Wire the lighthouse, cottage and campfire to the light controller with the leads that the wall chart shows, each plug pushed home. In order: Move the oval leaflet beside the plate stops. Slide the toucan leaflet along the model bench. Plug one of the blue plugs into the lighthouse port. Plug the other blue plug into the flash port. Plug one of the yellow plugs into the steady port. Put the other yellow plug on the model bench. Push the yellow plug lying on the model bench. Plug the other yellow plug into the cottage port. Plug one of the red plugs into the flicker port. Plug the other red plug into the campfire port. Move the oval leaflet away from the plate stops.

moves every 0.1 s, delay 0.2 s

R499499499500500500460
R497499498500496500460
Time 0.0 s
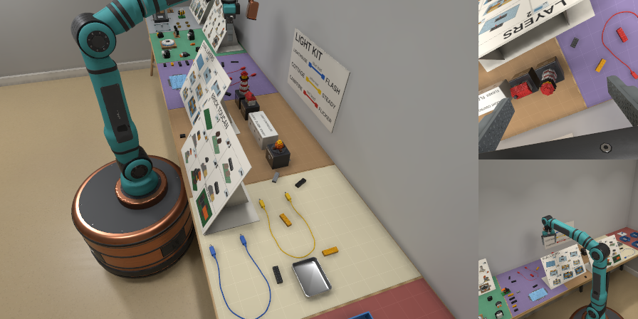C544 R489621572500600500489500599110

R495499497501491499460
R490499495502482498460
R486498493504473497500
R483498491505466497500
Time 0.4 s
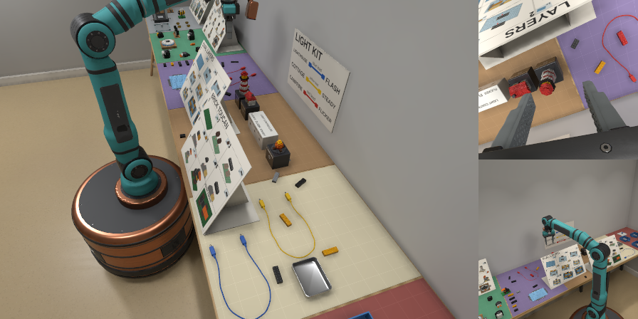C544 R488622572500600500483500599047

R481498490505463497500
R481499490505463498500
R481499491505463499500
R482499491506463499500
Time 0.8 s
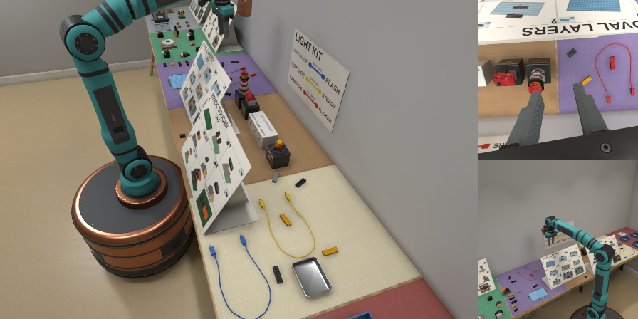C544 R483621569502600506446496584036

R481499491506463500500
R481499490506463500500
R481498491505463501500
R481498491505463502500
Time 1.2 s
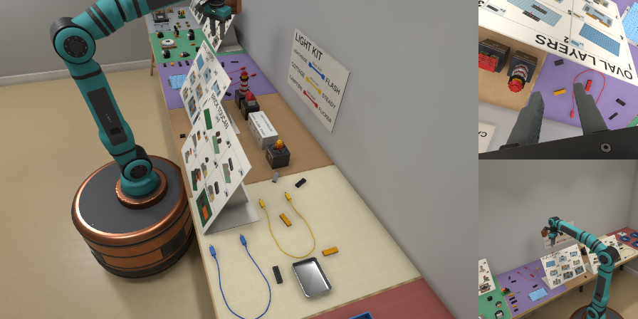C544 R477621566499599513415492552036

R481499491505463503500
R481499490505463504500
R481499491505463504500
R483499492504467503500
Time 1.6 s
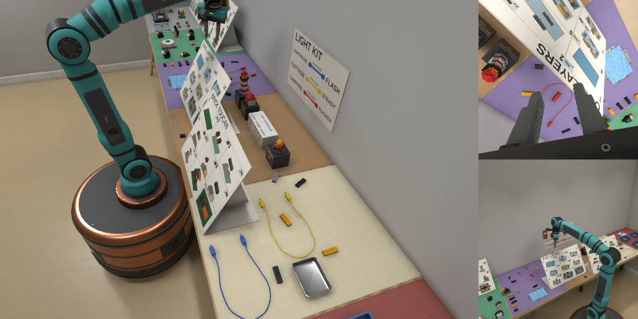C544 R471621564491598517402489514036

R486499493503474503500
R490499495501484502500
hold
hold
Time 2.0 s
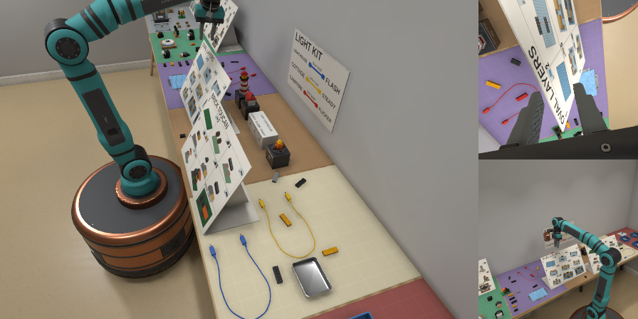C544 R465621561480597516405485471036

hold
R499499499500500500500
hold
B501499500
B507491500
B516479500
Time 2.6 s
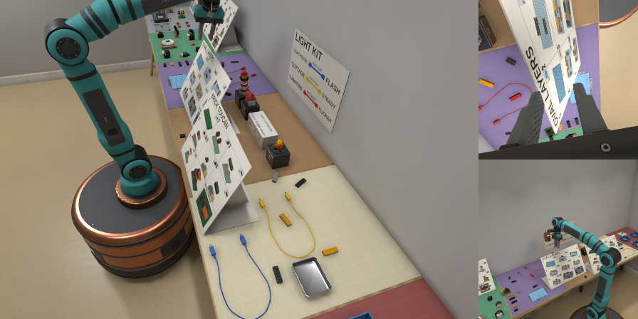C544 R464621560479597515407484467036

B525467500
B529462500
B526465500
B518475500
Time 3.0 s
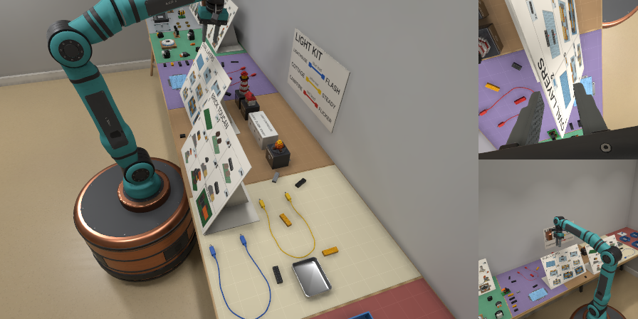C544 R470621554479597515407484467036

hold
hold
hold
hold
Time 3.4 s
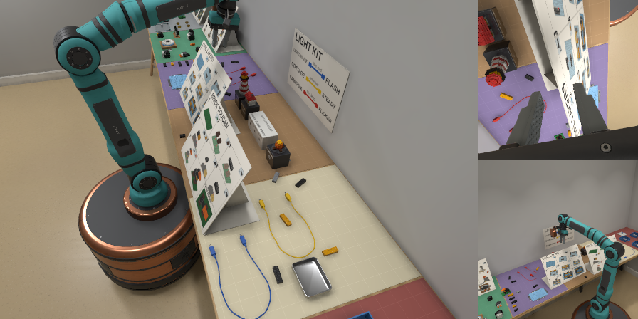C544 R480621543479597515407484467036

hold
hold
hold
R499502499503501504500
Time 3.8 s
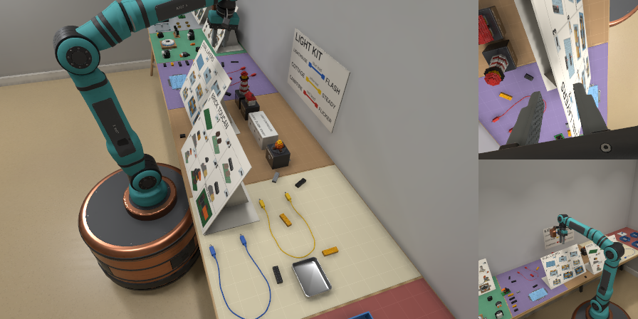C544 R479621544479597515407484467036

R499507499506502508500
R500515500511503516500
R500521500515505523500
R500526500517508527500
R499528501517509528500
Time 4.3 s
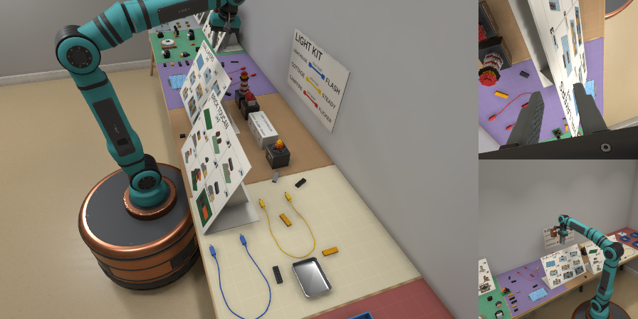C544 R479624544471593521408479468036

R493528504514509523500
R488528509511507518500
R483526513506504510500
R481524514503502505500
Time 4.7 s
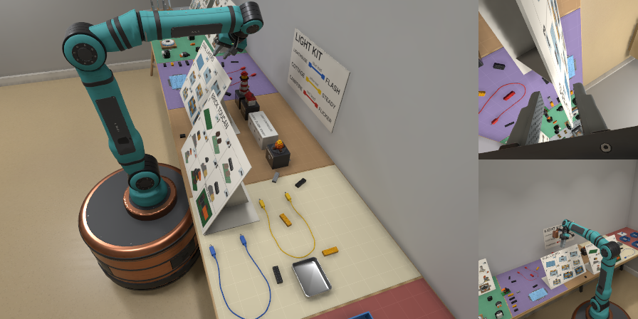C544 R479633545447574542415456470036

R483519513
R487514510
R492507506
hold
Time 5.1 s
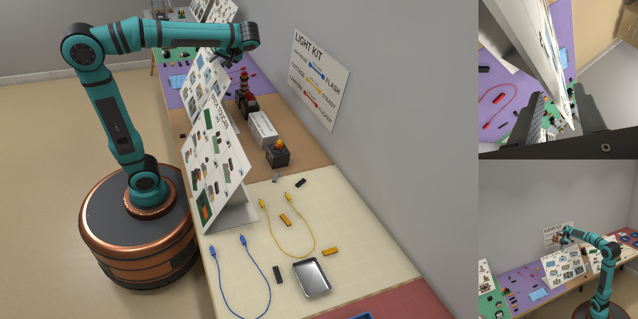C544 R473642549442566548419450471036

hold
hold
R499499499
hold
R498498499
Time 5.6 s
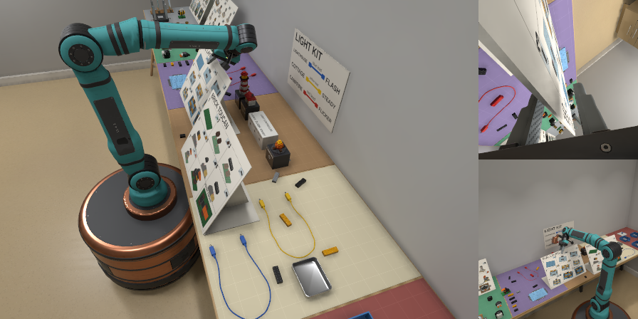C544 R472644551442566548418450471036

R498498499
hold
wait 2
R499499499500500500464
hold
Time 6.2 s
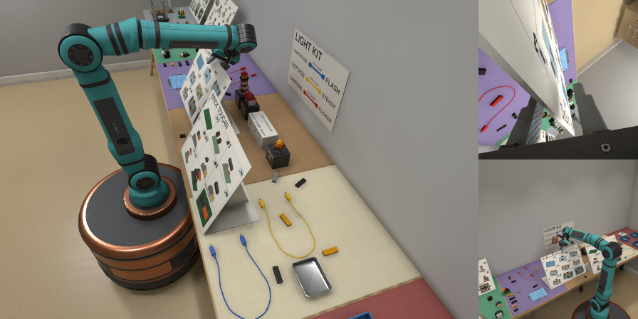C544 R471644551442566548418450471036

hold
hold
R499497500
R499494500
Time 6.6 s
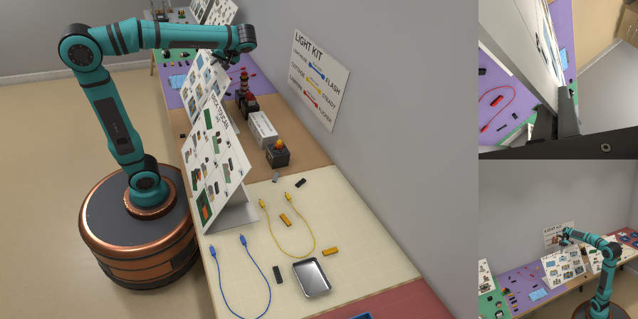C544 R471644551442566548418450471002

R498489500
R497483500500500500500
R494483503
R490486507
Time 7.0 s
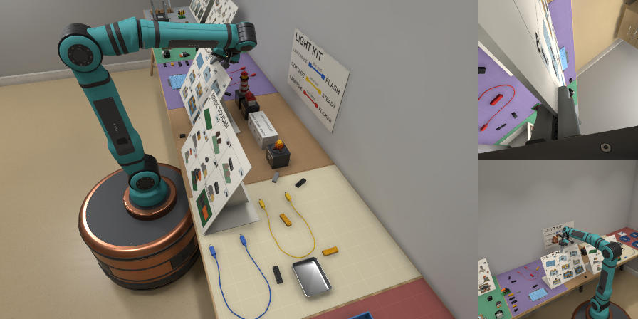C544 R471642551443566548418450471003

R484491514
R477495520
R470497525500501501500
R465498529
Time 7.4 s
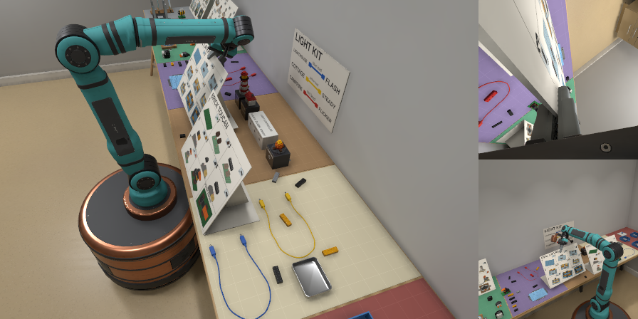C544 R468638554443567548418451471003

R462498532
R461498533
R461498533
R460498533500501500500
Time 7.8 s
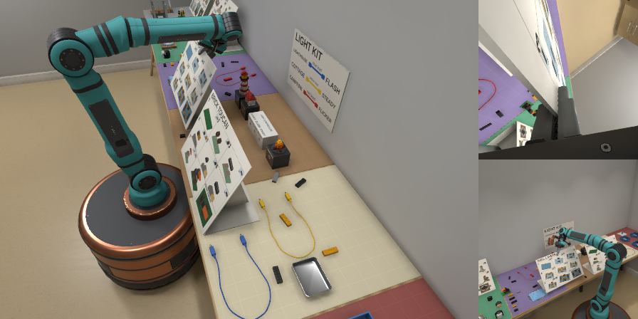C544 R456638565443567548418450472003

R461498533
R461498533
R463498532
R465498529500501501500
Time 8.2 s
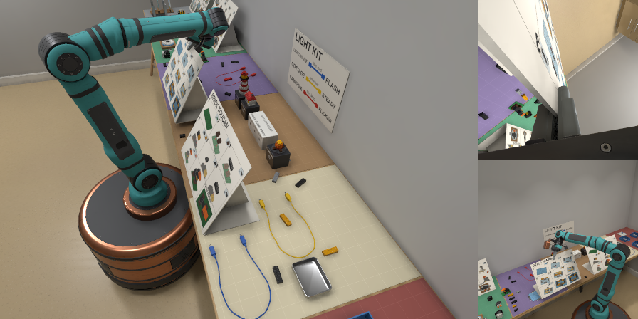C544 R444638575444567549418451472003

R470499525
R476501519
R484505513
R491510506
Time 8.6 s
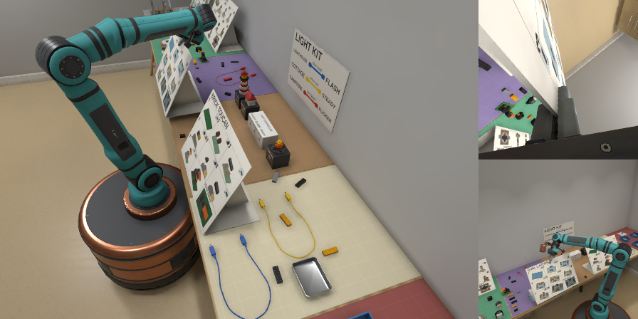C544 R431638586444567549417450473003

R496512502
R498510500
R499506499
hold
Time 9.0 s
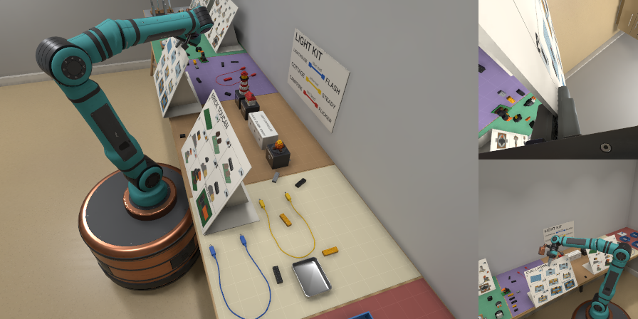C544 R428642589444567549418450473003

hold
hold
R499500500500500500533
hold
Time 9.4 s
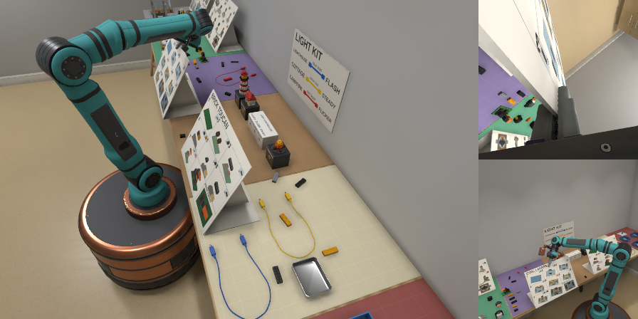C544 R428643589444566549418450473003

hold
hold
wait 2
R503494496
R508489491
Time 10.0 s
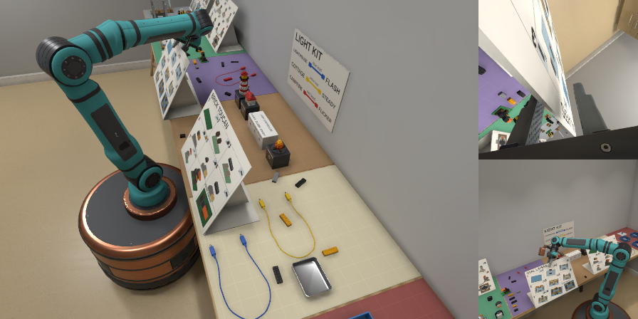C544 R428643589444566549418450473036

R516480483500500499500
R523475474499499499504
R529477462496498497500
R532484451493497495500
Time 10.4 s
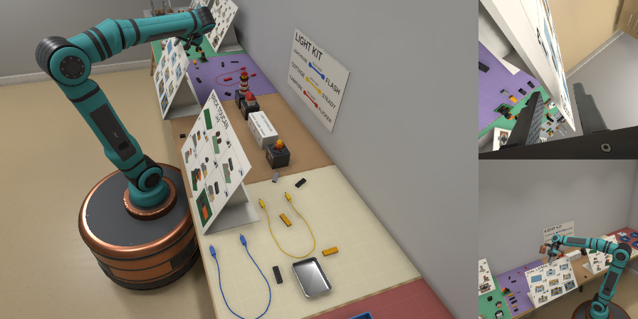C544 R432639586444566549417450473036

R534492443491496493500
R534496438489495492500
R534498436488495492500
R534499436488495492500
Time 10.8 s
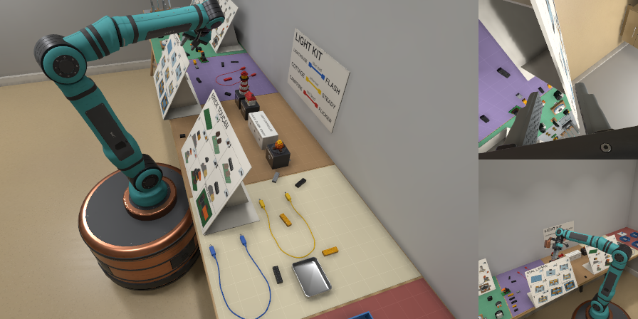C544 R442634572446572544416453474040

R534500436488496492500
R535499436487496492500
R535499435487496492500
R534499435487495492500
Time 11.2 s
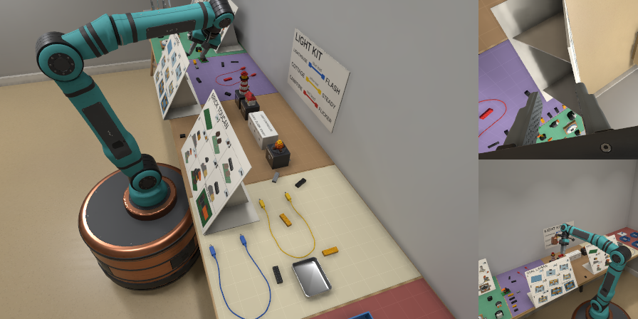C544 R455634547452582530413458475040

R534500435487495492500
R533500435487495493500
R533501435487495494500
R532501435487495494500
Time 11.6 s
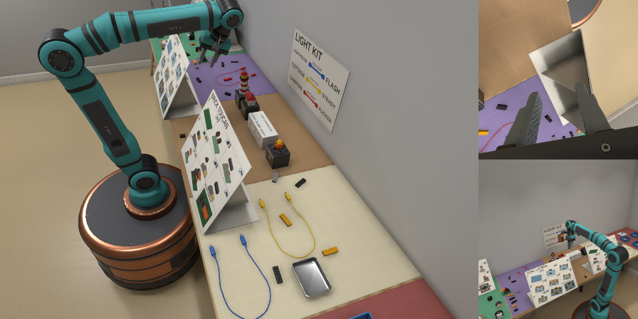C544 R468634525458590516410463476040

R528502440488495495500
R524502447489495497500
R517502461491496498500
R512502471493497499500
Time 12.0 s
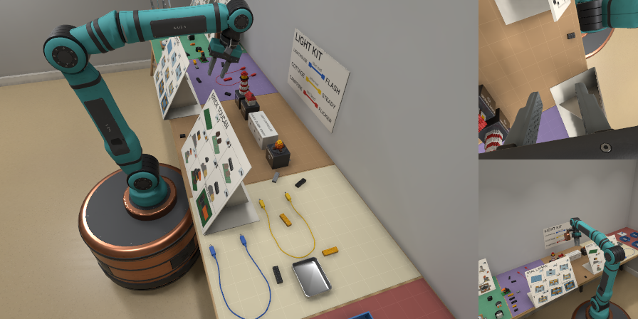C544 R479634504464593502409465477040

R509502472494497499500
R511502465494496500500
R514501452492496501500
R515500442491495502500
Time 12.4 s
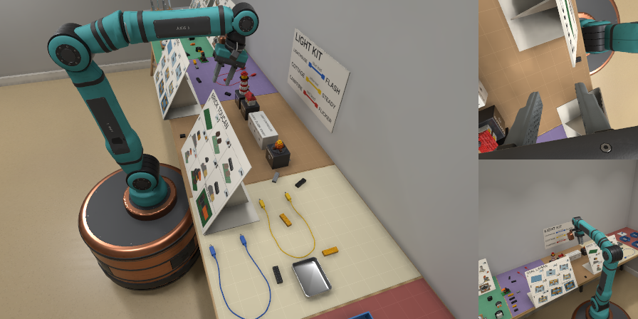C544 R484635493465593493410464476040

R514498436490495503500
R513497435491494503500
R512496436491494503500
R511495437491494503500
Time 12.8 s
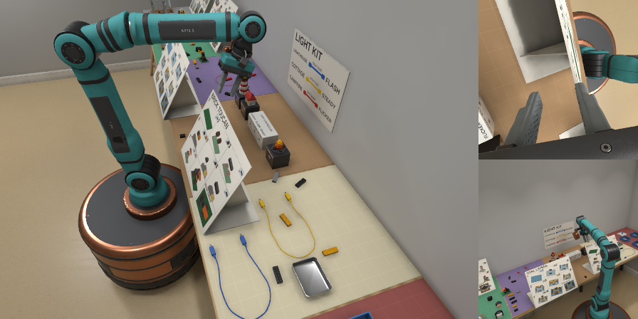C544 R489636473463591482412459475040

R509495439491495503500
R508495444491495503500
R506496455493496503500
R503496469495497502500
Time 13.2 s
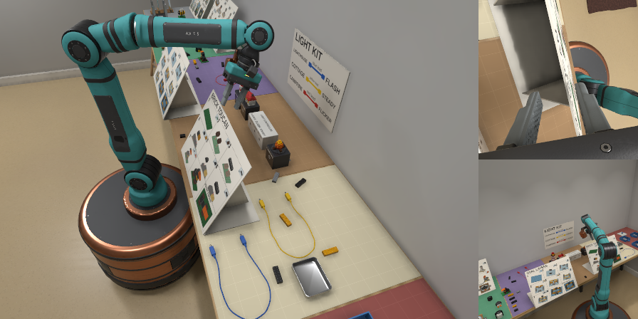C544 R493634451461588472415454473040

R501497483
R500498493498499500500
hold
hold
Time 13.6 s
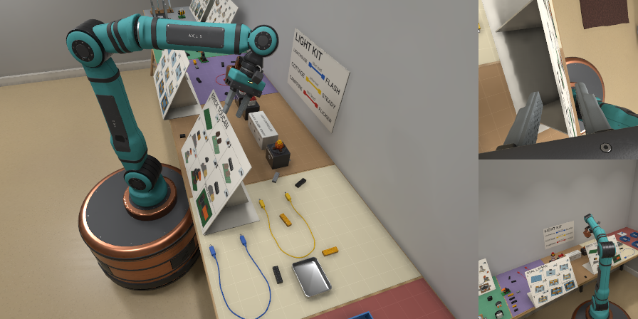C544 R494633441460585466417450473040

hold
hold
R499499501
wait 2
R497504499
R494510496
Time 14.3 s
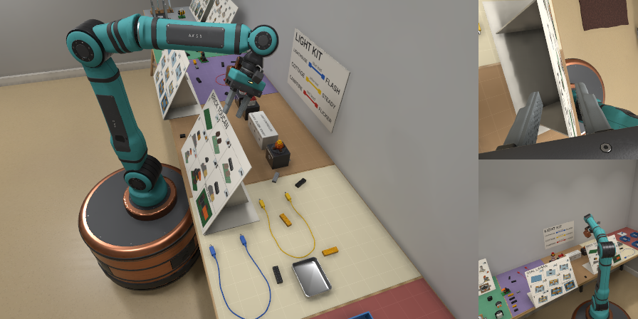C544 R495633441460585465417450473040

R489519491
R486524487
R487523487
R490517491
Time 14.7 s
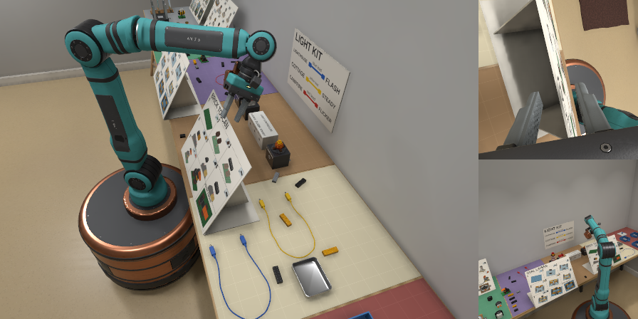C544 R493638439460585465418450473040

R494509495
hold
hold
hold
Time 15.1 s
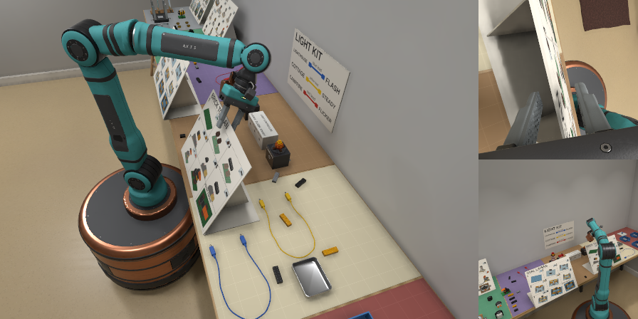C544 R490644436460585465417450473040

R499499500500500500460
hold
hold
hold
hold
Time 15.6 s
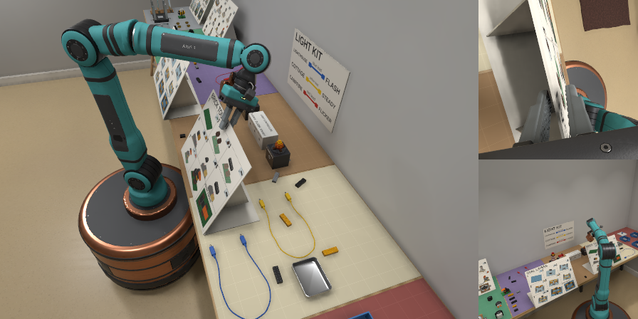C544 R489644436460585465417450473008

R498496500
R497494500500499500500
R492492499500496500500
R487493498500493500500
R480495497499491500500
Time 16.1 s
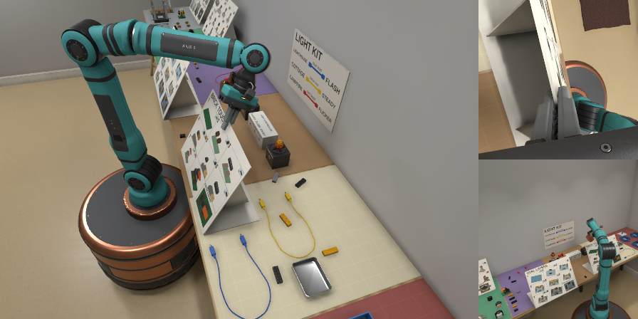C544 R489644436460585466417450473003

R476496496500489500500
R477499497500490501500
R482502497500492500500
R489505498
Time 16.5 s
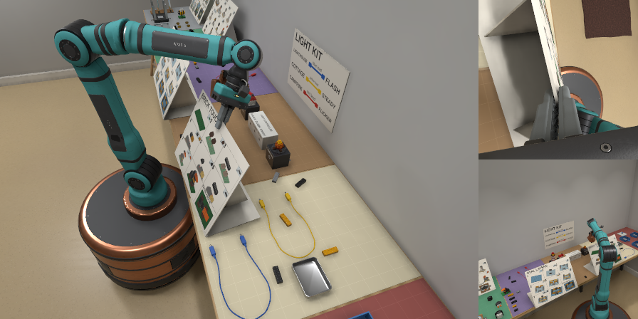C544 R484642434464585462420450465004

R494505499500498500500
hold
hold
R499500500
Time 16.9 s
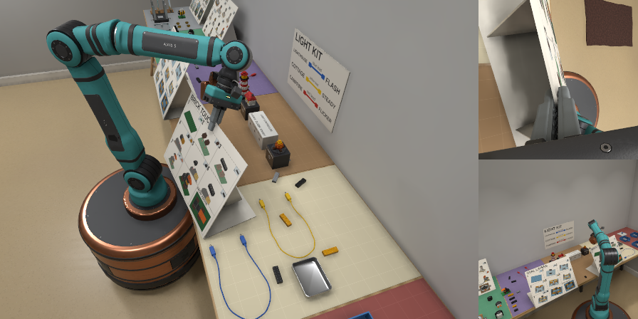C544 R479643434467585459423451459003

hold
hold
R499500500501500500533
hold
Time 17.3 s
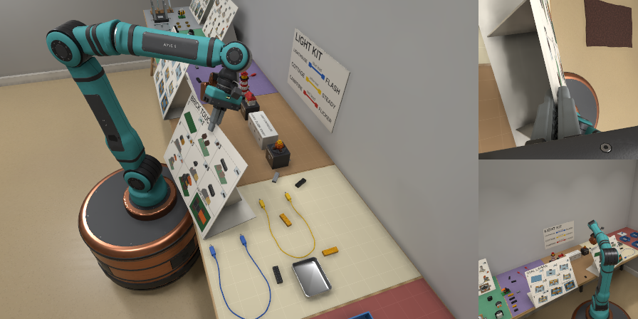C544 R479644434467585458423450460003

hold
R499499500
hold
hold
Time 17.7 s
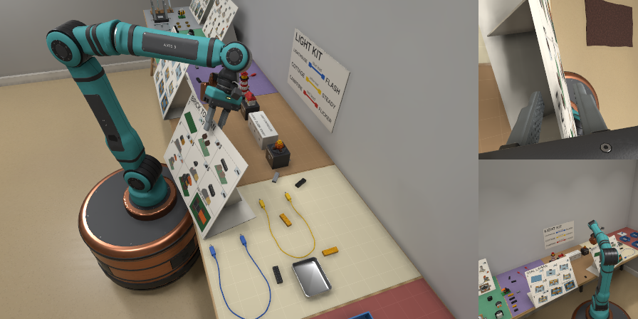C544 R479644433467585459423451459036

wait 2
R501493503
R504486506
R508475510
R510469510501500500504
R506470498504499499500
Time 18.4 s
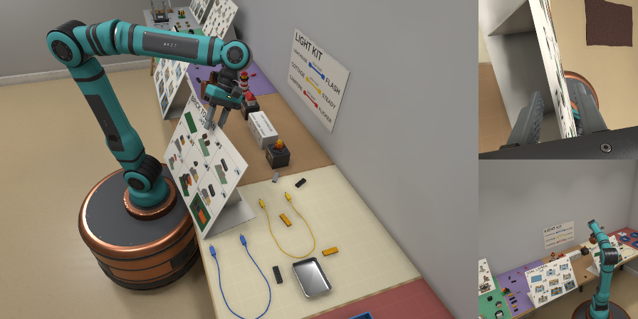C544 R480642434467585459423451459036

R499476481508499497500
R492485462512499496500
R489493450514499495500
R490506444515501496500
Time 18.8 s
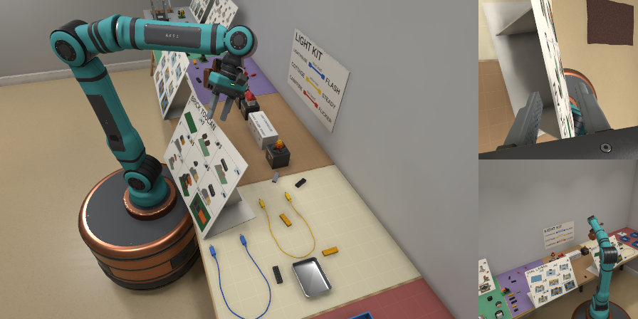C544 R483634436468586461423452457040

R493518443515504496500
R496529445514507497500
R498535448512509497500
R499538452511509497500
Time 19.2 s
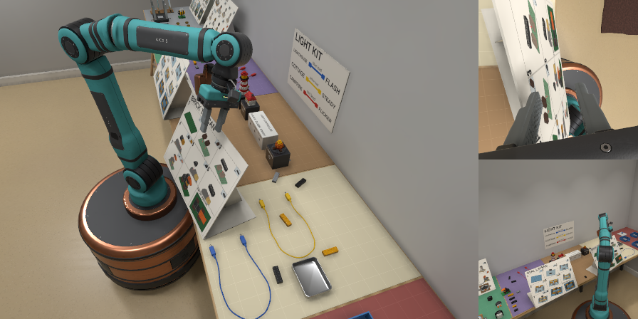C544 R480634416473594480420466450040

R500540454510510497500
R501541456509510497500
R502542457509510497500
R502542458509510496500
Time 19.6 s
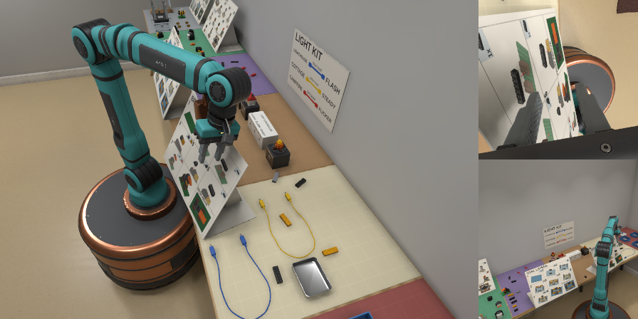C544 R480646399475597497414476455040

R502542458509510496500
R502542458509510496500
R502542457509510496500
R502542457509510496500
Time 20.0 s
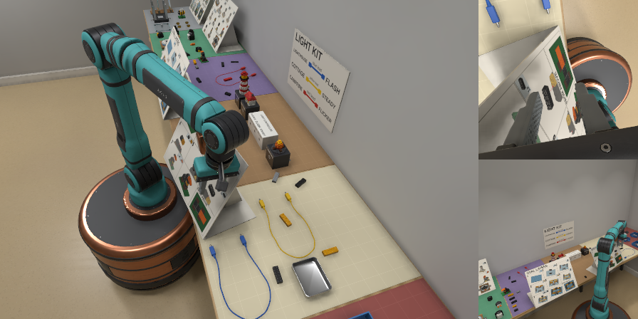C544 R481661384479597511408485463040

R502542458509510495500
R502541459508509495500
R502538462508508495500
R501530469506507496500
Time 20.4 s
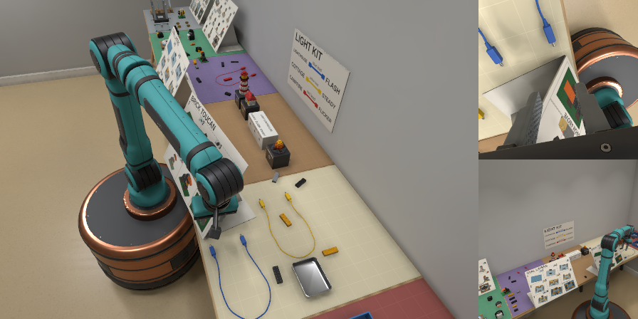C544 R482677368486596524404493473040

R501521478504505497500
R500510489
hold
hold
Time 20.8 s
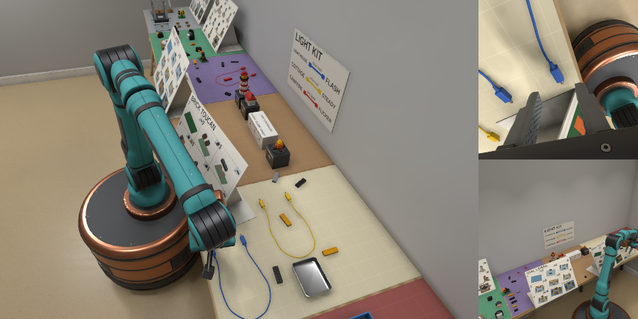C544 R483688357493594533402499482040

hold
hold
R499502503504500500500
R498505505508500501500
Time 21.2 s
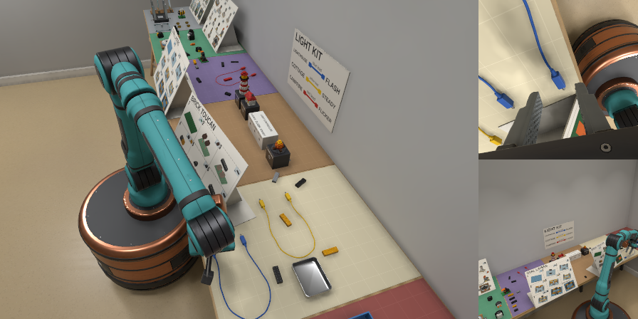C544 R483690356494594534402500483040

R497512510516500503500
R497518513521500504500
R497522515522500504500
R497523513519500503500
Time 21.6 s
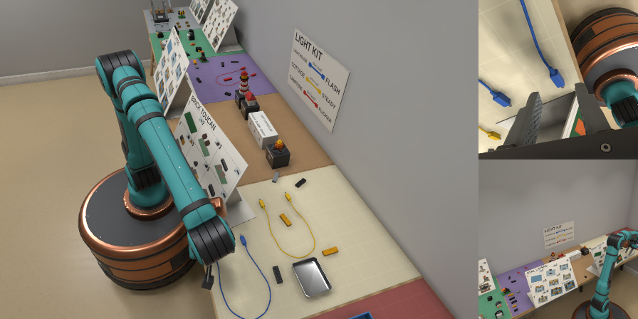C544 R482692358492589544402500483040

R497519510513500502500
R498515507508500501500
hold
R499503502
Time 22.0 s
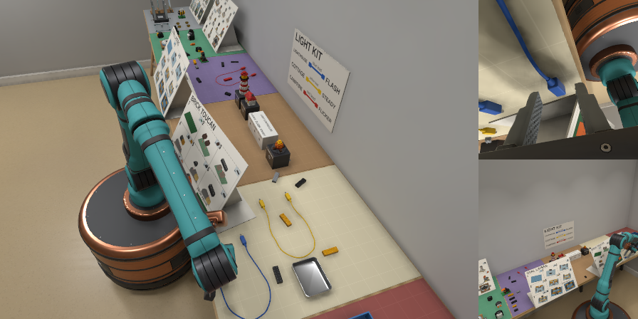C544 R482700362489578562402500483040

hold
hold
R499499501500500500460
hold
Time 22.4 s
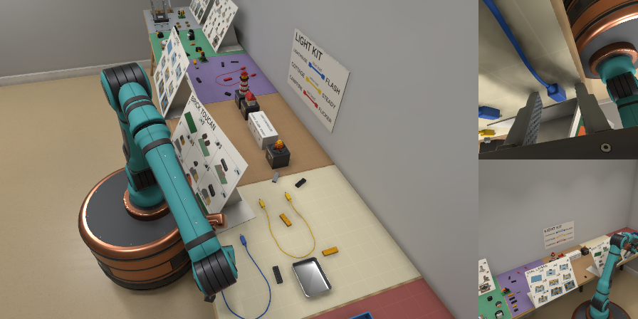C544 R482702362489576564402500482040

hold
hold
R501495500500501500500
R504490501500503500500
R509478501500506500500
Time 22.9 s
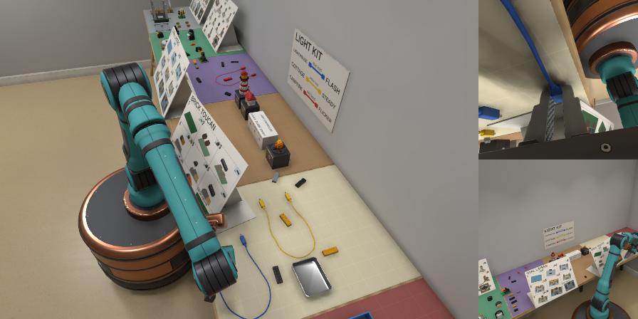C544 R482702362489576564402500482012

R515464502501510500500
R521450502501514501500
R525441502502517501500
R528436502502518501500
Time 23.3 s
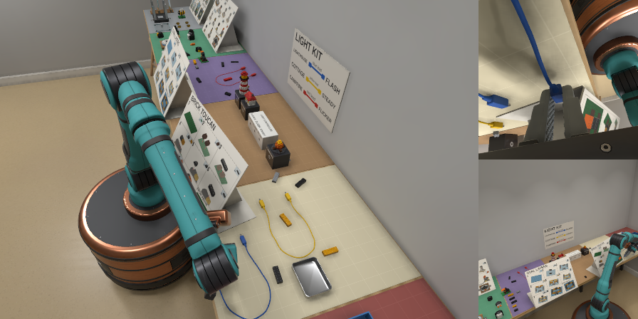C544 R485696362492576564401500488012

R529434502503519500500
R529434503503519500500
R529434503503520499500
R529434503503520499500
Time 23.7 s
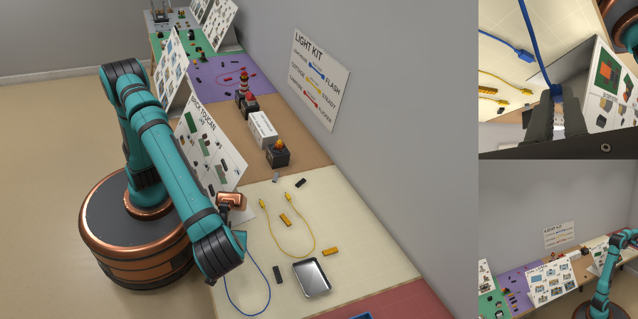C544 R494675363505575566400498509012

R529434503503520499500
R529433503503519499500
R529433503502519499500
R529433505502519499500
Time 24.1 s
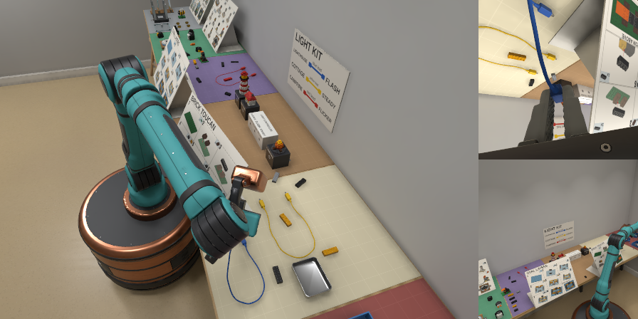C544 R505653363520573566405497532012

R529434508503519499500
R527436516503518499500
R523439526503517499500
R518445540503514500500
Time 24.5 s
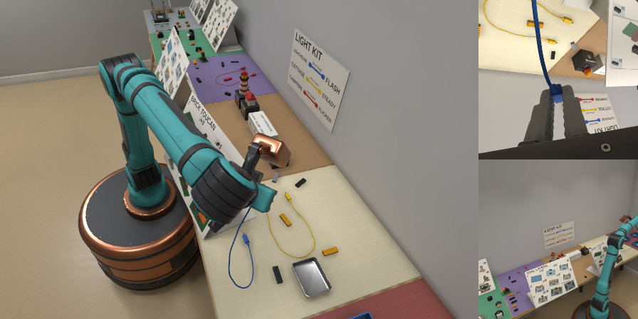C544 R515630364534571561415496552012

R512454552503510500500
R505466561503506500500
R499478567502503501500
R494487570502500501500
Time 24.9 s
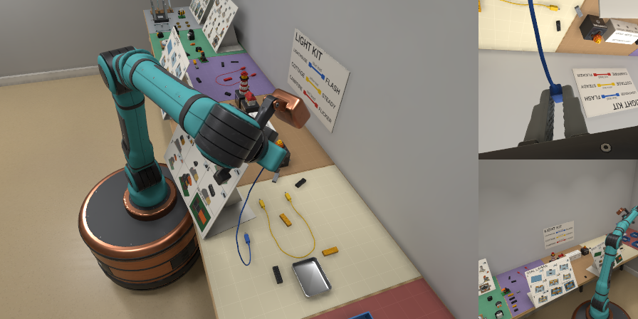C544 R522611376544569557425493566012

R491492571502498502500
R489496571502496502500
R489497570502496502500
R489498570502495501500
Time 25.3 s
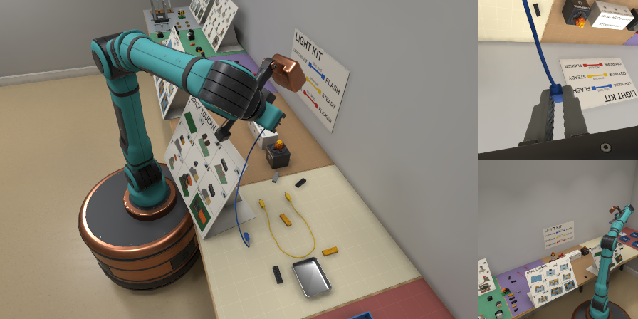C544 R521606400544569558427491567012

R489497571502496501500
R488497571502496502500
R488497571502496502500
R489498571502496502500
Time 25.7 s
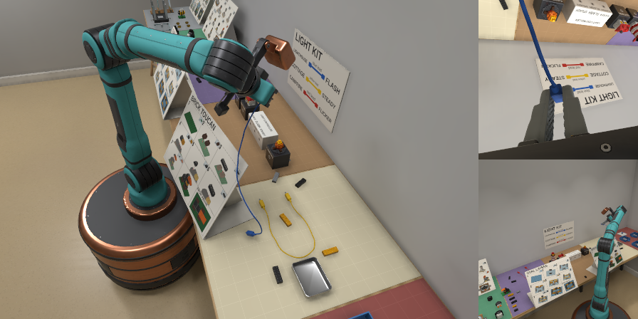C544 R518605424540568561423488563012

R489498571502495502500
R489498571502496502500
R489497571502496502500
R489497571502496502500
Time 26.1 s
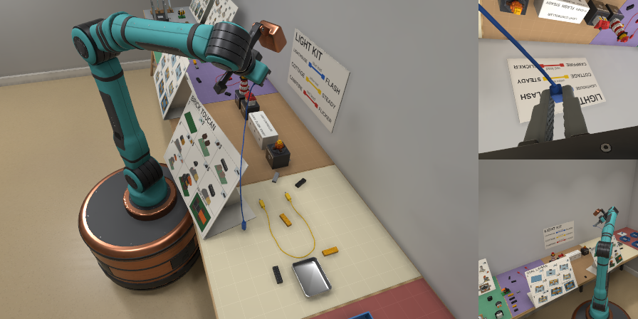C544 R515605448535568565421484559012

R489497571502496502500
R489497571502496501500
R489497571502496501500
R489497570502496502500
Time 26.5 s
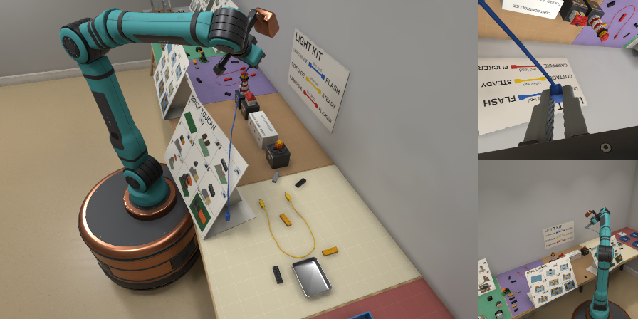C544 R511605473530568567419481555012

R489497570502495502500
R489498570502495502500
R489497571502496502500
R489497571502496502500
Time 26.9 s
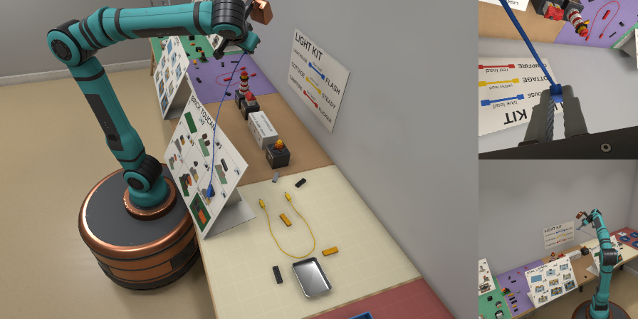C544 R507604498525567570417478551012

R489497571502496502500
R490498570503496502500
R490498570503496502500
R490498570502496502500
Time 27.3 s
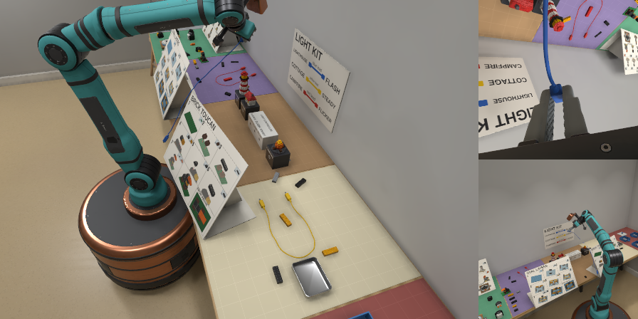C544 R504604522519567572415475546012

R490500570502496502500
R489505569502498503500
R488514567502500503500
R487525559502504504500
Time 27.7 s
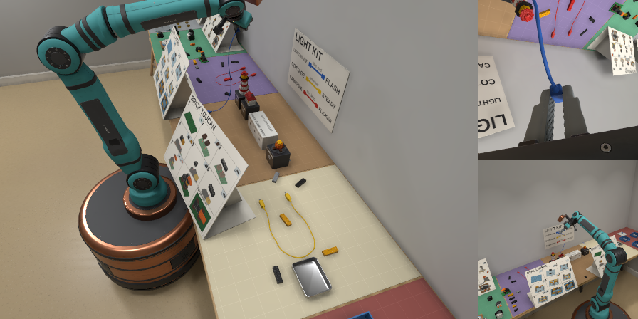C544 R500604547514566574414472542012

R488538548502507504500
R490548532502511505500
R491556517501513505500
R492559503501515505500
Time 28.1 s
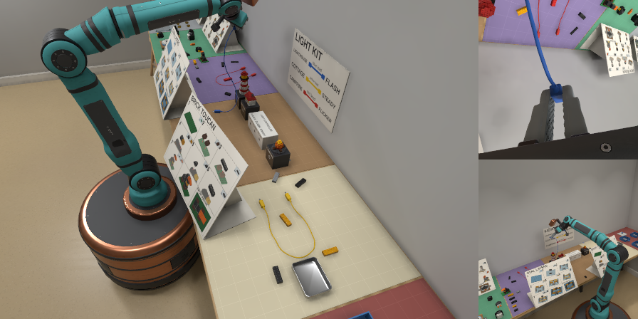C544 R496612568513565574416467544012

R493560494501516504500
R494560489500516504500
R494560486500516504500
R495560485500516504500
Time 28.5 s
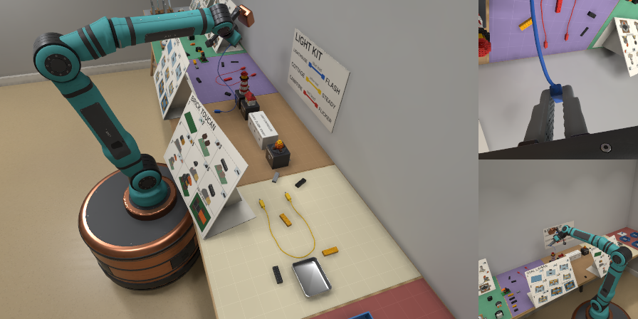C544 R494632572521565573427461556012

R494560485501516504500
R494560486501516504500
R494560486501516504500
R494559486501516503500
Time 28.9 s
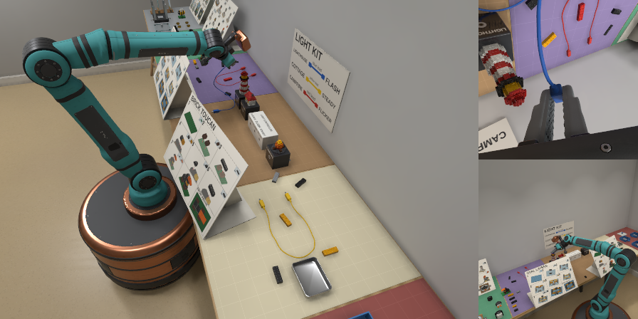C544 R492653567532566568441457569012

R494559485502516503500
R494558486502515503500
R494556486502515503500
R495548489501513503500
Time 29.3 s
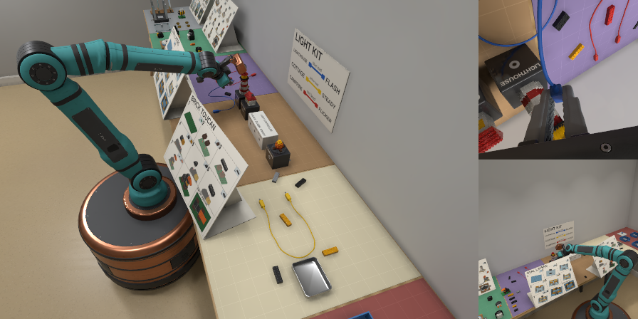C544 R490674562541566563457454577012

R495535491501509502500
R497521494501505501500
hold
R499502499500501500500
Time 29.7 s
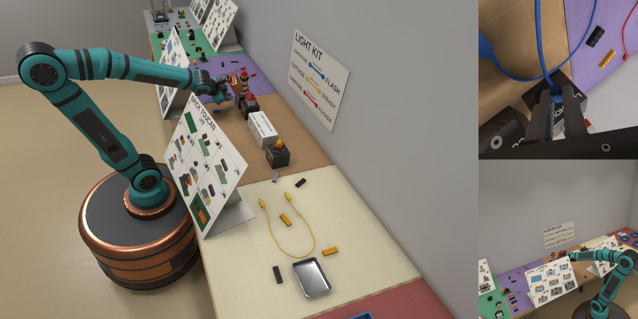C544 R489692558549566557472450582012

hold
hold
hold
R504499501
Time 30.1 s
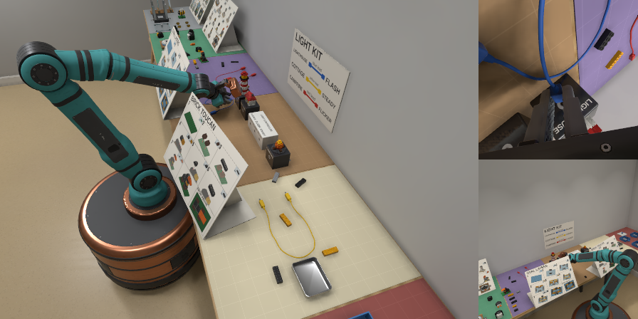C544 R489694557550566556473450582012

R509500503
R513500504
R513500504
R512499504500501499500
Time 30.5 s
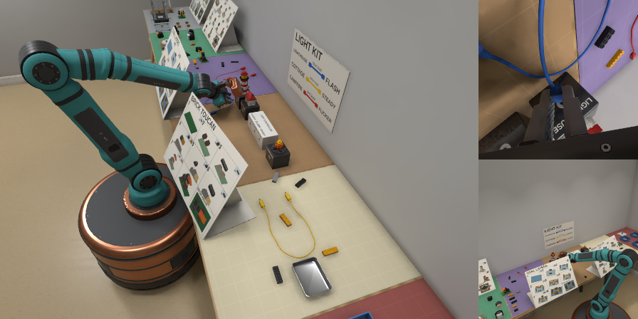C544 R490694558549566556473450582012

R511499504
R510499503
R510499503
R509499503
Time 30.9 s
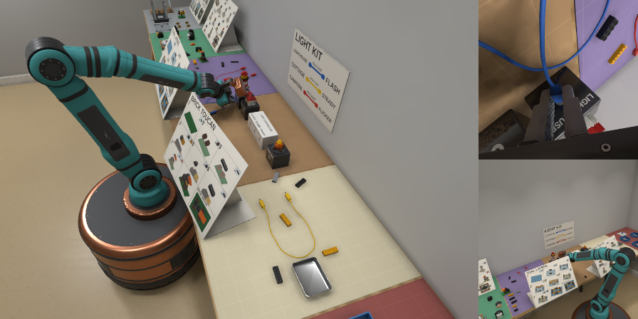C544 R494695559550566556474450583012

hold
hold
R501499501500500499500
R498499500500500500500
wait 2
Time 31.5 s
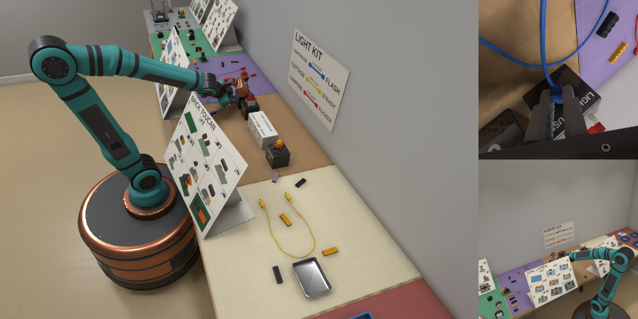C544 R496695560549567556474450583012

hold
R499499499500500500514
hold
hold
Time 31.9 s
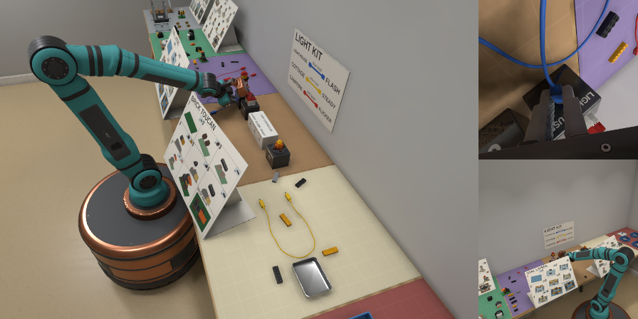C544 R496695560549567556474450583012

hold
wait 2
R496495497
R492489492
R487482482499503501500
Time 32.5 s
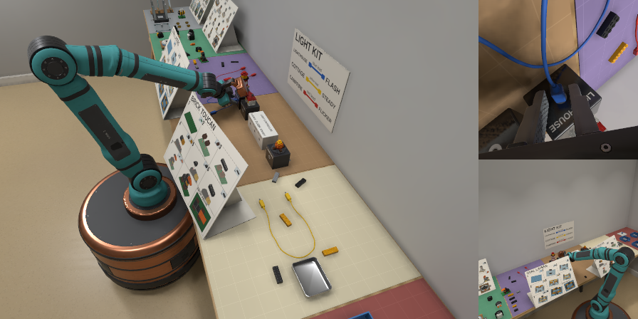C544 R495695559549567556474450583026

R484477473498507502515
R488481468496513504500
R495486466495518506500
R501493465495523508500
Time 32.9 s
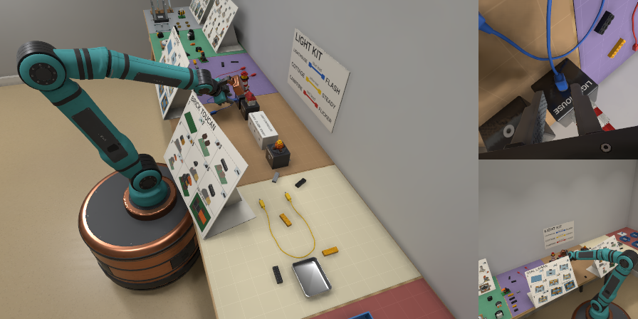C544 R492690555550568554477451584029

R503494460495528510500
R503494455495532512500
R504493451496535514500
R504493450497537515500
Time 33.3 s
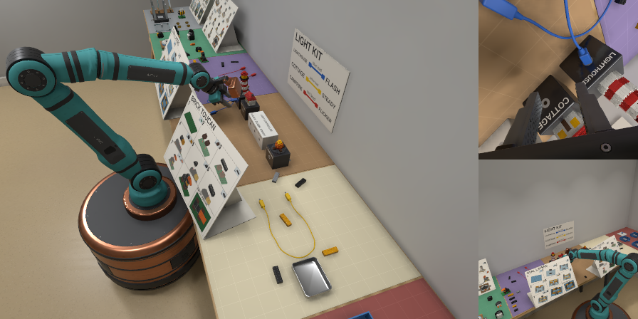C544 R491686541555576534507455589041

R503494453498537515500
R501495458500537515500
R498497466502537515500
R495498474503537515500
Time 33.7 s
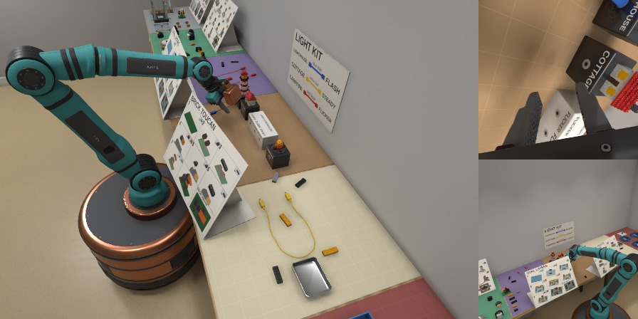C544 R492684524550586509551462577041

R492499483504537515500
R489500492506536514500
R485502502507536513500
R482503511508536512500
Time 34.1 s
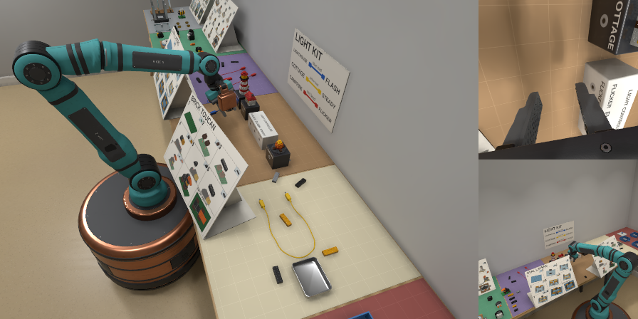C544 R491683515535593494584471545041

R478505522509537512500
R475507532511536512500
R472508542512536511500
R470509548512535510500
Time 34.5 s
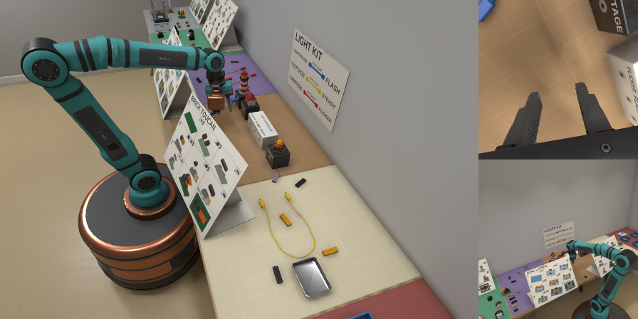C544 R485684519519598492598481501041

R470510550512533508500
R472509546512529506500
R478507536510522504500
R485504525507515503500
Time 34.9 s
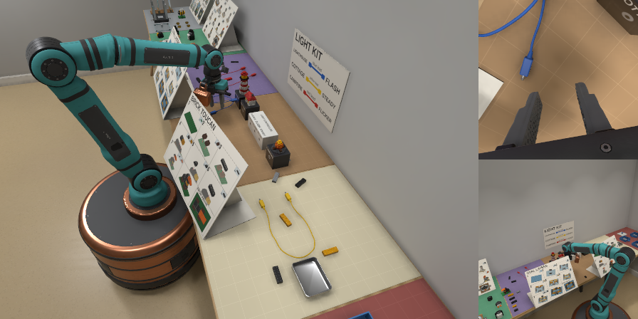C544 R475688535508600500591493459041

R492502514504508502500
hold
hold
hold
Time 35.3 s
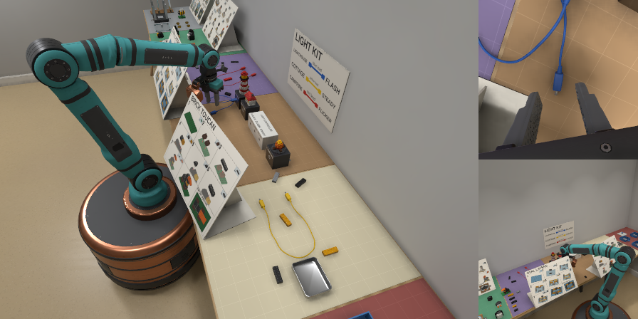C544 R470689543505600506582499443041

R499506499
R499514499
R499525499501501500500
R499531499
R499530499
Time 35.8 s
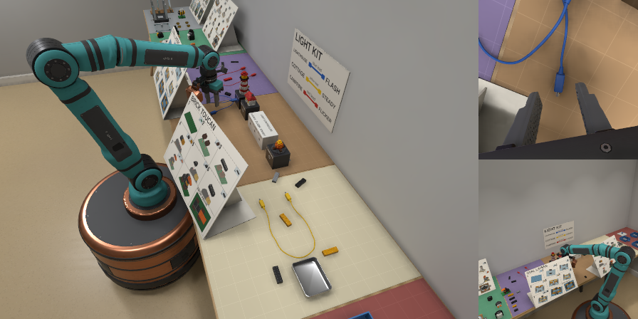C544 R470691543505600507582500443041

R499524499
R499514500
hold
hold
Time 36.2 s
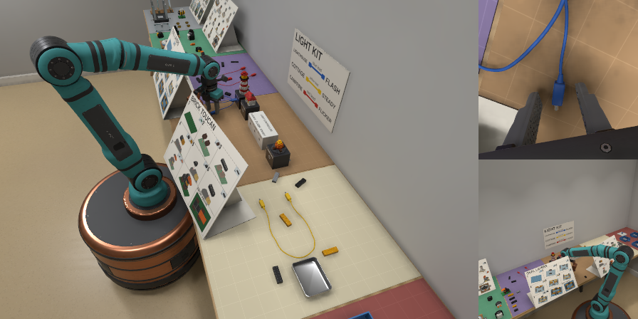C544 R470701543505600508582500443041

hold
hold
R499499500500500500460
hold
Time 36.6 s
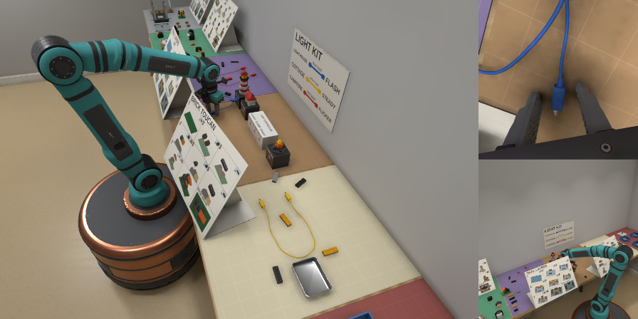C544 R470703543505600508582500443041

hold
hold
R499498499
R497495495501498500500
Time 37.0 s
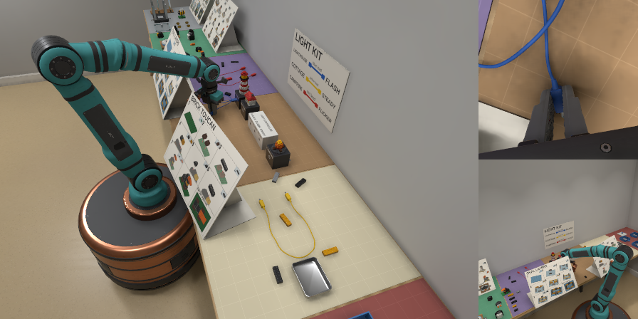C544 R470703543505600508582500443012

R496491488502495499500
R493483475503488497500
R492476464504480496500
R494472456505472496500
R499474455505466497500
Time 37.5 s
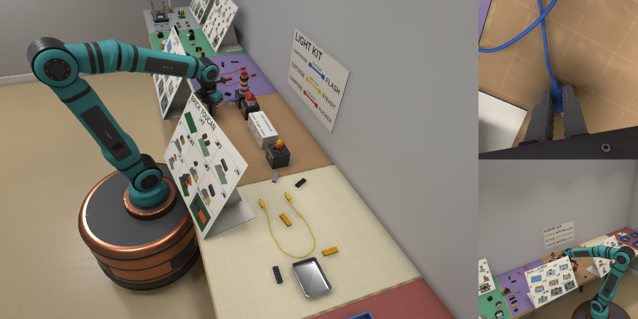C544 R469701539505599510585501447012

R506480459504462498500
R511486464502460499500
R516491469500459499500
R520495473499459500500
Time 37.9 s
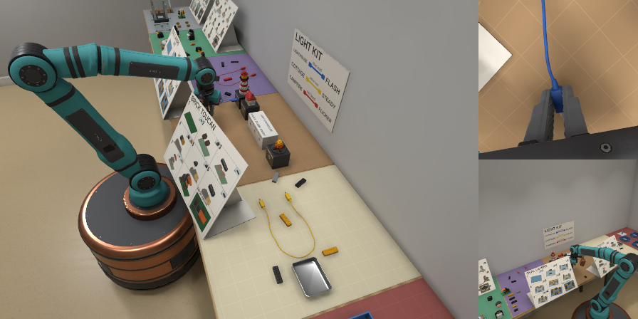C544 R468693526504598518597500477012

R523498477499459500500
R526501479498460500500
R527503481498460499500
R528504483497460498500
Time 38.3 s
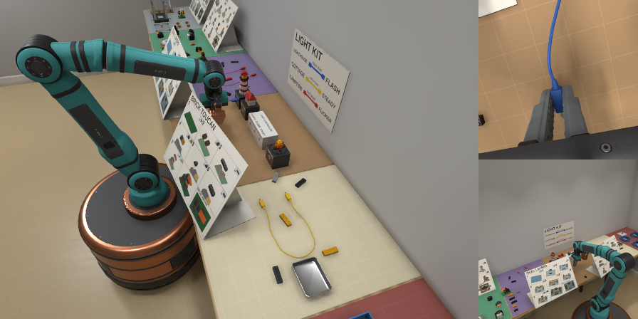C544 R475690514495598519595499532012

R528505484497459498500
R528505485497459498500
R529505485498460498500
R529505485499460497500
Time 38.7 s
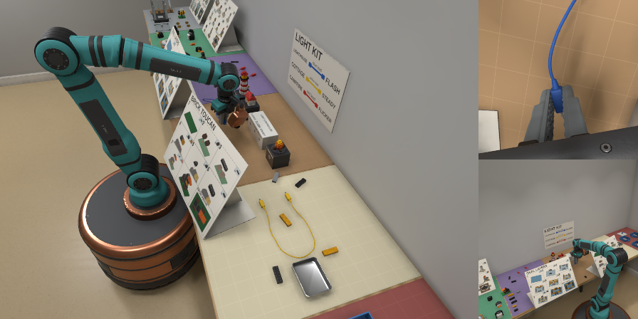C544 R485691508488599512569499572012

R529505484499460497500
R529505484499460497500
R528505485499460497500
R527505486499461497500
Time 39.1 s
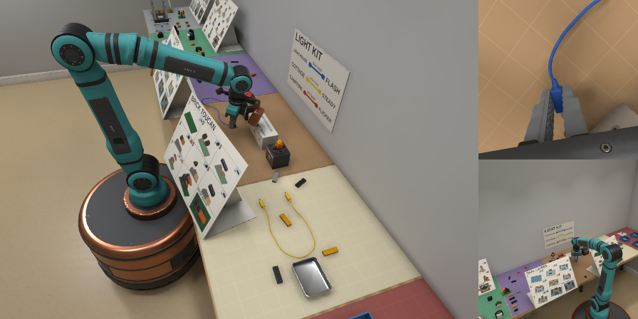C544 R495693503487599504526500596012

R522504488500468497500
R517502491500477498500
R509501495500487499500
hold
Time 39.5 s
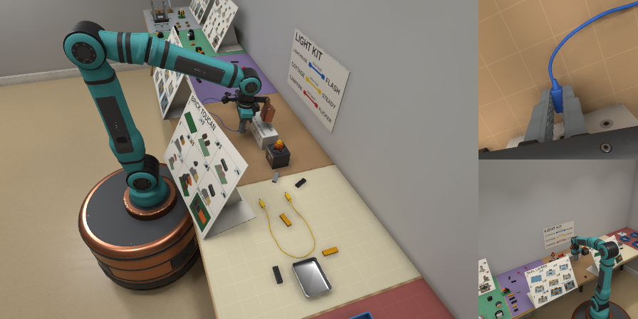C544 R505695498490599498480500598012

hold
hold
R504499498501500499500
R509499498
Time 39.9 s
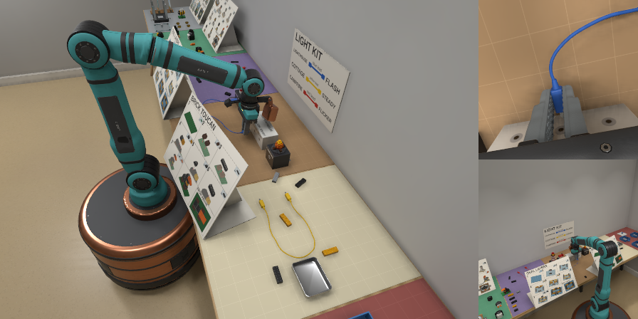C544 R507696497491600497469501595012

R513498499
R513498501
R512498502
R510499503
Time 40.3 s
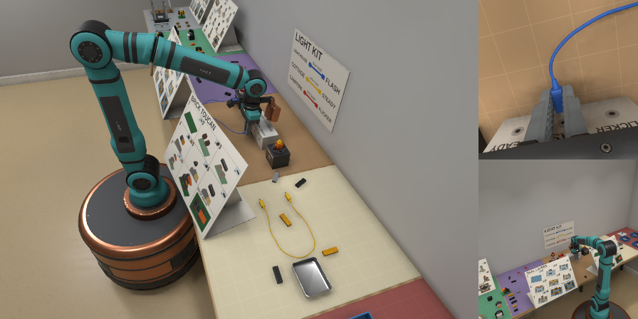C544 R511696497492600497469500595012

R511499503
R511499503
R509499503
hold
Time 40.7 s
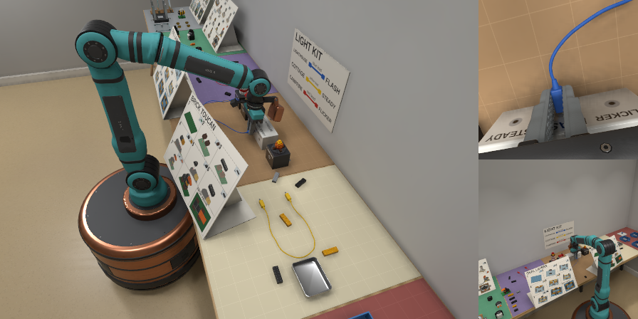C544 R514696497491600497469500595012

hold
R503499501
R501499500
R499499500500500499500
R498499499
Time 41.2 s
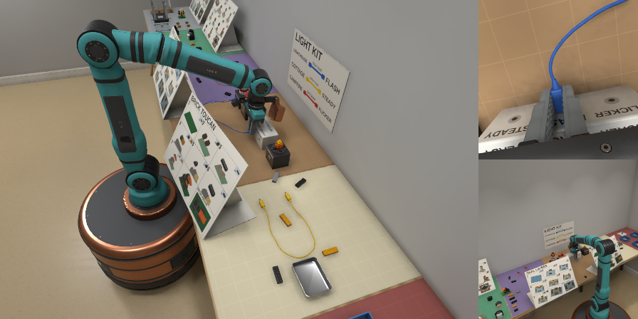C544 R514696497490599497469500595012

R497499499500500500500
hold
hold
R498499499500500500514
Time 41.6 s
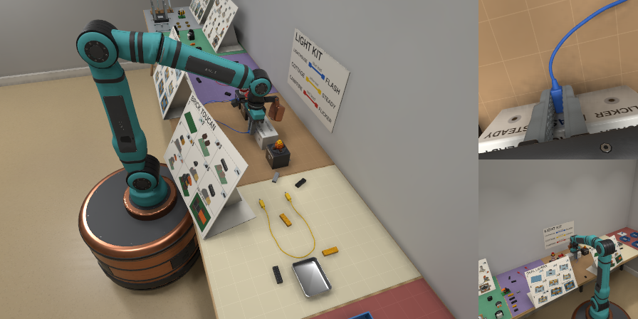C544 R514696497491600497469500595012

hold
hold
hold
hold
hold
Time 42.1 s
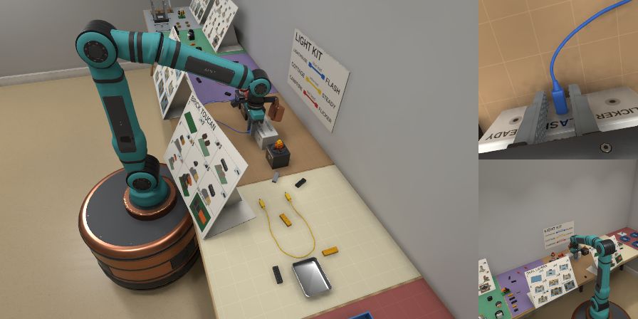C544 R514696497491600497469500595026

R500492500
R500485500
R500475497500499500500
R497472492501498500510
R493479481502495500500
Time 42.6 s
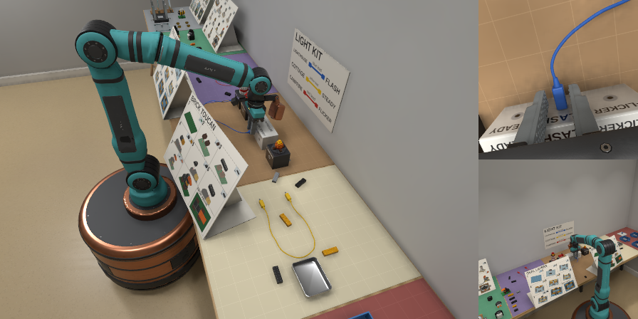C544 R514693497491600497469500595026

R489491469503491499500
R491502455504485498500
R498505445504479497500
R508504441503474496500
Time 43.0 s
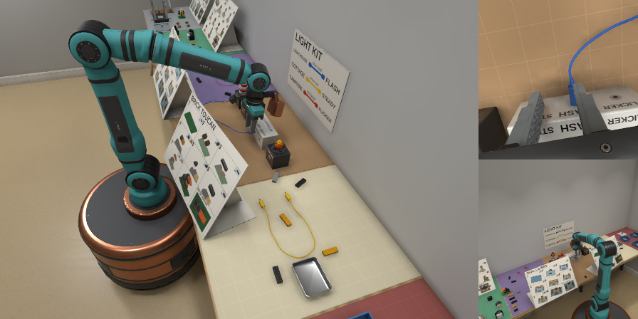C544 R512687490492600499462498593036

R516503441503471496500
R522502443502470496500
R525501443502469496500
R527500444503469496500
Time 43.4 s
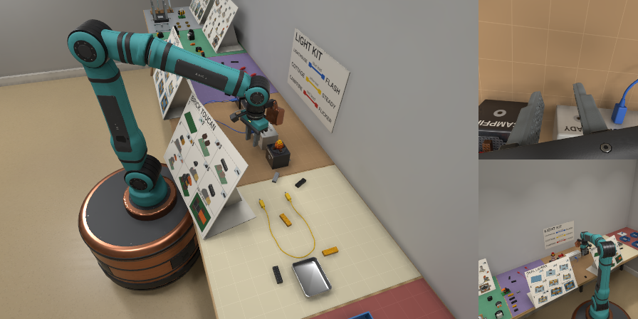C544 R515689470496600502436495576036

R528500445503469496500
R529500446503469496500
R529500446503469496500
R529500447504469497500
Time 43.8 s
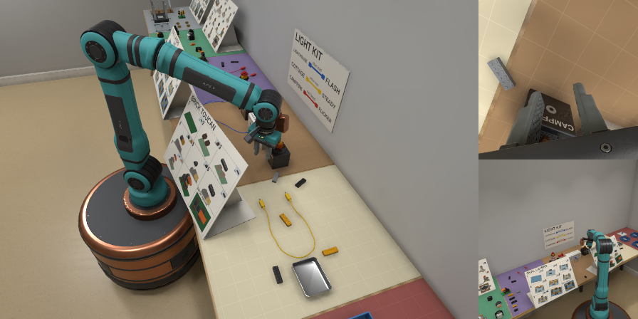C544 R523689453499600505414496552036

R528499447504469498500
R528500447504469498500
R528500447504469498500
R526500450504471499500
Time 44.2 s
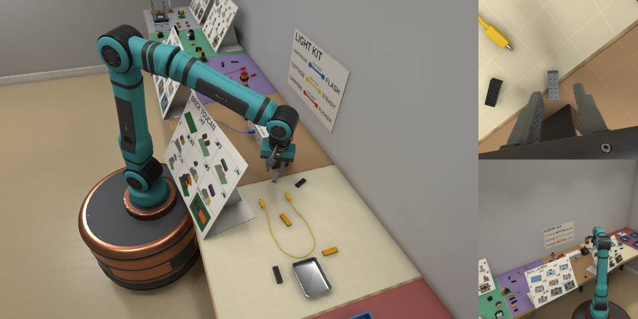C544 R535689432499599511401498512036

R524499455504473500500
R518499466503479500500
R512499476502486500500
R506499488501493500500
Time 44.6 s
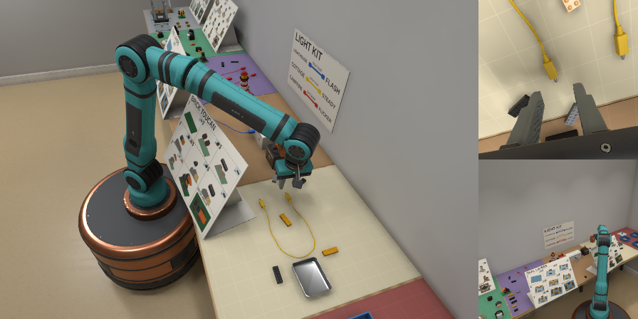C544 R543690417497599515402500480036

R502498496500497500500
hold
hold
hold
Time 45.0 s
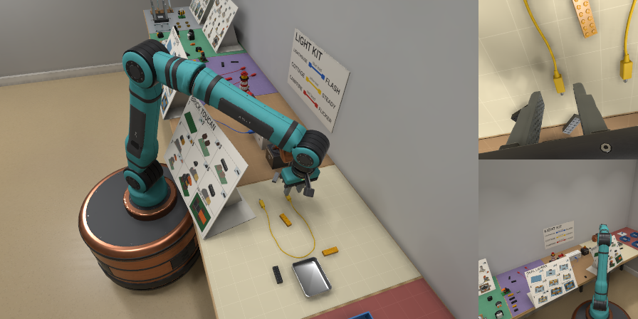C544 R547690410494598517405500468036

hold
R498505504
R497513507
R496523510
R495529511
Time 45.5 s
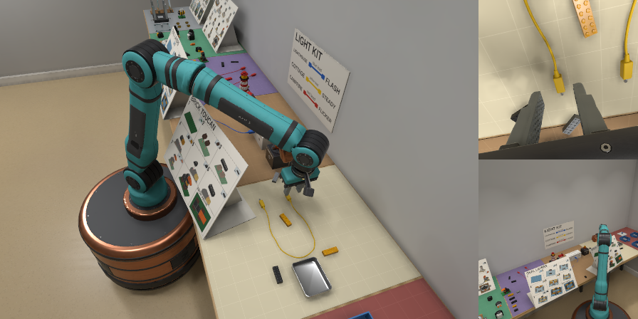C544 R547691411494598517405500468036

R496528509
R497523506
R499513503
R499505501
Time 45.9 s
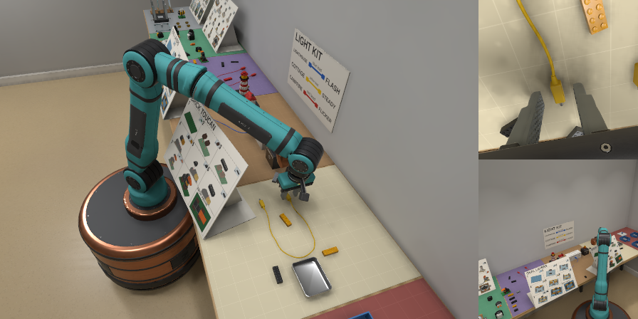C544 R545701414494598517405500468036

hold
hold
hold
R499498501500500500464
hold
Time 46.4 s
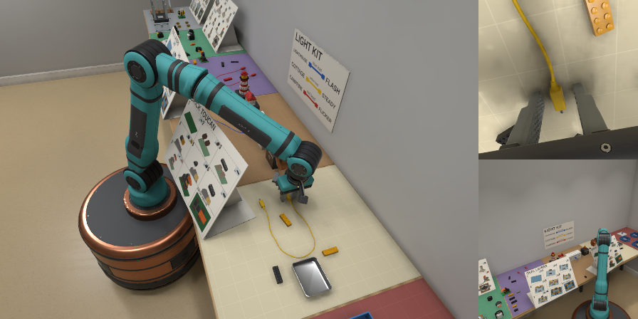C544 R545703414494598517405500468036

hold
hold
R499498500
R499492500500502500500
R498484500500505500500
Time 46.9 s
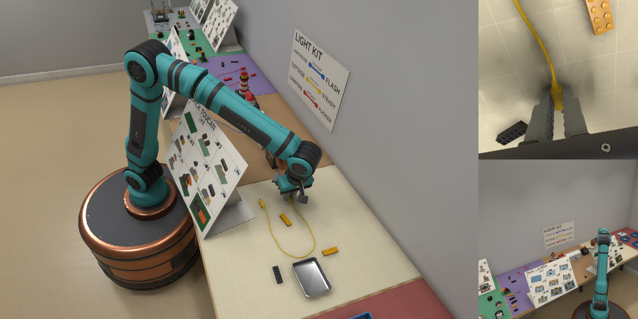C544 R545703414494598517405500468012

R496469499499510500500
R495456498499515500500
R493442497500519500500
R493435496500522501500
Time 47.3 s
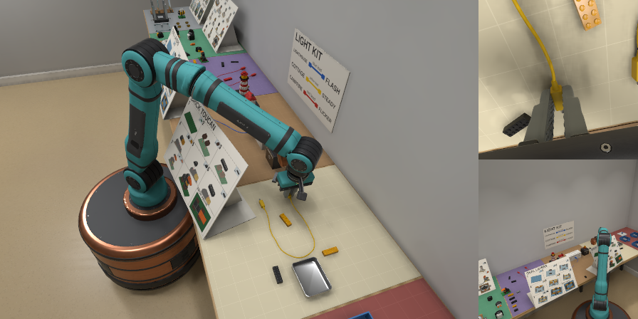C544 R545697414495598517403500475012

R492430496500523501500
R492430496500524501500
R492429496500524501500
R491429496500524501500
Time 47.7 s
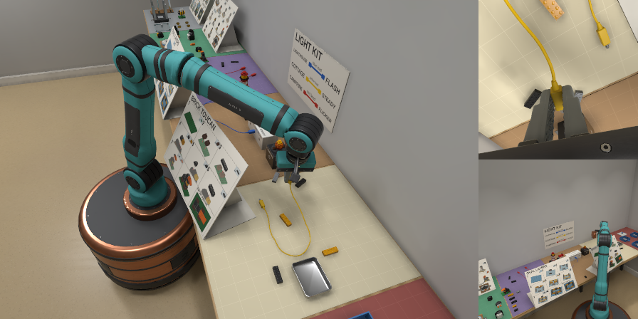C544 R543675412499598517400499501012

R492430496500524501500
R492430496500524501500
R492429496500524501500
R491429497501524501500
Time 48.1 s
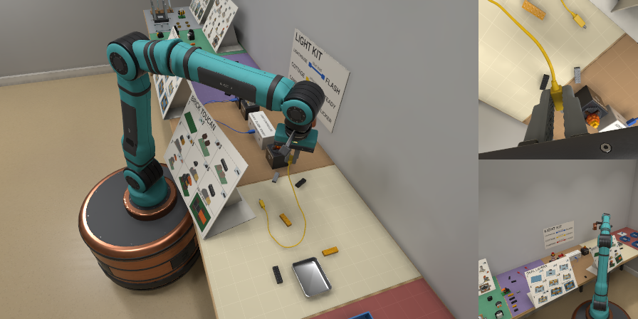C544 R540651410503598517405498530012

R491430499501524501500
R490431502501524501500
R488433511500525501500
R486437522500525500500
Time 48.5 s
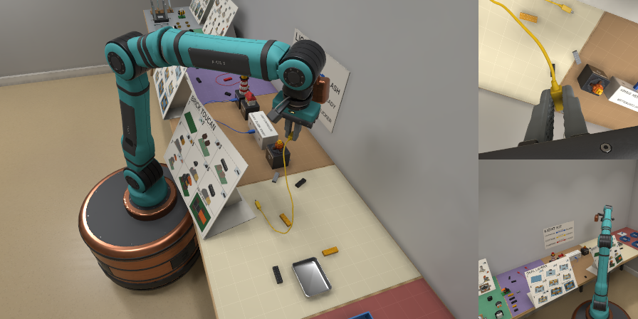C544 R537626409507598517417496556012

R483448538500524500500
R481460550499521499500
R479476559499517499500
R479488564499513499500
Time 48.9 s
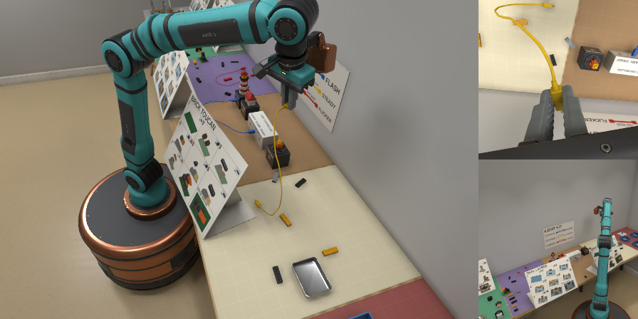C544 R533606417511598514437496578012

R480498567500510499500
R482504567500508499500
R481508567499507499500
R481511566499507499500
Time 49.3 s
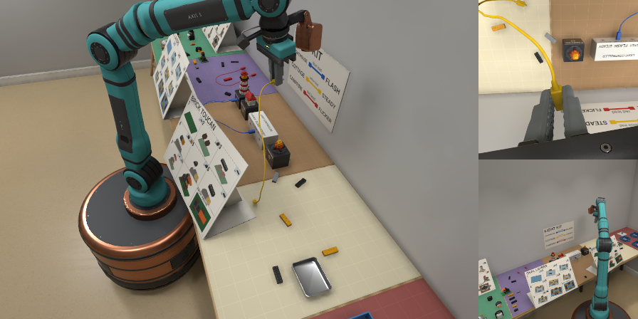C544 R526602439514598511451498587012

R481518565499506499500
R482525562500506499500
R484535554500505499500
R486542546500505500500
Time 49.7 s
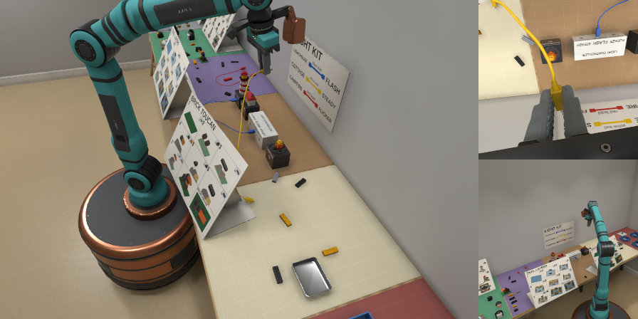C544 R520606459515599508457499590012

R489548536500504500500
R491553527500504500500
R493556518
R494559512500502499500
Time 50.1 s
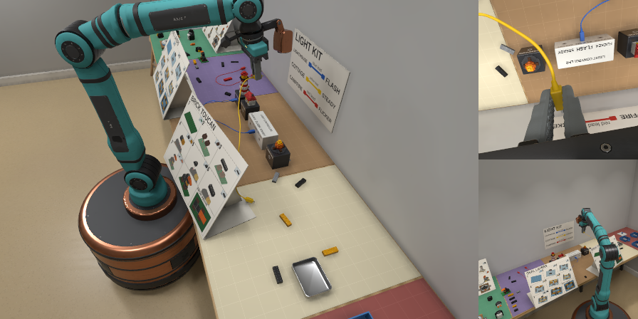C544 R516620476516599506463500593012

R495559507
R496560504500502499500
R496560502
R497560502
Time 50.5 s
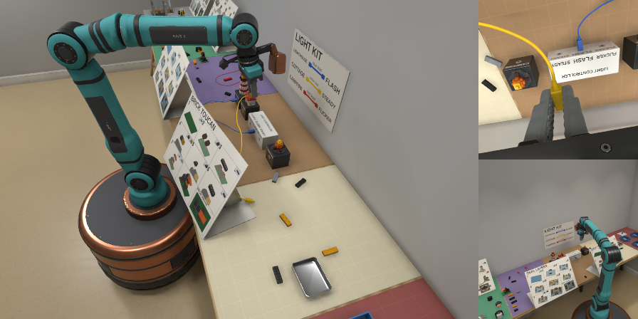C544 R514640482516598505466501594012

R497560502500501500500
R497560502
R496560502500501500500
R496559502
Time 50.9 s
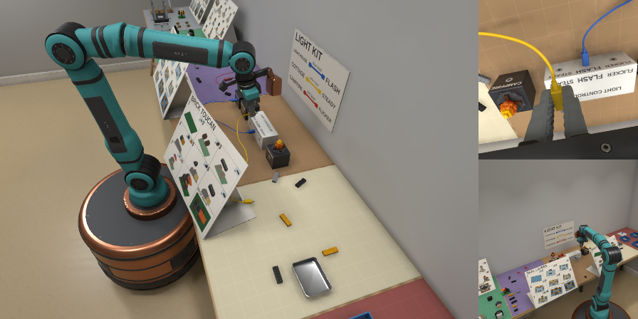C544 R513665482517598505467500595012

R497557502500501499500
R497553501
R498542501501501500500
R498529501501501500500
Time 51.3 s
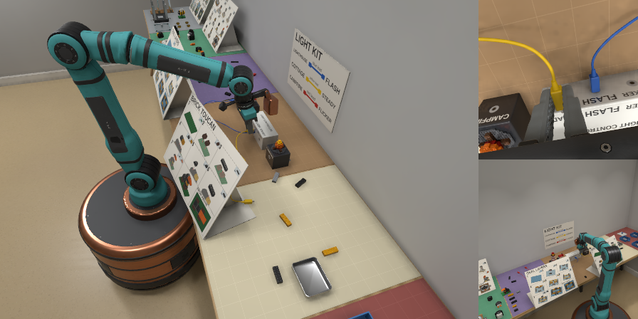C544 R512685483517598505468501595012

R499514501
R498505500
hold
hold
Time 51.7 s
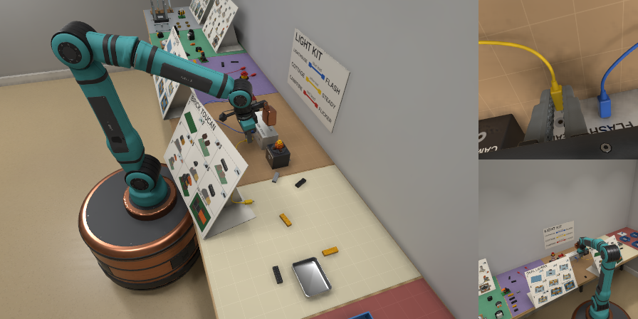C544 R512695483517598506469500595012

hold
R505499499
R511499499499500500500
R515499499
R514499501
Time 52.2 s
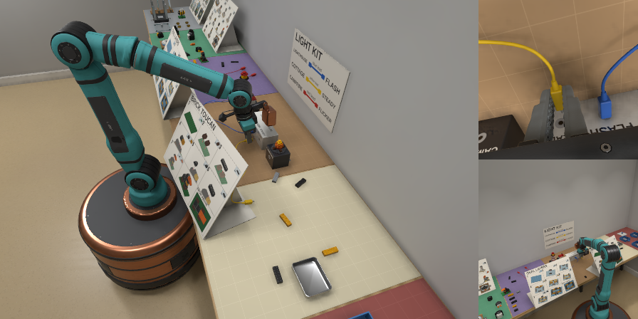C544 R512696483517598506469500595012

R512498502
R511498503
R511499504500500499500
R511499504
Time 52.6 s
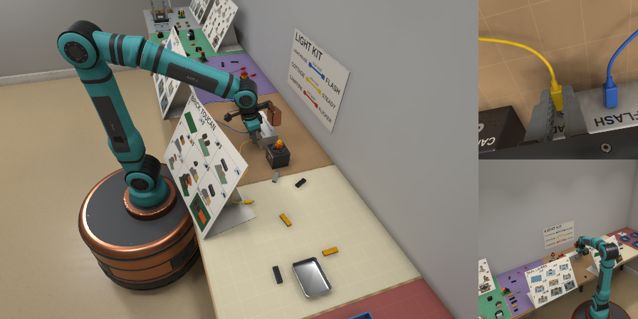C544 R517696483516599505469500595012

R509499503
hold
hold
hold
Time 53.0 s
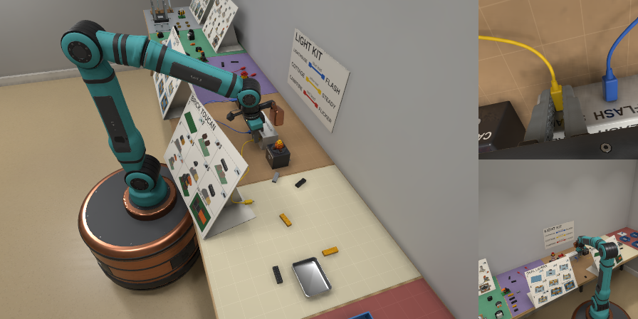C544 R519696484515599504470501595012

R504499502
R502499501500500499500
R500499500
R499499500500500500500
R498499500
hold
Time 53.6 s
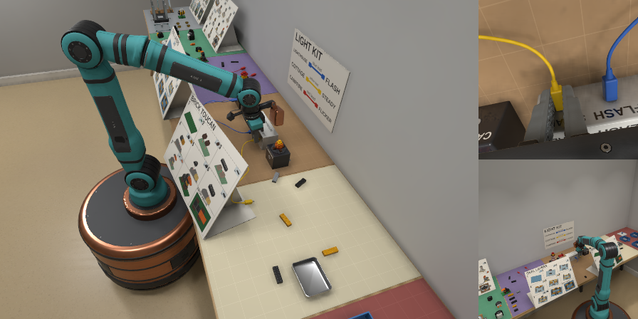C544 R519696484515599504470501595012

hold
R499499500499500500514
hold
hold
hold
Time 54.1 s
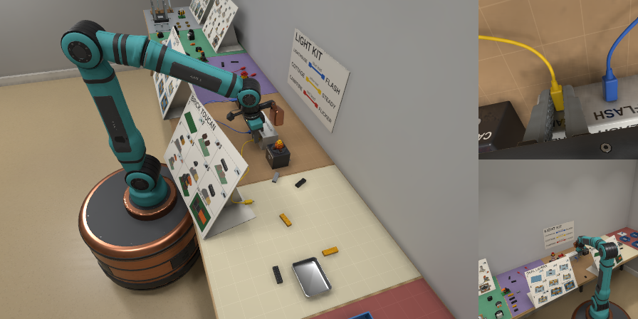C544 R519696484516599504470501595024

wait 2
R498493500
R497486499
R495475496
R495469490500501501512
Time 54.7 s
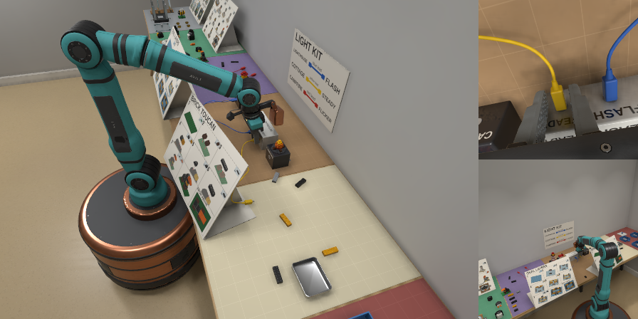C544 R519695484515599503470501595026

R496472476500502502500
R498479462499503504500
R499488448498503506500
R499494440497502509500
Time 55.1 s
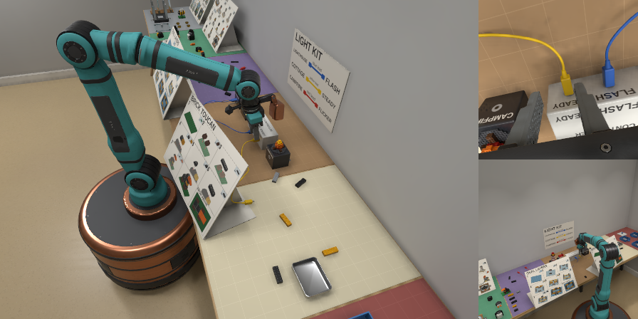C544 R517686479514599503471501596038

R498499437496501512500
R497502437496500514500
R496503439495499515500
R495504441495498516500
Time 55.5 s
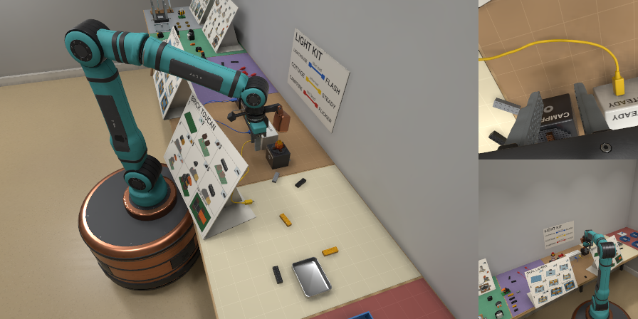C544 R517684459503600500473501596038

R494505442495497517500
R495506442494497517500
R495506442494497517500
R495506442494497517500
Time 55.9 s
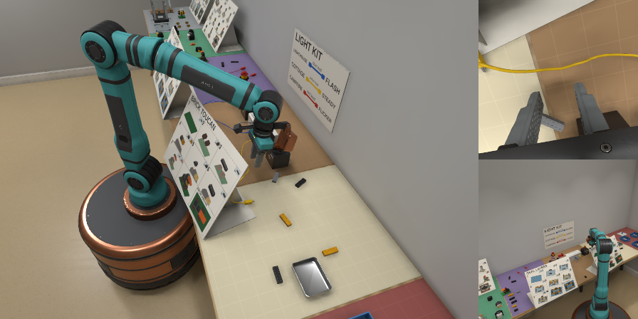C544 R516685438485599495471500596038

R495506445494497517500
R495505450494497516500
R496504462495498512500
R497502474496498508500
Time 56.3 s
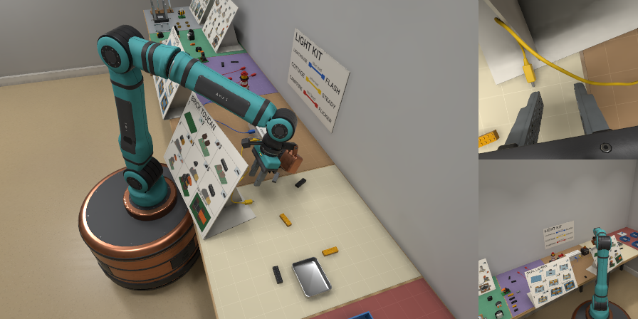C544 R514687421468594490468500595038

R498500487
R499499495
hold
hold
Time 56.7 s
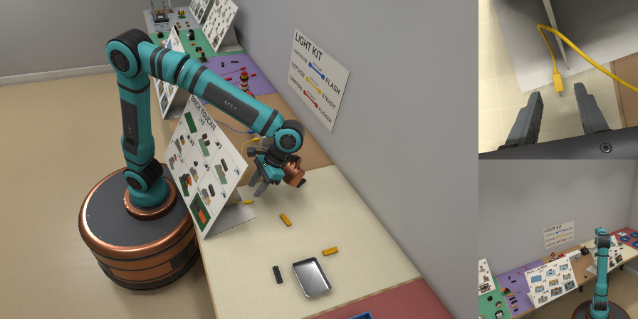C544 R514689410458589484466500594038

R498503500500498500500
R495507499500495500500
R492514498500491500500
R489520497500489500500
R489524497500489500500
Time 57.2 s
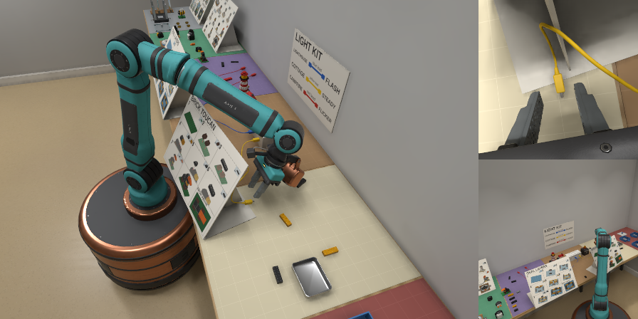C544 R513690409458589483464500593038

R491524497500492500500
R494519498500495500500
R496514499
R497507500500499500500
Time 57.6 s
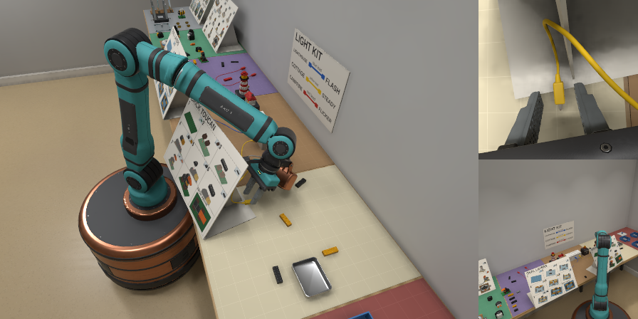C544 R510698408460589478452500588038

R498503500
hold
hold
hold
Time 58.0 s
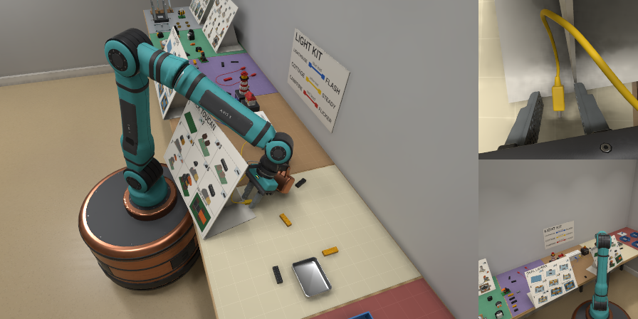C544 R509702407460589478451500587038

R499498501500500500462
hold
hold
hold
R500498501
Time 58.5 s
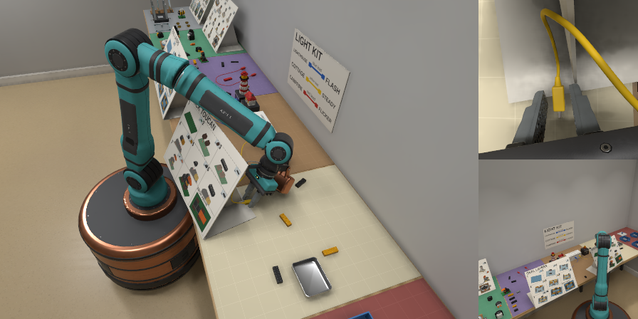C544 R509702407460589478451500587016

R502493500500501499500
R506486500500502498500
R513472499501504497500
R520459499502506496500
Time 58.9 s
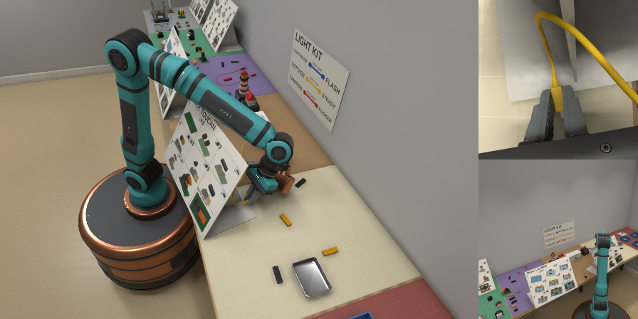C544 R510701407460589478451500587012

R526447500502509495500
R528441503503510494500
R527438512502511494500
R522439522503511494500
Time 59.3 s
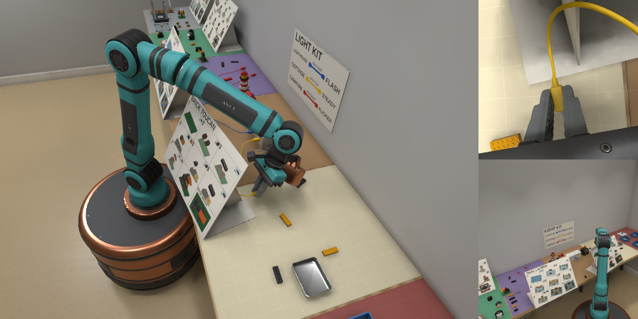C544 R517687407464592483458500591012

R513447538502510495500
R503456550502509495500
R492470561501508496500
R484481565501506497500
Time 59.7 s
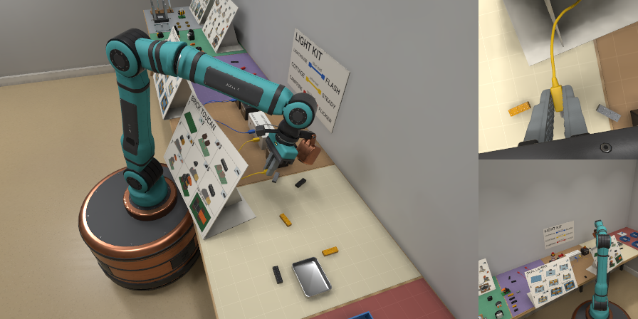C544 R524669413468594489469500595012

R478492567501505499500
R475497567
R474500568501503500500
R473500568501503499500
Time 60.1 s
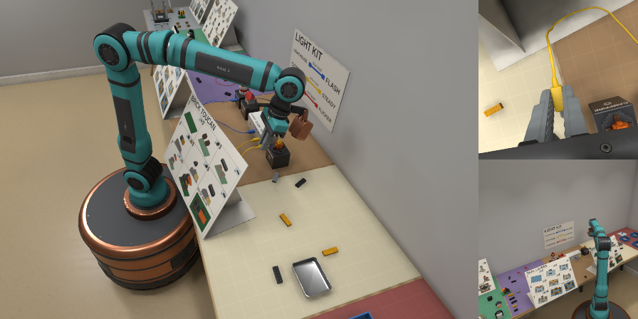C544 R519661437471595492477501597012

R473501567501504499500
R473501567
R473501567501503500500
R474501567501503500500
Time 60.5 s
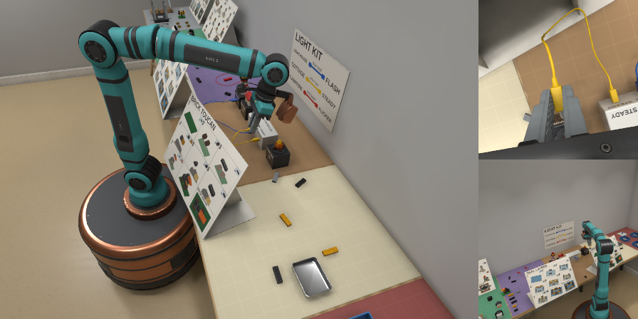C544 R510661460471596493480501598012

R473501567501504499500
R473501567
R472503566501503500500
R470507564501503501500
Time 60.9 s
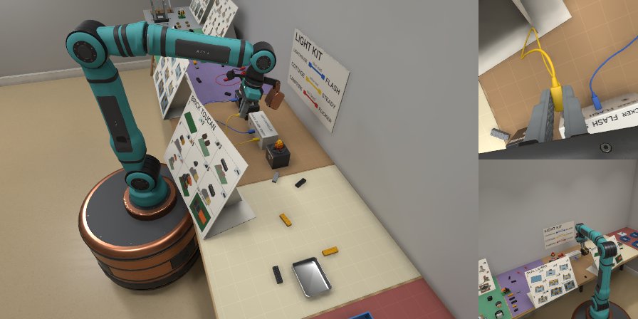C544 R502662483472596494484501599012

R467516559501504502500
R463524552501504503500
R460534538500505505500
R460541523500504506500
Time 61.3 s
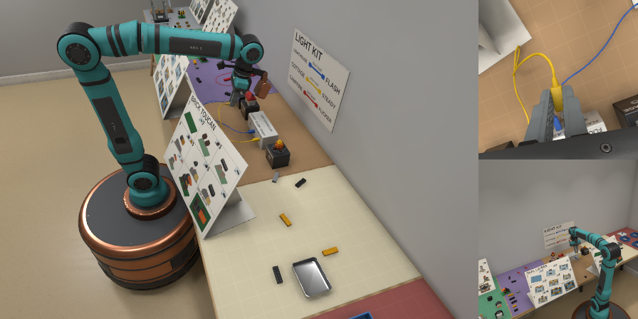C544 R491665505470595495487501599012

R463548507500504508500
R465550496500504508500
R469549487500503508500
R473544483500503507500
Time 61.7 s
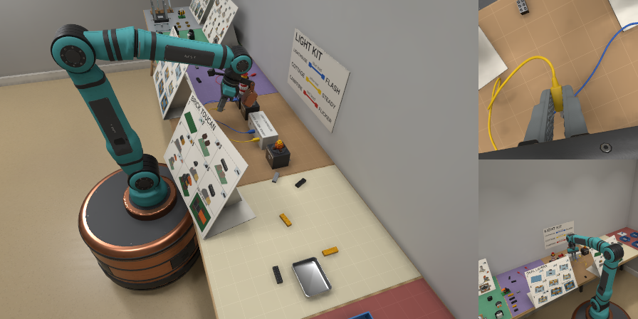C544 R478680512463593497492500600012

R479535485500502505500
R486524489499501504500
R492512494
hold
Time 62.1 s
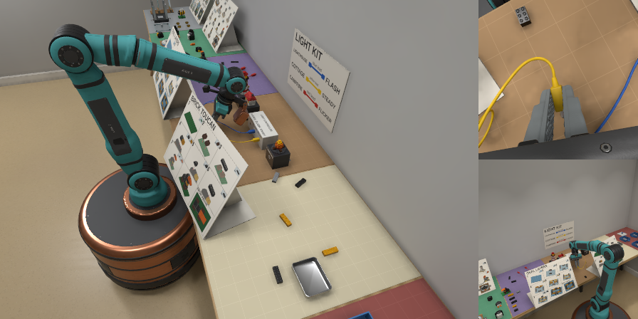C544 R470695507455589498495500600012

R498500499500500500500
R499499500
hold
R500500500
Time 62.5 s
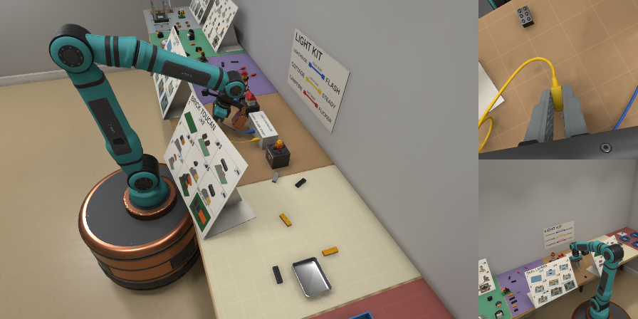C544 R468697506454589497495500600012

R499504500
R499509499
R499513499
R500513499500500500524
R500509500
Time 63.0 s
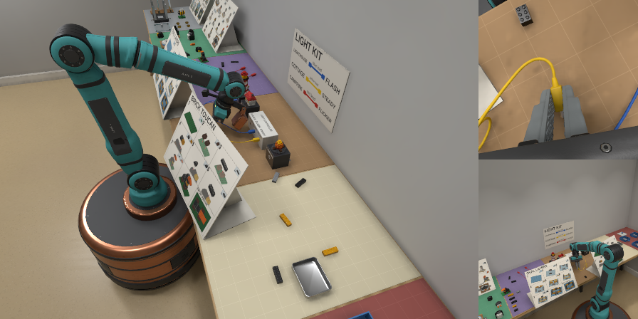C544 R468698506454589497495500600012

hold
hold
hold
hold
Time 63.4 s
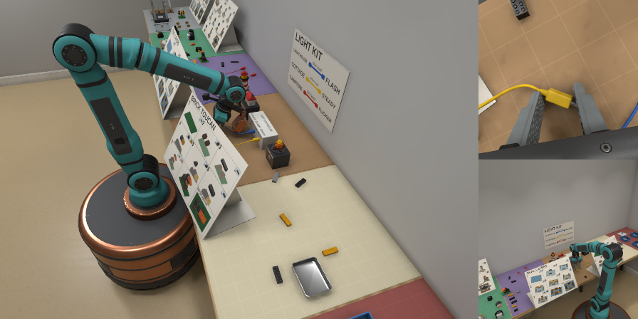C544 R468702506454589497495500600036

hold
R499493500501498498506
R499487500501495496500
R499483499501486492500
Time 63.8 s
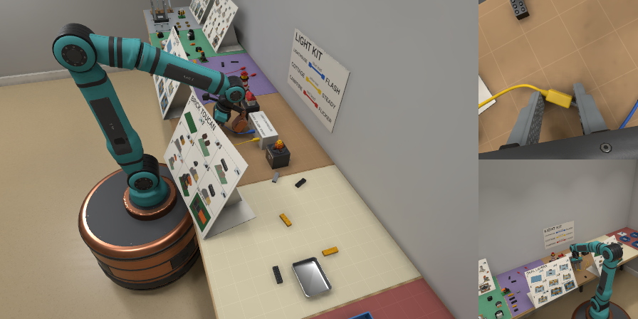C544 R468702506454589497495500600036

R500484499502477489500
R500488499503469488500
R500492499504465488500
R500496499505463489500
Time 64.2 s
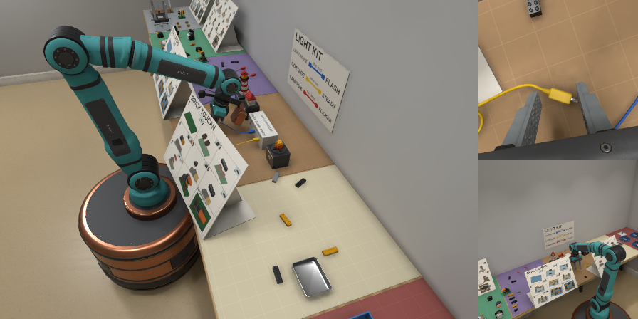C544 R468698506462592493481500598042

R500497499507463489500
R501498499508463490500
R500497500509463491500
R500497500510463492500
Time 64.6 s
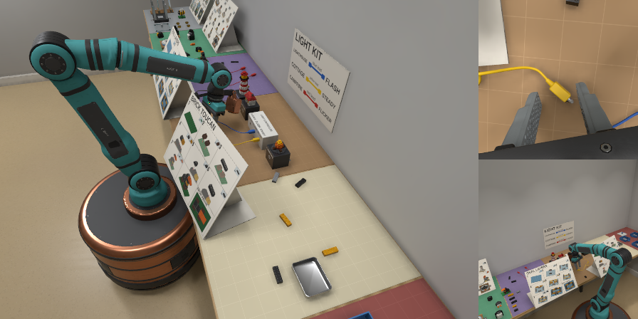C544 R469696506480597486442500581042

R500497500511463493500
R500497500511463494500
R500497500511464495500
R500497500510469497500
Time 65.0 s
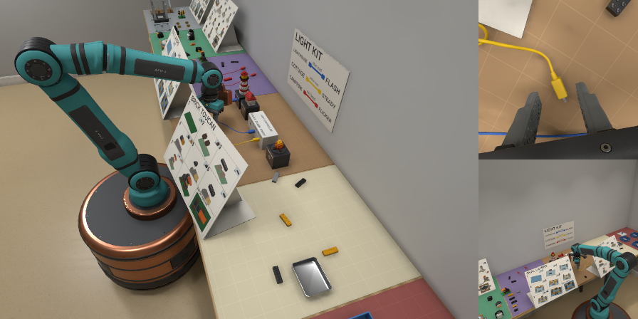C544 R469695506496600493409499542042

R500498500508475498500
R500499500505485499500
R499499500
hold
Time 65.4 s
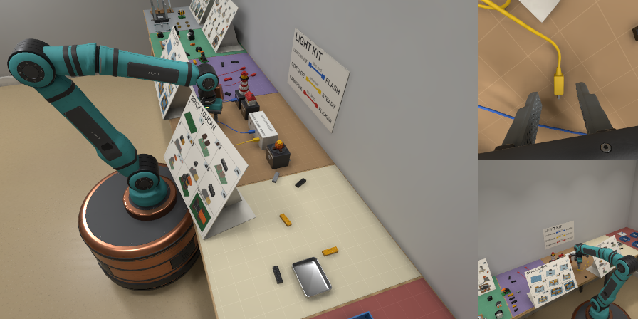C544 R469694506500600504400500507042

hold
hold
R499501500501507500500
R499503500502515500500
R499506501503526500500
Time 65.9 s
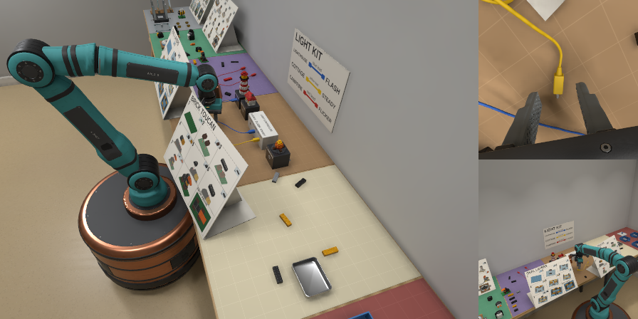C544 R469694506500600505400500504042

R500508501504534499500
R500511501505538498500
R500513501504538498500
R499515501504531498500
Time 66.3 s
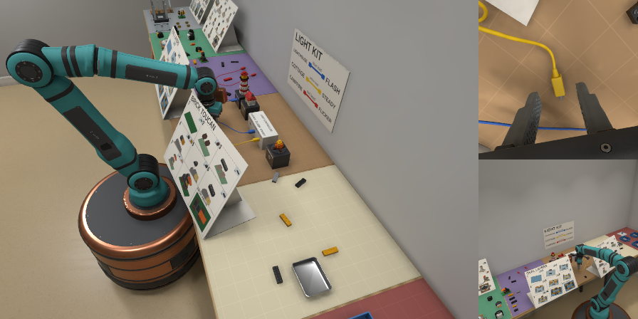C544 R469697506503600508406500535042

R499514501502522498475
R500509500502512498500
R499504500
hold
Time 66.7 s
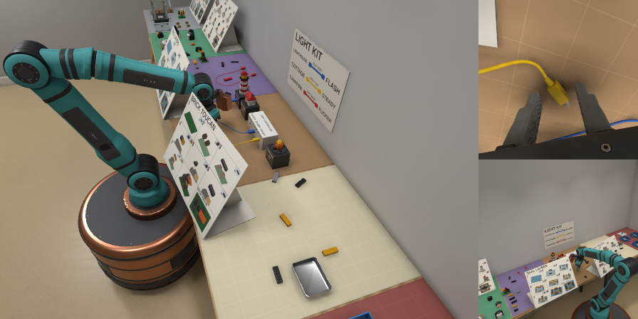C544 R469702506508599510425499566029

R499499500500501500500
R500499500501507499500
R500499500502514498500
R500499500503523496500
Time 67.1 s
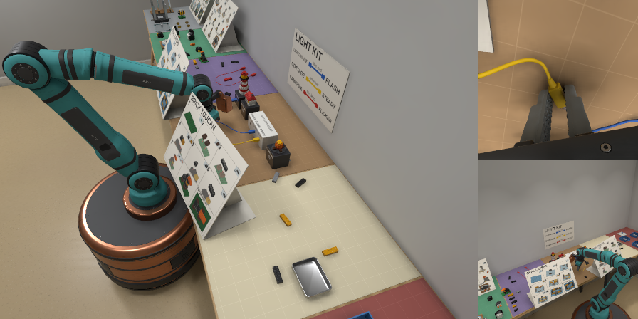C544 R469703506509599511426499568017

R499499500504529494500
R499499500504533492500
R499499500504533491500
R500499500503533490500
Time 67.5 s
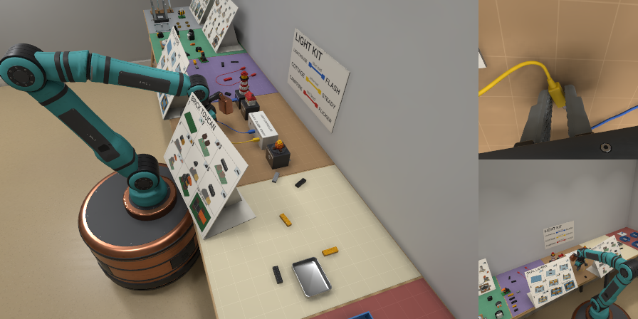C544 R470702507517598511448499586017

R500499500502533490500
R500499499501533489500
R500499499501533488500
R500499499500533487500
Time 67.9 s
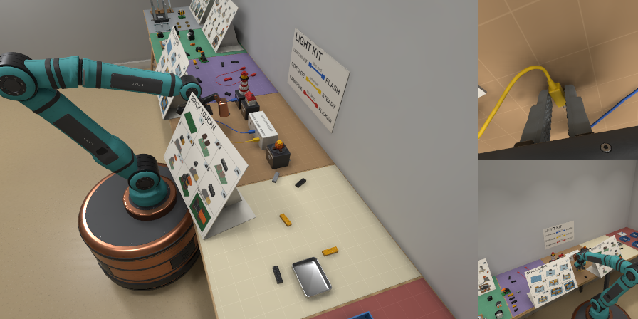C544 R469702506531595504486500599017

R500499500499532487500
R500499500497528489500
R501499500497523491500
R501499500498515494500
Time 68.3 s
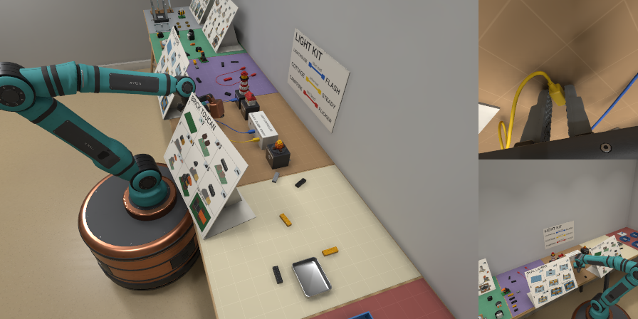C544 R469702506544589489525500597017

hold
hold
hold
hold
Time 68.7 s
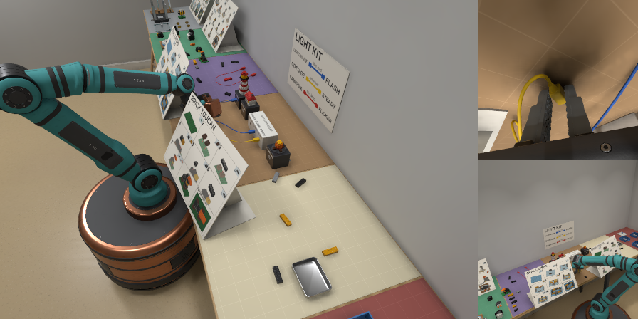C544 R470702506547585479541499591017

R499500501500500500492
R499500501500500500492
R499499500500500500492
R500500500500500500494
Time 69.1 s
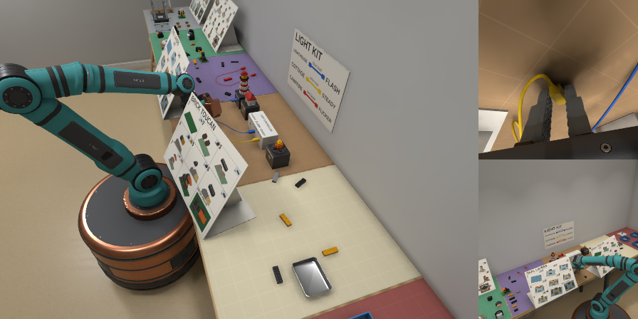C544 R470702506547585479541499591012

R500500500500500500494
R500500501500500500494
R500497501500499500500
R501492501500497501500
R504482502501494502500
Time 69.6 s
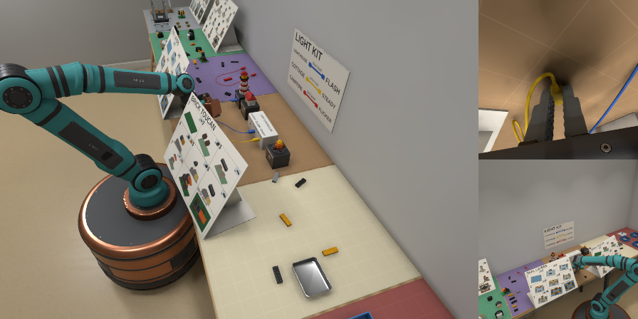C544 R470702506548585479541500591012

R507471503501490502500
R513464508500484502500
R520464516499478501500
R528473527498473500500
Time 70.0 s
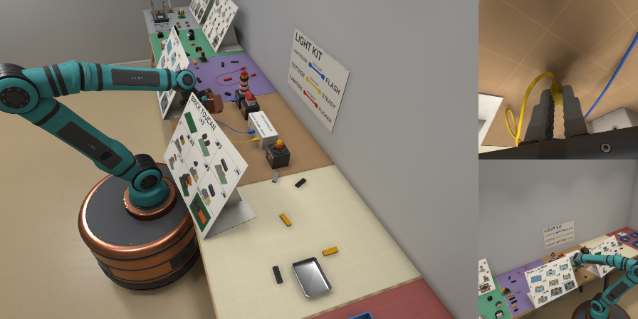C544 R471696507547587484533500594012

R535486537497469499500
R538498543496469498500
R537507546495471497500
R532513544494476497500
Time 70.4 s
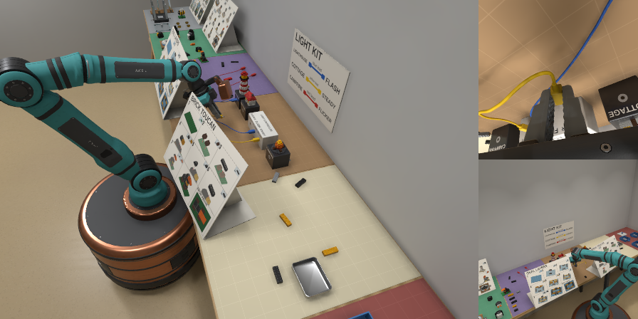C544 R481687516550587497501503600012

R526517540492482496500
R520517532492488497500
R513514524494493497500
R507508514496496498500
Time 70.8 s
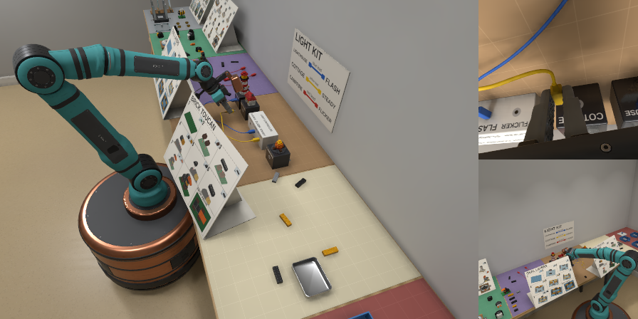C544 R492692531552585503474512596012

R502503506
hold
hold
hold
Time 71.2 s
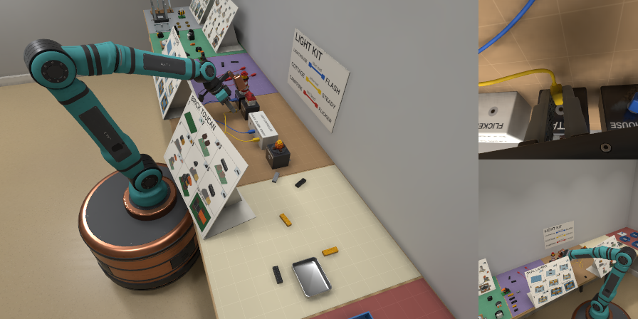C544 R495695536554584502470517594012

hold
hold
R499499499
hold
R500499499
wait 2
R499499500
R500499500
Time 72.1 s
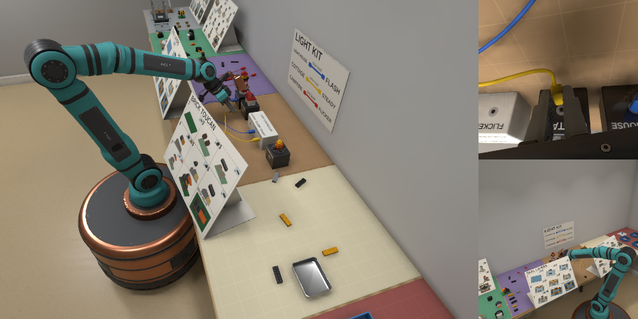C544 R495695536554584502470517594012

R504498500
R509498500
R512498501
R512499502
R511499503
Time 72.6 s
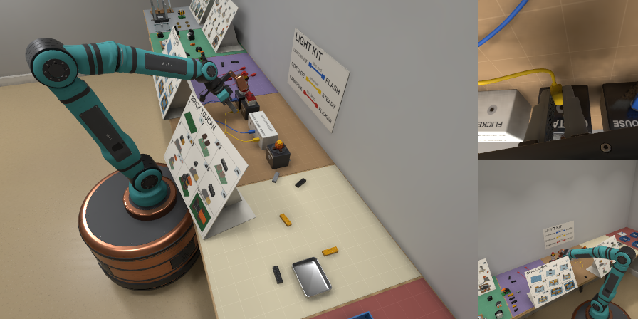C544 R497695536554584502470517594012

R511499504
R510498503
R511499503
R509499503
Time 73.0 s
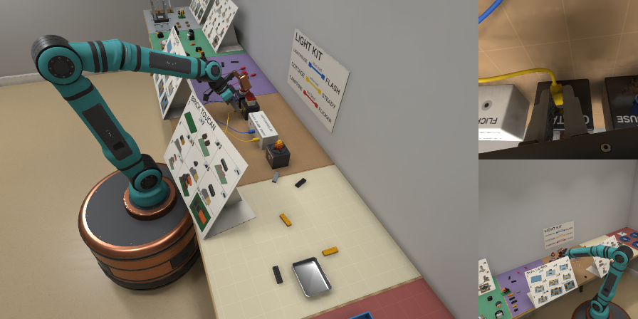C544 R501695537554584502470517594012

hold
hold
R501499501500500499500
R498499500500500500500
R497499499
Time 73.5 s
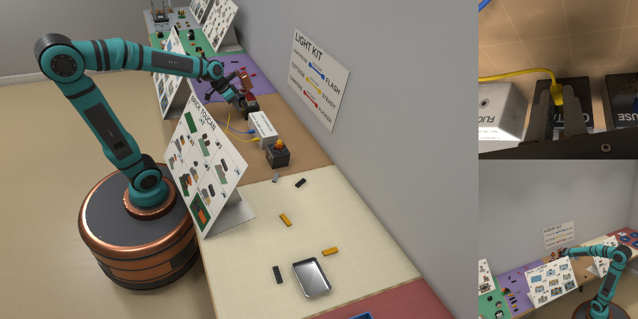C544 R502695537553585501470517594012

hold
hold
R498499500500500500514
hold
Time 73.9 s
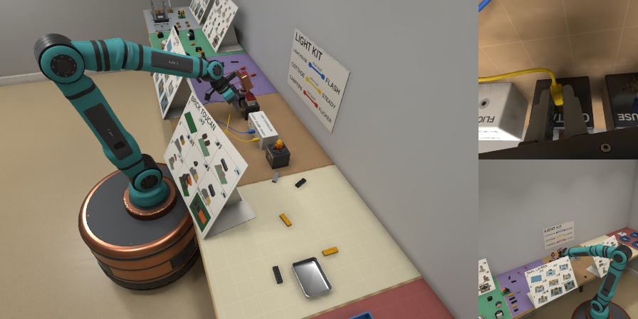C544 R502695537553585502470517594012

hold
hold
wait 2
R497493500
R495485501
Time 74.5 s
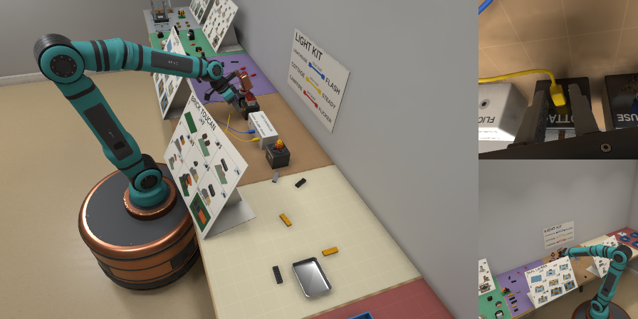C544 R502695537553585502470517594026

R490471505499500500500
R487460511498499499510
R485452523496498498500
R485451535494497497500
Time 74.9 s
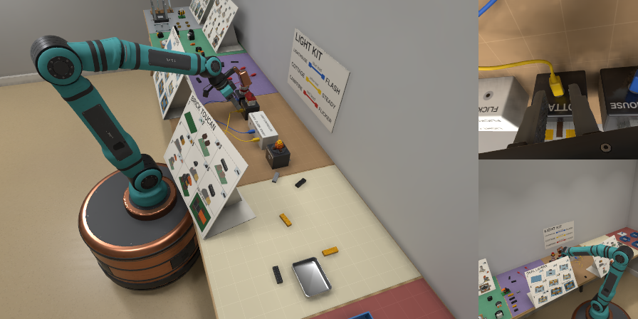C544 R500689538553585501470518594026

R487456548493496497500
R490465556494496498500
R494478562496495500500
R497489564499495502500
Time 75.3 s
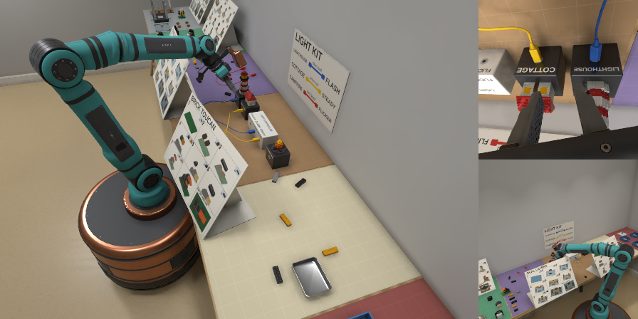C544 R495673550556583497467525591036

R500499564501495503500
R502505562502496504500
R504510561503496505500
R504513561504495505500
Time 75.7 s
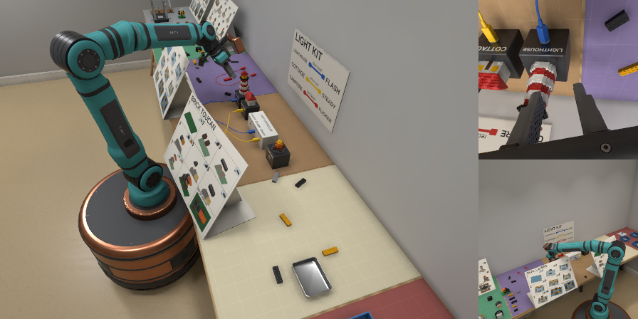C544 R494669569555584498462527589036

R505514560504495506500
R505515560504495506500
R506515559504495506500
R506515559504495506500
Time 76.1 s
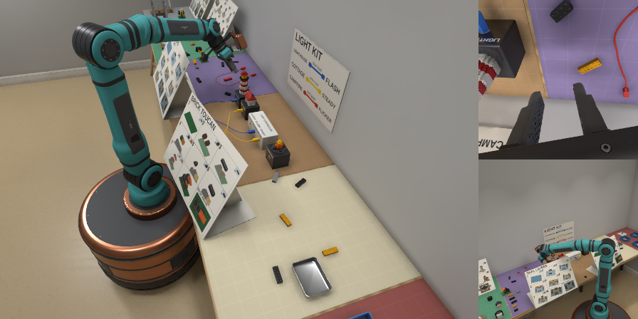C544 R496673593549587504456521587036

R505515559504495506500
R505515559504495506500
R505515559504495506500
R505514559504495506500
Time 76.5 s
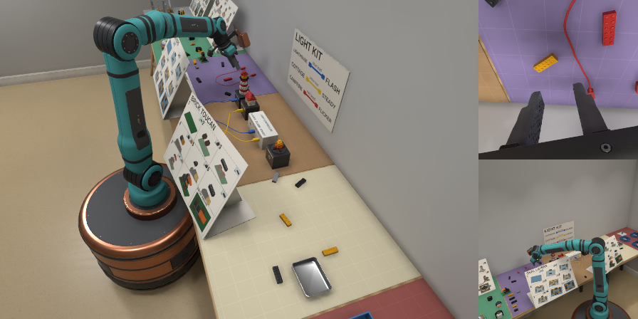C544 R498679614542590510449514585036

R505514559504495506500
R505514559504495506500
R505514556504496506500
R505512552503496505500
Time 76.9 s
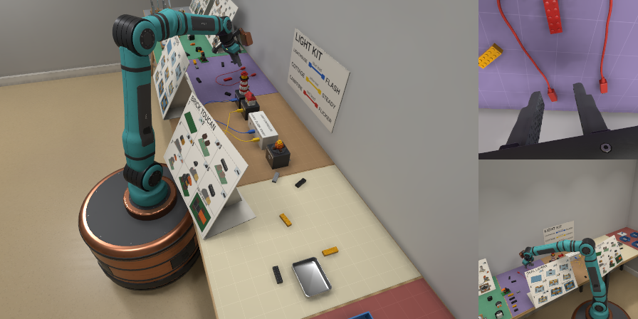C544 R500685635534593516444507582036

R504509540503497504500
R502505528502497503500
R501502514
hold
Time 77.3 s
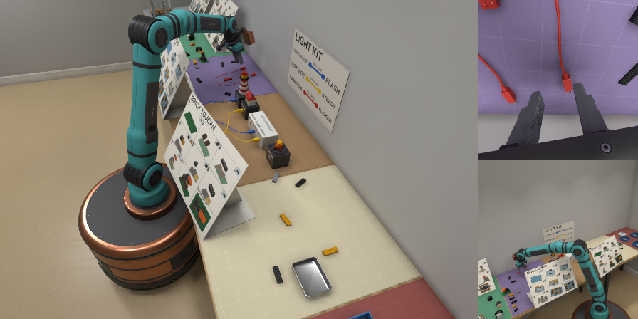C544 R501690653528594520440501580036

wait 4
R499498499
R499497499
hold
hold
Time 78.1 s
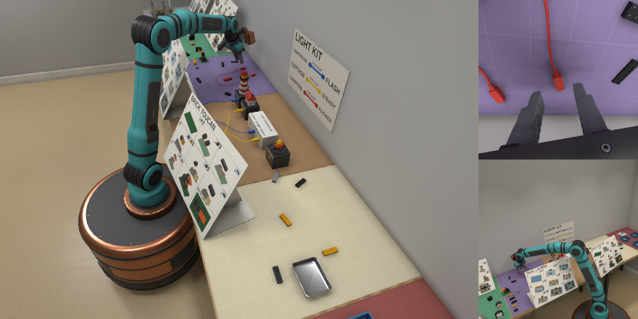C544 R502690655527594521439500579036

hold
R501502500501500498500
R503506502503500496500
R507513505505500493500
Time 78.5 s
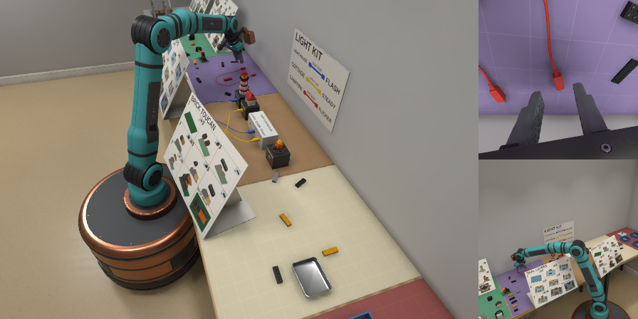C544 R502690655527594521439500579036

R510518507507501491500
R511522507507501491500
R508522506506500492500
R505518503504500495500
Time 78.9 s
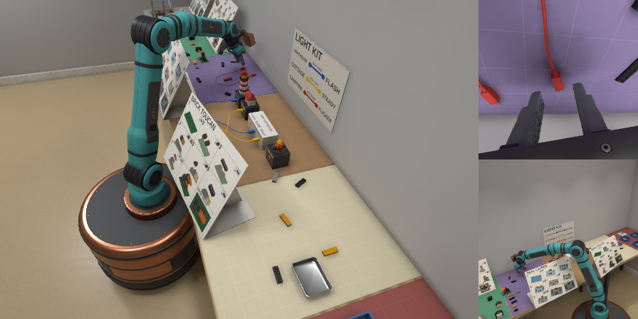C544 R504695657534590526440500580036

R502513501502500497500
R501507500
R500503500501500499500
hold
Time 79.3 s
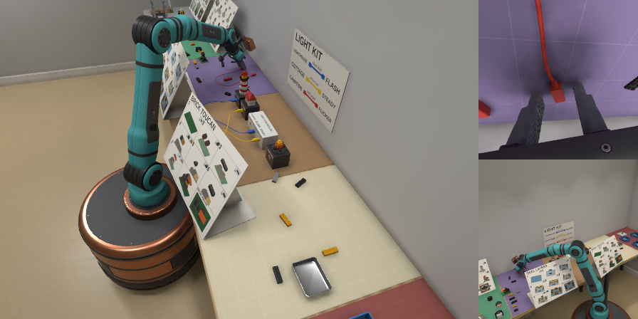C544 R506701659540587530440500580036

hold
hold
R500498499500500500464
hold
hold
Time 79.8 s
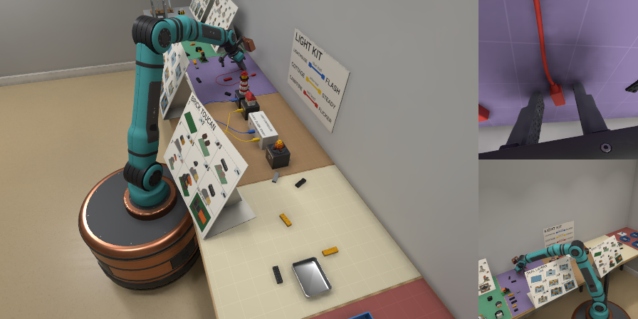C544 R507702659540586530440500580036

hold
R498495497
R498490493
R496480484500501500500
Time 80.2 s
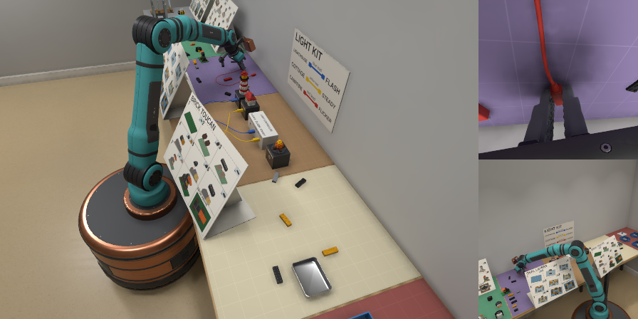C544 R507702659540587530440500580012

R494468474500503499500
R492456465501504499500
R491448459501504499500
R491445456501504499500
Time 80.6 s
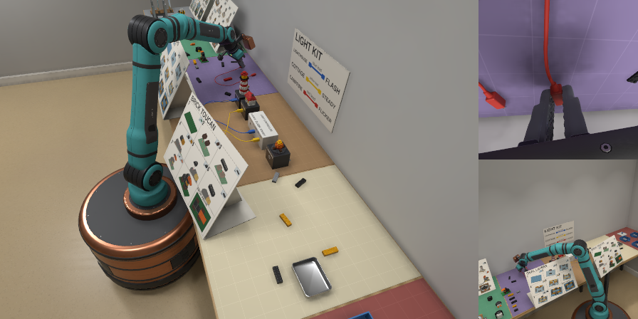C544 R505695653541586530441500581012

R490445455500505499500
R489445455500505499500
R488444455500505499500
R485444455500504500500
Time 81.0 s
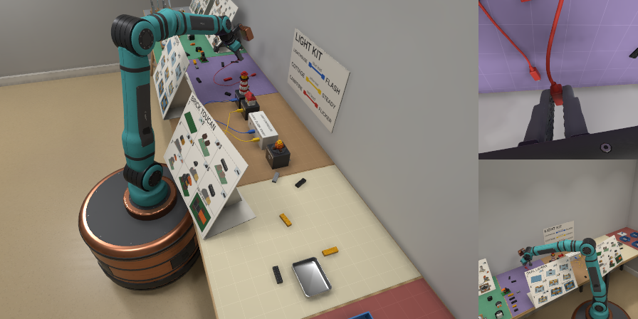C544 R502677638543585529445500584012

R481444455499504500500
R477446456499504500500
R473447458499504499500
R469449459499503499500
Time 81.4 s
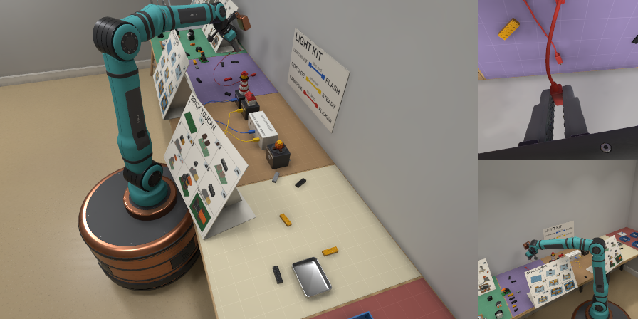C544 R497658623545585526450500586012

R465450460
R461451461498502500500
R458453463
R456455464498502500500
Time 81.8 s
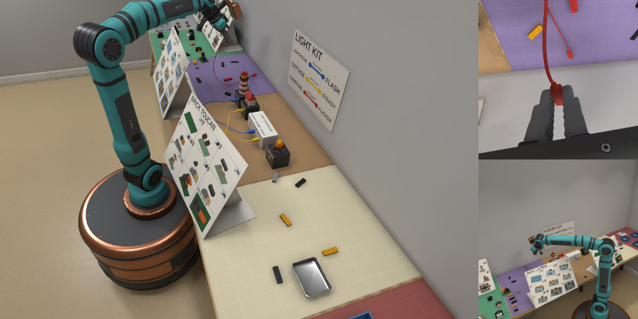C544 R487641609547585524453501588012

R454457464498502501500
R456461459497502501500
R459466453
R468476445497502500500
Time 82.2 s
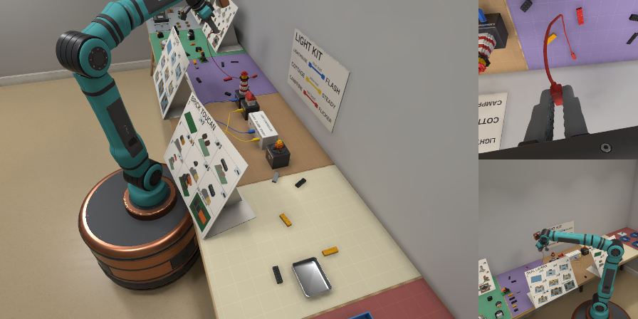C544 R472625596547586521455503589012

R480490437496502500500
R495506435496503501500
R509520437496503501500
R520530441496503500500
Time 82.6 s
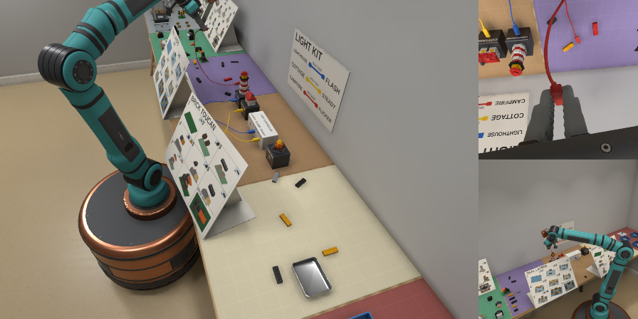C544 R462618580548586518456505590012

R526536446496502500500
R529539448497502500500
R530539450497502500500
R531540450497503499500
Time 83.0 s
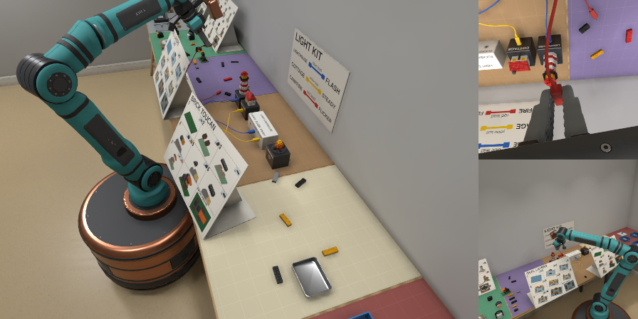C544 R469629557547587513459509591012

R531540451497503499500
R530543452497503499500
R530545454497502499500
R529548457497502498500
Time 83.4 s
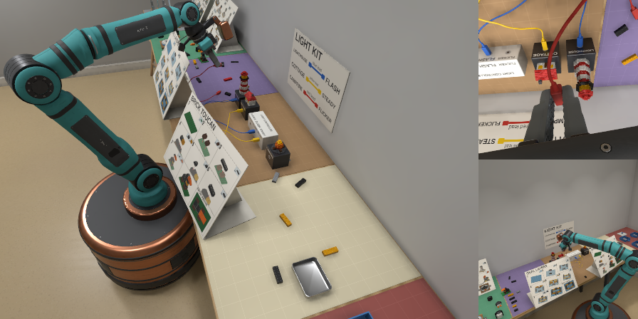C544 R479643540547588509462511592012

R528550461497502498500
R526551465498503498500
R525551469498503498500
R523552472499503498500
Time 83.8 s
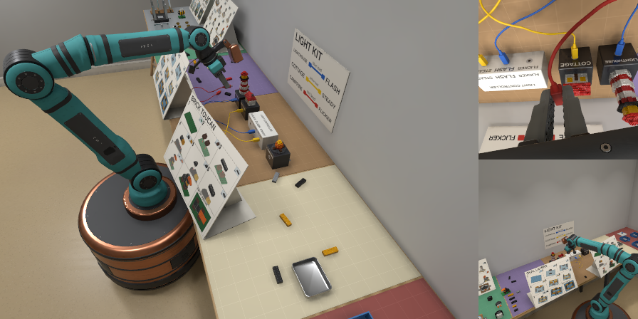C544 R490660525548587505464514592012

R521554476499502497500
R520554479499502497500
R518553482499502497500
R515546486
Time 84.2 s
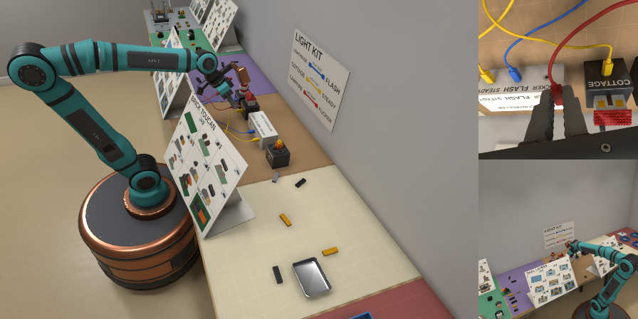C544 R498678515550586503467516593012

R511535490500501498500
R506521495
hold
R500502499
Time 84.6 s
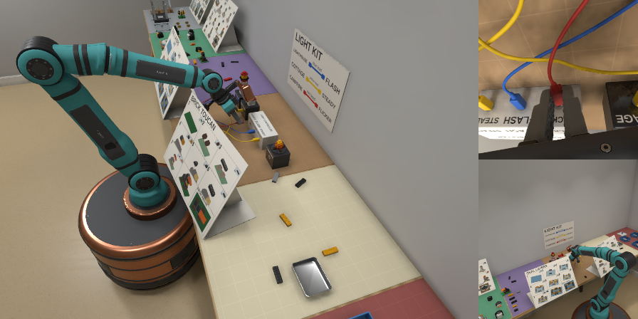C544 R503693511552585502469517594012

hold
hold
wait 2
R499500501
hold
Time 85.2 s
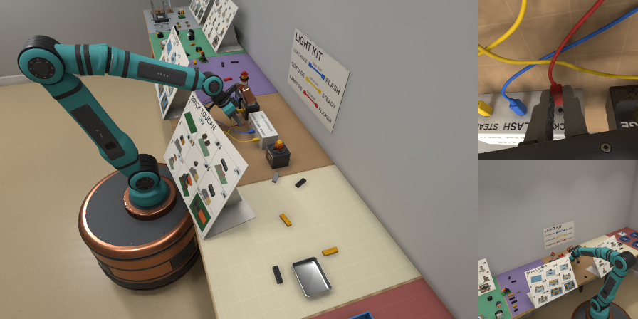C544 R503695510553585502469517594012

hold
hold
R505498499
R510498498500501500500
R514498499
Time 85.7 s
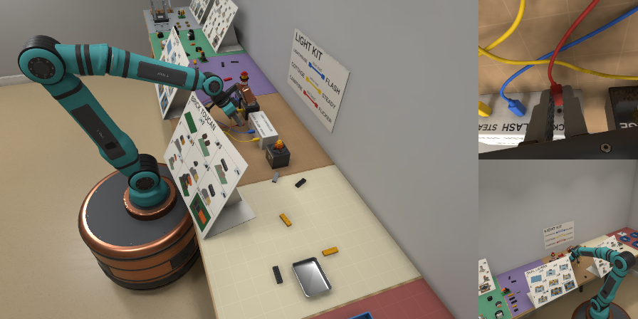C544 R503695511553585502469517594012

R513498501
R512498503
R511499504
R511499504
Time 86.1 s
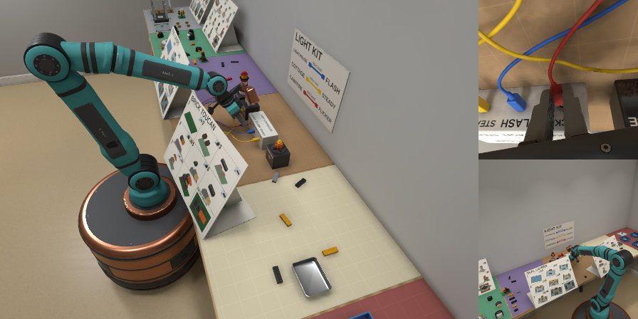C544 R508695510552585501470517594012

R511499504
hold
hold
hold
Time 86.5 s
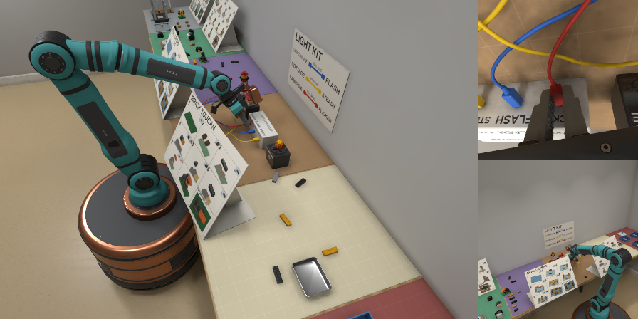C544 R510695511551586501470517594012

R504499501
R502499501500500499500
R500499500
R498499500
R498499500500500500500
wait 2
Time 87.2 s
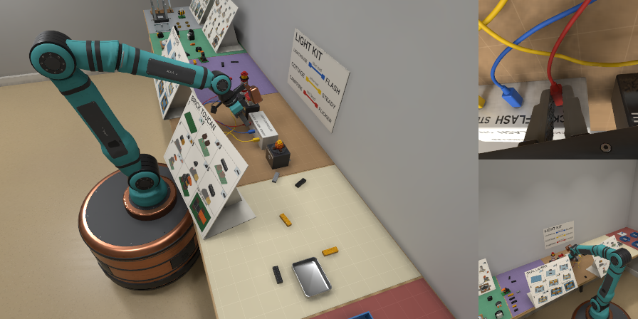C544 R510695511552586500470517594012

hold
R498499500500500500514
hold
hold
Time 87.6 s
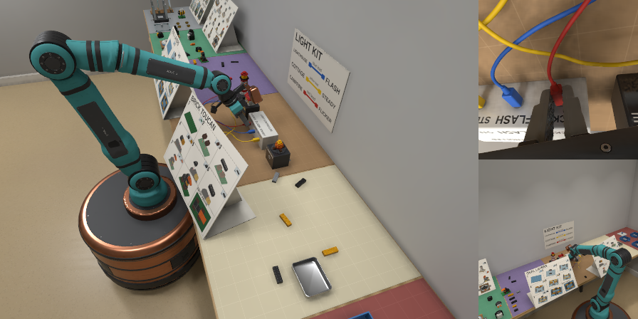C544 R510695511551586500471517594012

hold
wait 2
R496493499
R491486500
R484474505
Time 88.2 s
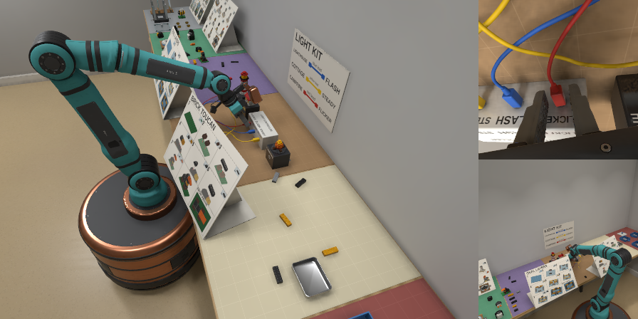C544 R510695511551586500471517594026

R479465513501501501514
R477462528501502503500
R478464544502502505500
R480468557502500506500
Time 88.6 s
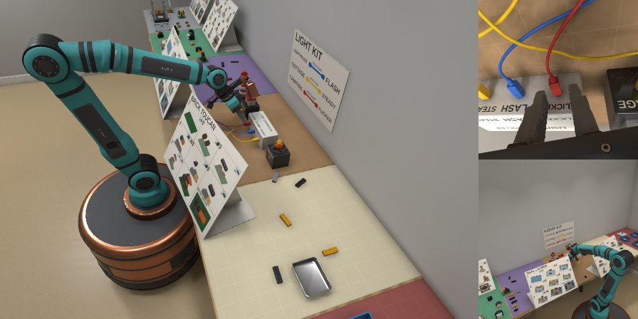C544 R507690512551586500471517594026

R480473563503497507500
R480482565502491508500
R481491566502484508500
R482500566502477508500
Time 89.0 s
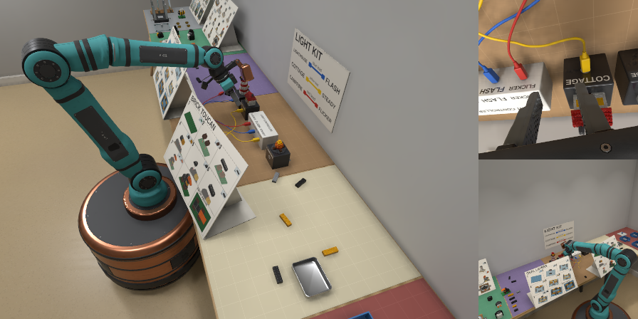C544 R499676530546589501471514595040

R484506564502473507500
R484511562502470507500
R485515561501468507500
R485518561500466507500
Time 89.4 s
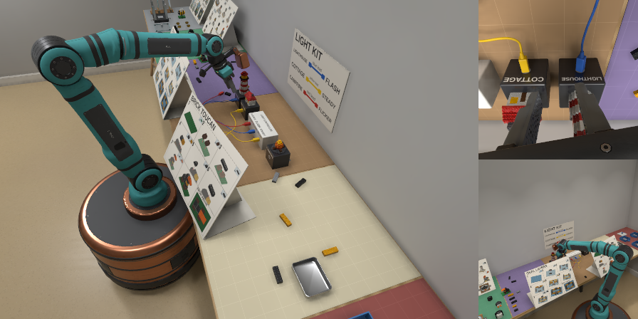C544 R492675552536592512449509585040

R486519560500465506500
R487518557500466506500
R488517551499469505500
R491514539499476504500
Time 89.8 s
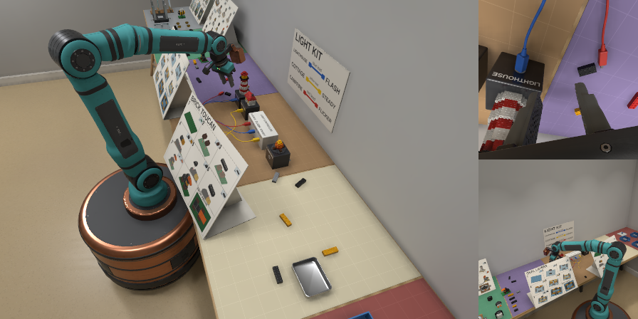C544 R488681573522595523420505559040

R493509527499483503500
R496504514500491502500
R498501506501496501500
hold
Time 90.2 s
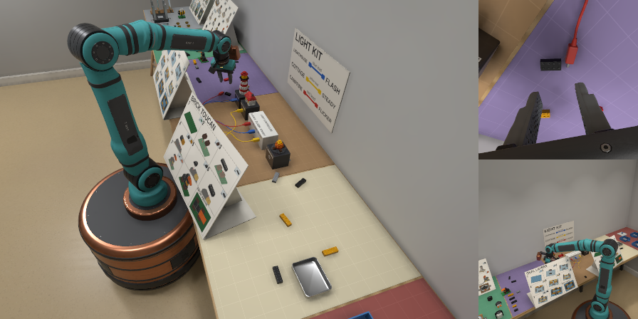C544 R484686588510596526405501532040

hold
hold
hold
hold
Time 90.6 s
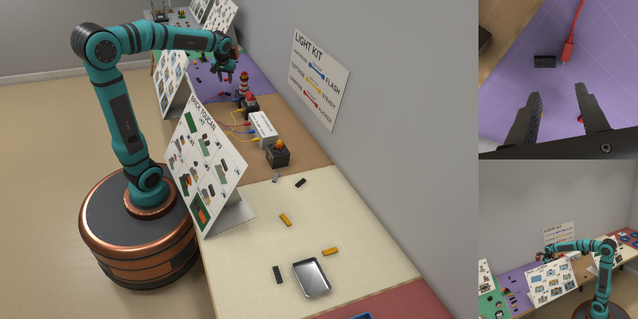C544 R484687590508596527404500528040

R499498498
R500498498
hold
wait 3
R497503498497504501490
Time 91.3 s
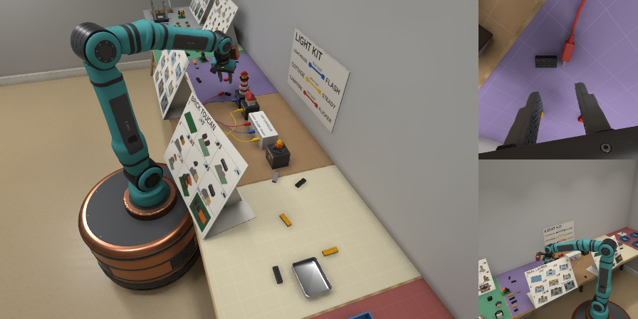C544 R484686589508596527404500528040

R494508496494508502500
R489518494488516505500
R484525492484523507500
R483530491482527509500
R484530491484527510500
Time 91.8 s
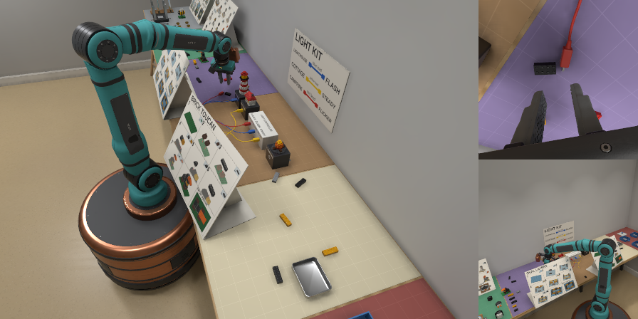C544 R483689588507598520407500536030

R489526493488521509500
R493520496492515506487
R497511498496508503500
R498504499
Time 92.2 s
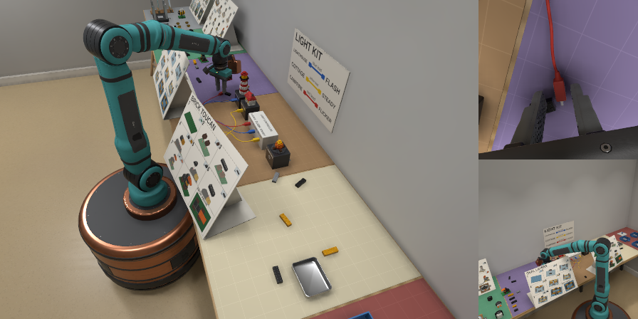C544 R477700586499600500423500563030

hold
R499499500500498500500
R497499501500493500500
R495499503500486500500
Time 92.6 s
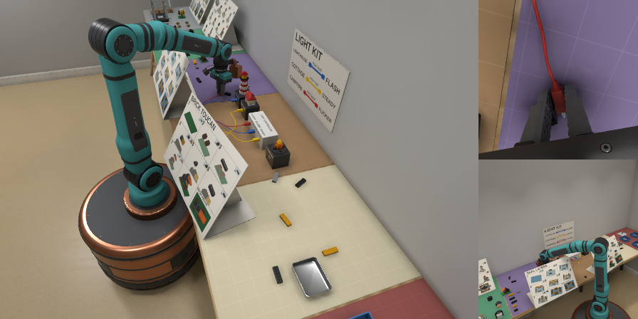C544 R477703585496600496427500569017

R493498505501477500500
R494498506502471499500
R496499505503467499500
R498499504504466498500
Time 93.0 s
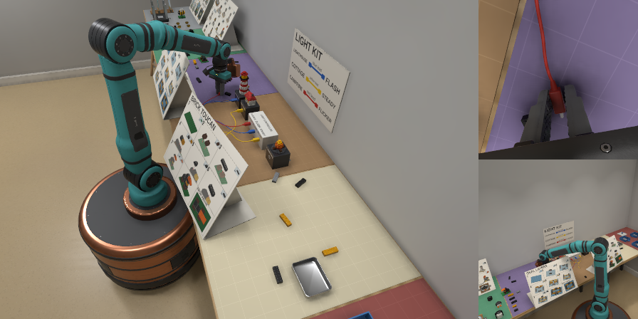C544 R475703587497600496418500558017

R499499503504466499500
R499499503504466499500
R499499502505466500500
R499499502506466500500
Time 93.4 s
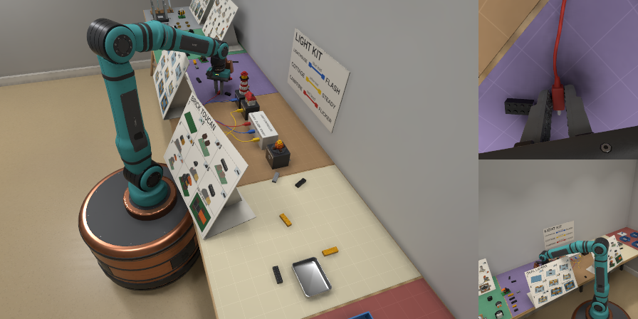C544 R475703589500600499402500521017

R500498502508466501500
R500498501510467503500
R500498501512468505500
R499498500513470506500
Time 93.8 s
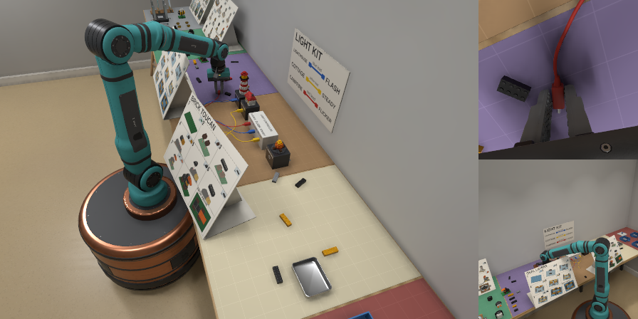C544 R475703590499600505402500480017

R499497500513474507500
R499497500511479506500
R499498500507487504500
hold
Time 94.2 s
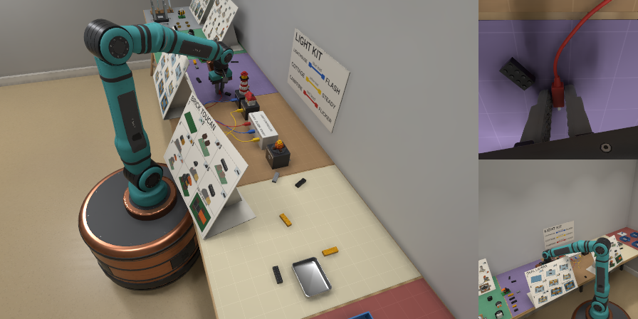C544 R475703590488598517416500445017

R499499499501498501500
hold
hold
hold
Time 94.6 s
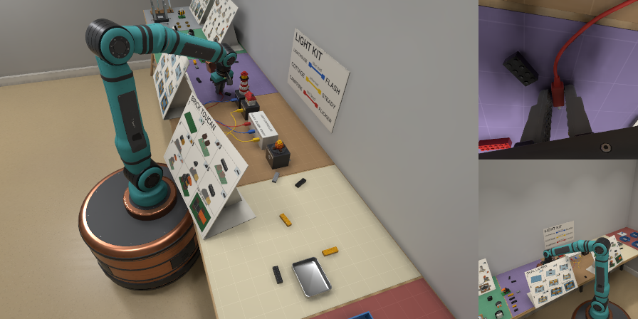C544 R474703590482596522423500436017

hold
R499498499500500500492
R499498499500500500492
R499499499500500500494
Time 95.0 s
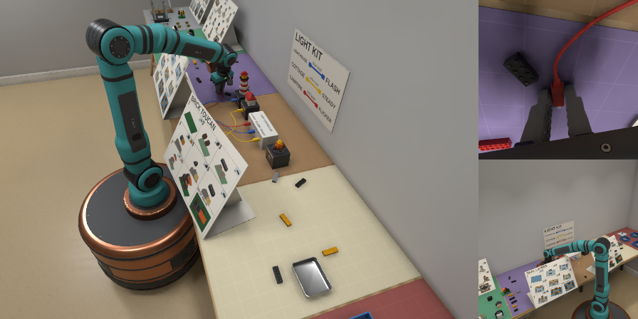C544 R475703590482596522423500436017

R499499499500500500494
R499498499500500500494
R499493498500501500500
R498485496500502500500
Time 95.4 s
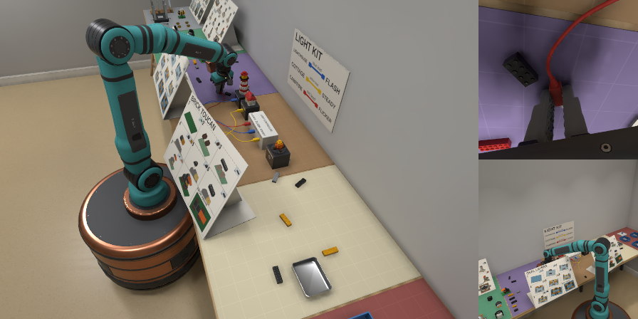C544 R474703590482596522423500436012

R496471492500505500500
R495458486500507499500
R496449476500511499500
R499447466500515500500
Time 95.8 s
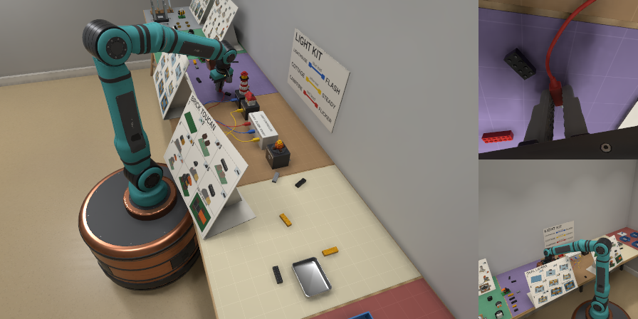C544 R474697589482596522421500439012

R504453455500519500500
R510462447499522500500
R515474441499523500500
R519484438499524500500
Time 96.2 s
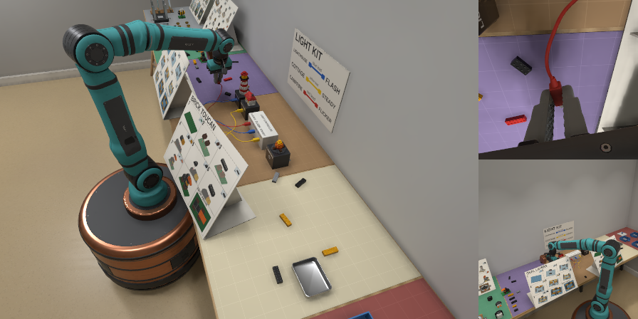C544 R474680577487596526411500454012

R522493436500524500500
R523499435499524499500
R524503435499523499500
R524504435499523499500
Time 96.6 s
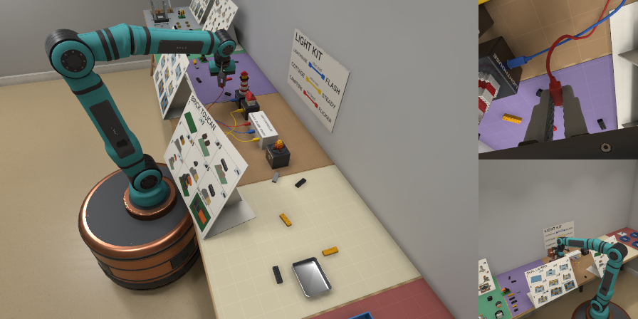C544 R481674556494596528402499481012

R524504435499523500500
R524504435499523500500
R524504436499523500500
R524505436499523499500
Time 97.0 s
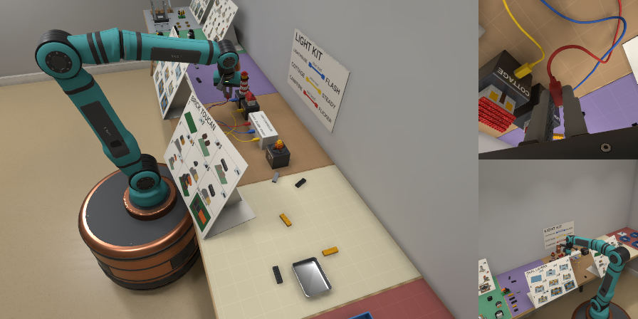C544 R488675536501596529400499506012

R524504435499524499500
R524504435499524499500
R525504435499523499500
R525505436499523499500
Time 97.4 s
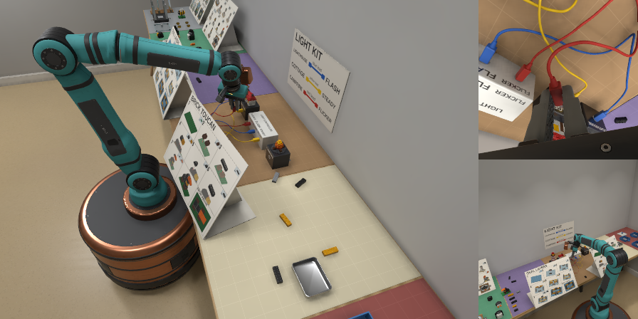C544 R498677511510596528407499536012

R525506436499524500500
R525508436499525500500
R526511438499525500500
R525515441499525500500
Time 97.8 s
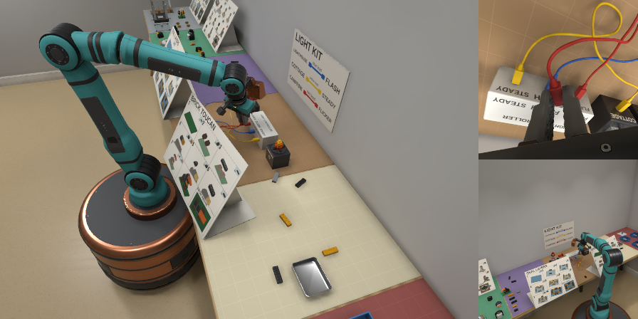C544 R507679489517596524421499561012

R525519446499525500500
R524523452498525500500
R523527460498525500500
R521529467498523500500
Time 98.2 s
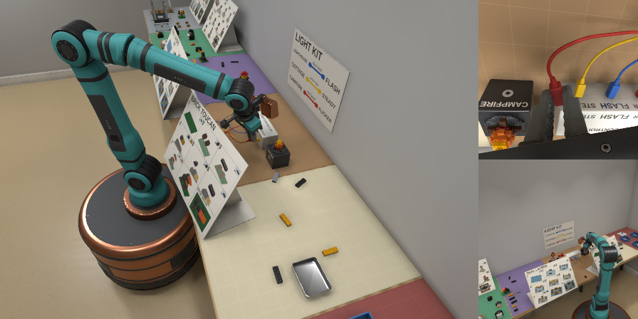C544 R516684469523596518443498582012

R516525476499518499500
R511519485499512499500
R505510493499507499500
hold
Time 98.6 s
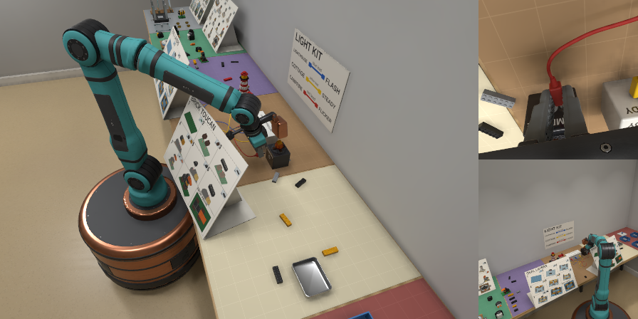C544 R523693458527596510465499594012

R500500500500501500500
hold
hold
hold
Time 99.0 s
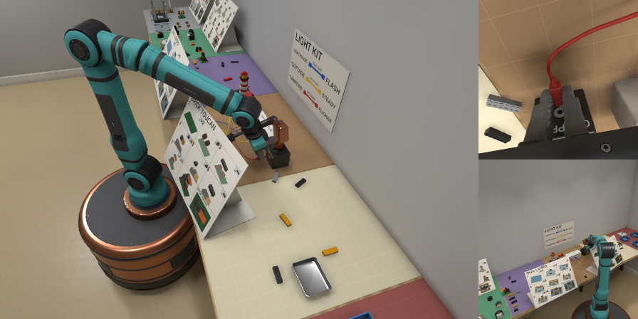C544 R524695457527596509470500595012

hold
R499499501
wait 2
R502499500
R505499499
R508499499
R509499501
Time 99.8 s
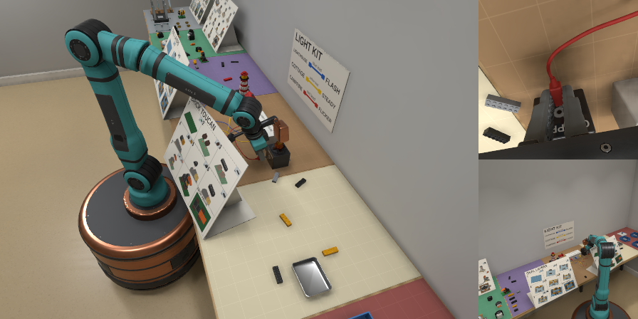C544 R524695457527596509469500595012

R509499503
R509499504
R510498505
R509498505
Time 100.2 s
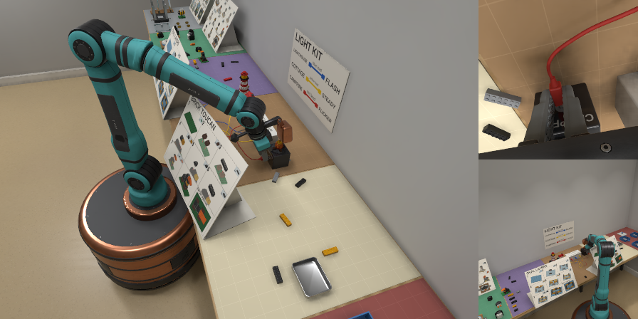C544 R527695457527596508470500595012

R508499504
hold
hold
R501499502500500499500
R498499501
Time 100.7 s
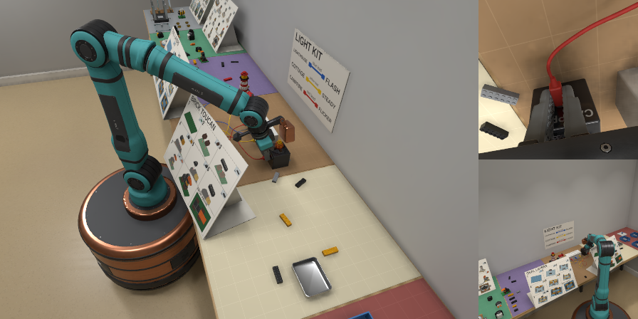C544 R529695457526596508470500595012

R497499501500500500500
hold
hold
hold
R498499501500500500514
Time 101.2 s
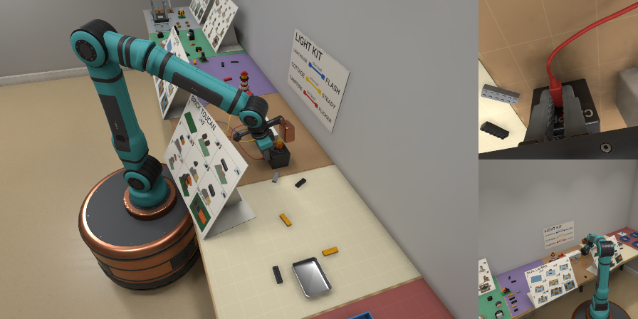C544 R529695457526596508470501595012

hold
hold
hold
hold
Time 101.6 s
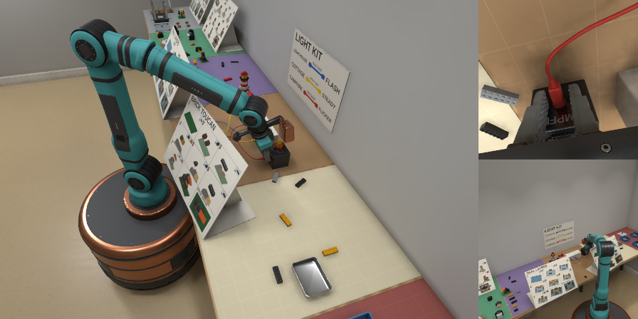C544 R528695458526596507470501595026

hold
R497493500
R495485500
R490473502501498500500
R486466507501496500514
R479466521503490499500
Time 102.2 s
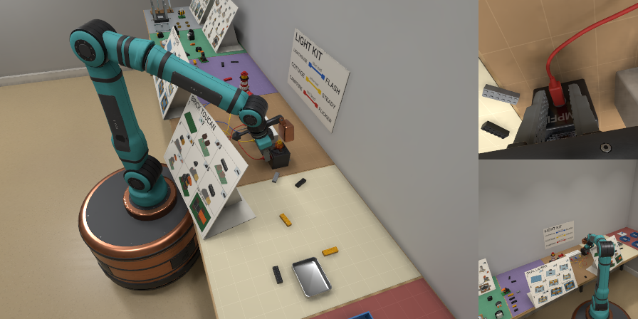C544 R528694458526596508470501595026

R474470535504485499500
R470473547506480499500
R468475553507478500500
R466475556508477500500
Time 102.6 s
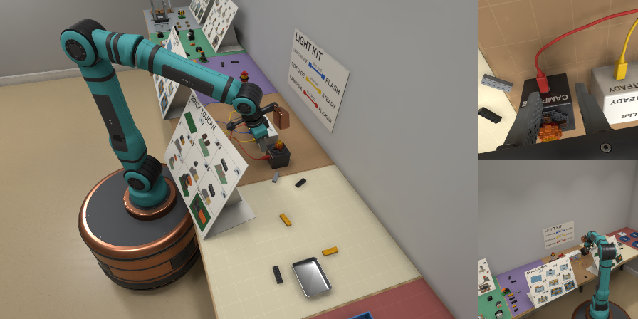C544 R522683463526596513461498592040

R465475557508477501500
R465475557508477501500
R466475557508477502500
R466475557508477502500
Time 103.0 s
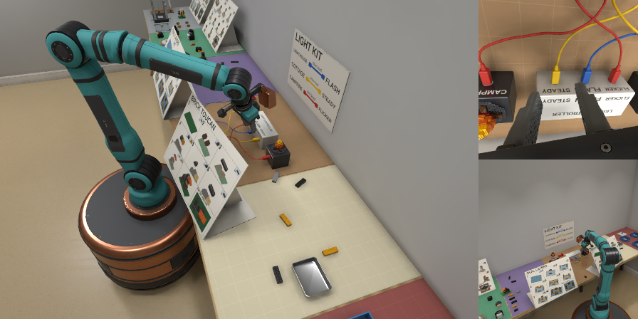C544 R510674482521594526438492578040

R465475557507477503500
R465475557507476504500
R465475556507476504500
R466475556507477505500
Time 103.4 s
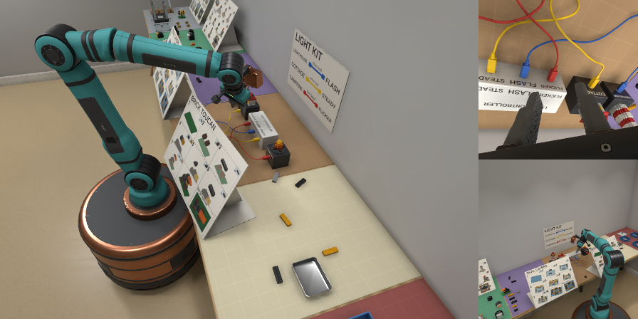C544 R499666501510592538420485558040

R465475556507477505500
R465475556507477505500
R465475556506477505500
R465475556506478506500
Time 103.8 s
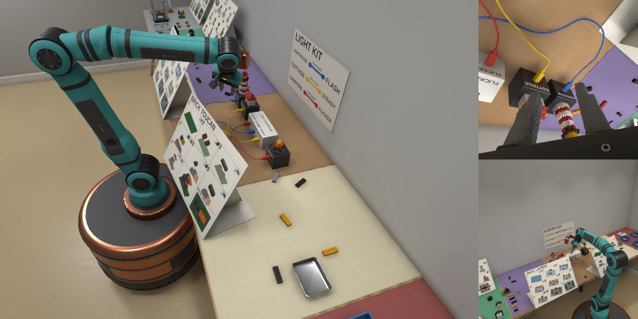C544 R487657521494589545408478532040

R465474556505478507500
R464475556505479507500
R463476556504480507500
R461478555504482507500
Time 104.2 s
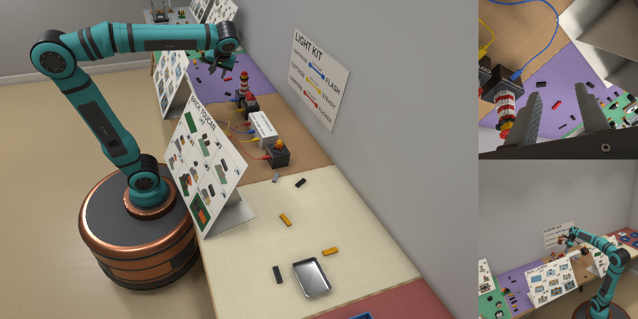C544 R475649540477586546404471505040

R460480553503484508500
R459483551503487508500
R458485548502490508500
R457487545502493508500
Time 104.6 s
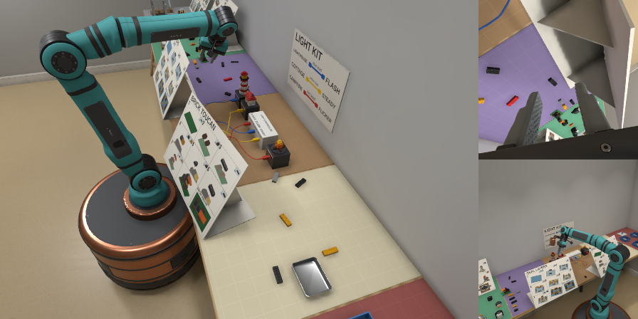C544 R464642556462582542408465485040

R456489543502495508500
R457491539501497508500
R459493535501499507500
R467495527501501506500
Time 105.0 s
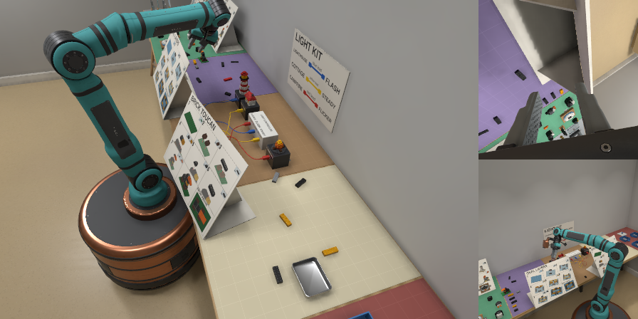C544 R448637575449577538414457473040

R476497519
R487498510
hold
R498499501500500501500
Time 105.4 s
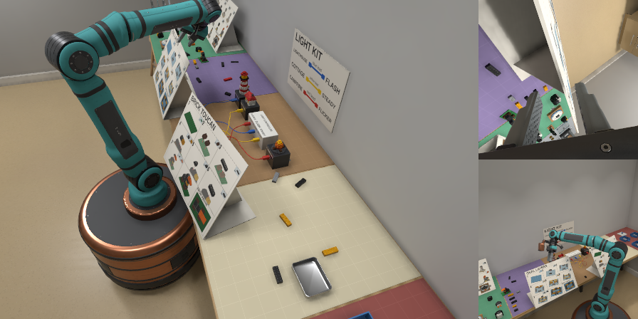C544 R437635584444574538417452472040

hold
hold
R495503501
R491508504
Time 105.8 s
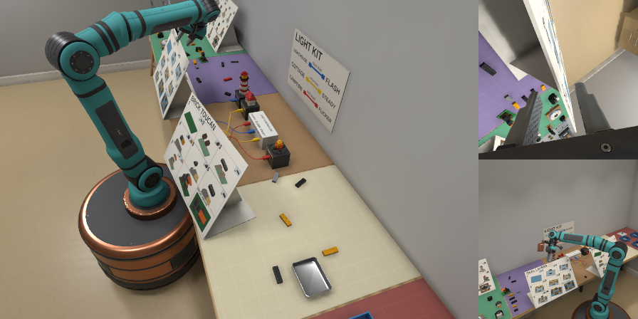C544 R435635586443573538418450472040

R485516508
R481521511
R482521511
R485516508
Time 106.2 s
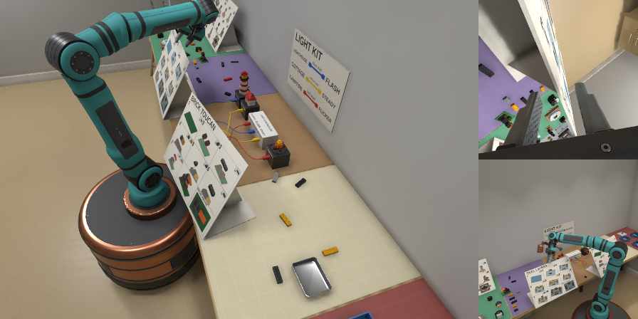C544 R432638588443573538418450472040

R491508504
hold
hold
hold
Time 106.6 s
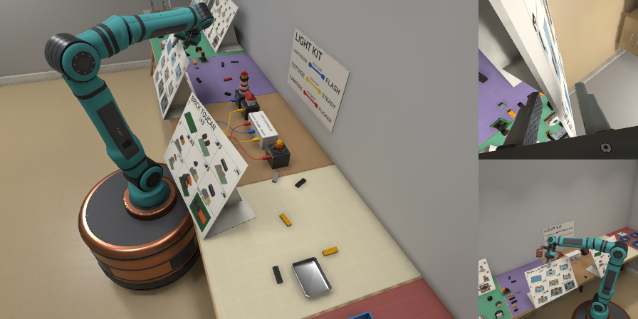C544 R427644591443573538418450472040

hold
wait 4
R499499499500500500460
hold
hold
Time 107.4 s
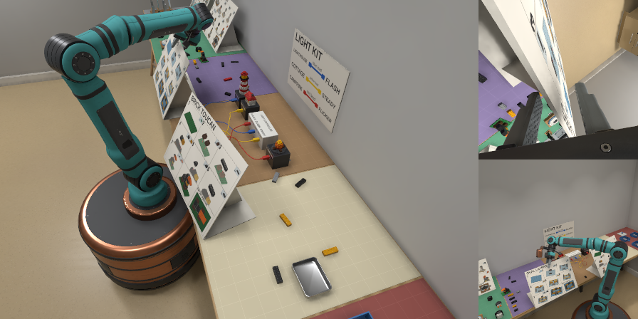C544 R427644591443573538418450472036

hold
R499498499
R499494499
R499488499
R499481499
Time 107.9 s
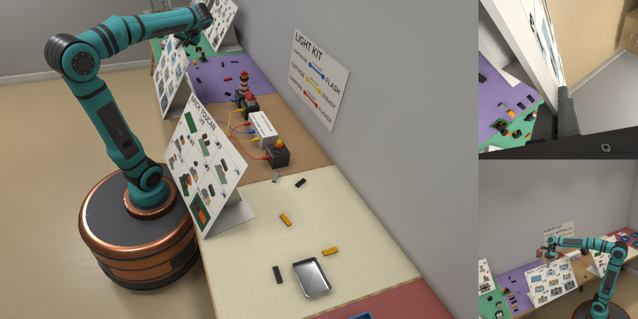C544 R427644591443573538418450472003

R500476499
R500473498
R502473496
R506475492
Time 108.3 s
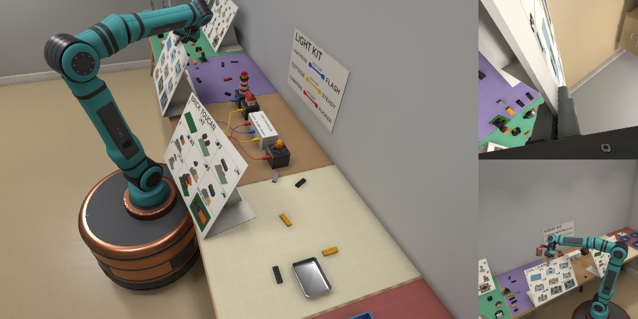C544 R427639591443573538418450472003

R513480485
R520487477
R526493470
R532497465
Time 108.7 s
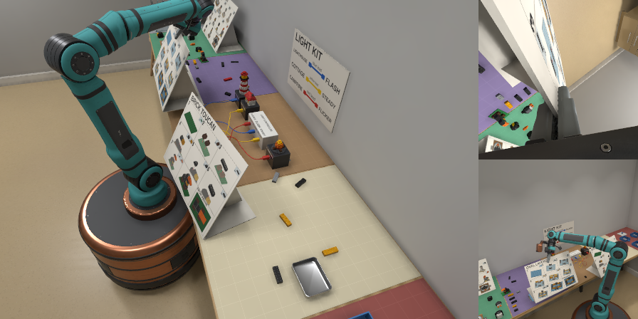C544 R429631589443573538418450472003

R535498462500501500500
R537499460
R536499459500501500500
R537499459
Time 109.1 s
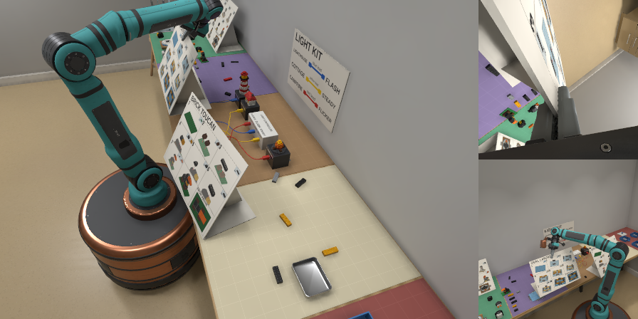C544 R438630579443573538418450472003

R536499460
R535499462
R531502466500501501500
R526506471
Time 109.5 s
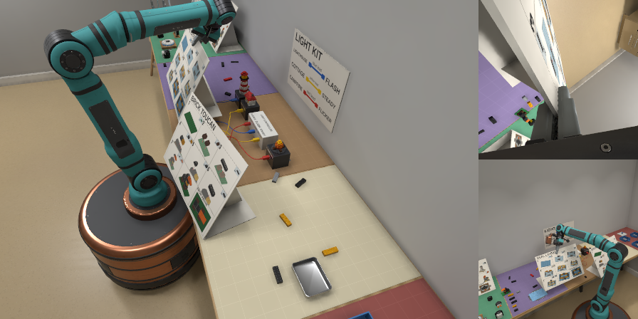C544 R453630564444573539417451473003

R518512479
R511518487
R505522493
R502523497
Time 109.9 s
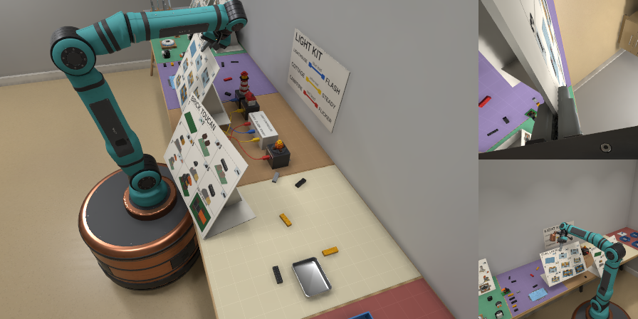C544 R463632553444572540417450473003

R500520498
R499516499
R499512499
R498509500
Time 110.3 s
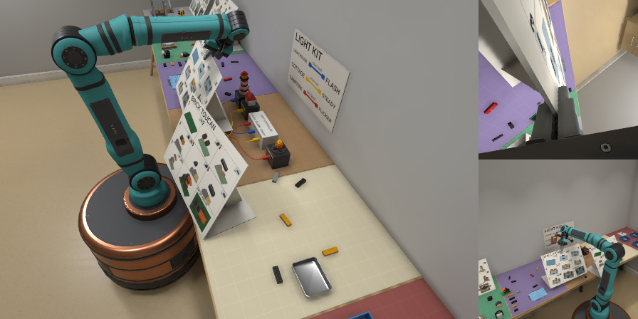C544 R464640552444572540417450473003

R499506500
hold
hold
R499500499501500501500
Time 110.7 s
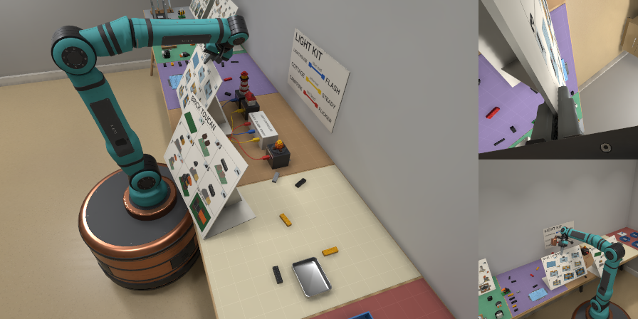C544 R464644552444573539417450474003

hold
hold
R499500499501500501533
hold
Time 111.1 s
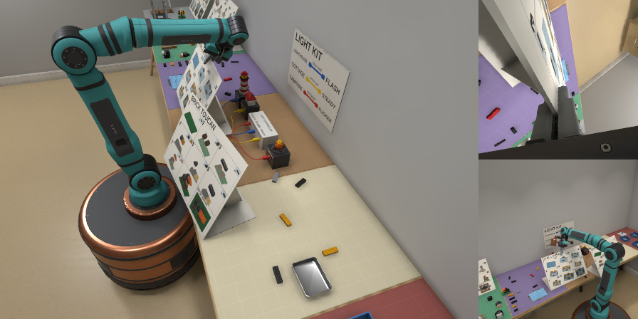C544 R464644552444573539417451474003

hold
hold
R499499499
hold
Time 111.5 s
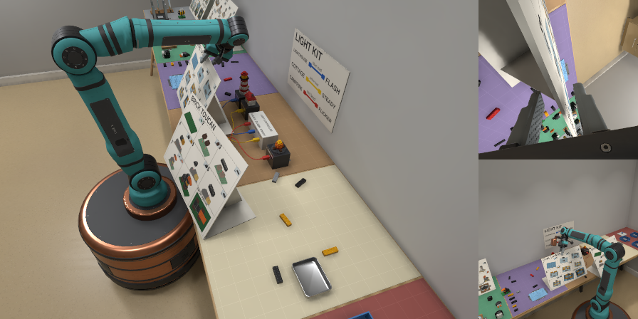C544 R464644552444573539417450474036

hold
hold
R503494497
R507488494
R514478489
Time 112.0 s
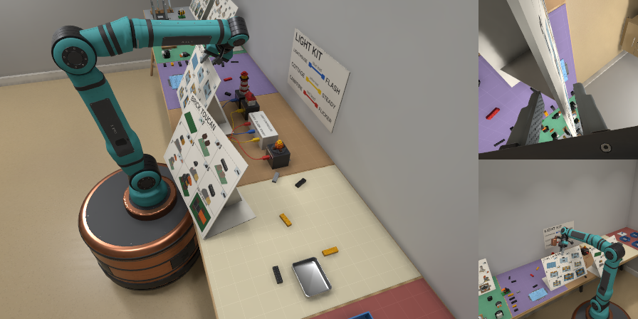C544 R464644552444573539417450474036

R515471486500498499514
R505469489499494497500
R489472494497489494500
R469478498495487488500
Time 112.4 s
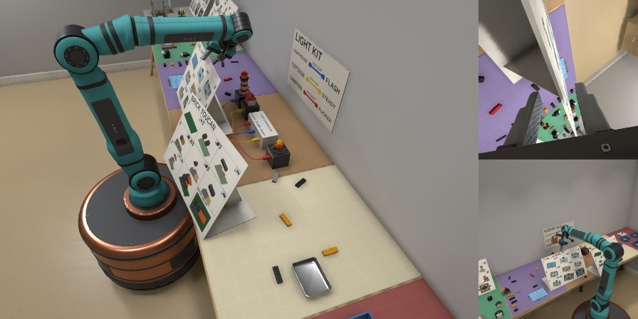C544 R468638549444573539417450473049

R456482497493488482500
R447487494491492477500
R446490490489496474500
R450493489489500474500
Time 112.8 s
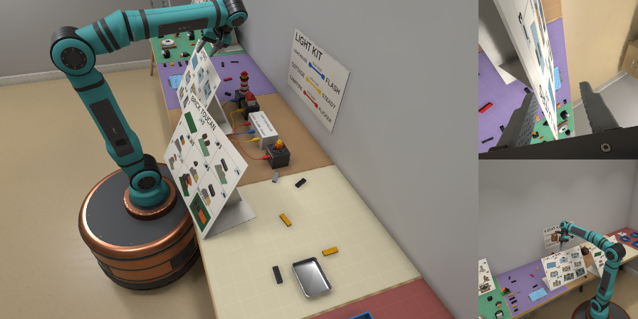C544 R461630547448581528416459465050

R455494489489502475500
R463496491491503480500
R472497493493503485500
R484498496497502491500
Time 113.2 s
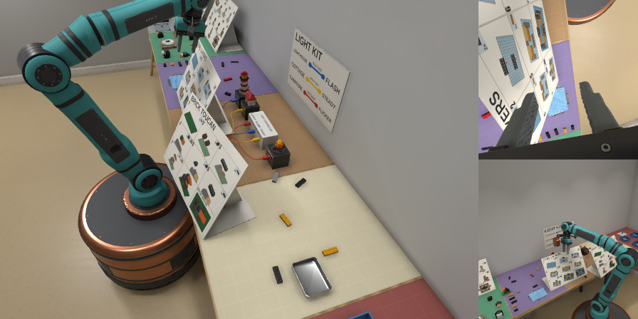C544 R443627544475596515408481466050

R492498498
R498499500500500499500
hold
hold
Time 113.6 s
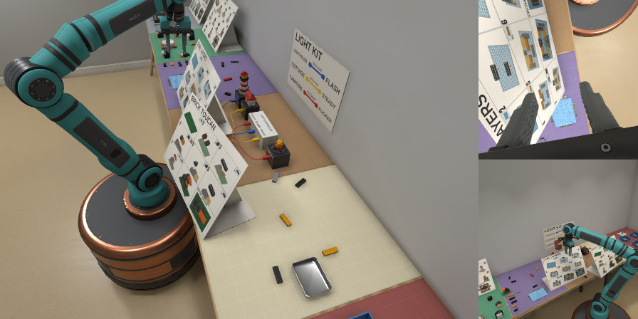C544 R436627542490599509405493470050

hold
hold
R498500501
hold
hold
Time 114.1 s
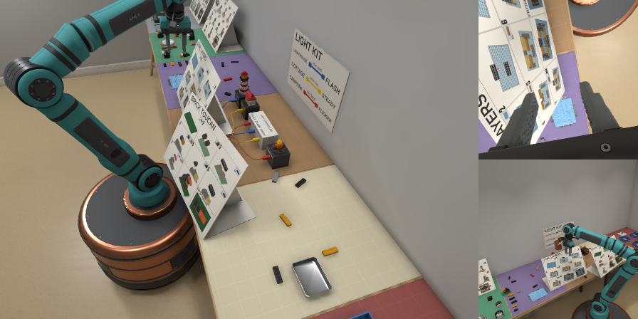C544 R436627542489599509405493470050

hold
hold
hold
hold
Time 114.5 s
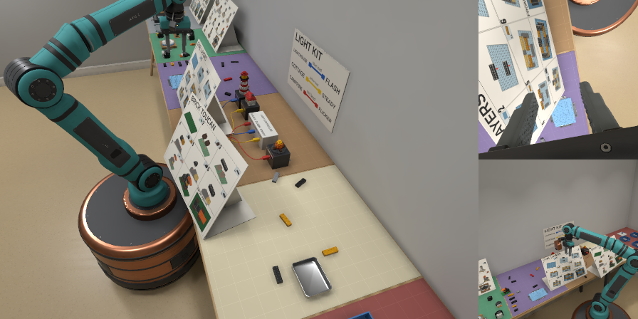C544 R436627542489599509405493470050

hold
hold
hold
hold
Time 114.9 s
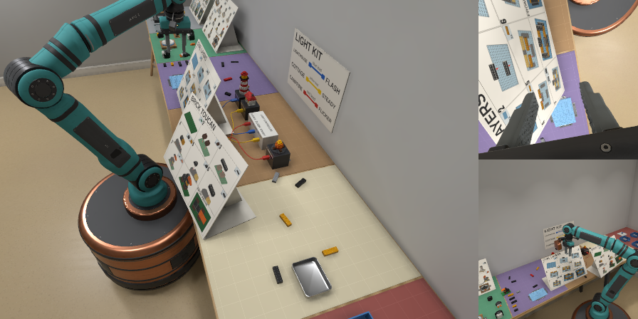C544 R436627542489599509405493470050

done
